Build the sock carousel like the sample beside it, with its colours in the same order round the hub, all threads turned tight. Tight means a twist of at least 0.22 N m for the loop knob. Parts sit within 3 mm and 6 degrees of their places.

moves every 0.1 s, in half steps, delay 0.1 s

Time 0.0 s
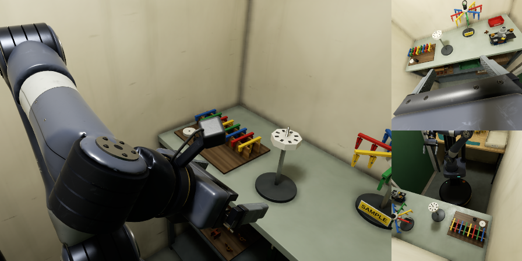C532 R520577337560556557567503426110e436539373

hold
B503504500
B510514500
R501500503 B519526500
B527537500
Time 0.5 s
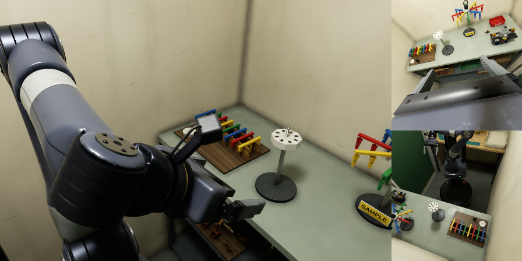C532 R518577340560556557567503426110e435539375

B531543500
B532545500
R500500500 B530541500
B525534500
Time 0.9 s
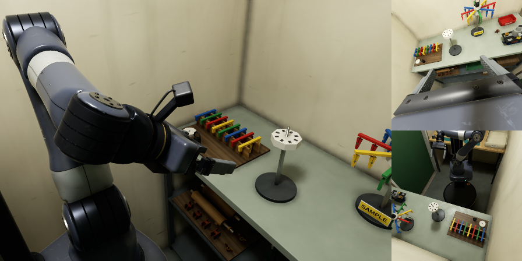C532 R510577362560556557567503426110e428539395

B516522500
B507510500
hold
hold
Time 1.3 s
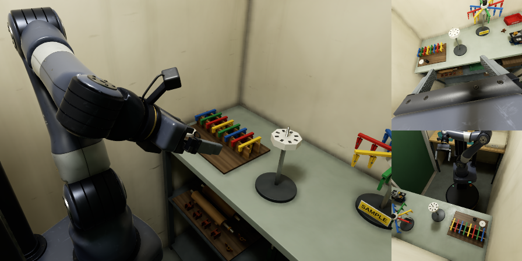C532 R507577372560556557567503426110e423539408

R503512512493492506460 B500501500
R507526529484484511460
R511536540478476514460
R517542545473472516460
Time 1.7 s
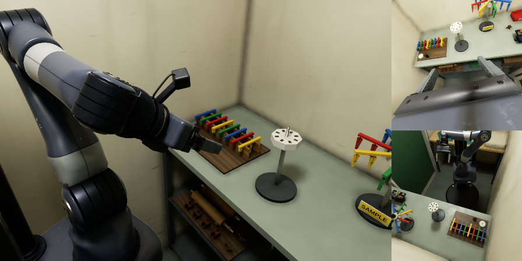C532 R507581376552564557573501431095e418538403

R519542546469470515460
R515528535476478509460
R509512515489490504460
R501502503498498499464
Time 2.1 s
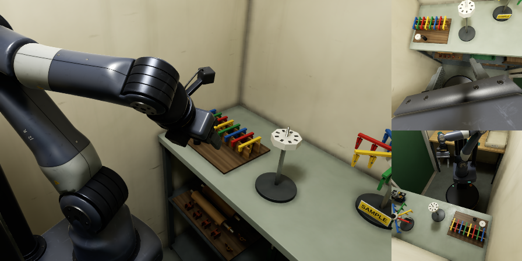C532 R511588385536578552584497446059e410535382

hold
hold
R503500499
hold
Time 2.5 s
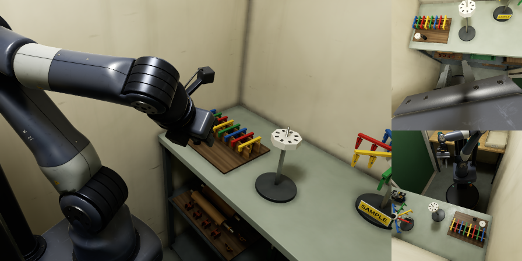C532 R511589385536577552584497446027e410535381

hold
R503500499
R504500500
hold
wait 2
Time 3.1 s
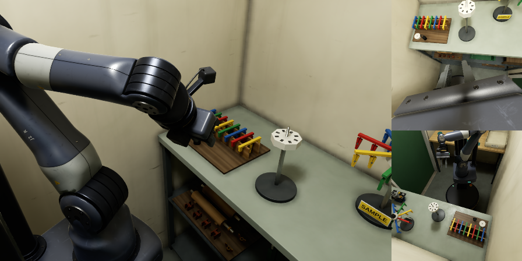C532 R511589385536577552584497446027e410535381

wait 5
R512512488499504508500
R524528471498508514500
R539550456493508521500
R549566450487504525500
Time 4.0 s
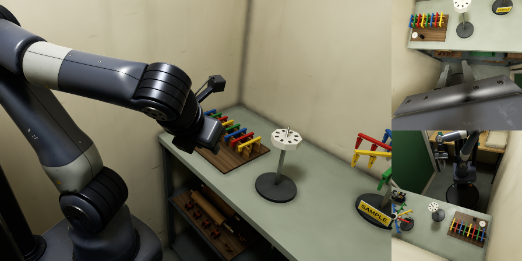C532 R514593381533580550582502443027e415533380

R562570460475488522500
R570564481464468512500
R571552512460452502500
R565538540461446494500
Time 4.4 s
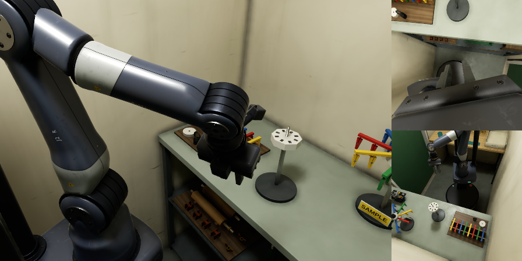C532 R528607374515593534589502455027e438525370

R551524567464444488500
R539518585466442487500
R522512602470444484500
R508508613472444483500
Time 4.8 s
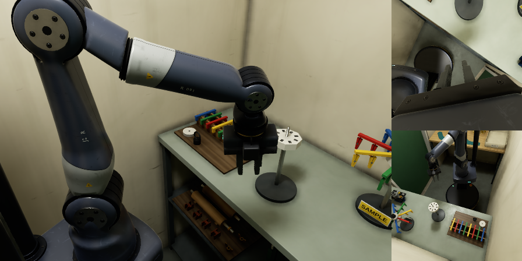C532 R539613390512598514599488498027e453524368

R497504619475446482500
R487504617479448484500
R483506617481448485500
R484512620481446483500
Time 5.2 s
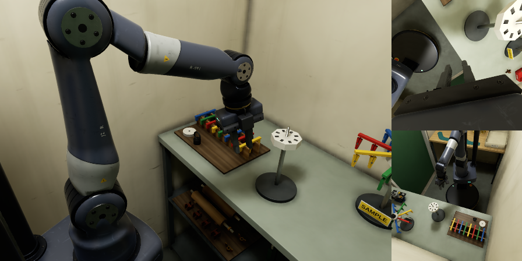C532 R538614416521598502589480540027e459525372

R492516621480442480500
R501522619480440480500
R508526620483440479500
R509528616485444480500
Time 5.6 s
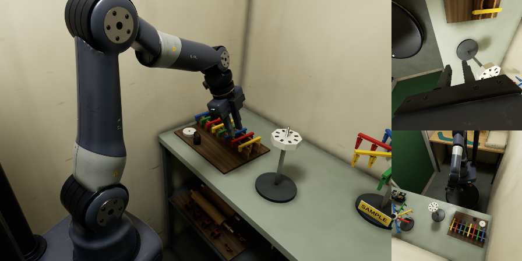C532 R537619442535594499560478577027e465527383

R506530619487442479500
R502530617489444480500
R496532621489444480500
R492536621489444480500
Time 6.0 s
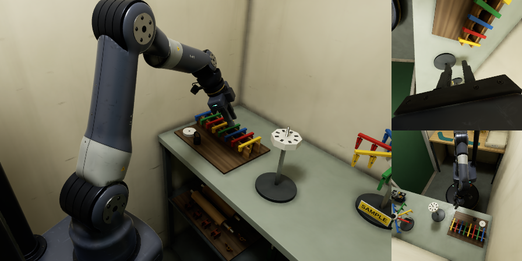C532 R537627472549586509514482597027e471534403

R486538619491446481500
R482540614492448483500
R477544615493450481500
R475546614495450482500
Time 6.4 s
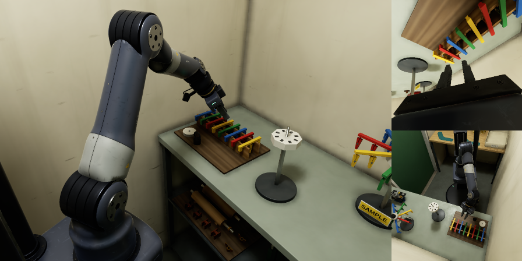C532 R533635495554581521477490597027e473540415

R474546602496454485500
R476542588496460485500
R481530562499470488500
R486522542499478493500
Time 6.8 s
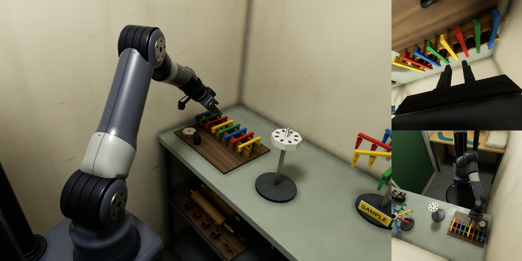C532 R527645517555576536447498585027e473551428

R494510519
hold
R502498496502500501500
hold
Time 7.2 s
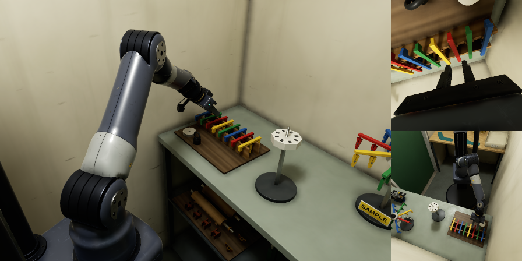C532 R526647521554575539441500581027e472555432

hold
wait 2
R500496496
hold
R500496496
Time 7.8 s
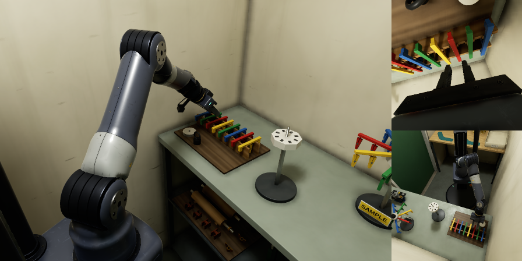C532 R526647521554575539441500581027e473554432

hold
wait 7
R505512504
R508528510
R511544514501498498500
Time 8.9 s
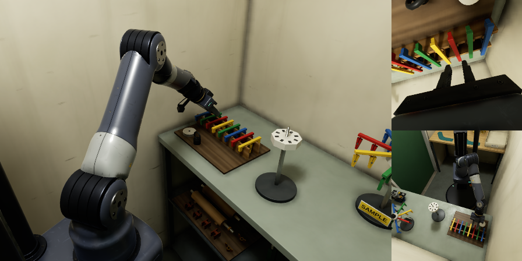C532 R526648521554575539441499581027e473555432

R513552515
R511550509
R508534506502500501473
R504518502
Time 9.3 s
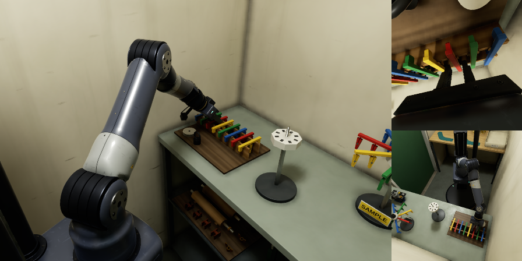C532 R529658525554574540441500581027e475562437

R501504498500500500500
hold
hold
hold
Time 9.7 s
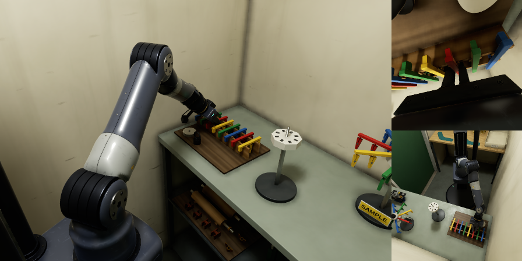C532 R529661525554574540441499581011e476564439

R501494498
R501478498
R499454497
R500426496
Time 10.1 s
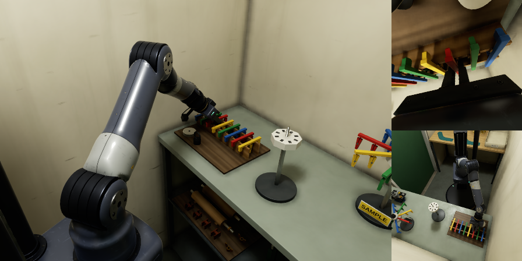C532 R529658525554574540441499581011e476563438

R504402491500502500500
R522398466500512500500
R538404440500524500500
R551418420500532500500
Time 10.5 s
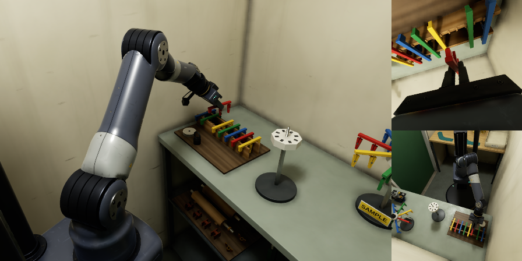C532 R532638520556574537446499584011e474554430

R561428407500536500500
R566436398498538499500
R564446397498540499500
R565448393500542500500
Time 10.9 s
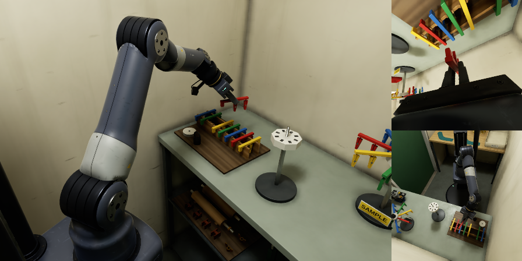C532 R547622498564574518474499597011e475543417

R565454393500542500500
R565454393498542499500
R565458393498542499500
R565460393500542500500
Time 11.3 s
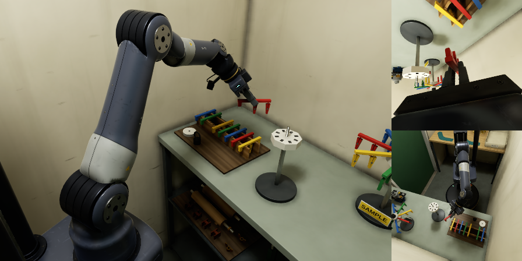C532 R559613478567575500501500600011e478540411

R563462394500542500500
R560466400498540499500
R560470400498540499500
R557474403498538499500
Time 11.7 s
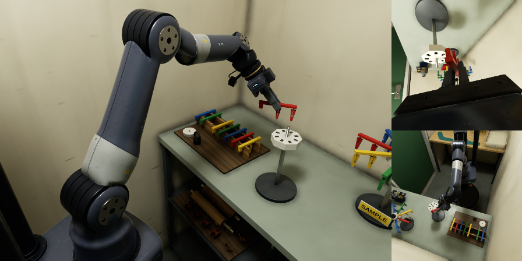C532 R575605452562575477535500594011e484539404

R553480406500536500500
R552488409500536500500
R549500415498534499500
R542522427499530497500
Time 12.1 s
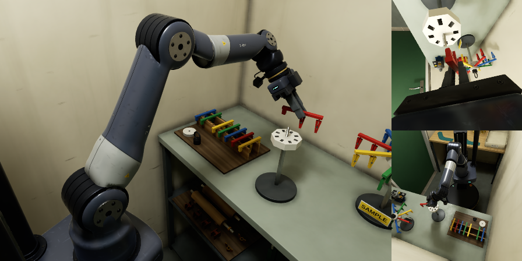C532 R585602435555575463556500583011e489540402

R531540446501522498500
R516548470500512500500
R503544488
R499528497
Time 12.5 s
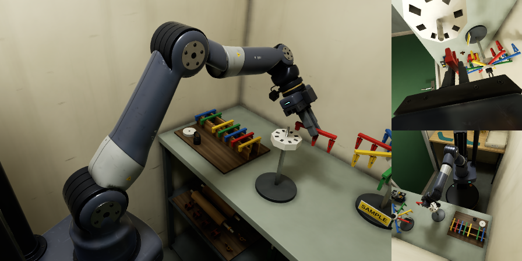C532 R591611425549575455567500574011e496544402

hold
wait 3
R498498499
R497498501
hold
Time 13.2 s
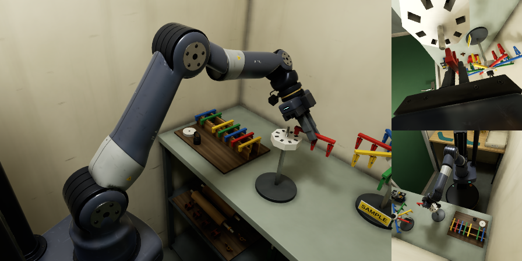C532 R591613425549575455567500574011e497545402

hold
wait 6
R500500496
R501500492
R504498491
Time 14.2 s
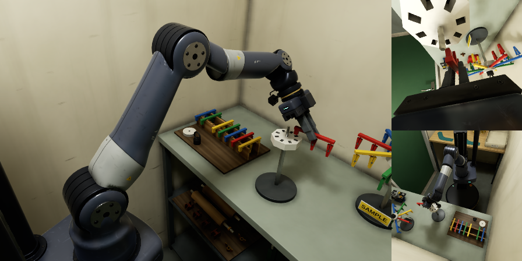C532 R591614425549575455567500574011e497545402

R502502495
R501508498
R498510499
R499510497
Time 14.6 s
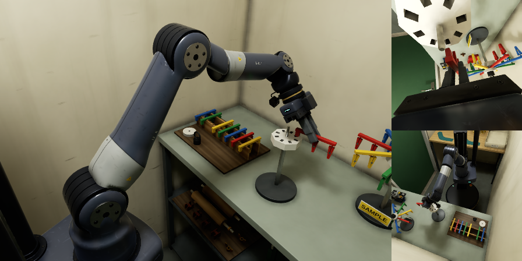C532 R592615424549575455567500574011e498545402

R499508497
R498508499
R498510499
R498510499
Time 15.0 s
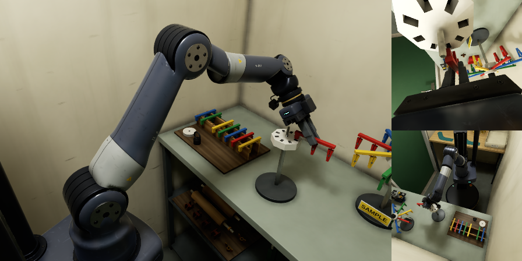C532 R591617424549575455567500574011e498545402

R499510497
R498508499
R498508499
R499510497
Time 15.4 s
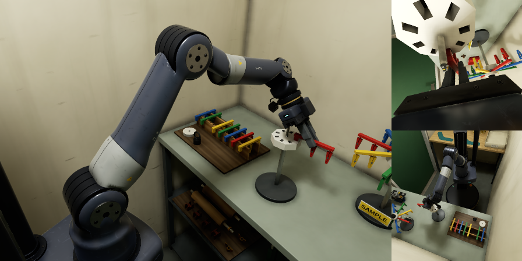C532 R591619424549575456567500574011e499546403

R499510497
R499510497
R499510497
R499510497
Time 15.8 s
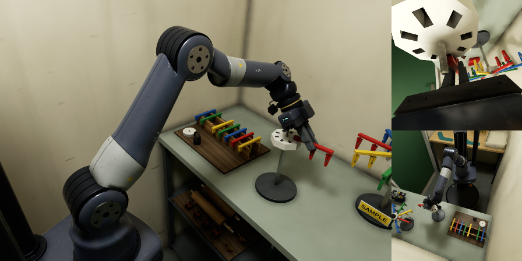C532 R591622424549575455567500574011e499546403

hold
hold
R499498497
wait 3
R499498497500500500516
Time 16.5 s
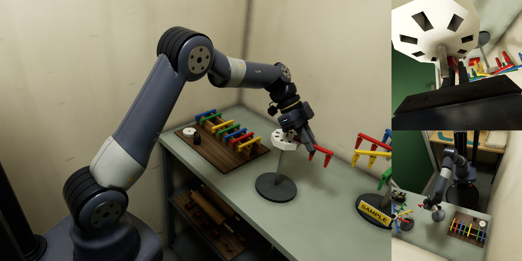C532 R591622424549575455567500574011e499547403

hold
hold
hold
hold
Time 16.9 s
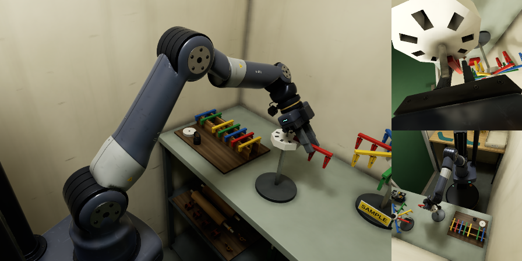C532 R591622424549575455567500574027e499547403

R500484500
R500464500
R494438508501496498500
R484418521501490498500
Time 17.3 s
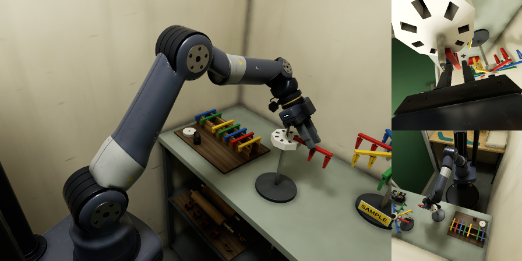C532 R592617425550575456567500574027e499546403

R466428552500476500500
R447452584500464500500
R436482603500456500500
R434502604500454500500
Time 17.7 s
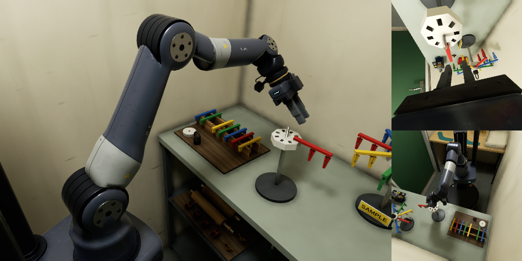C532 R583604439558574467550499587027e490540402

R434518602500454500500
R434526604502454501500
R434534604502454501500
R434538602502454501500
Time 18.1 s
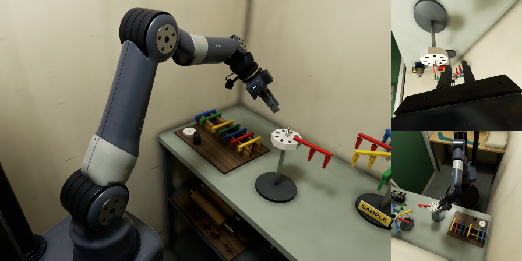C532 R569609462566574489517500598027e481538405

R435540600500456500500
R434542598500456500500
R435546596502458501500
R437550592502458501500
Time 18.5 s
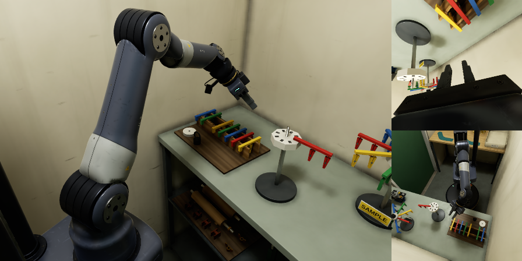C532 R554618484566574511484500599027e477539410

R445552585500462500500
R446556581500464500500
R449560574502466501500
R453566566502468501500
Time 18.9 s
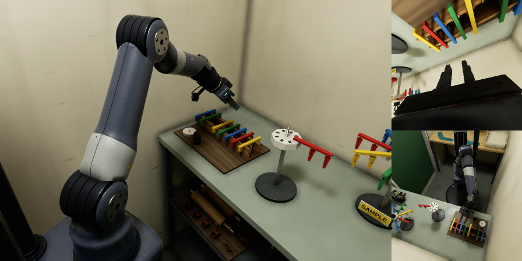C532 R542630503561574528457500590027e475544418

R460574555502474501500
R470576542502482501500
R481568527500488500500
R491554511500494500500
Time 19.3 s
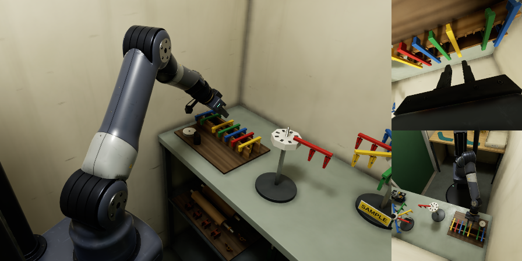C532 R534646515555574539442500582027e476551427

R497530501
hold
hold
hold
hold
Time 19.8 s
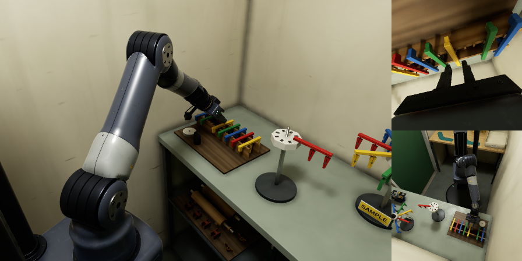C532 R533652516554574540441500581027e477555431

hold
hold
R500498496
hold
hold
R501498498
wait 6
R504514500500498500500
R507532503
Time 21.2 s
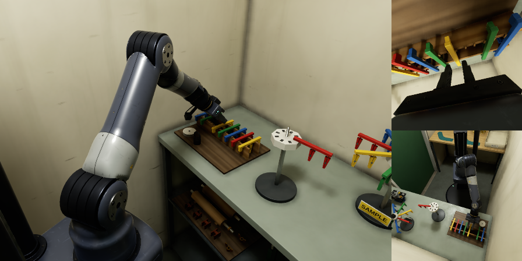C532 R533652516554574540441500581027e477555431

R511540505
R509536504502500501473
R505520502
hold
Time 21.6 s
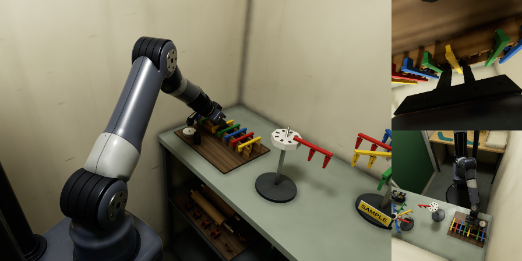C532 R535660517554574540441499580025e479560434

hold
R499498497
hold
R499494497
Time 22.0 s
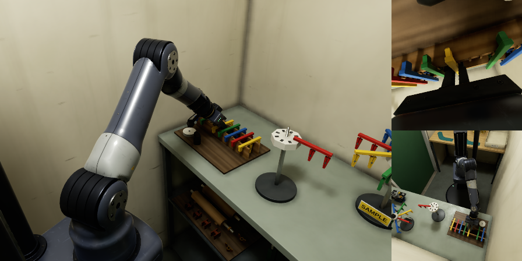C532 R535661517553574540441499580011e480561434

R499478497
R501454498
R502426495
R509408484500504500500
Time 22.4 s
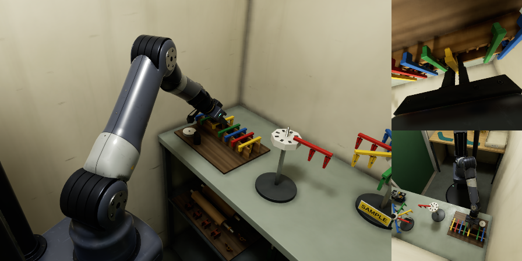C532 R535654517553574540440499580011e479558433

R533412456500510500500
R559426428500516500500
R573438410500520500500
R573444406500520500500
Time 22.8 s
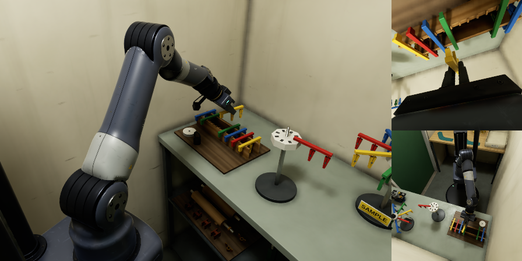C532 R544637506557574536448499585011e478548423

R574450404500520500500
R575452406498520499500
R576452403498522499500
R574454404500522500500
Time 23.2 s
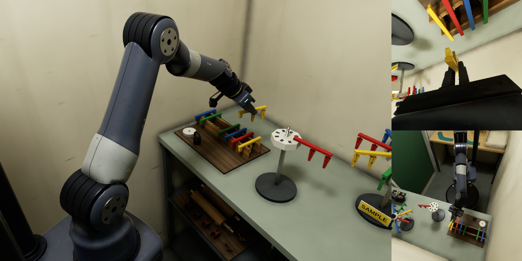C532 R561626486561574527461499592011e481541411

R573456406500522500500
R573458406500520500500
R571462411500518500500
R567464414500520500500
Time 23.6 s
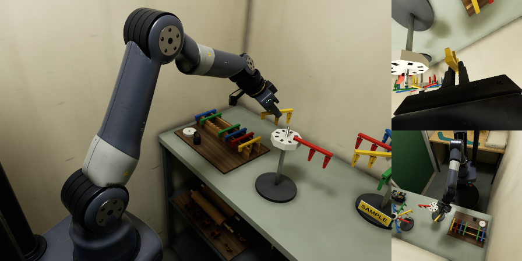C532 R577617465564574517475499597011e484537401

R564468415499520497500
R563472419499518497500
R559482421500516500500
R553496432500516500500
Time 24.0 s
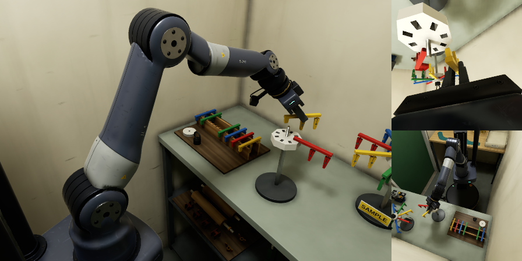C532 R591610447567574508489499599011e488537395

R531520459
R512534483
R500526496
R498508499
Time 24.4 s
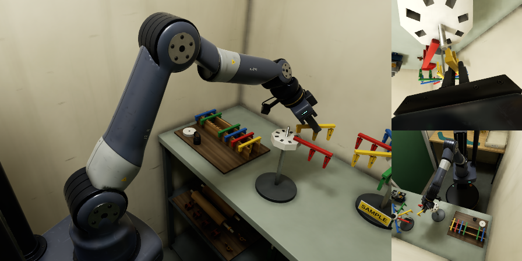C532 R597615439567574504495499600011e492538394

hold
hold
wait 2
R497500501
hold
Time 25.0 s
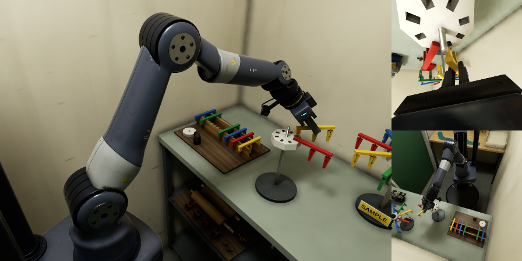C532 R597615439567574504495499600011e492538394

hold
R498498499
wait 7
R498502499
R500506500
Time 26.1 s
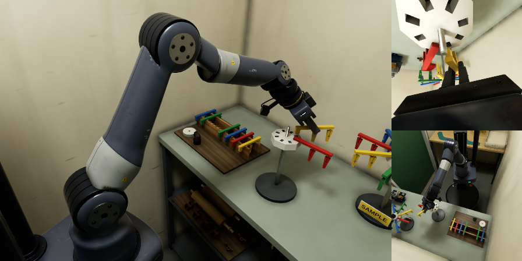C532 R597616440567574504495499600011e492538394

R500510500
R500510500
R498510499
R498508499
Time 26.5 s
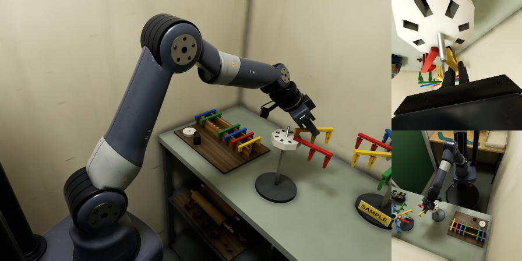C532 R597618440567574504495499600011e493539395

R498508499
R499510497
R499510497
R498510499
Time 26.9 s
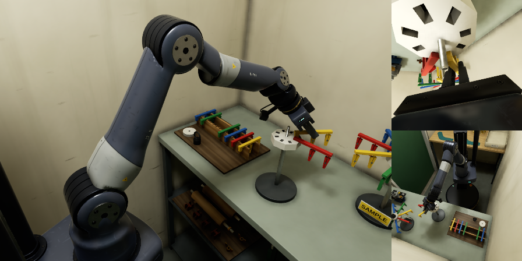C532 R597620440567574504495499600011e494540395

R498510499
R498510499
hold
hold
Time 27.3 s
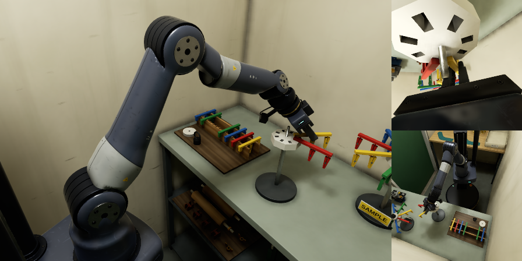C532 R597622440567574504495499600011e494540396

R499500497500502500516
hold
hold
hold
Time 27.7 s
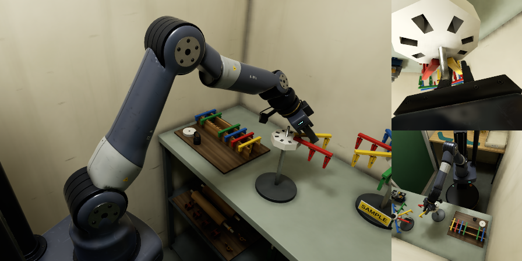C532 R597623440567574503495499600027e494540396

R498496499
R498482499
R497462501
R482450520500496500500
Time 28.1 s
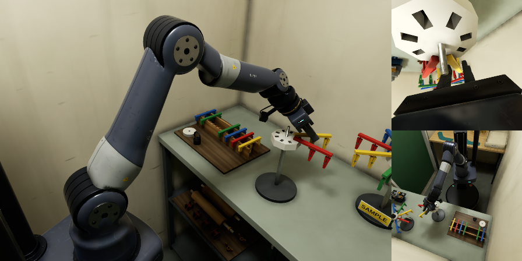C532 R597620440567574503495499600027e494540396

R462454545500490500500
R440474570500486500500
R427500585500484500500
R423516595500482500500
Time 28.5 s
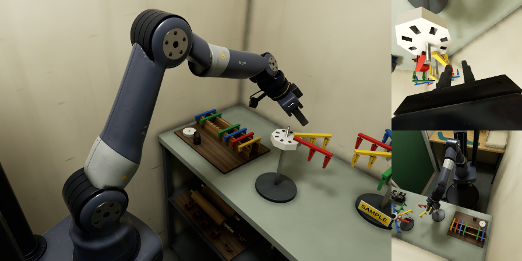C532 R587613452567574509488499599027e488537396

R423524593500482500500
R424528591500484500500
R425528589500484500500
R422532590502482501500
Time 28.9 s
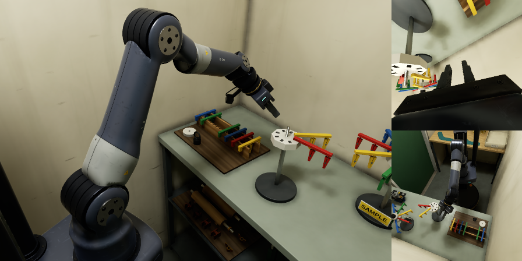C532 R571618472565574517475500597027e483538403

R422534590502482501500
R424534591500482500500
R428534588500484500500
R428536586502484501500
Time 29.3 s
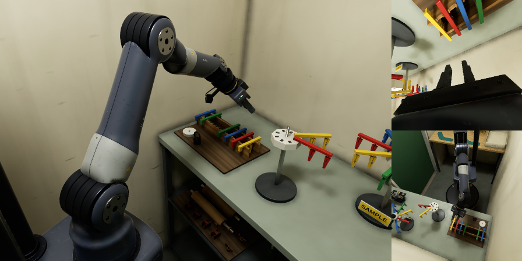C532 R554626493562574525463500593027e479541412

R428536582502484501500
R431536581500484500500
R432538579500484500500
R434542578502484501500
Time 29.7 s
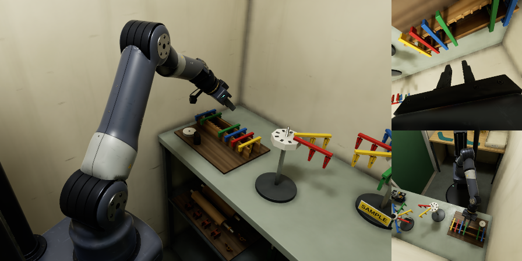C532 R538634511559574532452500588027e476547423

R439542571502486501500
R441546568500486500500
R448548558500488500500
R464548541502490501500
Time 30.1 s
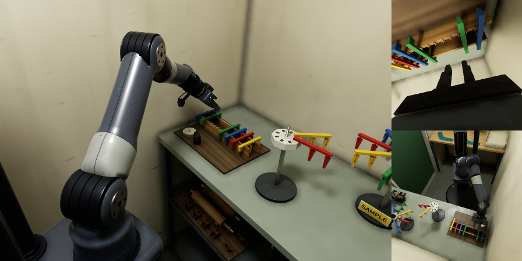C532 R525645527555574538444500583027e472556433

R481538522
R492522507
R497506501
hold
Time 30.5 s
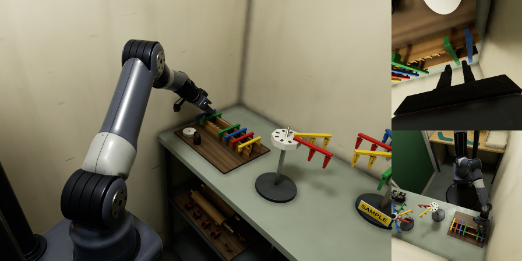C532 R521652532554574540441499581027e471562439

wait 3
R502498496
R502498495
hold
hold
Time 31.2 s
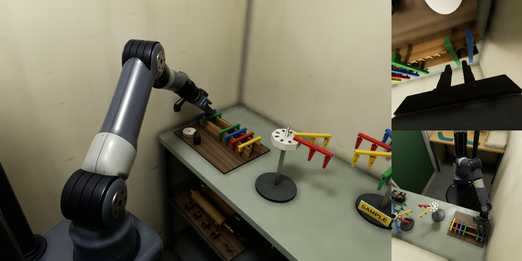C532 R521652532554574540441499581027e471562439

hold
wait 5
R502514501
R507532503
R509542504498500499500
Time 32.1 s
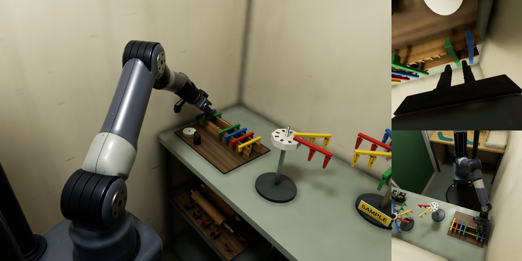C532 R522654532554574540441499581027e471563439

R509538504498500499473
R505522502
hold
R499498497
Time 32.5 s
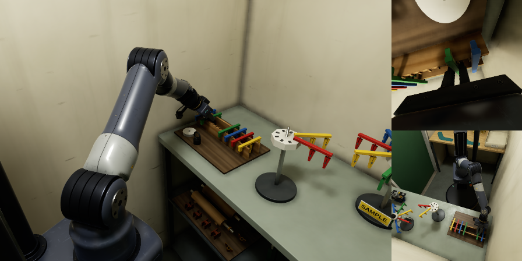C532 R523661533554574539441500581012e473568443

hold
hold
R501494498
R501478498
R501458498
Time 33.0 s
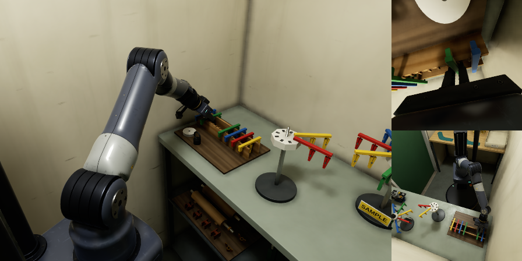C532 R523661533554574539441500581011e473568443

R502428495
R508410488502498501500
R531412461502496501500
R554428432500496500500
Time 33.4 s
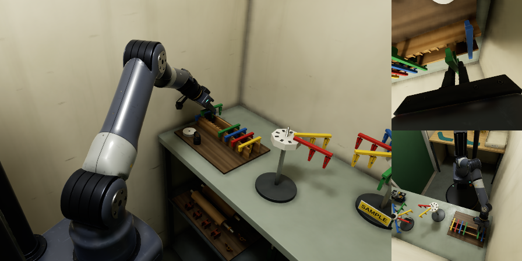C532 R524645532553574541440499580011e473558435

R570440417500494500500
R571448416500494500500
R572452414500494500500
R572454414500494500500
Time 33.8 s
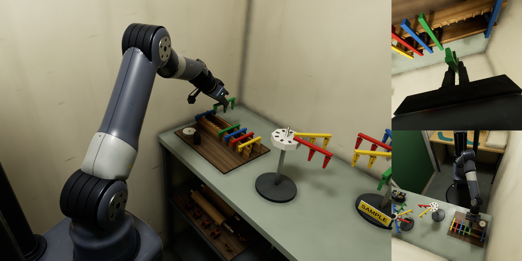C532 R539632514552574543437499577011e478546420

R572458414500494500500
R572460414498494499500
R572460414498494499500
R572460414500494500500
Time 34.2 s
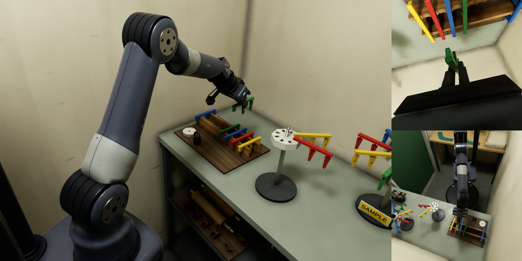C532 R553624498550574545433500575011e481540410

R572460414500494500500
R567464418500494500500
R566466422500494500500
R566468422500494500500
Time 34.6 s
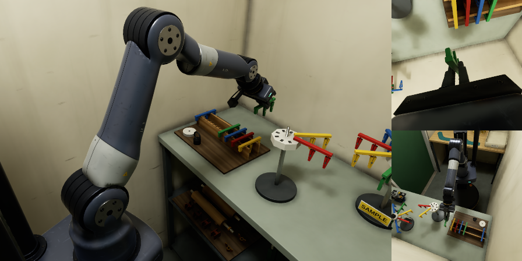C532 R569616479548574547430500572011e485537399

R563472423501494498500
R560476426501494498500
R557486431
R552500438498496499500
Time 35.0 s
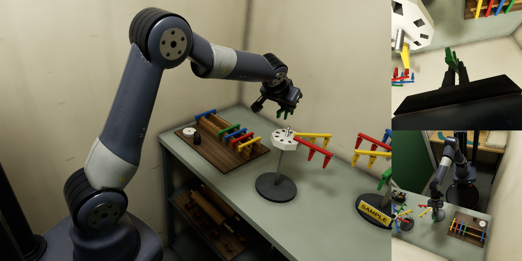C532 R583610463546574549427500569011e489536391

R532522464
R510536487
R498526499
hold
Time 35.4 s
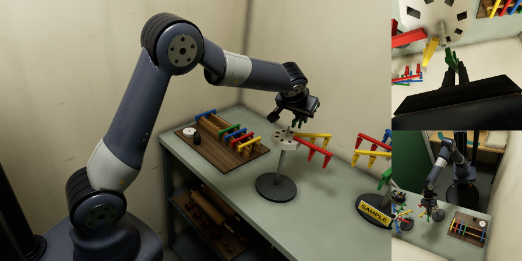C532 R590614454545574550426500567011e494538389

hold
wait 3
R497500501
hold
hold
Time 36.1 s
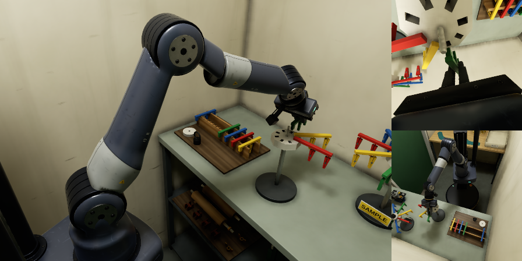C532 R590615454546574550426500567011e494538389

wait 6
R498500499
R500504500
R500508500499500502500
R499510497
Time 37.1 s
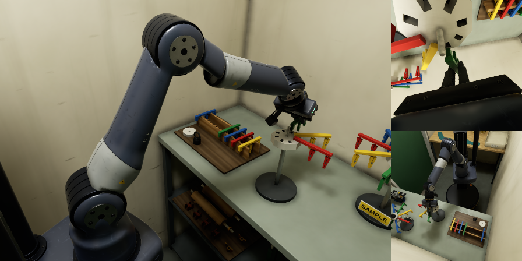C532 R590616455545574549426500567011e494538390

R499508497
R498508499
R498508499
R498508499
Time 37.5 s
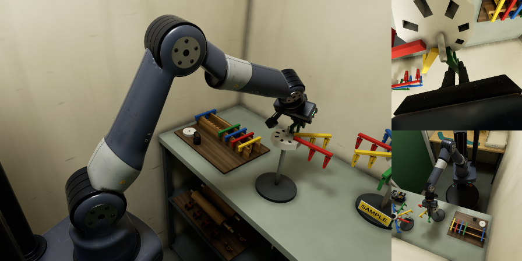C532 R590618455545575549426500567011e495539390

R500508500
R500508500
R498508499
R498508499
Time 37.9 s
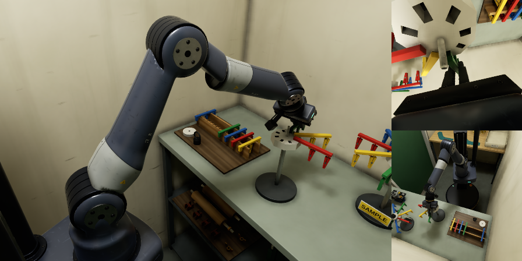C532 R590620455545575549426500567011e496539390

R500508500
R501508498
R501506498
hold
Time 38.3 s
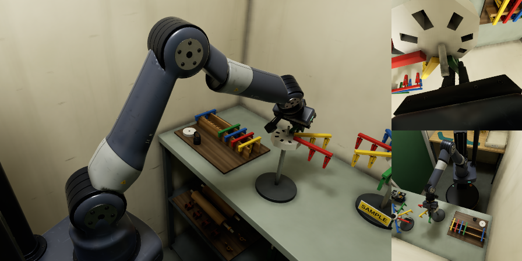C532 R590622455545575549426500567011e496540391

R498500499
hold
hold
R500500500502500501516
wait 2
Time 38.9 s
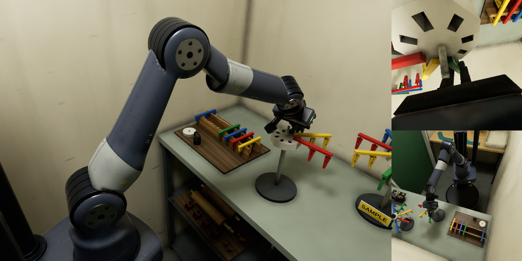C532 R590623455545575550426499567025e497540391

R498498499
R498490499
R498472499
R490464508497502501500
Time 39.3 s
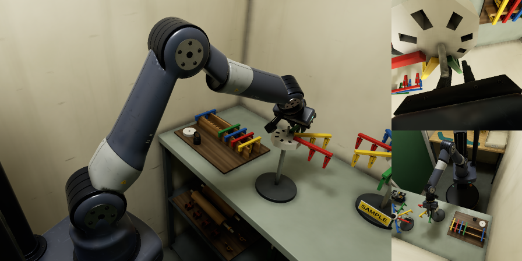C532 R590620455545574550426499567027e496539390

R470470528490504507500
R450488548485506513500
R434516565480506520500
R428538573479508521500
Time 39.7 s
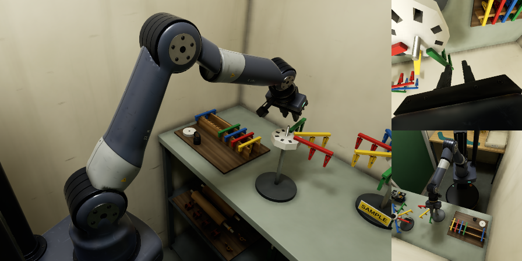C532 R582617462541581542428500570027e493538393

R426546577479508521500
R424550576479508523500
R428550573479508523500
R429550571479508521500
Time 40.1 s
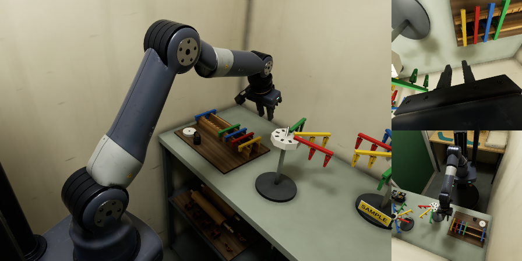C532 R567627479528592526433500574027e493544406

R429550571481508522500
R430550567484506521500
R434550565484506521500
R437552562485506519500
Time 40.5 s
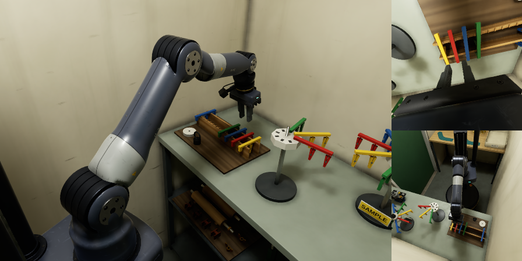C532 R551639495514598511437500578027e494555421

R442552557487506518500
R454548545491504516500
R469542530493502510500
R485528515496502505500
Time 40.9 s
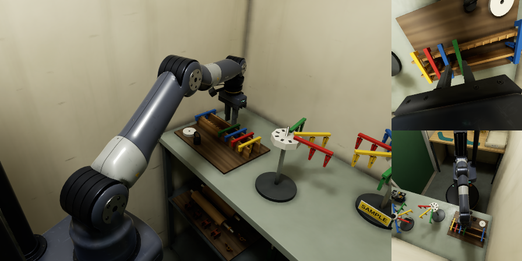C532 R540651507501600501440500580027e495574436

R494512504
hold
R499498497502500501500
hold
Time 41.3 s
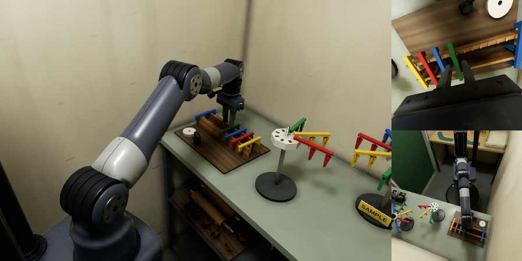C532 R539653508500600500441500581027e495576437

hold
hold
hold
R502498496
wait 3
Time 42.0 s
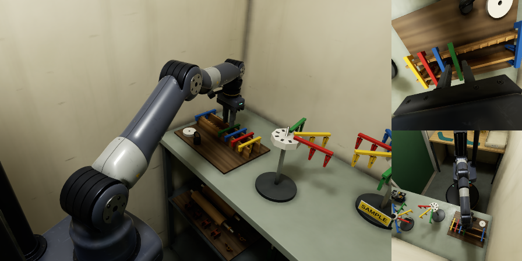C532 R539653507500600501441500581027e495576437

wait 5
R502516496
R502534495
R502542495
R501538498501500498473
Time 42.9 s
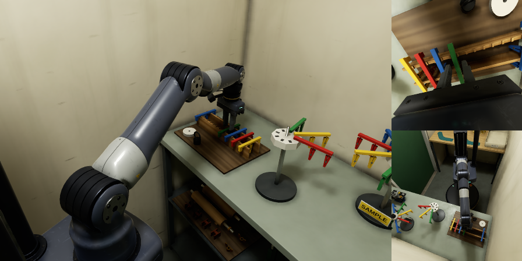C532 R539659507500600500441500581027e496578437

R501522498
R499506497
hold
hold
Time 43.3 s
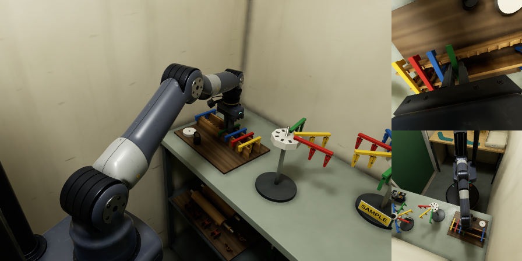C532 R539662507501600501441500581010e496578438

hold
R501496498
R501480498
R499456497
R500428496500502500500
R501410492500508500500
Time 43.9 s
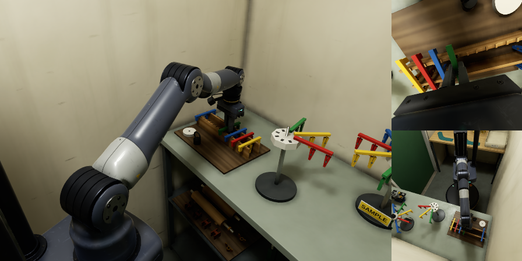C532 R540658507501600501441500581010e495577437

R508420468500530500500
R516434446500554500500
R518450436499564502500
R518460436497564501500
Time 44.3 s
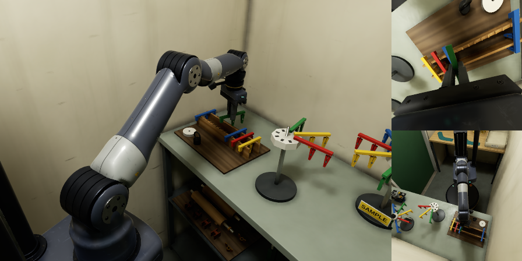C532 R541641501501600501460500592010e494566431

R519464434498566499500
R516466435500566500500
R518466436500564500500
R518468436500566500500
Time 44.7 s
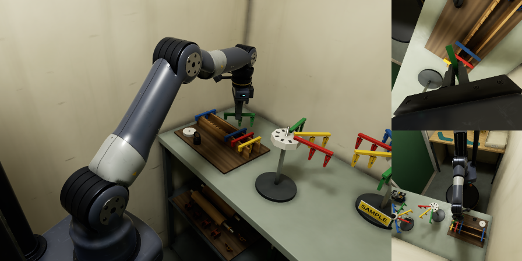C532 R545633487501600500508500600010e494556422

R518468436500566500500
R518470436499564502500
R518470436499564502500
R516470435498566499500
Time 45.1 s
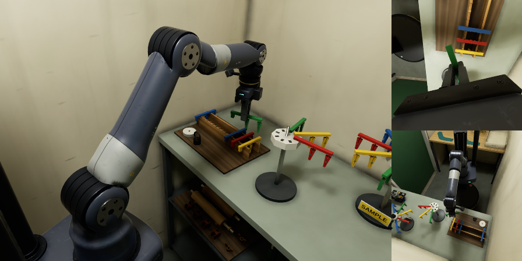C532 R550626472500600500559500580010e493547410

R516470435498566499500
R517472438500564500500
R518472436500564500500
R518472436500564500500
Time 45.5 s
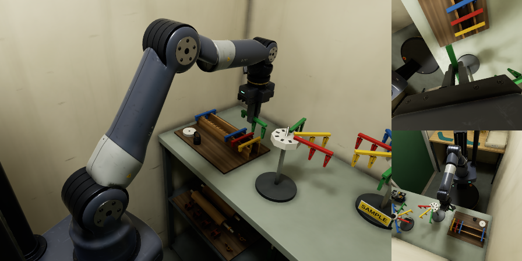C532 R553621460500600500588500548010e492543404

R518474436498566499500
R518474436498566499500
R517476438500564500500
R518476436500566500500
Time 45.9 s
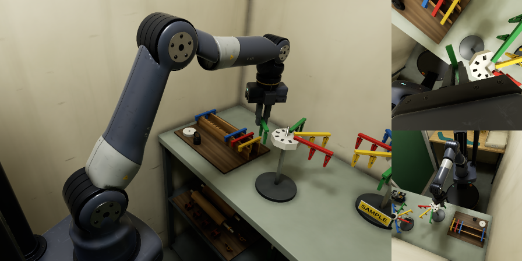C532 R558614444500600500600500494010e490538394

R517480438500564500500
R517482438500564500500
R516492439498560499500
R514504449498552499500
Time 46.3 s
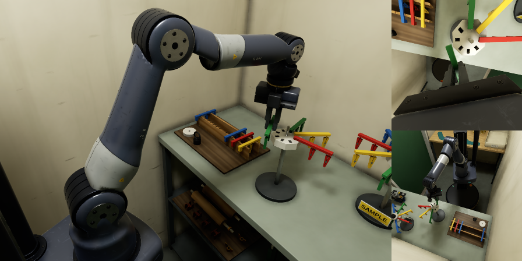C532 R561611432500600501588500453010e489536390

R507524470500532500500
R502534490
R499524497
R498508499
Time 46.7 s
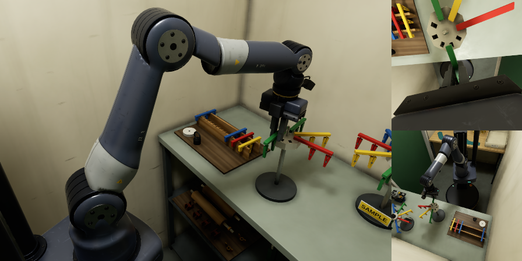C532 R563615425500600501574500432010e490535387

hold
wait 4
R500500500
hold
R498500499
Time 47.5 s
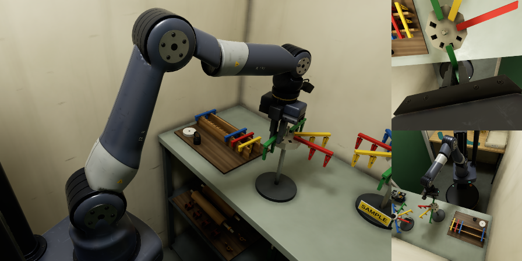C532 R563616425500600501574500433010e490535387

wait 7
R501500498
R502504496500494500500
R502508496500492500500
R501510498
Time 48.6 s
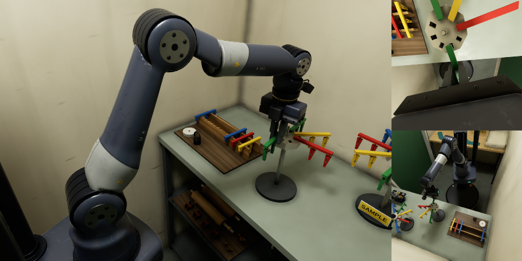C532 R564617425500600501575500434010e491536387

R500508500
R498508499
R499510497
R499510497
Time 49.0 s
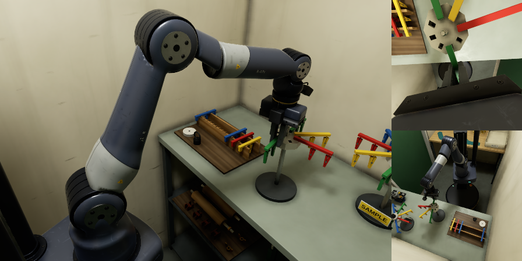C532 R564619425500600501576500435010e491536388

R500508500
R500508500
R498508499
R498510499
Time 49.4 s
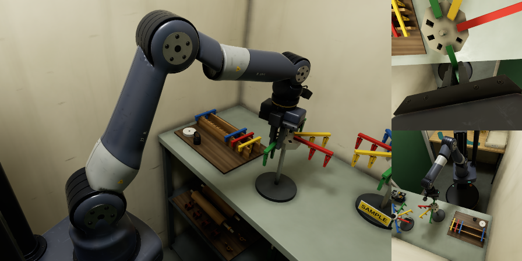C532 R564621425500600500576500435010e492536388

R498510499
R498510499
R498506499
hold
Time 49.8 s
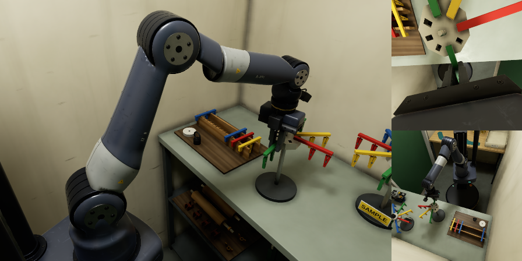C532 R564623425500600500576500435010e492537388

hold
R498502499500500500516
hold
hold
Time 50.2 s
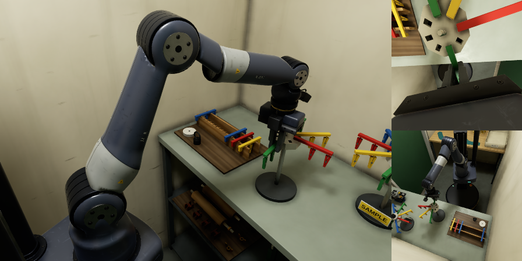C532 R564624425501600501576500435015e492536388

hold
R501490498
R501470498
R498454504500490500500
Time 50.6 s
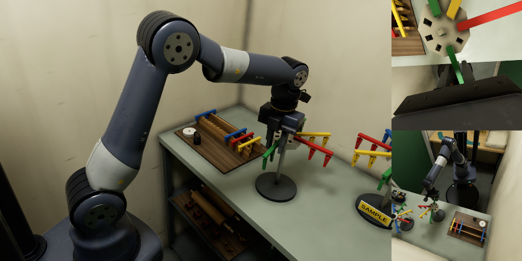C532 R564623425501600501576500435026e492536388

R496448518500472500500
R495454531500454500500
R495474541500442500500
R493492545500434500500
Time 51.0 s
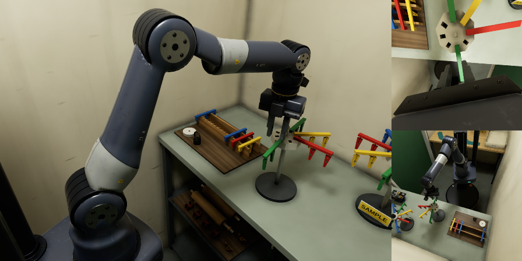C532 R563613430501600501590500456026e491536390

R494502548500432500500
R493506545500432500500
R493510545500432500500
R494510543500434500500
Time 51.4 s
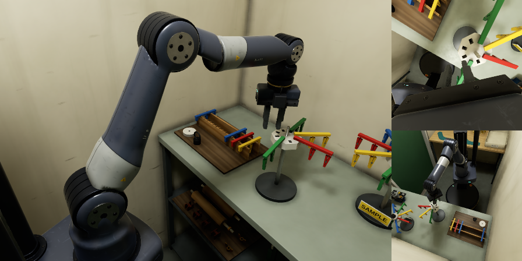C532 R562613439500600500600500500026e492538393

R495512546502432501500
R494514543502434501500
R494516543500434500500
R493516545500432500500
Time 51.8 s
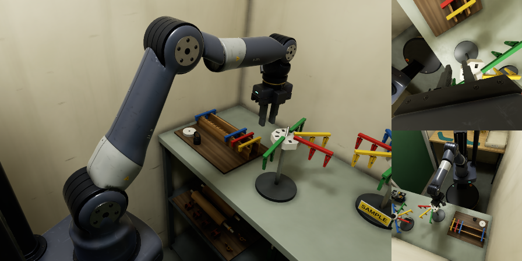C532 R561616449500600500588500548026e494541399

R493516545500434500500
R495518546502432501500
R496520544502432501500
R494524543500434500500
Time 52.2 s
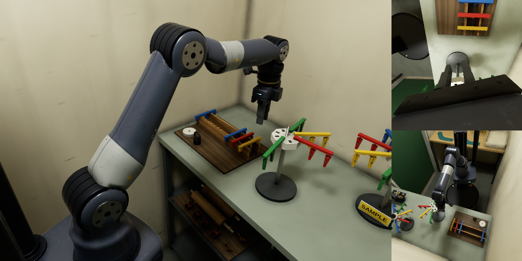C532 R560620459500600500552500585026e496546405

R493526545501434498500
R493530545503434499500
R494536543502432501500
R494544543500432500500
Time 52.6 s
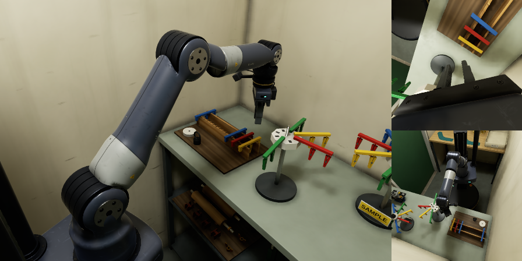C532 R559626470501600500504500600026e498551412

R494556543500434500500
R495568541503440499500
R495580535503450499500
R496576523500464500500
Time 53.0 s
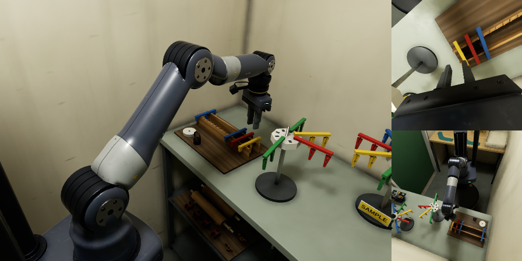C532 R557639480500600500456500590026e501559419

R498562510500482500500
R499540502503494499500
R499518497
R499500497500500500500
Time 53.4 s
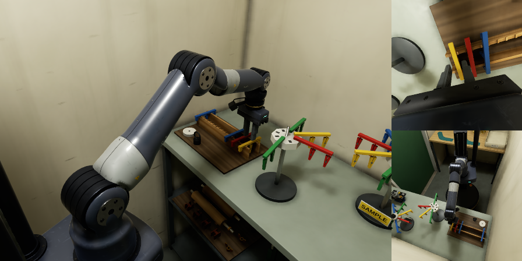C532 R557653483501600500441500581026e503565423

hold
hold
hold
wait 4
R501516498
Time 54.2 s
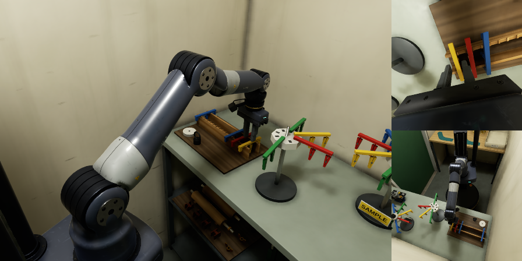C532 R557653483501600500441500581026e503565423

R503534499
R503542499
R501536498500500500473
R499520497
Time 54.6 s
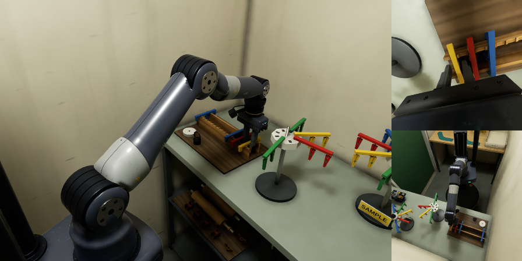C532 R557660483500600500441500581026e504568425

hold
hold
hold
hold
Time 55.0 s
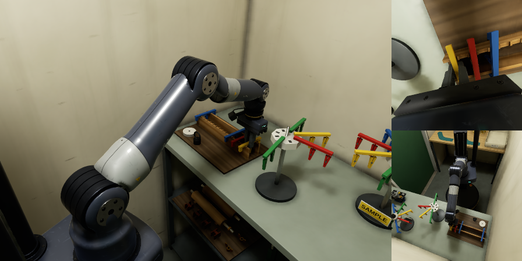C532 R557662483500600500441500581010e505569425

R498496499
R498480499
R501458498
R501428498
R500408496500498500500
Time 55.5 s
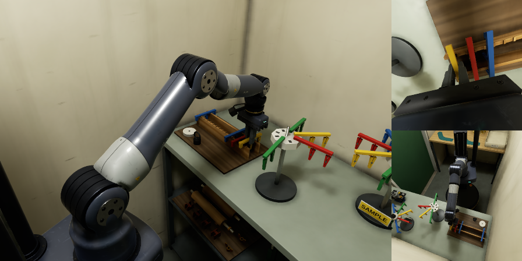C532 R558653483500600500441500581010e503566424

R499394487500482500500
R498392475500462500500
R498410466500448500500
R500432461499438502500
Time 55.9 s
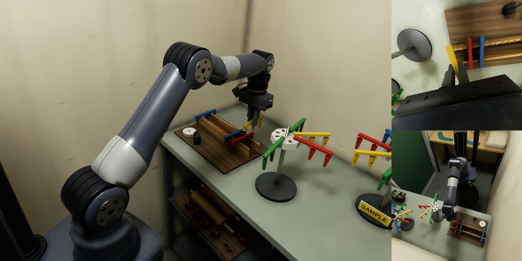C532 R557634480501600501427500568010e500559419

R501450459499436502500
R498458460500436500500
R497464457500434500500
R499470458500434500500
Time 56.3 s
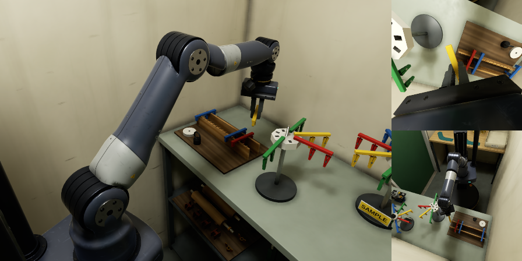C532 R557623471500600500404500526010e498551413

R501472459500434500500
R498474460500436500500
R499478458500434500500
R498480460500434500500
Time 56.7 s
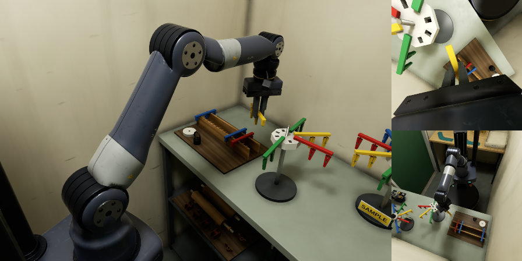C532 R557618462500600500403500478010e495546407

R498480460500434500500
R499480458500434500500
R499482458500436500500
R498482460500436500500
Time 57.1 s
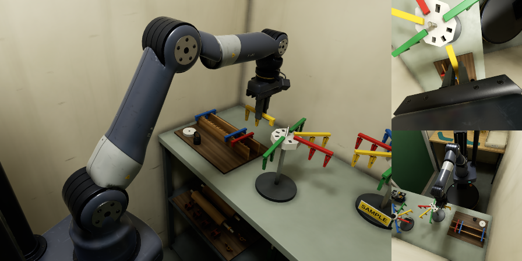C532 R557614454500600500425500434010e493542401

R498484460500436500500
R498486460500434500500
R500490461500434500500
R500492461500436500500
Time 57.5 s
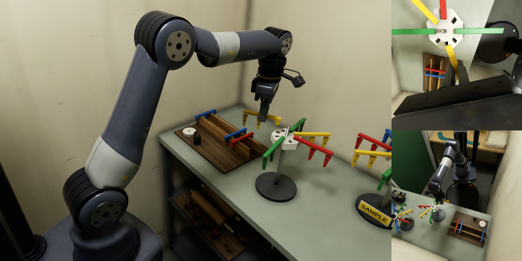C532 R557611444500600500471500404010e489537395

R499500462500440500500
R498512466500448500500
R498528479500468500500
R500536491
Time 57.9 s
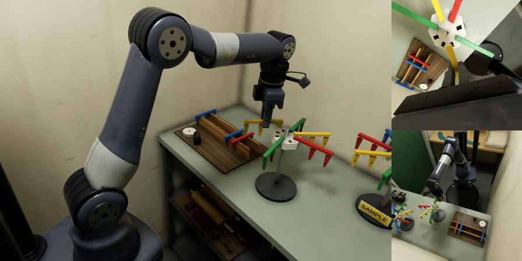C532 R557612438500600500506500400010e488536392

R500524500500498500500
R500508500
hold
hold
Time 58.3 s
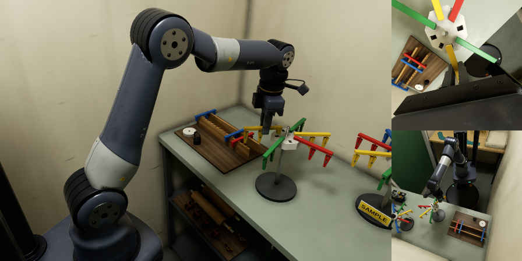C532 R557617438500600500508500400010e489536392

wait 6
R496502498
R496506500
R496508500501500498500
R498510499
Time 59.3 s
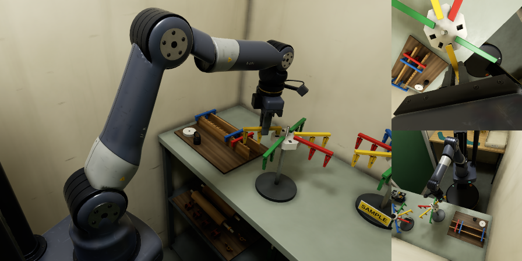C532 R557617438500600500508500400010e489536392

R500508500
R500508500
R499508497
R499508497
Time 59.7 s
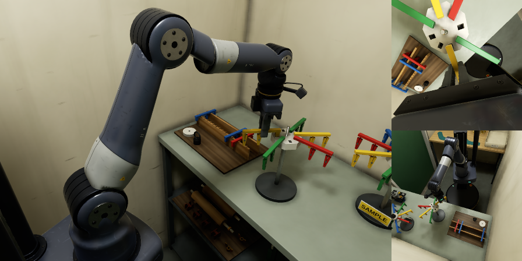C532 R557620438501600500508500400010e489536392

R498510499
R498510499
R498508499
R498508499
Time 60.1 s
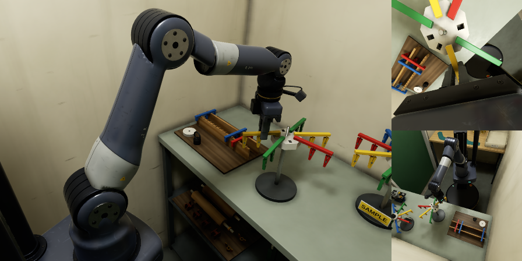C532 R557622438501600500508500400010e489536393

R498510499
R498510499
hold
hold
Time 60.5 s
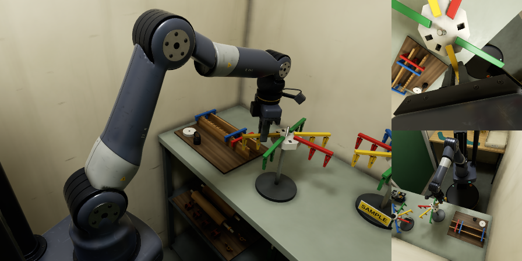C532 R557624438502600500508500400010e490537393

R498498499500500500500
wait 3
R498498499500500500516
hold
hold
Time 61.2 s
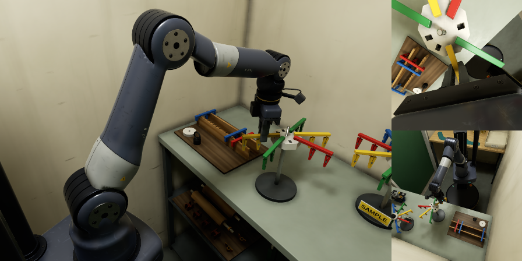C532 R557624438502600500508500400016e489537393

R501500498
R501494498
R499478497499500502500
R495464506500506500500
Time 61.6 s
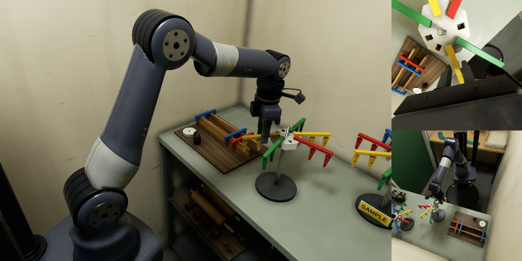C532 R557623438502600500508500400026e489537393

R488466527499524493500
R478476549499542487500
R471494570501558483500
R467512579503566479500
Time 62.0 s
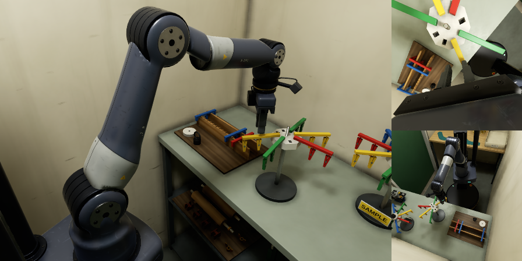C532 R555617444506600499491499400026e486536394

R465522583508568477500
R467522579512566477500
R466524581516566479500
R467526584522564481500
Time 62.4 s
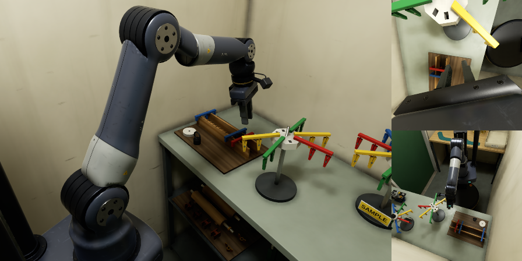C532 R547620462521598498445510417026e482537402

R467526584526562481500
R467526584529560480500
R467526584533558484500
R464528585537558486500
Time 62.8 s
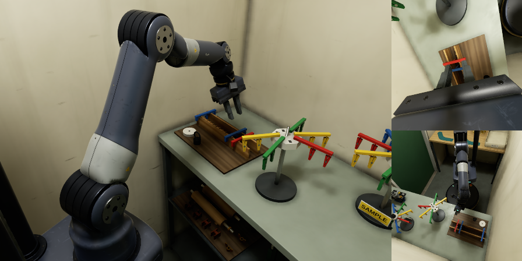C532 R540626480535594502418532453026e478540411

R465528583540556489500
R467526584543552491500
R467528584546550494500
R464530585547550497500
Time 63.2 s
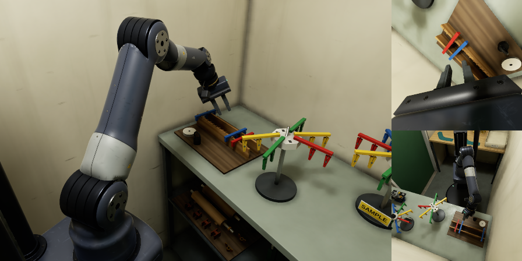C532 R532633499546588512411546501026e475546421

R465530583549546502500
R464530585552544506500
R464532585552542510500
R463534582551540514500
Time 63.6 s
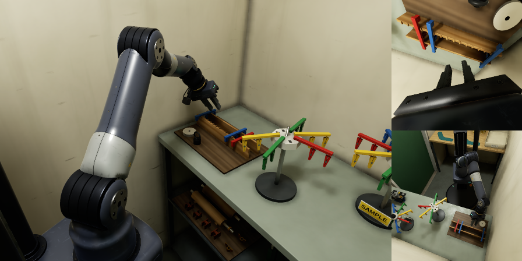C532 R524640519552582526420536548026e471553431

R465538578550536516500
R470536568544528515500
R479534547531520514500
R488526527520512509500
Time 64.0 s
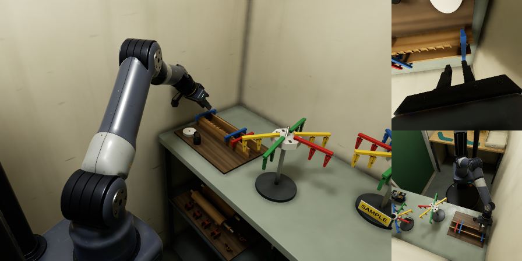C532 R517648536552576540434505575026e469563440

R495512511509506504500
hold
R502498496
hold
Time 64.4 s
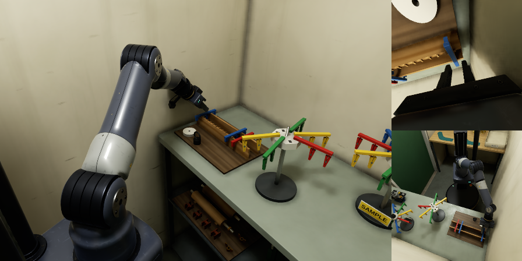C532 R515652540551574544438496579026e469566442

hold
hold
R502498495
hold
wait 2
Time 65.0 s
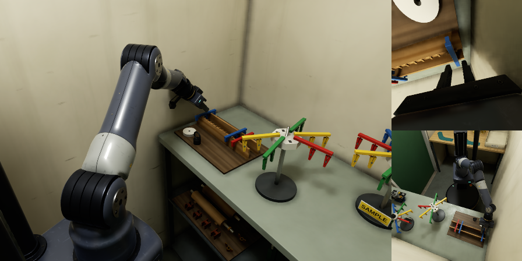C532 R515652540551574544438496578026e469566442

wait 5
R504514500
R510532502
R511540505
R508534506501502498473
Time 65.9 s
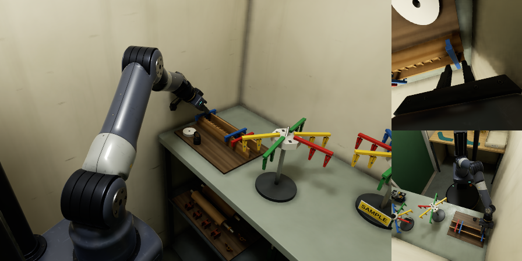C532 R516656540551574544438496579026e470568443

R505520502
hold
hold
hold
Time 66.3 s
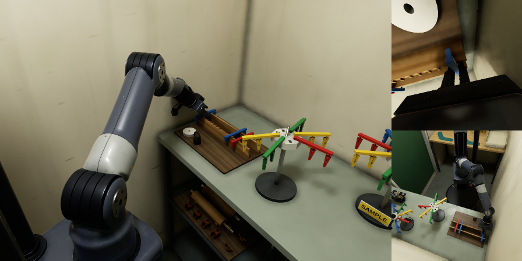C532 R517661541552574543439497579011e470572446

hold
R501494498
R501478498
R500458496
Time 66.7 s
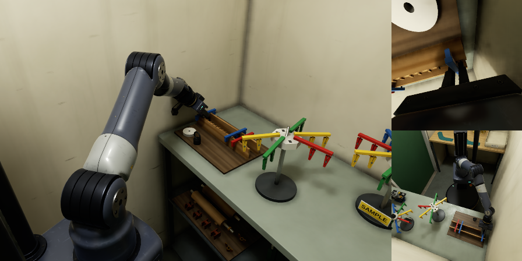C532 R517660541552574543439497579011e470572445

R501430494
R505412489496498500500
R527416459483496503500
R549430425472496505500
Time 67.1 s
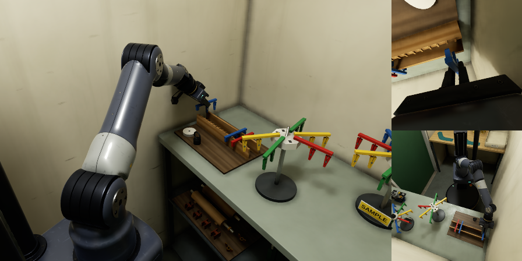C532 R518645539551575542438499578011e470565441

R559444408467492509500
R560452404467486514500
R560458404472482518500
R560460404478478521500
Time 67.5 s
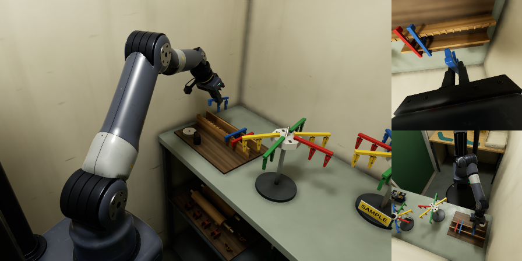C532 R531633520542587527431511572011e476555431

R560460404484474521500
R559460408490470522500
R558460410497466521500
R557462412505464518500
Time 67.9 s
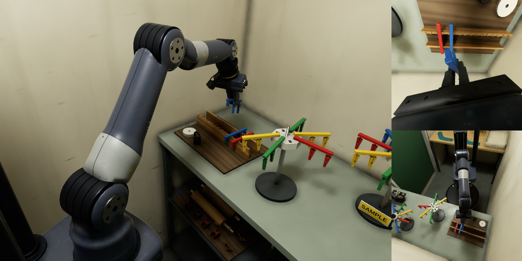C532 R544625500522594524417506555011e484548419

R559460412513462515500
R557462416517462512500
R558464419524462506500
R555466426528462502500
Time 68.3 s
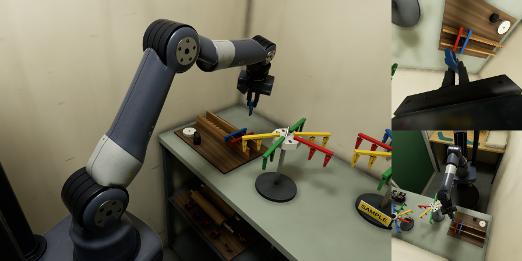C532 R557617482504593537405492530011e492544406

R555468426531462494500
R553472430534466489500
R549484434533470484500
R546496442532474483500
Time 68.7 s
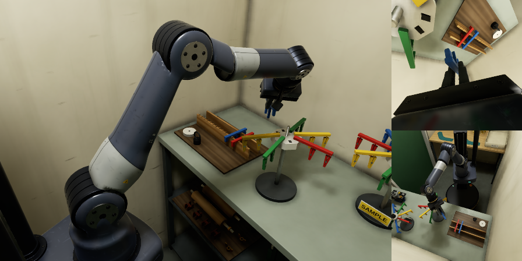C532 R569611466496581558400494502011e498542394

R526518466520484489500
R510532487
R498526499
hold
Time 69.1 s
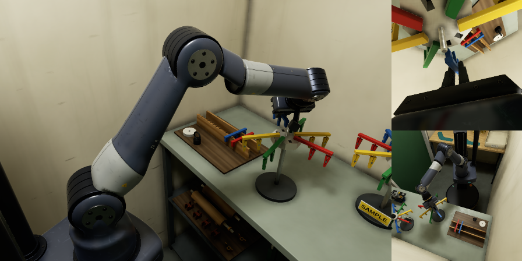C532 R574615460495574567400501492011e503544389

hold
hold
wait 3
R497498501
hold
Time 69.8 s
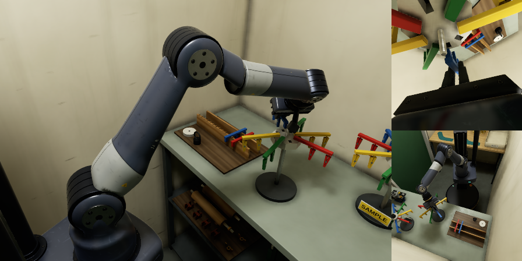C532 R574616460495574567400501492011e503544389

hold
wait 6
R498502499
R497506501
R499508502
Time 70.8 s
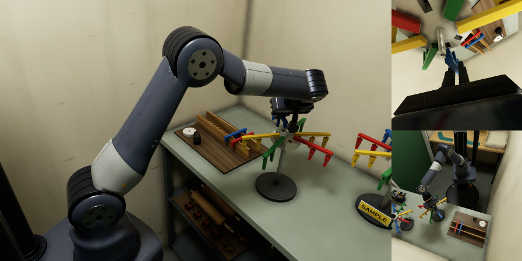C532 R574616460495574567400501492011e503544389

R500508500
R498508499
R498508499
R498508499
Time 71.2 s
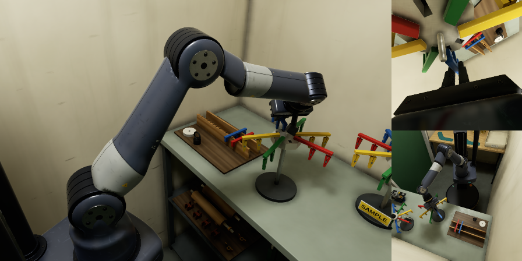C532 R574618461495574567400501492011e504544390

R499508497
R499508497
R499508497
R498508499
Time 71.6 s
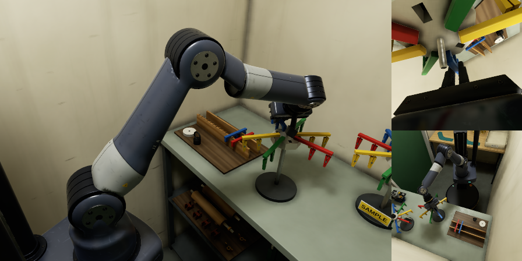C532 R574620461495574567400501492011e504545390

R499508497
R499508497
R499508497
R499506497
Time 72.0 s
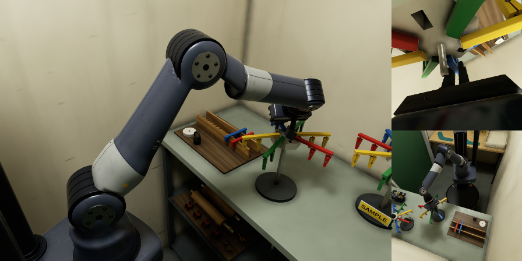C532 R574622461495574567400501492011e505545390

hold
hold
R498500499500500500516
hold
hold
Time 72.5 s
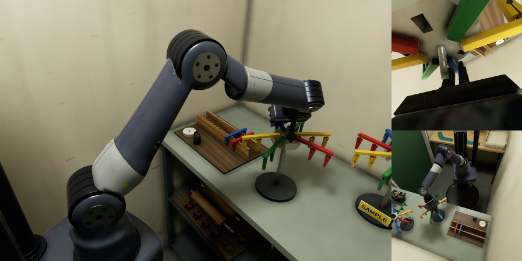C532 R574623461495574567400501492011e505545390

hold
R500494500
R499482497
R498468499499500502500
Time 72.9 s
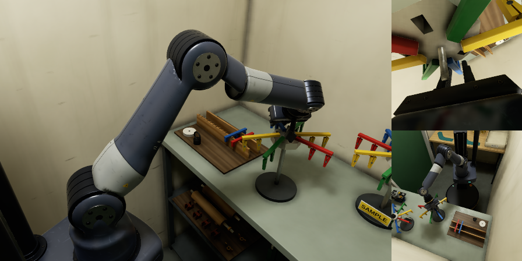C532 R574623461495574567400501492027e505545390

R487464514491506511500
R473476532481512522500
R459506547472518529500
R452534558461526533500
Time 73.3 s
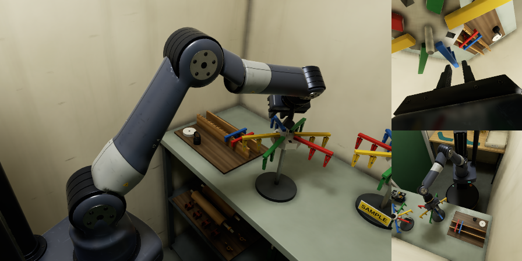C532 R571617464491578562400491497027e503545392

R447552564456534531500
R441576568453538527500
R442596562453542523500
R445612554450548519500
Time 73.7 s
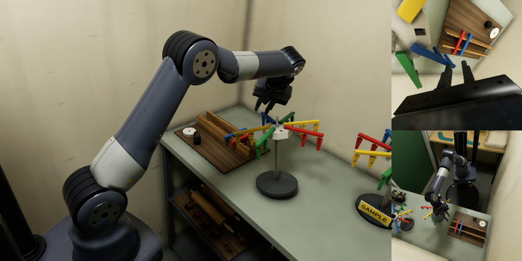C532 R561620479488590541406476525025e502550405

R451622546450552513500
R507498494502498501500 B500500500
R525472468513482499500
R513470480507494499496
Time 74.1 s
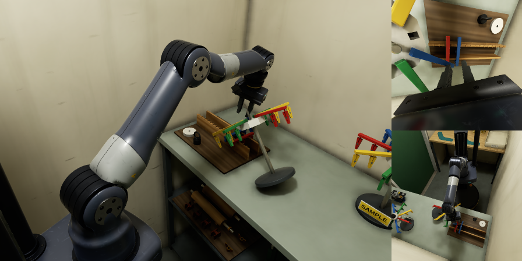C532 R553630491489596525414478547027e500556416

R493508506497500501500
hold
R499498497
hold
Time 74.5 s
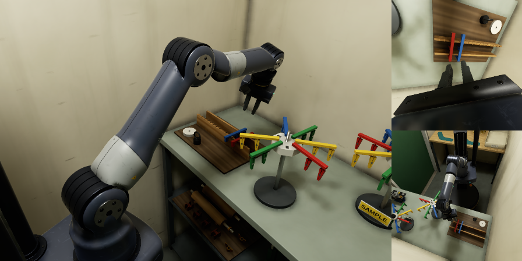C532 R555627488489595528413477544023e501555414

hold
hold
hold
hold
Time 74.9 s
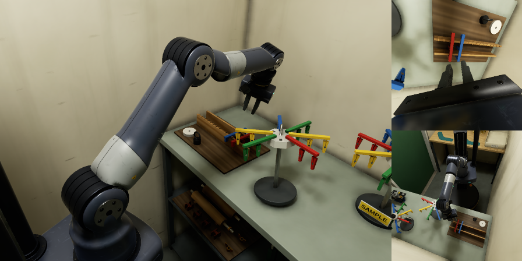C532 R555627489489595528413477544023e501555414

hold
hold
hold
hold
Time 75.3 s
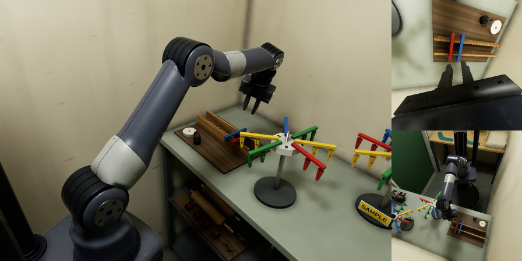C532 R555627489489595528413477544023e501555414

hold
hold
hold
R495492502498504499504
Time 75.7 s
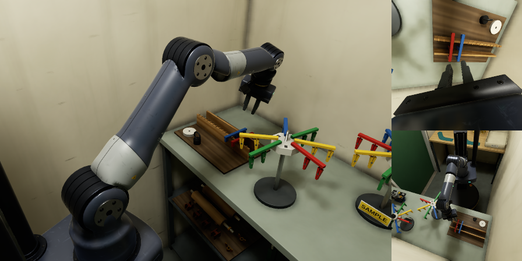C532 R555627489489595528413477544023e501555414

R491490509493512497500
R483514519485522495500
R475546526478530495500
R471568531476536494500
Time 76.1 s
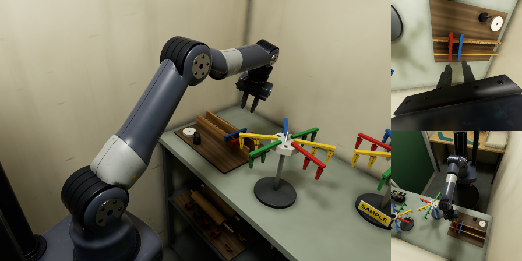C532 R553627491493597523417481553027e499555417

R470580533474538495500
R474580528477534496500
R480570520483526499500
R487554510491516500500
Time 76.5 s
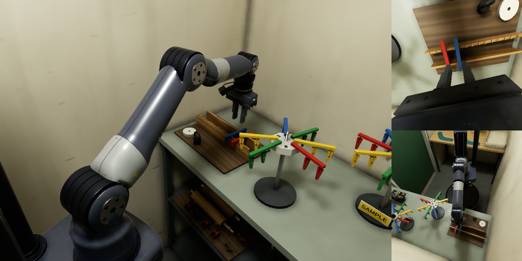C532 R547644498500600506434495575027e497565428

R493542506496508500500
R498518499
R498504499
hold
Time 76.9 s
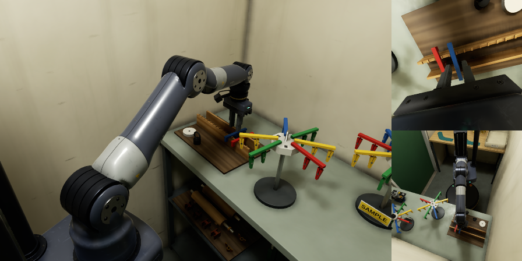C532 R545653500500600501440499580027e498571432

hold
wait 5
R502516496500502500500
R503534493
R503544493
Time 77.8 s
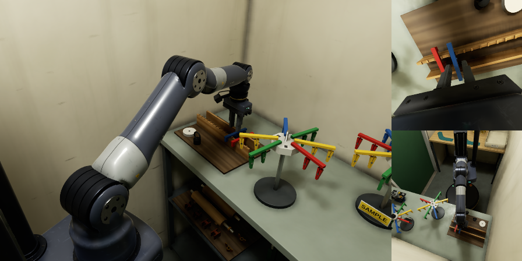C532 R545654500500600501441499580027e498571432

R502536496500500500473
R500522496
hold
R501498498
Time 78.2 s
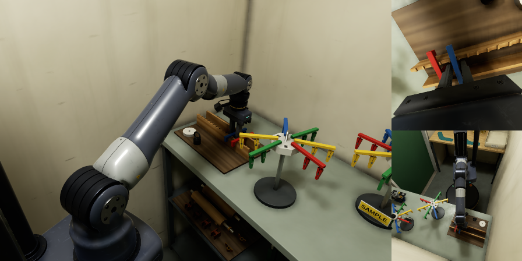C532 R545662499500600501441499581018e499574433

hold
hold
R499494497
R499478497
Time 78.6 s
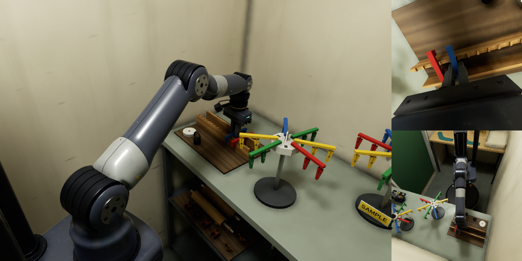C532 R546662499500600501441499581010e499575433

R499454497
R498424499
R499398497500502500500
R501382492500506500500
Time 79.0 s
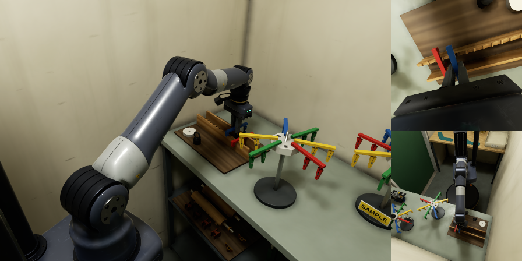C532 R545653499500600501441499581010e498571432

R505378485500510500500
R508376473500520500500
R511380461497532501500
R515390443497546501500
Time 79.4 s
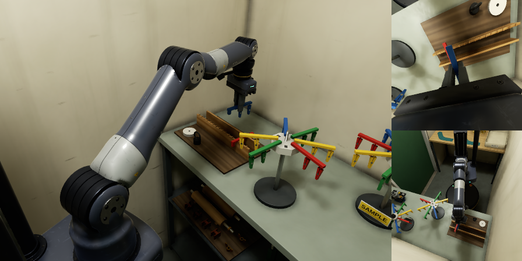C532 R547624495500600501451499587010e496561426

R519404428500558500500
R521424419500564500500
R522444418500568500500
R523464418498568499500
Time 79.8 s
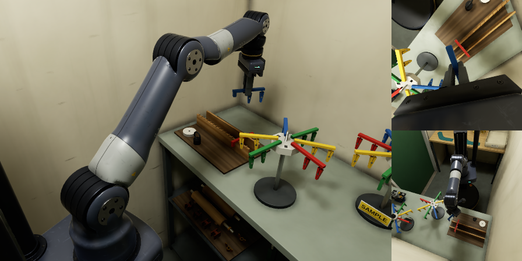C532 R550606482500600501487499599010e495553417

R524474417498568499500
R522484416500568500500
R521490415500570500500
R521494419498568499500
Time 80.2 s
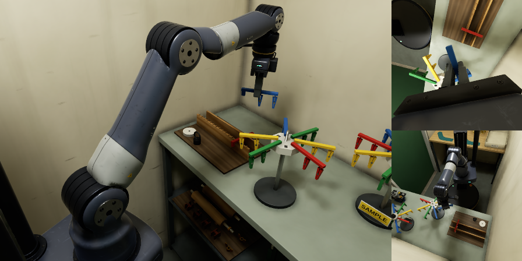C532 R556600464500600501538499592010e493544406

R523498418498568499500
R522502416500568500500
R522502416500568500500
R522504418500568500500
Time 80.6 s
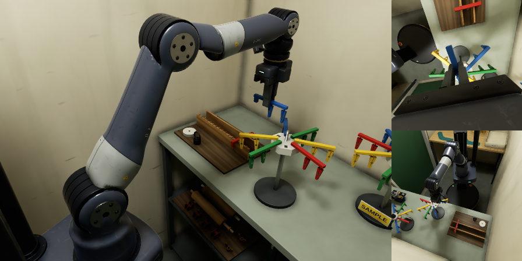C532 R561600446500600500579500561010e491539396

R521508419497568501500
R523512418498568499500
R523520420500566500500
R519532428500560500500
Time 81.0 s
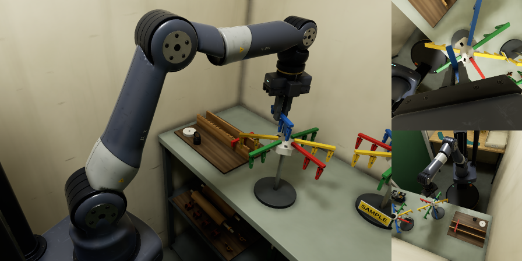C532 R566602428500600500599500514010e491536389

R516544439498550499500
R508550462498530499500
R502546486
R498528499
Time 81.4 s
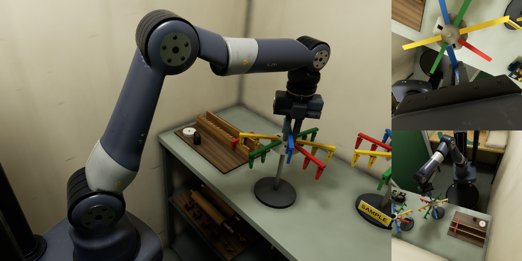C532 R569611416500600500598500478010e492536384

hold
hold
R500498500
hold
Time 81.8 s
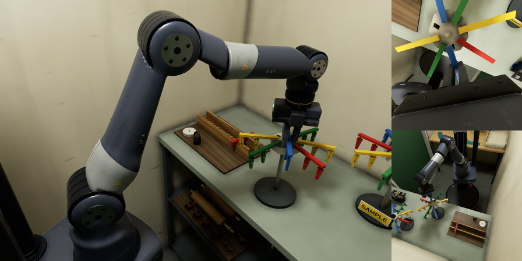C532 R569614416500600500598500478010e493536384

hold
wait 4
R498500495500504500500
R497504492500506500500
R497506492
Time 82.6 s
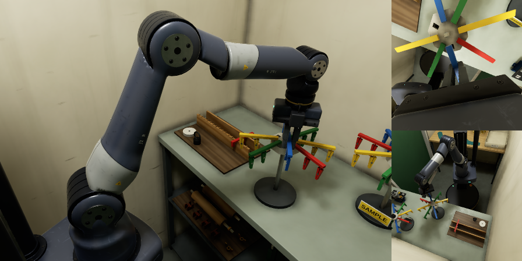C532 R569615415500600500597500476010e493536384

R499508497
R498510499
R498510499
R498508499
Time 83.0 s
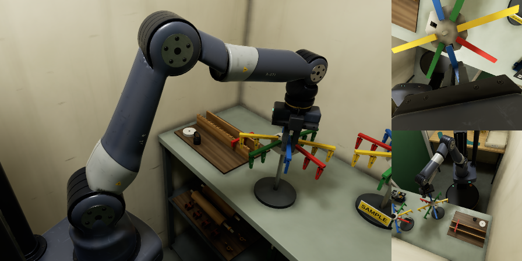C532 R569617415500600500597500476010e493536384

R500510500
R500510500
R498510499
R499508497
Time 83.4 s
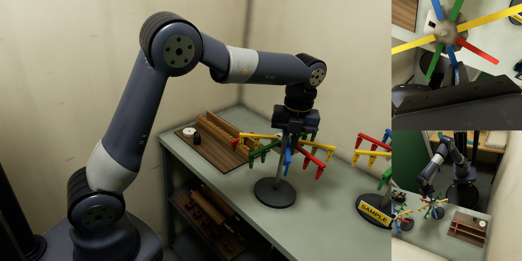C532 R569619415500600500597500476010e493536384

R499508497
R498510499
R498510499
R500510500
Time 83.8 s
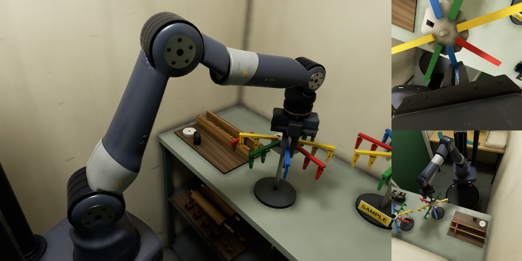C532 R569621415500600500597500476010e494537384

R500510500
R498508499
R498508499
hold
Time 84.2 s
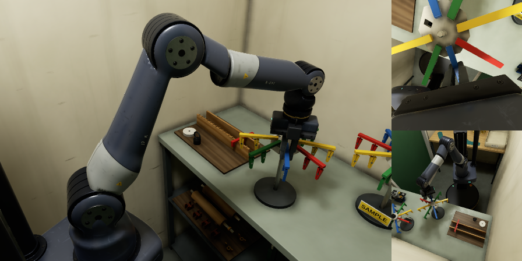C532 R569623415500600500597500476010e494537385

hold
R500502500498500499516
hold
hold
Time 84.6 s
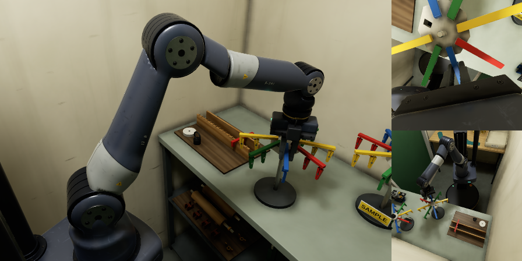C532 R569624415501600500597499476019e494537385

hold
R498496499
R498480499
R498460499
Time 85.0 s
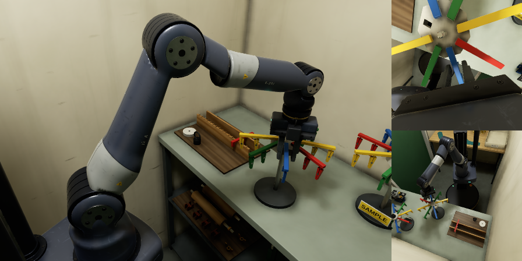C532 R569623415500600499597499476026e495537385

R497434507497490501500
R493414521495478502500
R486430540490460502500
R483458554487444501500
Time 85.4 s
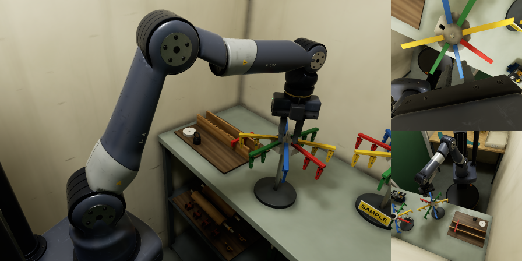C532 R568608418500600497599499487026e492536385

R481486562485436500500
R480500563486434498500
R483512562486436496500
R484516565485434493500
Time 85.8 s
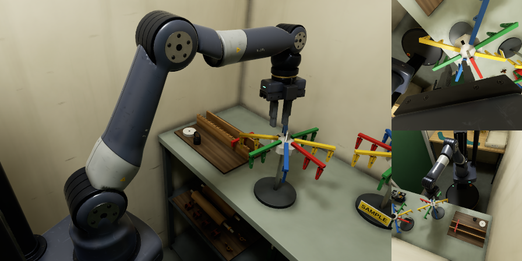C532 R564606432505599486594500535026e491537392

R485522563489436491500
R484526565489436491500
R485528568490434489500
R487532569492434488500
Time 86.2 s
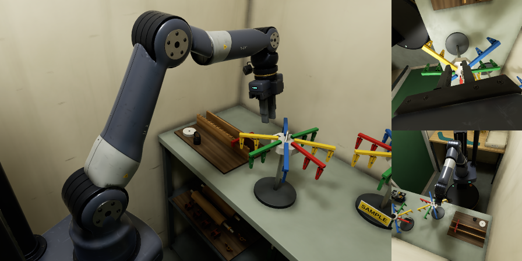C532 R561611447520596482566500575026e488538400

R486532566495436487500
R485534568496438485500
R485538572497436483500
R485542572498434484500
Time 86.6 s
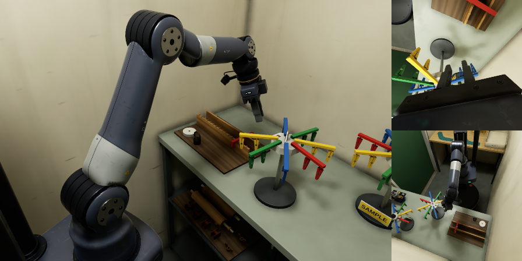C532 R558619462537593492523500597026e484539405

R483546571502434486500
R483552571504436486500
R483564573505436485500
R482574571507440485500
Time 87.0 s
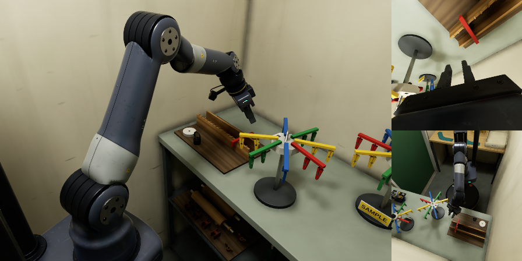C532 R555630478547588513474500597026e482540409

R484580556507450490500
R488580541505462494500
R493570525504478495500
R497554512503490497500
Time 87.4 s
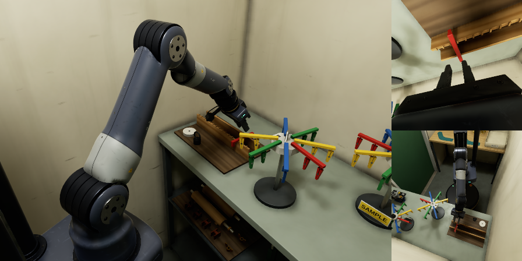C532 R551647490545583532443500582026e485546415

R499528502
hold
hold
hold
hold
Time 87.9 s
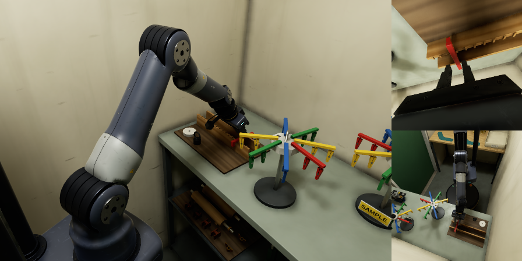C532 R551653491545583534441499581026e487549418

hold
hold
R502498496
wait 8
R501514503
R504532506
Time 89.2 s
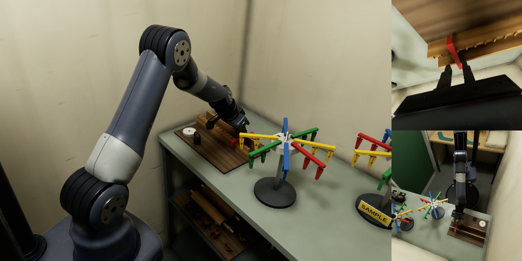C532 R552653491545583534441499581026e488549418

R506538507
R506536505500498500473
R505520502
hold
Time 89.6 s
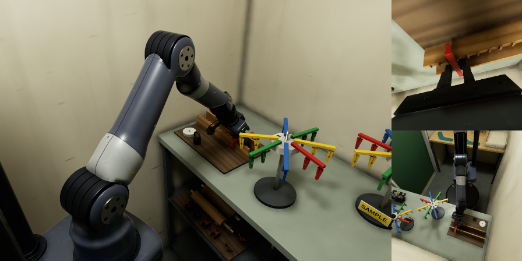C532 R553660493545583534441499580021e490554422

hold
hold
hold
R499494497
R499478497
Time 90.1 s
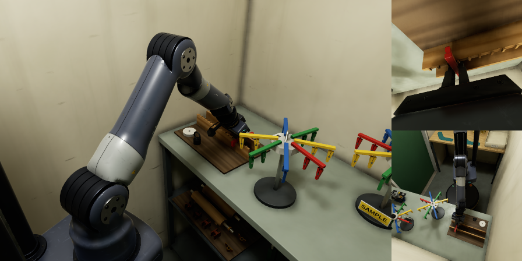C532 R553661493545583534440499580011e491554422

R499456497
R499428497
R502408490495498502500
R509406465477488503500
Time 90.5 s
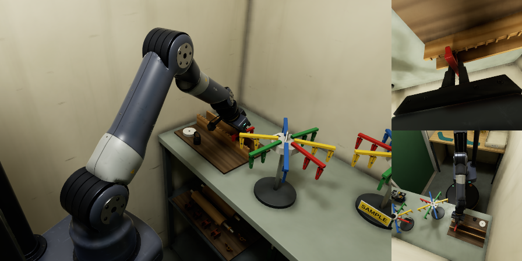C532 R553652492545583534440499580011e488550419

R516416439460476506500
R517426427459466512500
R516434426464456521500
R515442428475446526500
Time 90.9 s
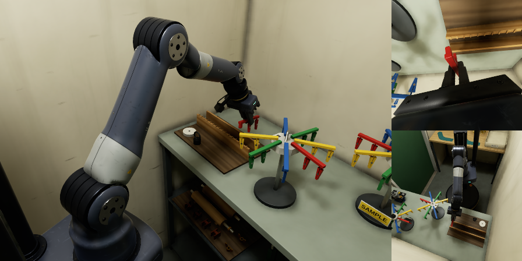C532 R556634482536591520428514568011e486543410

R514444430486438531500
R515444432499432530500
R513446436514426528500
R514450439528420521500
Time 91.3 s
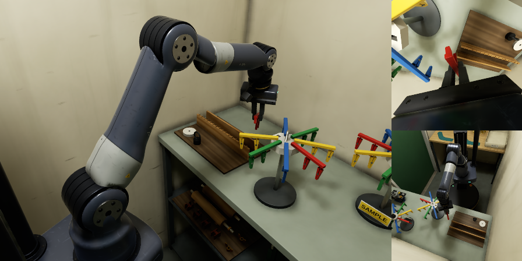C532 R559621466508598520404502528011e492541402

R514452440540416514500
R514464445548418506500
R511482450549428498500
R508512468532456497500
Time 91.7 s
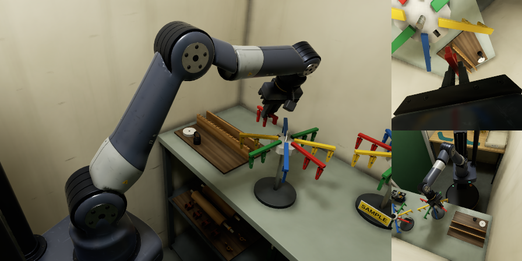C532 R562612454479589540406493468011e500543392

R500532489512484499500
R497526501
hold
hold
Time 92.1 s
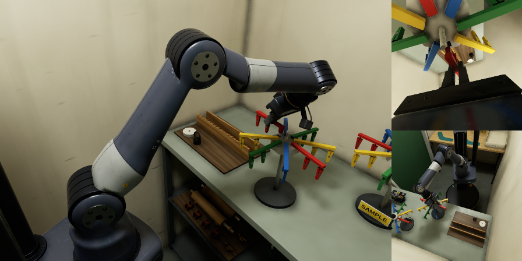C532 R563616450471583548414500449011e504545390

hold
hold
hold
hold
R498500499
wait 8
R498500499
R496504500
R495508502
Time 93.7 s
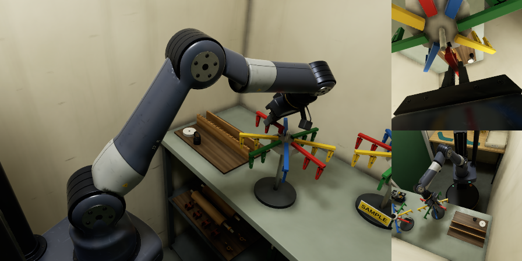C532 R563616450472583548414500449011e504545390

R497508501
R498510499
R499510497
R499510497
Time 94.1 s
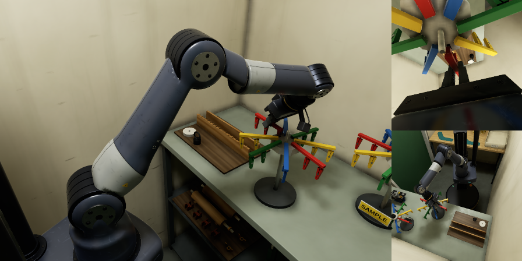C532 R563619450472583548414500449011e504545390

R498510499
R499510497
R499510497
R499510497
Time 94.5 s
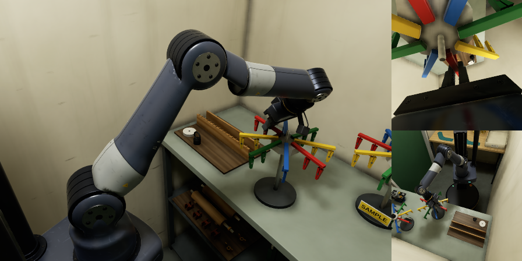C532 R563621450472583548414500449011e505545390

R498510499
R498506499
hold
hold
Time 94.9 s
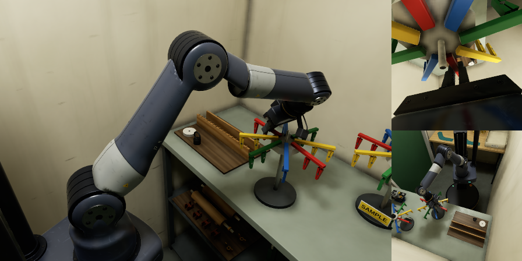C532 R563623450472583548414500449011e505546391

R499500497500500500516
hold
hold
hold
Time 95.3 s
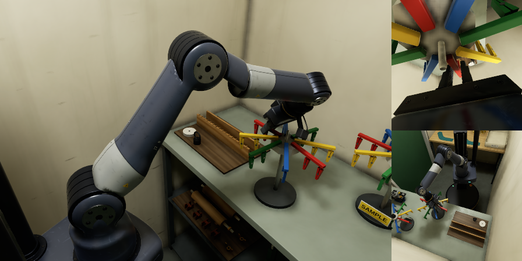C532 R563623450472583547414500449025e506546391

R500488500
R500470500
R490452507500500500540
R473438525500504500540
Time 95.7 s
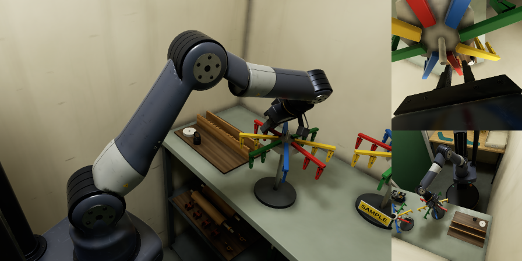C532 R563621450472583548414500449027e505545390

R453450547500508500540
R431480570500512500537
R422514581500516500500
R421532583502516501500
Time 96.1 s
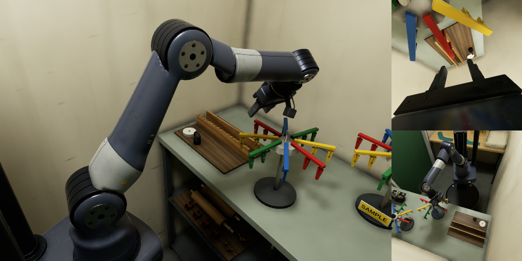C532 R553612460474583549411500454055e496540392

R422540581502514501500
R422546581500514500500
R424548578500514500500
R424552578500516500500
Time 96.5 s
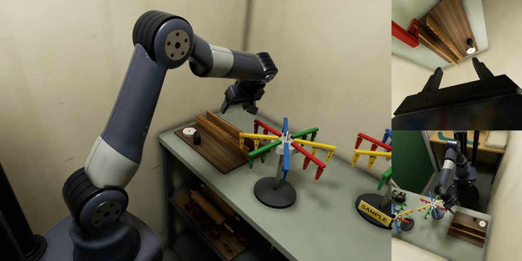C532 R536620479480583552406500465074e488538398

R427552575500514500500
R430554574500514500500
R433556571501514498500
R435556567503512499500
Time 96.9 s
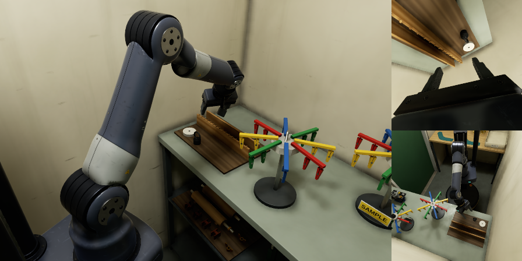C532 R520632496486583553403499475074e483540407

R439558563502512501500
R443564560500512500500
R447566555500510500500
R455568546502508501500
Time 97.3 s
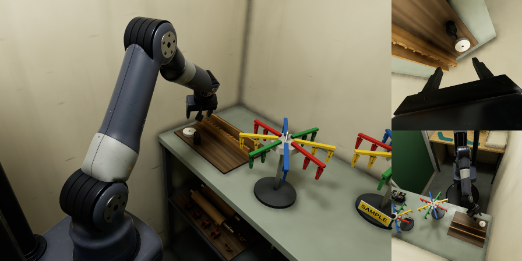C532 R507646511491583555401500484074e479545419

R467568534502506501500
R481556518
R490536507500502500500
R497516501
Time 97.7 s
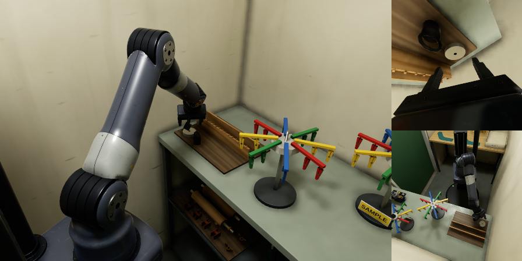C532 R499660519493583556401500489074e478553429

hold
hold
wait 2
R502496496
hold
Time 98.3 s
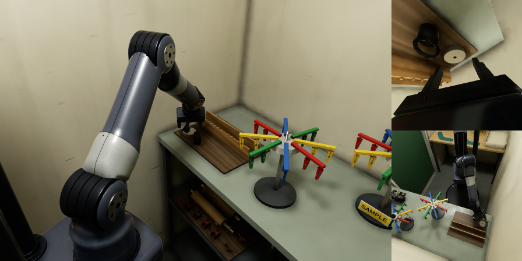C532 R499662519494583555401500490074e478555430

hold
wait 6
R500516504
R500534511501500498500
R500540515
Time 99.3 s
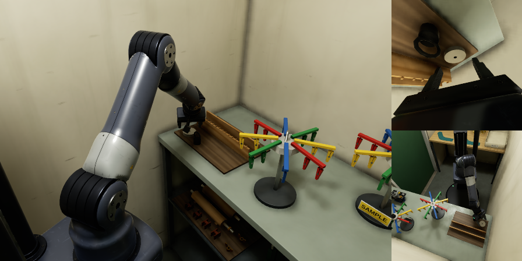C532 R499663520494583555401500489074e479556431

R500534515500500500460
R499520508500500500460
R497506501500500500460
R499498497500500500460
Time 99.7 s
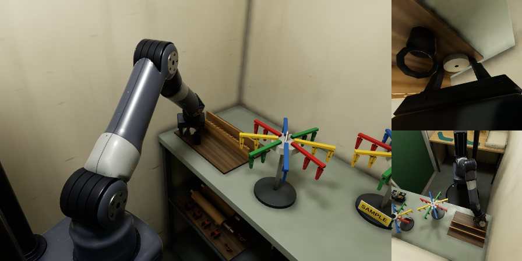C532 R499671523494583555401500490062e480561435

R501498498500500500460
R501498498500500500490
R499494497500500500490
R499480497500500500490
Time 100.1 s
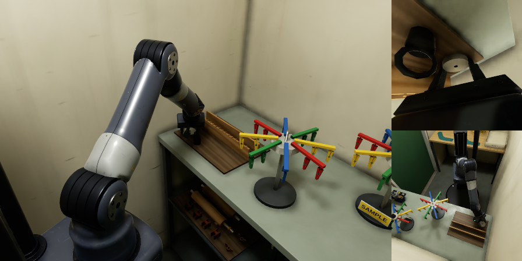C532 R499671523494583555401500490054e480561435

R500458496
R506432492
R513410486500502500500
R524402471500506500500
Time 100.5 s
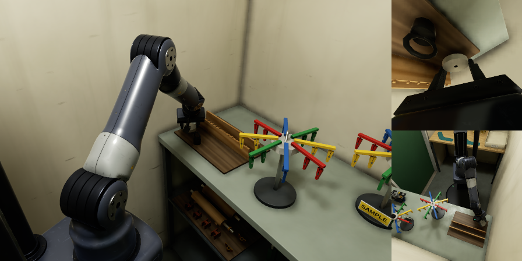C532 R499663522494583555401500490054e478556432

R536398455500512500500
R548408442500514500500
R556416433500516500500
R564428426500518500500
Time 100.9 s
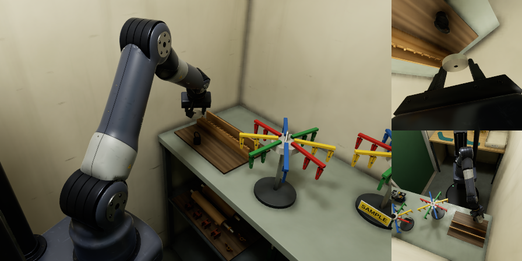C532 R506642514498583556400500497054e477544419

R566434420500520500500
R569442419500520500500
R569450419500520500500
R573452415498520499500
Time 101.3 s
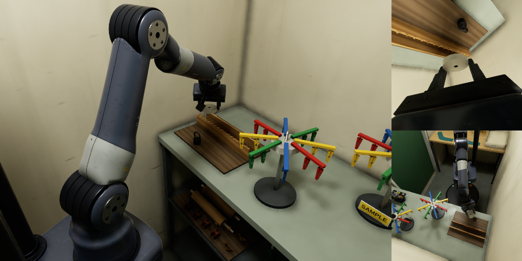C532 R521628497506583556401500511054e476536404

R574456413498520499500
R574462413500522500500
R573466415500522500500
R574466413500522500500
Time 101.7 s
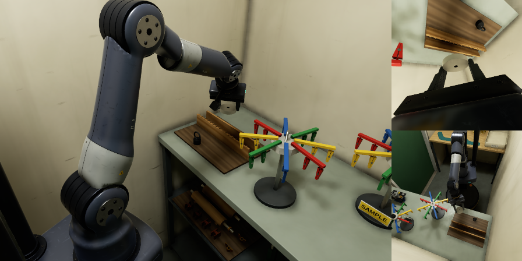C532 R537618479515583554404500526054e475531392

R572466414498520499500
R570468417498520499500
R572470418500520500500
R569474419500520500500
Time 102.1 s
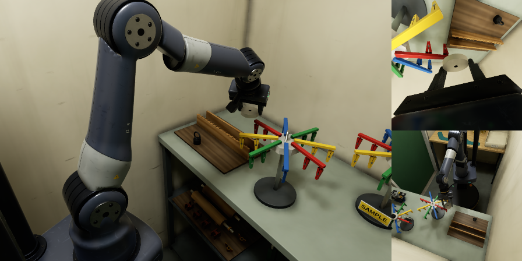C532 R553611460523583550409500541054e475529385

R566476422499520497500
R565480424499520497500
R559486432500518500500
R543500447500512500500
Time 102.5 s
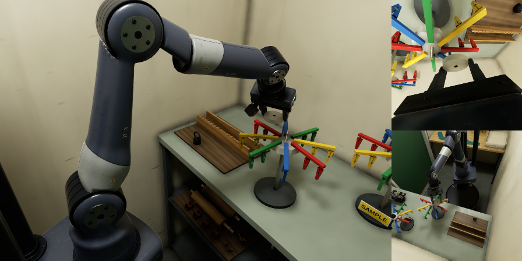C532 R567606442531583547416501554054e477529380

R530508463500508500500
R514508482
R504502495500502500500
hold
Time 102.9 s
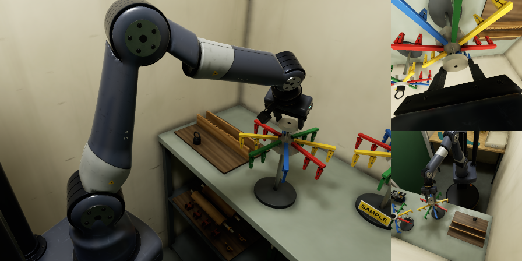C532 R575607434533583545420500560054e480530379

hold
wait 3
R497500501
hold
hold
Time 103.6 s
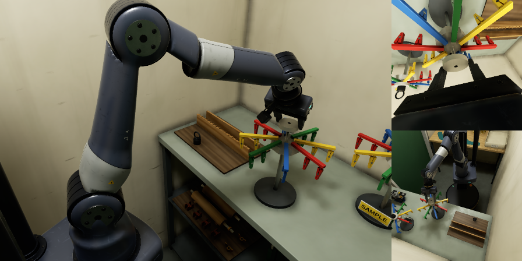C532 R574607434533583544420500560054e480530379

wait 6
R501500498
R504504500
R504508502
R502508501
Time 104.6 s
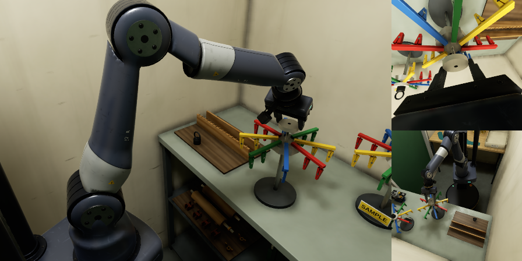C532 R575608434533583544420500560054e481530379

R500508500
R500510500
R498510499
R498508499
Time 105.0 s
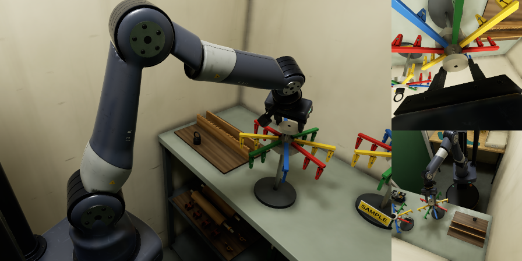C532 R575610435533583544420500560054e482530379

R501508498
R501510498
R498510499
R498508499
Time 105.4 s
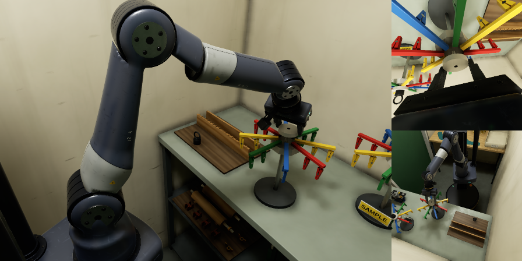C532 R575612435533583544420500560054e482531380

R498508499
R498508499
R500510500
R500508500
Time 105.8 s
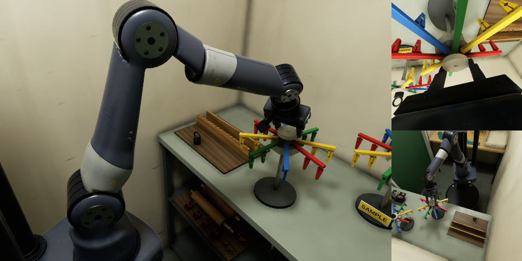C532 R575614435533583544420500560054e483531380

R498508499
R498508499
R500508500
R501510498
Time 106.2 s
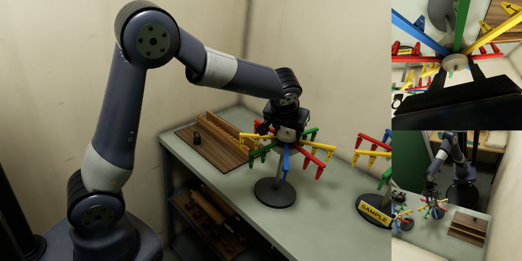C532 R575616435533583544420500560054e484531380

R499508497
R498504499
hold
hold
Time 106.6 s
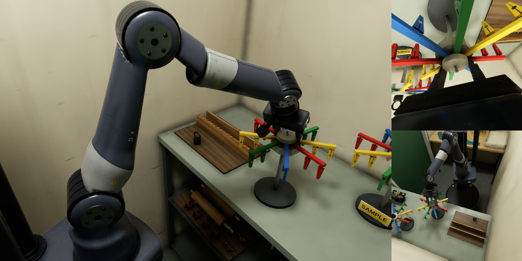C532 R575617435534583545420500560054e484531380

R498502499500500500520
hold
hold
hold
hold
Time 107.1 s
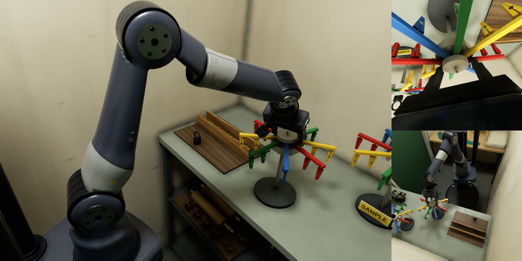C532 R575617435534583545420500560074e484531380

hold
R500490500
R498470499
R490450507497496501474
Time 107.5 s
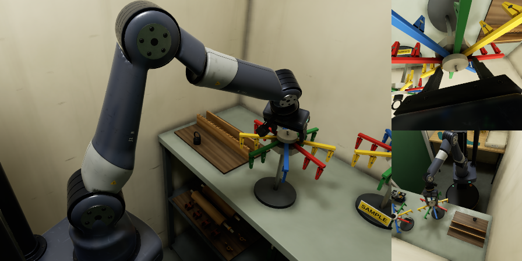C532 R575616435533583544420500560074e484531380

R475434522495484502500
R454444545491466505500
R430480569486450507500
R416514581481440507500
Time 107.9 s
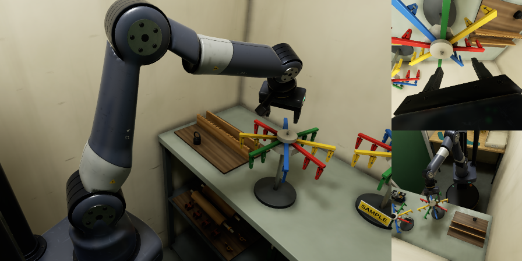C532 R568605442523586545410501545067e480530380

R412532583481438507500
R412542583480436504500
R413548582479436502500
R417550577480440500500
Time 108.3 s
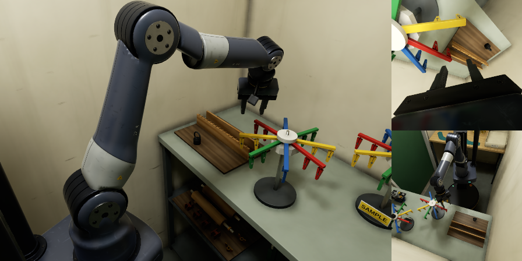C532 R549612461500593536400501499048e483533389

R417552577481440498500
R423552573483442494500
R426556572484442493500
R430556569484444491500
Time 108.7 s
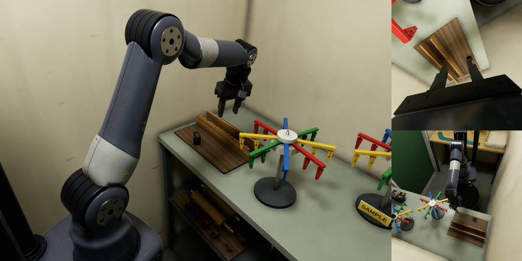C532 R531624477490598519411500455048e484538403

R433558566487446490500
R436560564488450488500
R442564562490452489500
R449566556492458490500
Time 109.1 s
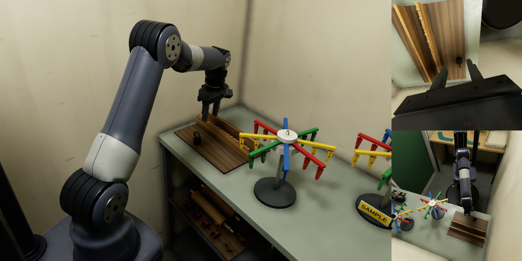C532 R515639494494600504438500421048e481549422

R457570547496464489500
R467568534497472492500
R481556518498484495500
R492538507501494498500
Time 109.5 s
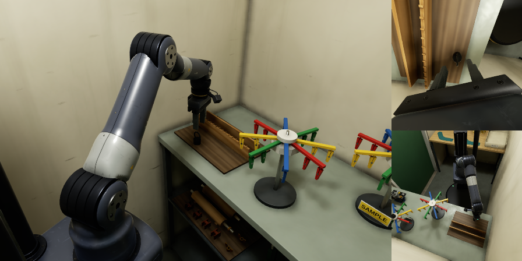C532 R508653502500600500456499410048e479556431

R498516499
hold
R501498498500500500500
hold
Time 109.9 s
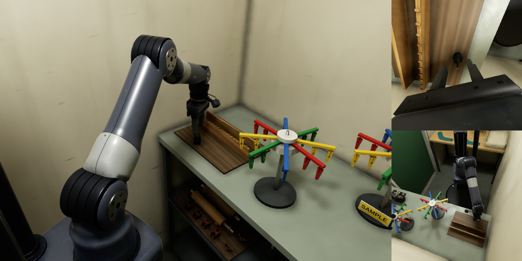C532 R508656502500600500457500410048e479558433

hold
hold
hold
R500496496
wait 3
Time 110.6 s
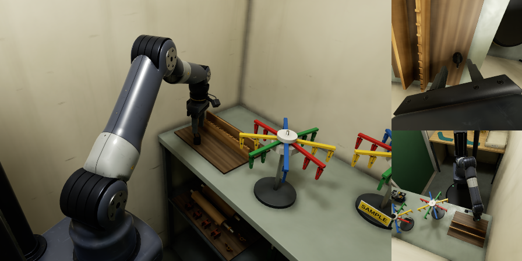C532 R508656502500600500457500410048e479558433

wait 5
R500514496
R500534496
R499552497
R497558497
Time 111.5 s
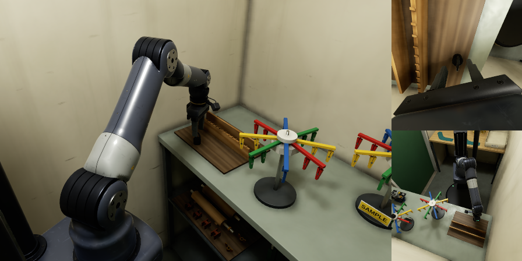C532 R508661502500600500457500410048e479559434

R499552497
R499536497500500500460
R499518497500500500460
R499504497501500498460
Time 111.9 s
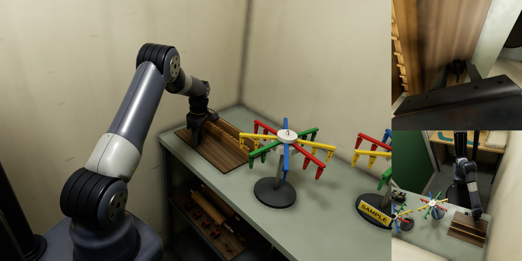C532 R508671502500600499457499410040e481564437

R501498498503500499464
hold
hold
R501494498
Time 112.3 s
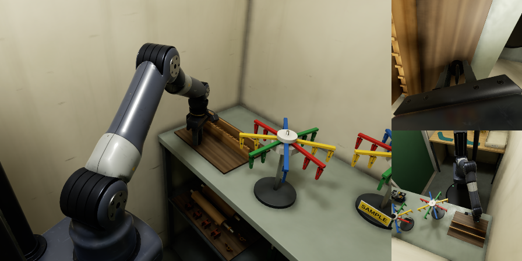C532 R508672502500600500457501410030e481564437

R501478498
R502456496
R507426490500498500500
R514404482499496502500
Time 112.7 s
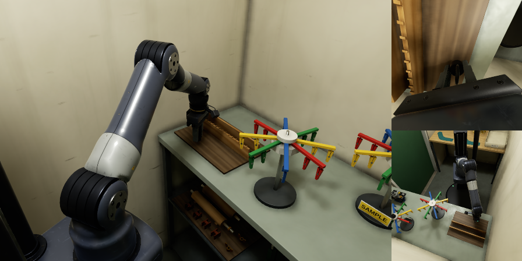C532 R508663501500600501458501409030e480560434

R527394468499492502500
R542394455500488500500
R552404442500484500500
R561412433498482499500
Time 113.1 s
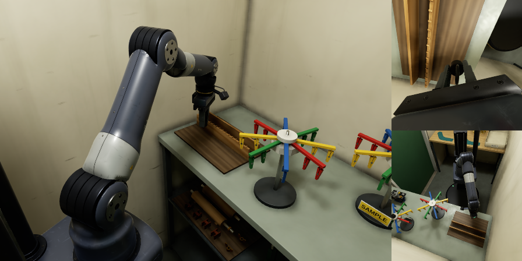C532 R515643494500600501464501407030e480551426

R568422425498480499500
R573432421500480500500
R574442419500480500500
R576446418500478500500
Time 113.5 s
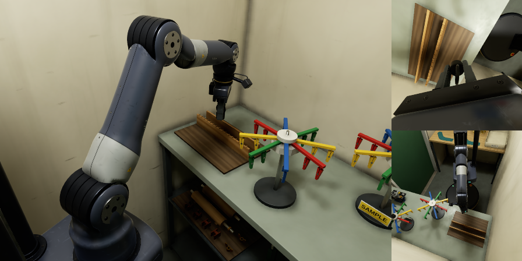C532 R530627478500600500478500402030e483543413

R577452416500478500500
R577456416500478500500
R579458417498476499500
R579460417498476499500
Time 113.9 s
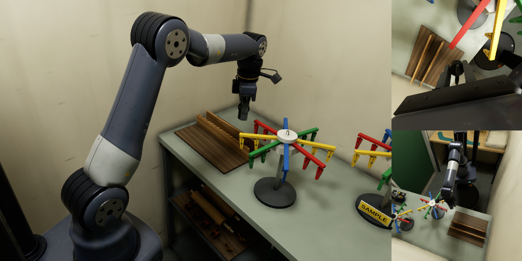C532 R547617460500600500495500400030e487539403

R576462418501478498500
R572466423501480498500
R569472424500480500500
R564480430500482500500
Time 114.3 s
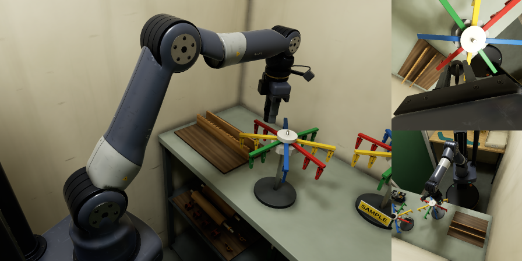C532 R564609443500600500512500401030e493539396

R551494446500486500500
R532506464498490499500
R514508482
R504502495
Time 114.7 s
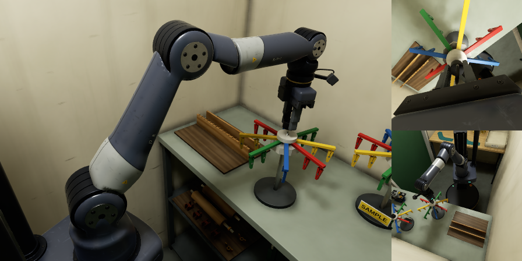C532 R574608432500600500521500402030e498542393

hold
hold
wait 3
R496500500
hold
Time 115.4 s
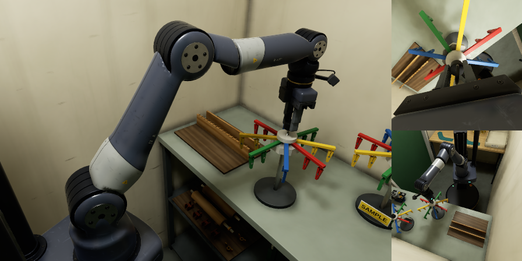C532 R574609432500600499521499402030e499542393

R498498499
hold
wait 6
R498500499
R497506501502500501500
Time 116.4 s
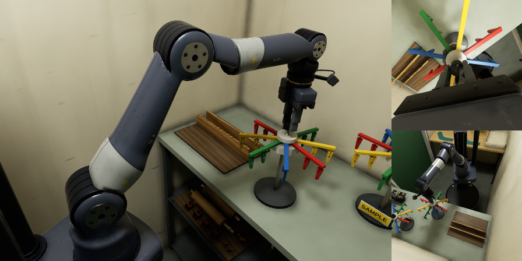C532 R574609432500600499521499402030e499542393

R497508501
R500508500
R501508498
R499508497
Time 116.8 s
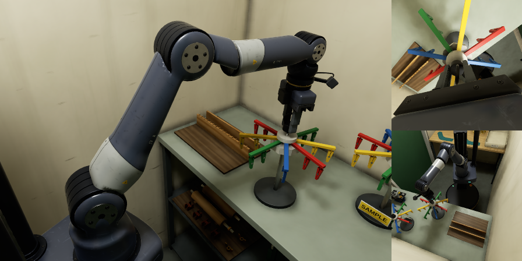C532 R574611433500600500521500402030e499542393

R498508499
R498508499
R498508499
R498508499
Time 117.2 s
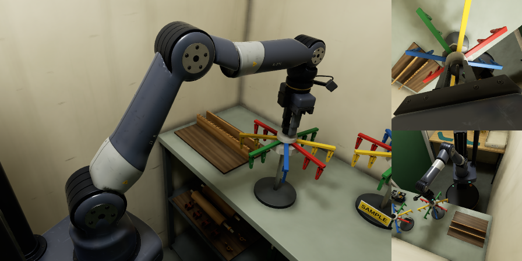C532 R574613433500600500521500402030e499542393

R498508499
R498506499
R496508498
R498498499
hold
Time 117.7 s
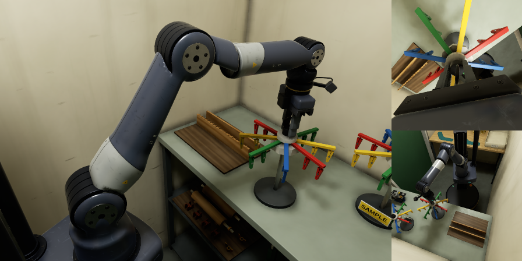C532 R574614433500600500521500402030e499542393

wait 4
R496498498500548500500
R496498498500598500500
R496498498500616500500
R496498498500618500500
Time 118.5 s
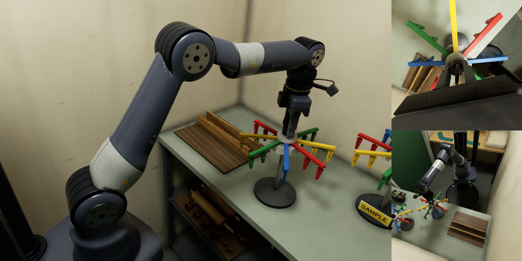C532 R574614433500600500476500403030e499542393

R496498498499620502500
R496498500499620502500
R496498500499620502500
R497498501499618502500
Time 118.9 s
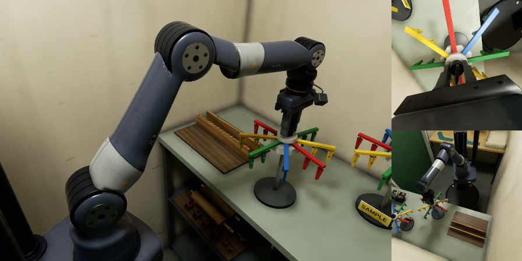C532 R574614432500600501414501448030e499542393

R497498501499618502500
R497498501499618502500
R497498501499616502500
R497498501499614502500
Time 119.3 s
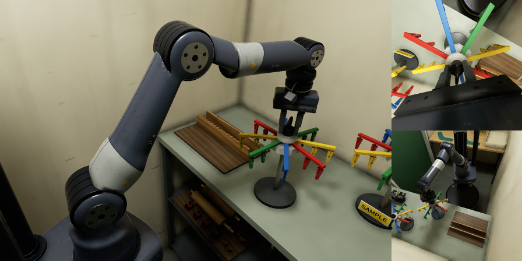C532 R573614432501600501406500533030e499542393

R497498501499588502500
R499498502499558502500
R500498500499542502500
R500498500500538500500
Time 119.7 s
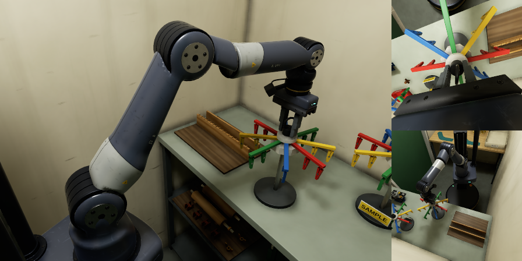C532 R573614432500600500445500584030e499542393

R500498500500538500500
R500498500500538500500
R500498500500540500500
R500498500500540500500
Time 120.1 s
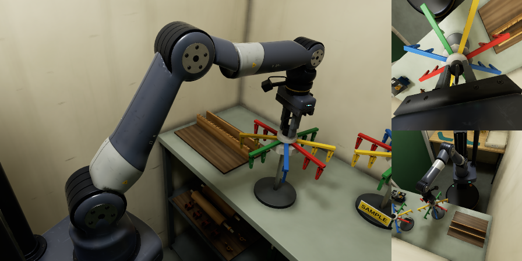C532 R573614432500600500472500596030e499542393

R500498500500538500500
R500498500500538500500
R500498500500540500500
R500498500500544500500
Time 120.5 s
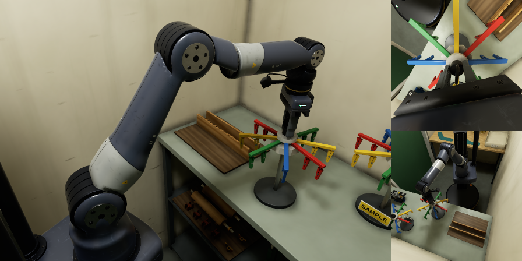C532 R573614433500600500501500600030e499542393

R500498500500570500500
R500498500498594499500
R500498500498584499500
R501498498498556499500
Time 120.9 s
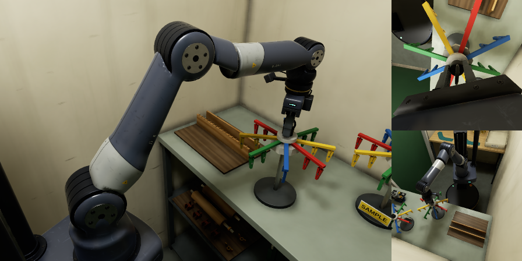C532 R573614433500600501550499586030e499542393

R501498498498542499500
R501498498499540502500
R499498497499540502500
R499498497497544501500
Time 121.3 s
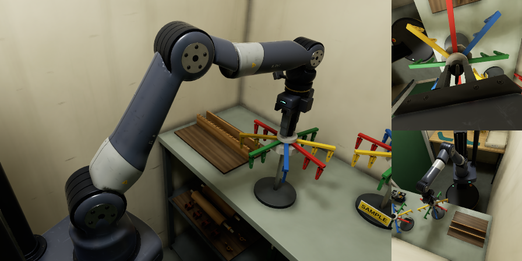C532 R573614433500600501578499562030e499542393

R499498497497570501500
R499498497497600501500
R499498497497616501500
R499498497499618502500
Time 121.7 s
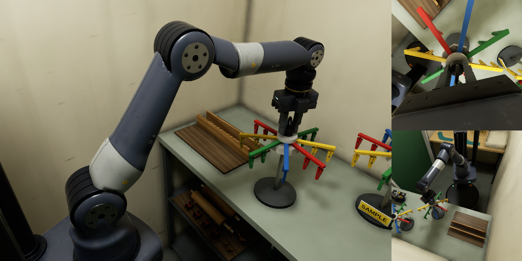C532 R573614433501600501600499503030e499542393

R499498497499618502500
R499498497499608502520
R497498497499570502500
hold
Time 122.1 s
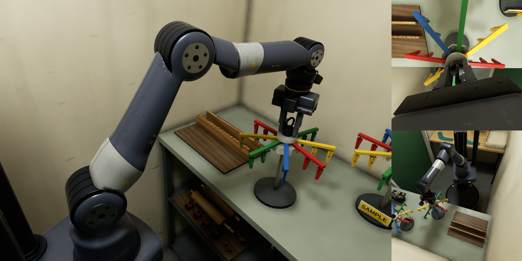C532 R574614433501600500575500434033e499542393

R498500499
R500500500500492500500
R500498500502450501500
R498498499502406501500
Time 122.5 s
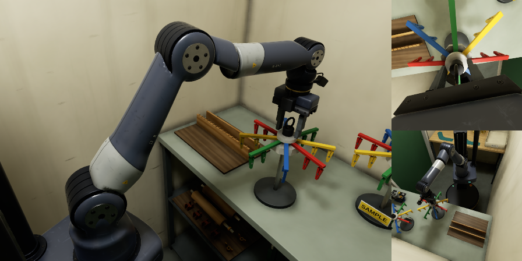C532 R574614433500600500569500427050e499542393

R498498499501384498500
R498500499501380498500
R498498499502382501500
R498498499502382501500
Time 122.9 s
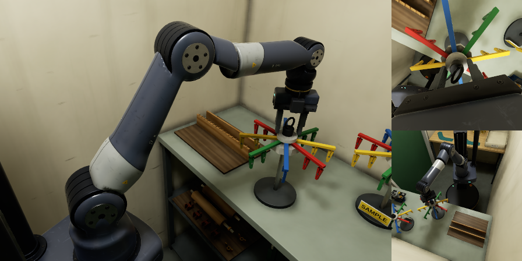C532 R573614433500600500600500508050e499542393

R498498499500380500500
R498500499501382498500
R499500497502380501500
R499498497502382501500
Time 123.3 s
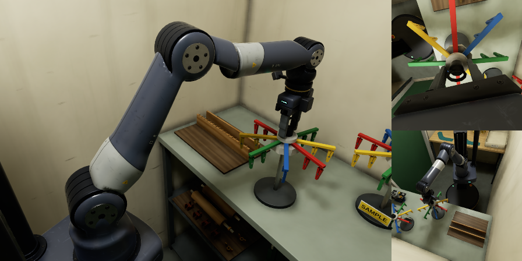C532 R573614433500600500565500576050e499542393

R499498497502380501500
R498498499501380498500
R498498499501380498500
R498498499500382500500
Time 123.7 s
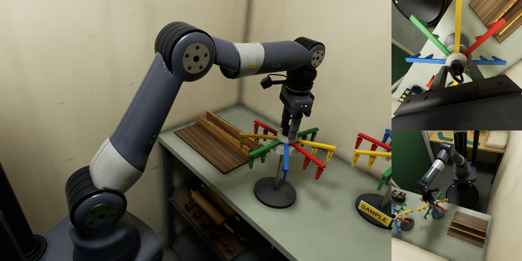C532 R573614433500600500481500598050e499542393

R499500497500382500500
R499500497502380501500
R498498499502384501500
R498498499501384498500
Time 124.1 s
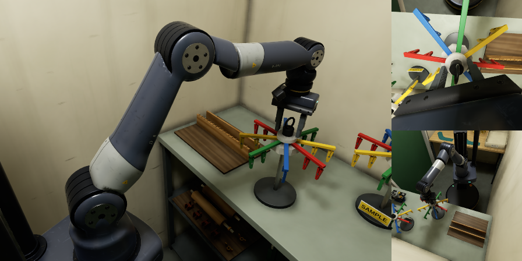C532 R573614433500600500407499537050e499542393

R498498499501380498500
R498498499500378500500
R501500498502382501500
R501500498502382501500
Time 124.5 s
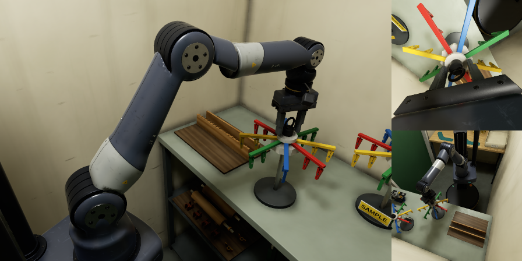C532 R573614433500600500408500462050e499542393

R499498497501382498500
R498498499501380498500
R498498499502380501500
R498500499502390501460
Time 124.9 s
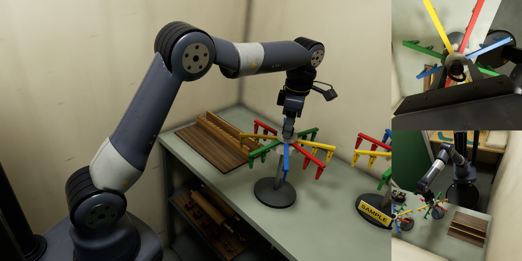C532 R573614433500600500472500404050e499542393

R498498499501432498460
R498498499501476498460
R498498499500496500464
hold
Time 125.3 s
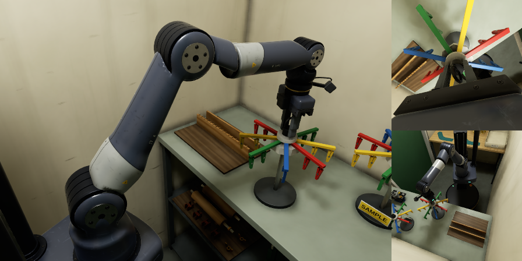C532 R573614433500600500525500403031e499542393

hold
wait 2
R498500499500550500500
R498500499500600500500
R498500499499618502500
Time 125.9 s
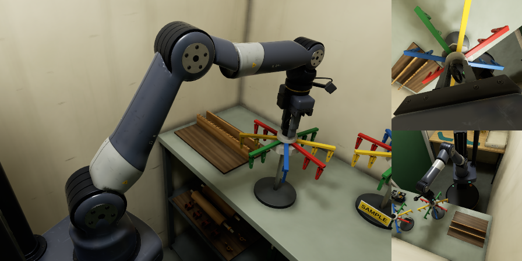C532 R573614433500600500511500401030e499542393

R498500499499620502500
R498500499497618501500
R498500499497618501500
R498500499497620501500
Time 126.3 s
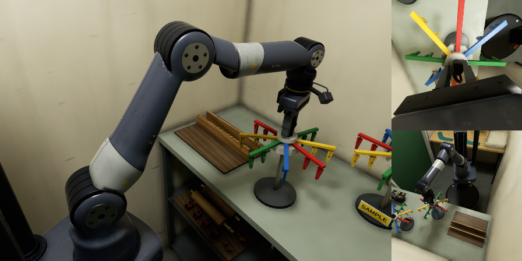C532 R573614433500600501422501437030e499542393

R498500499497618501500
R498500499499620502500
R498500499499618502500
R498500499499620502500
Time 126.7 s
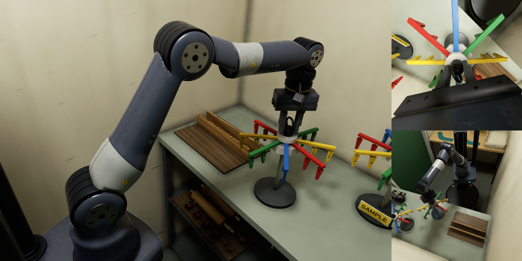C532 R573614433501600501401501510030e499542393

R498500499499618502500
R498500499499618502500
R498500499501614503500
R498500499501586503500
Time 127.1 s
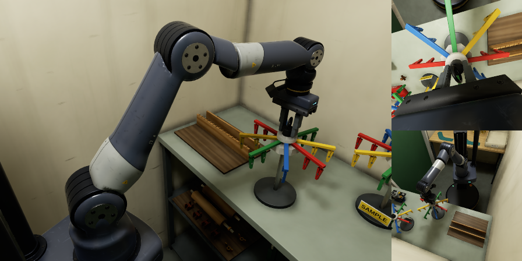C532 R574614433501600500445500584030e499542393

R498500499500556500500
R498500499500542500500
R498500499500540500500
R498500499500540500500
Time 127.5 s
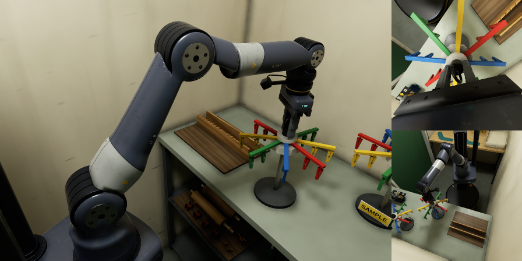C532 R574614433500600500493500600030e499542393

R498500499500544500500
R498500499500572500500
R498500499500602500500
R498500499500616500500
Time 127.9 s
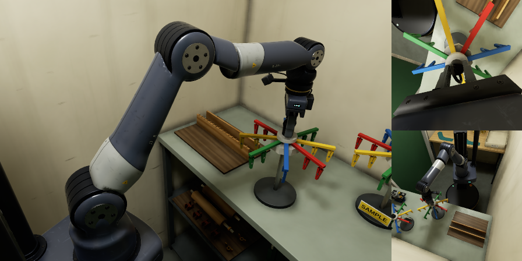C532 R574614433500600500532500595030e499542393

R498500499499620502500
R498500499499620502500
R498500499499618502500
R498500499499622502500
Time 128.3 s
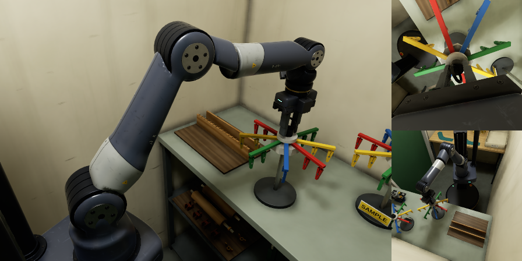C532 R573614433500600501593499536030e499542393

R498500499499620502500
R498500499499620502500
R498500499499612502520
R498500499499570502500
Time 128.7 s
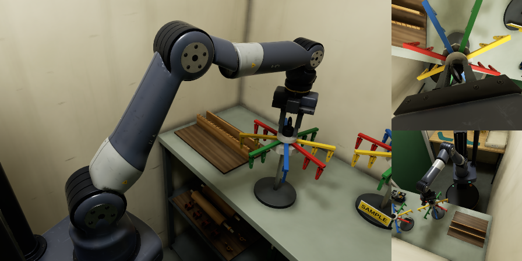C532 R573614433501600501586500449030e499542393

hold
hold
R498498499500492500500
R498498499500454500500
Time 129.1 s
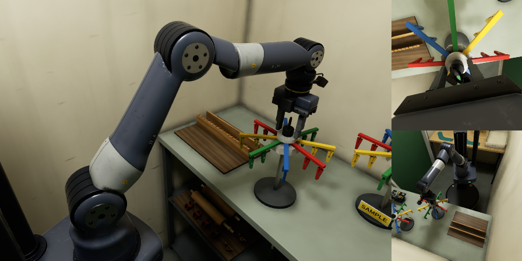C532 R573614433500600500567500425050e499542393

R498498499500412500500
R499498497502392501500
R499498497502390501500
R501500498500388500500
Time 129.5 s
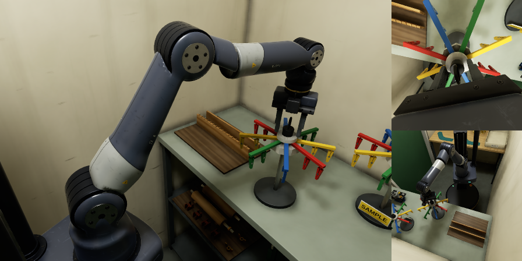C532 R573614433500600500596500470050e499542393

R500500500501388498500
R498498499503388499500
R498498499502386501500
R498498499500386500500
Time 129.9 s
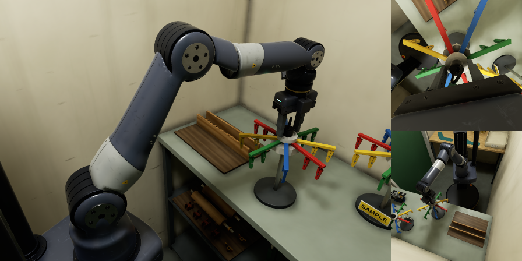C532 R573614433500600501586499551050e499542393

R498500499500390500500
R498498499502390501500
R499498497502390501500
R499498497501388498500
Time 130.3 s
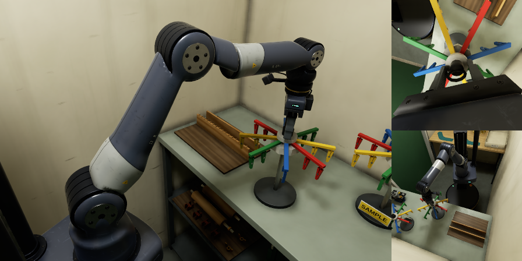C532 R573614433500600500519500598050e499542393

R498498499501390498500
R498500499502388501500
R498500499502388501500
R501498498501386498500
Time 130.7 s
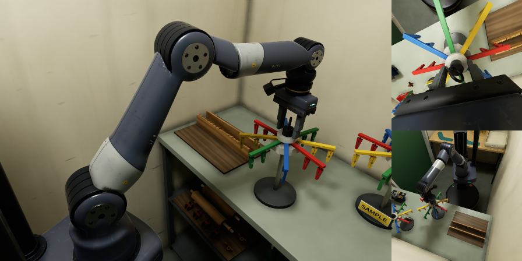C532 R573614433500600500440499580050e499542393

R498498499501388498500
R498500499500390500500
R498498499500396500460
R499498497500434500460
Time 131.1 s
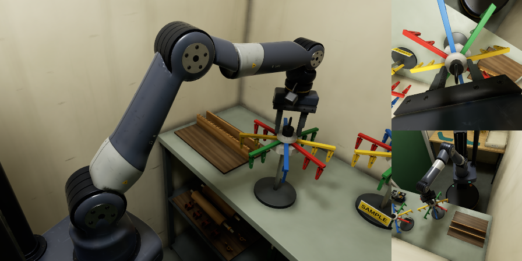C532 R573614433500600500400500509050e499542393

R498498499500478500460
R498500499500496500464
R498500499
hold
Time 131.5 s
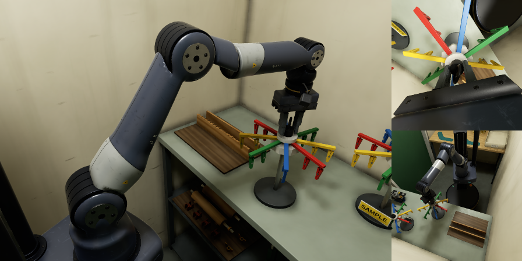C532 R573614433500600500402500479031e499542393

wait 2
R498500499500548500500
R498500499500594500500
R498500499500612500500
R498500499500612500500
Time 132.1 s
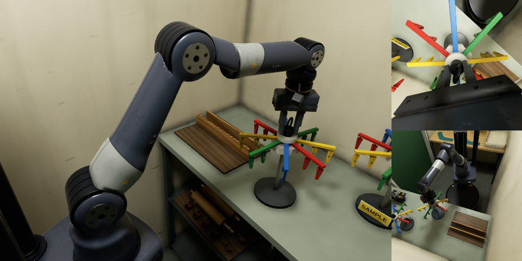C532 R573614433500600500403500524030e499542393

R498500499500610500500
R498500499499612502500
R498500499497612501500
R498500499497612501500
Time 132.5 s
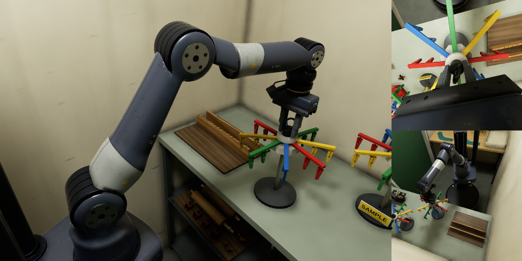C532 R573614433500600501453499588030e499542393

R498500499500610500500
R498500499498612499500
R498500499497614501500
R498500499499610502500
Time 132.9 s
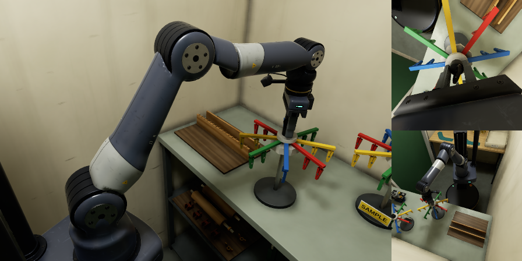C532 R573614433500600501524499597030e499542393

R498500499497610501500
R498500499497612501500
R498500499497614501500
R498500499499612502500
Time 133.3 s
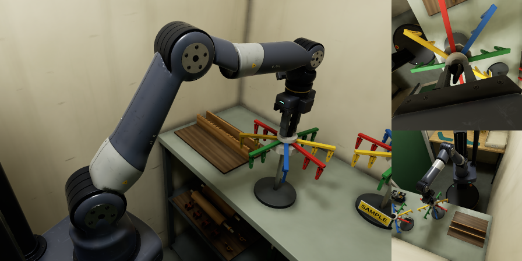C532 R573614433501600501588499547030e499542393

R498500499499612502500
R498500499499610502500
R498500499498612504500
R498500499498604504519
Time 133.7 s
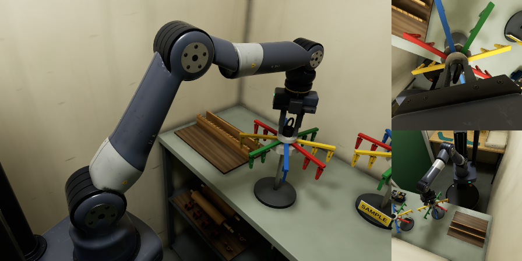C532 R573614433501600501594499467030e499542393

R498500499499564502500
hold
R498498499
hold
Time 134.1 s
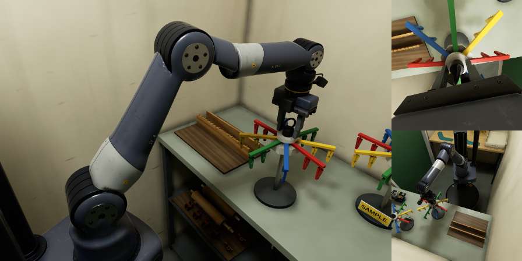C532 R573615433500600500566500425048e499542393

hold
R499498497500492500500
R499498497502452501500
R498498499502406501500
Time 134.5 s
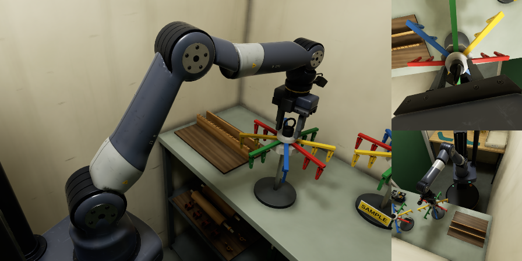C532 R573614433500600500577500436049e499542393

R498500499501384498500
R498500499501382498500
R498498499502380501500
R500498500502382501500
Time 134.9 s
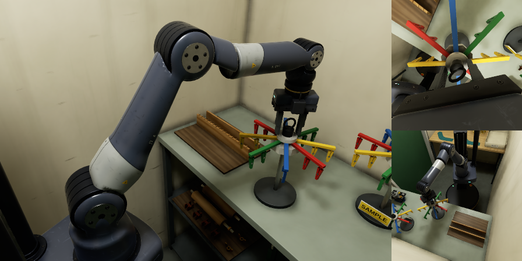C532 R573614433500600500600500507049e499542393

R501498498500380500500
R499498497501382498500
R498500499503380499500
R498500499502380501500
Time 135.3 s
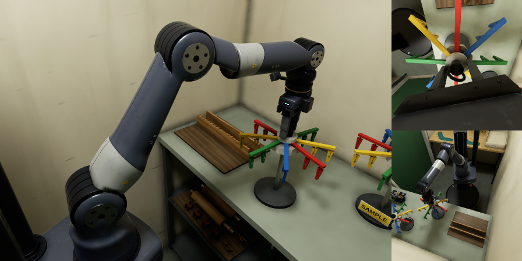C532 R573614433500600500556499583049e499542393

R498498499500384500500
R499498497500384500500
R499498497500382500500
R498500499503382499500
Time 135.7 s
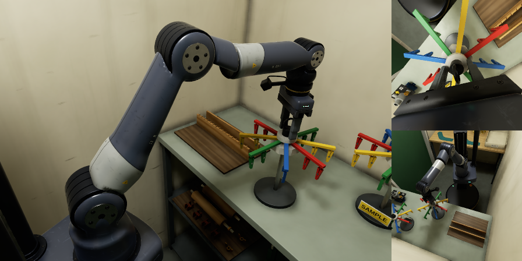C532 R573614433500600500472500596049e499542393

R498500499503382499500
R499498497500380500500
R498498499500378500500
R498498499502380501500
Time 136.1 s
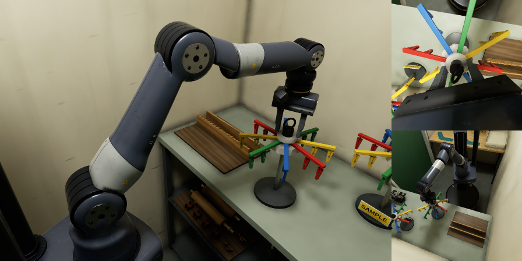C532 R573614433500600500408500538049e499542393

R498498499503384499500
R501500498501384498500
R498498499501380498500
R498498499500382500500
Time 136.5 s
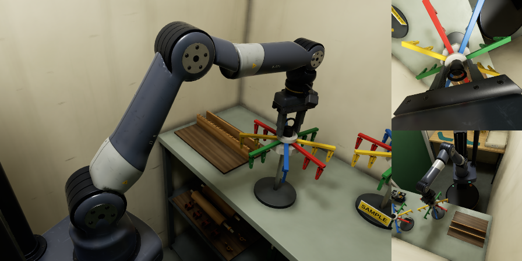C532 R573614433500600500418500443049e499542393

R498498499500382500500
R498500499502380501500
R498500499503382499500
R501498498503390499460
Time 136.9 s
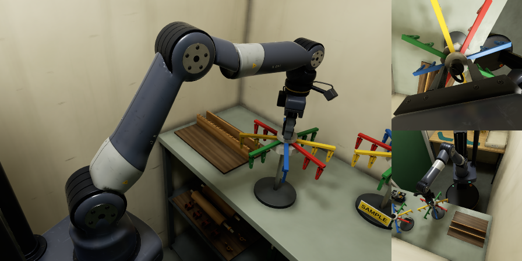C532 R573614433499600500482500402049e499542393

R499498497500430500460
R499500497500474500460
R498498499500496500463
hold
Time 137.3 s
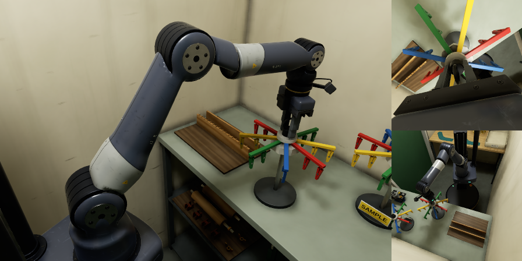C532 R573614433500600500524500403031e499542393

hold
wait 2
R498498499500550500500
R498498499500600500500
R498498499498618499500
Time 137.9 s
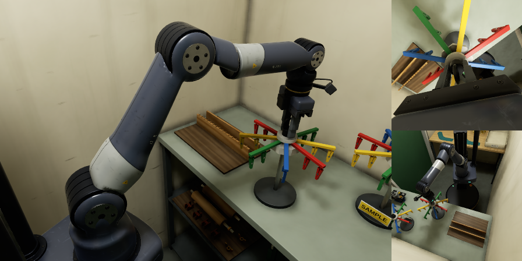C532 R573615433500600500510500401031e499542393

R498498499498618499500
R498498499497618501500
R498498499497620501500
R498498499497620501500
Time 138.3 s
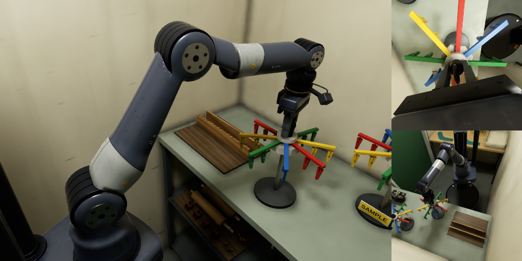C532 R573615433500600501430501429031e499542393

R498498499497616501500
R498498499499616502500
R498498499499620502500
R498498499499620502500
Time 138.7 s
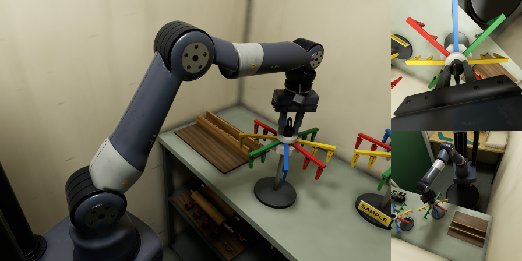C532 R573615433501600501400501510031e499542393

R498498499499620502500
R498498499499620502500
R498498499499620502500
R498498499499618502500
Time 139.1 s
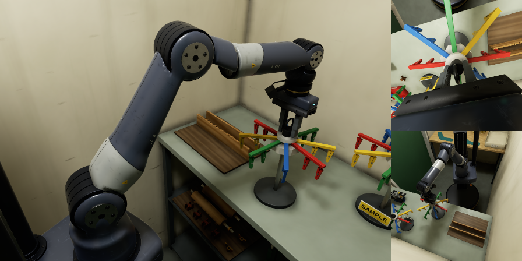C532 R574615433501600500446500584031e499542393

R498498499499618502500
R498498499499620502500
R498498499499618502500
R498498499499620502500
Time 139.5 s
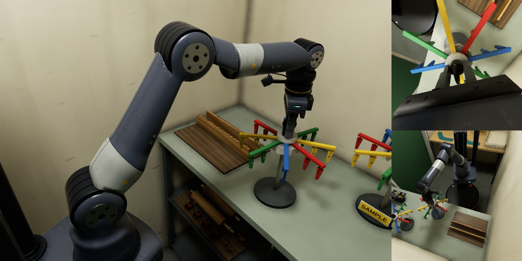C532 R574615433500600500531500595031e499542393

R498498499499620502500
R498498499499620502500
R498498499499618502500
R498498499499620502500
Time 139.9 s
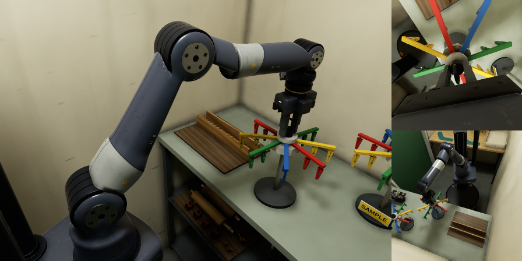C532 R573615433501600501593499536031e499542393

R498498499499622502500
R498498499499620502500
R498498499499612502519
R498498499499568502500
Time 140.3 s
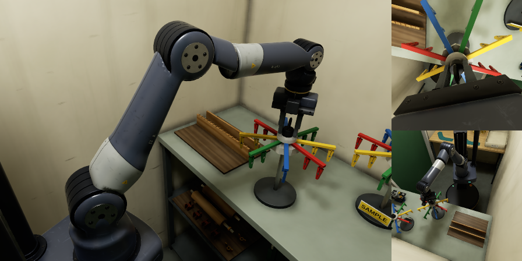C532 R573615433501600501586499449031e499542393

R498498499499526502500
hold
hold
hold
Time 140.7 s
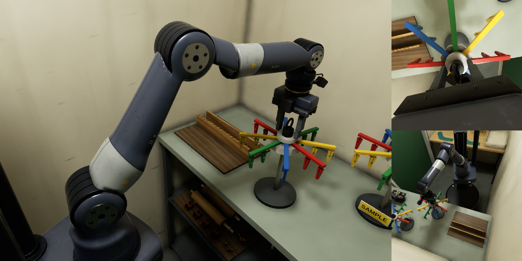C532 R573615433500600500567500426050e499542393

R498500499500492500500
R498500499502452501500
R498498499502408501500
R499498497500386500500
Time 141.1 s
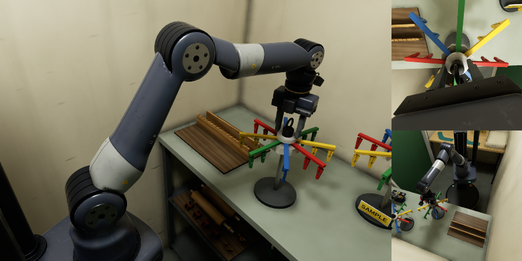C532 R573615433500600501583501444050e499542393

R499498497501382498500
R498498499503382499500
R498498499502384501500
R498500499500382500500
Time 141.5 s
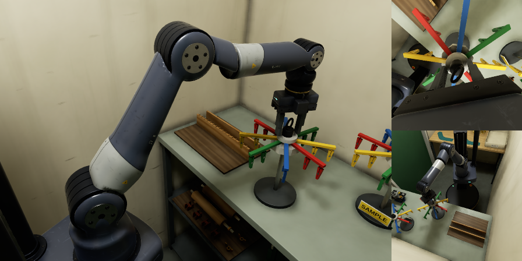C532 R573615433500600501596500529050e499542393

R501500498500384500500
R499498497502382501500
R498498499502382501500
R498498499503380499500
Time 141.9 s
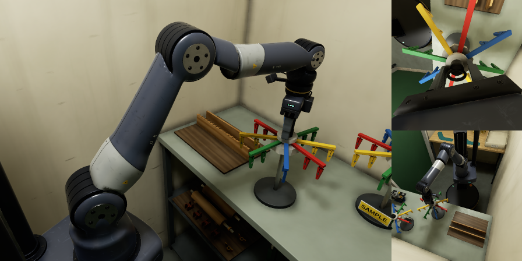C532 R573615433499600500538500593050e500542393

R498498499501384498500
R499498497501382498500
R498500499500380500500
R498500499500384500500
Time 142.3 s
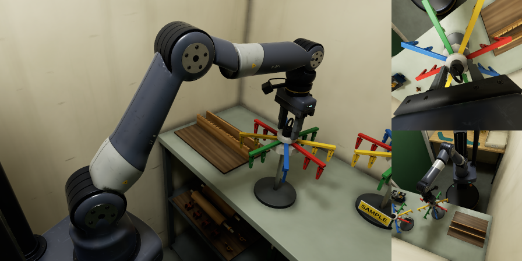C532 R573615433500600500453500588050e499542393

R500498500502382501500
R499498497502380501500
R499500497501380498500
R498498499501384498500
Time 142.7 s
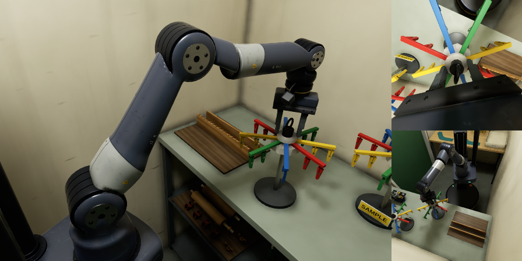C532 R573615433500600500402500519050e500542393

R498498499500382500500
R498498499502382501500
R498500499502380501500
R501498498501384498500
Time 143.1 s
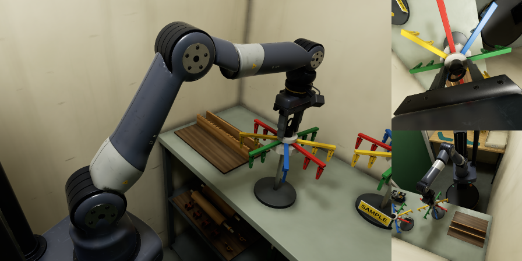C532 R573615433500600500430500428050e499542393

R501498498501382498500
R498498499502382501500
R498500499502390501460
R498500499501432498460
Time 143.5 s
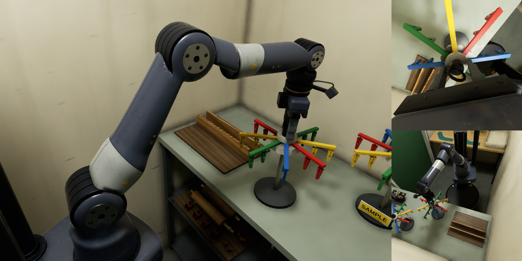C532 R573615433499600500509500400044e500542393

R498498499501474498460
R498498499500496500464
hold
hold
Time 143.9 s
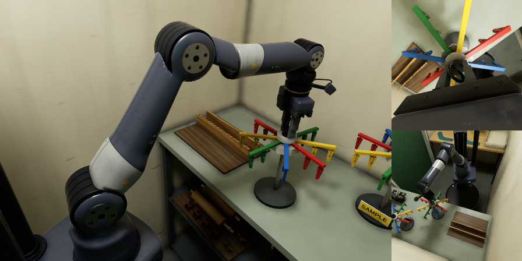C532 R573615433500600500521500402030e499542393

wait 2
R498498499500546500500
R498498499500590500500
R498498499499606502500
R498498499499606502500
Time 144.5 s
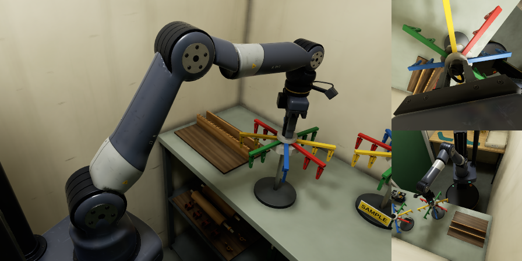C532 R573615433500600501478501402030e499542393

R498498499499604502500
R498498499497606501500
R498498499497608501500
R498498499499608502500
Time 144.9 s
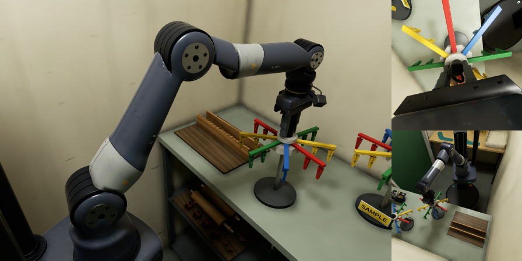C532 R573615433501600501410501457030e499542393

R498498499499606502500
R498498499499606502500
R498498499498608504500
R498498499498608504500
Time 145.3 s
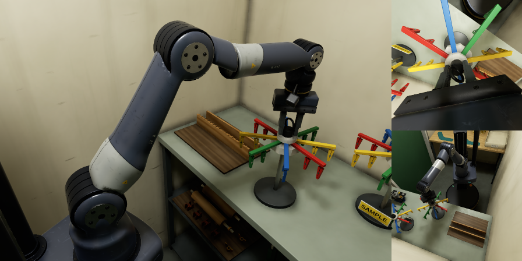C532 R573615433501600501403501524030e499542393

R498498499499608502500
R498498499499604502500
R498498499499576502500
R498500499499552502500
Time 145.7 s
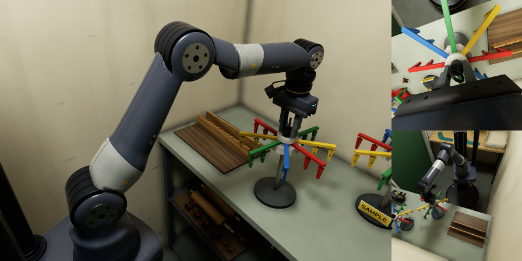C532 R573615433500600500446500584030e499542393

R498500499500538500500
R498500499500536500500
R498500499500534500500
R498502499500534500500
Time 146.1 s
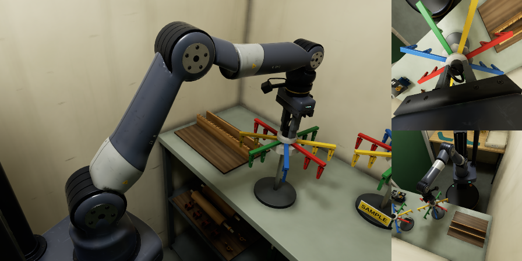C532 R573615433500600500473500596030e499542393

R498502499500536500500
R498502499500536500500
R498504499500536500500
R498504499500536500500
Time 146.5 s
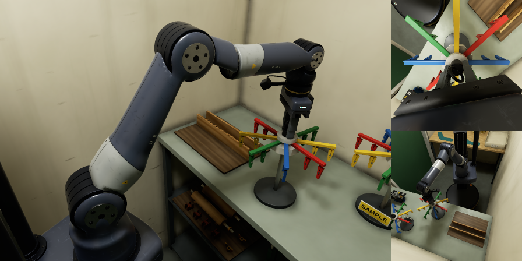C532 R573615433500600500500500600030e499542393

R498506499499534502500
R498506499499534502500
R498506499500536500500
R498508499499536502500
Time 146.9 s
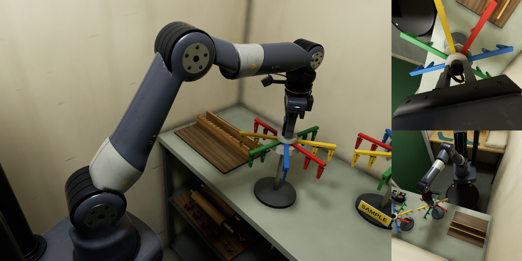C532 R573615433500600500526499596030e499542393

R498508499499528502500
R498508499499518502500
R498508499499512502500
R498508499499512502500
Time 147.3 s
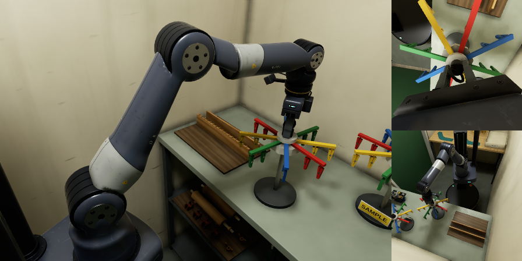C532 R573615433500600500545499590030e499542393

R498508499499514502500
R498508499499512502500
R498508499499512502500
R498508499499512502500
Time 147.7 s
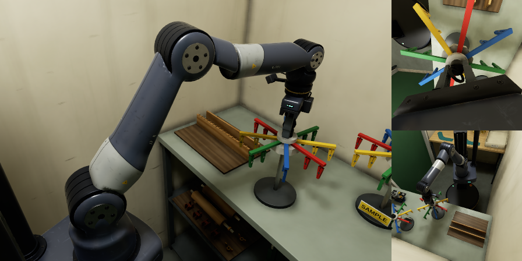C532 R573615433500600501553499585030e499542393

R498508499499512502500
R498508499499514502500
R498508499499514502500
R500500500500498500500
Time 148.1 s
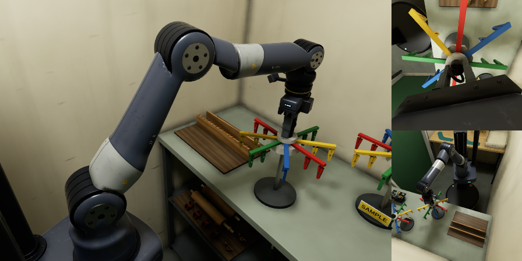C532 R573615433500600501560499580030e499542393

hold
hold
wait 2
R500504500500504500500
R500508500500510500500
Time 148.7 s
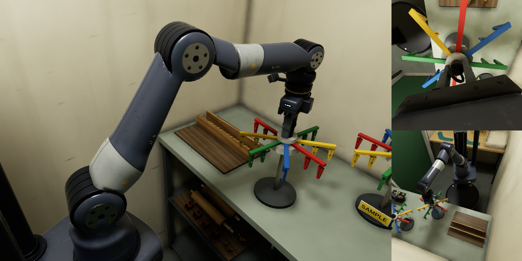C532 R573615433500600501559499581030e499542393

R500510500500518500500
R500510500500526500500
R500510500500528500500
R500510500500526500500
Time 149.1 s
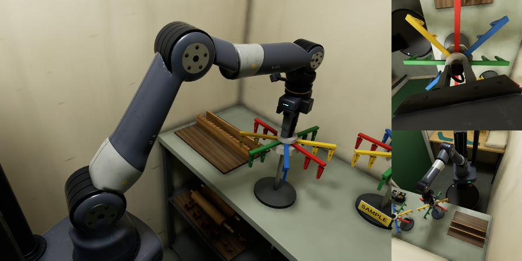C532 R573615433500600501569499572030e499542393

R500510500500516500500
hold
hold
R500504500
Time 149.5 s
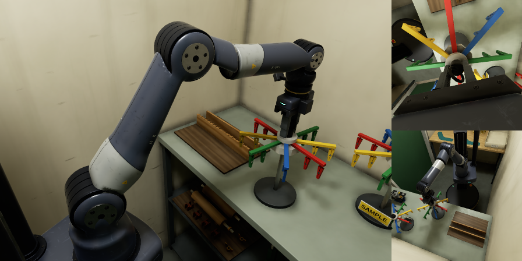C532 R573615433501600501577499564030e499542393

R500500500500502500520
hold
hold
hold
hold
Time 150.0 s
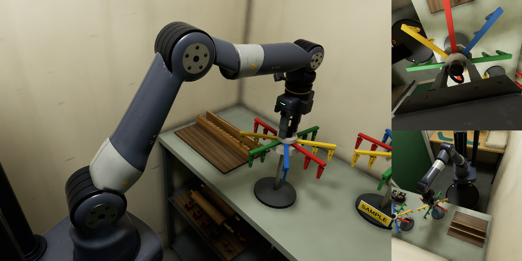C532 R574615433500600501578499563049e499542393

R499498497
R499496497
R498482499
R498464499
R498442499
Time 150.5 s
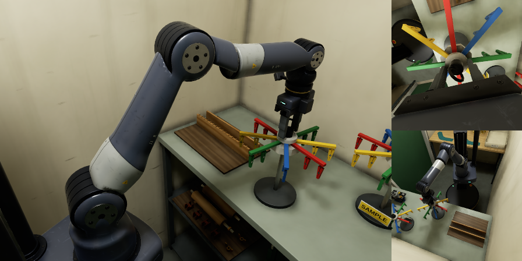C532 R574614433500600501578499563050e499542393

R495426496
R472424483
R448434470
R425456458
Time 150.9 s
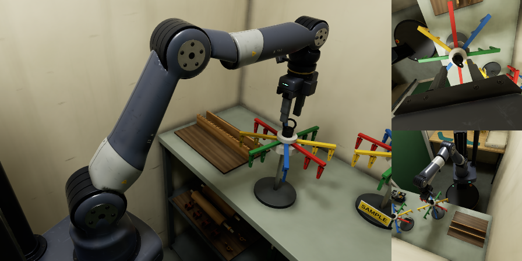C532 R571600431501600501578499563050e496539391

R410482451
R412496452
R425498458
R444500468
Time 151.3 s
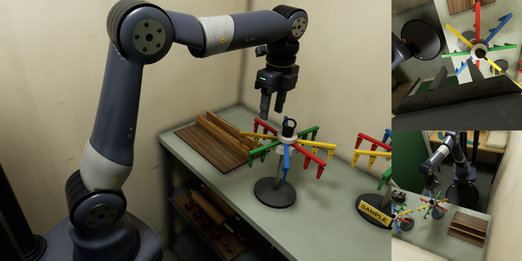C532 R552594421501600501578499563050e475528380

R461500478
R481500489
hold
hold
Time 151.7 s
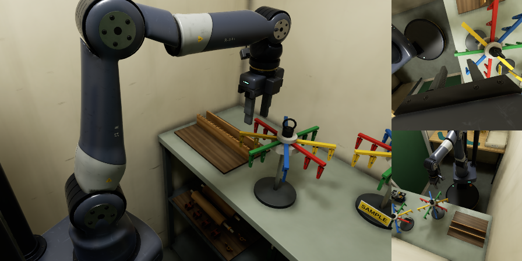C532 R545594417501600501578499563050e470527377

hold
hold
R498500499
hold
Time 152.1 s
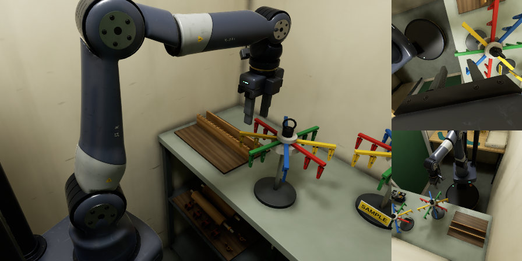C532 R545594417501600501578499563050e470527377

hold
hold
hold
hold
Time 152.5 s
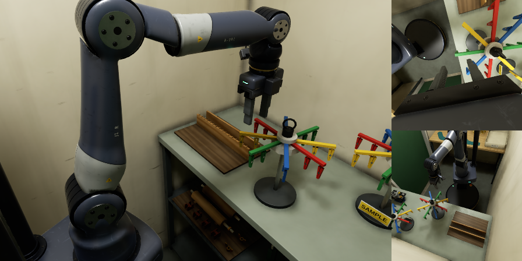C532 R545594417501600501578499563050e470527377

hold
hold
hold
hold
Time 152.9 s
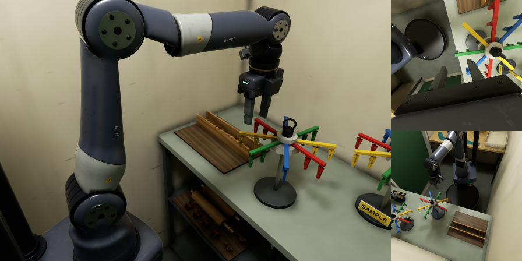C532 R545594417501600501578499563050e470527377

done
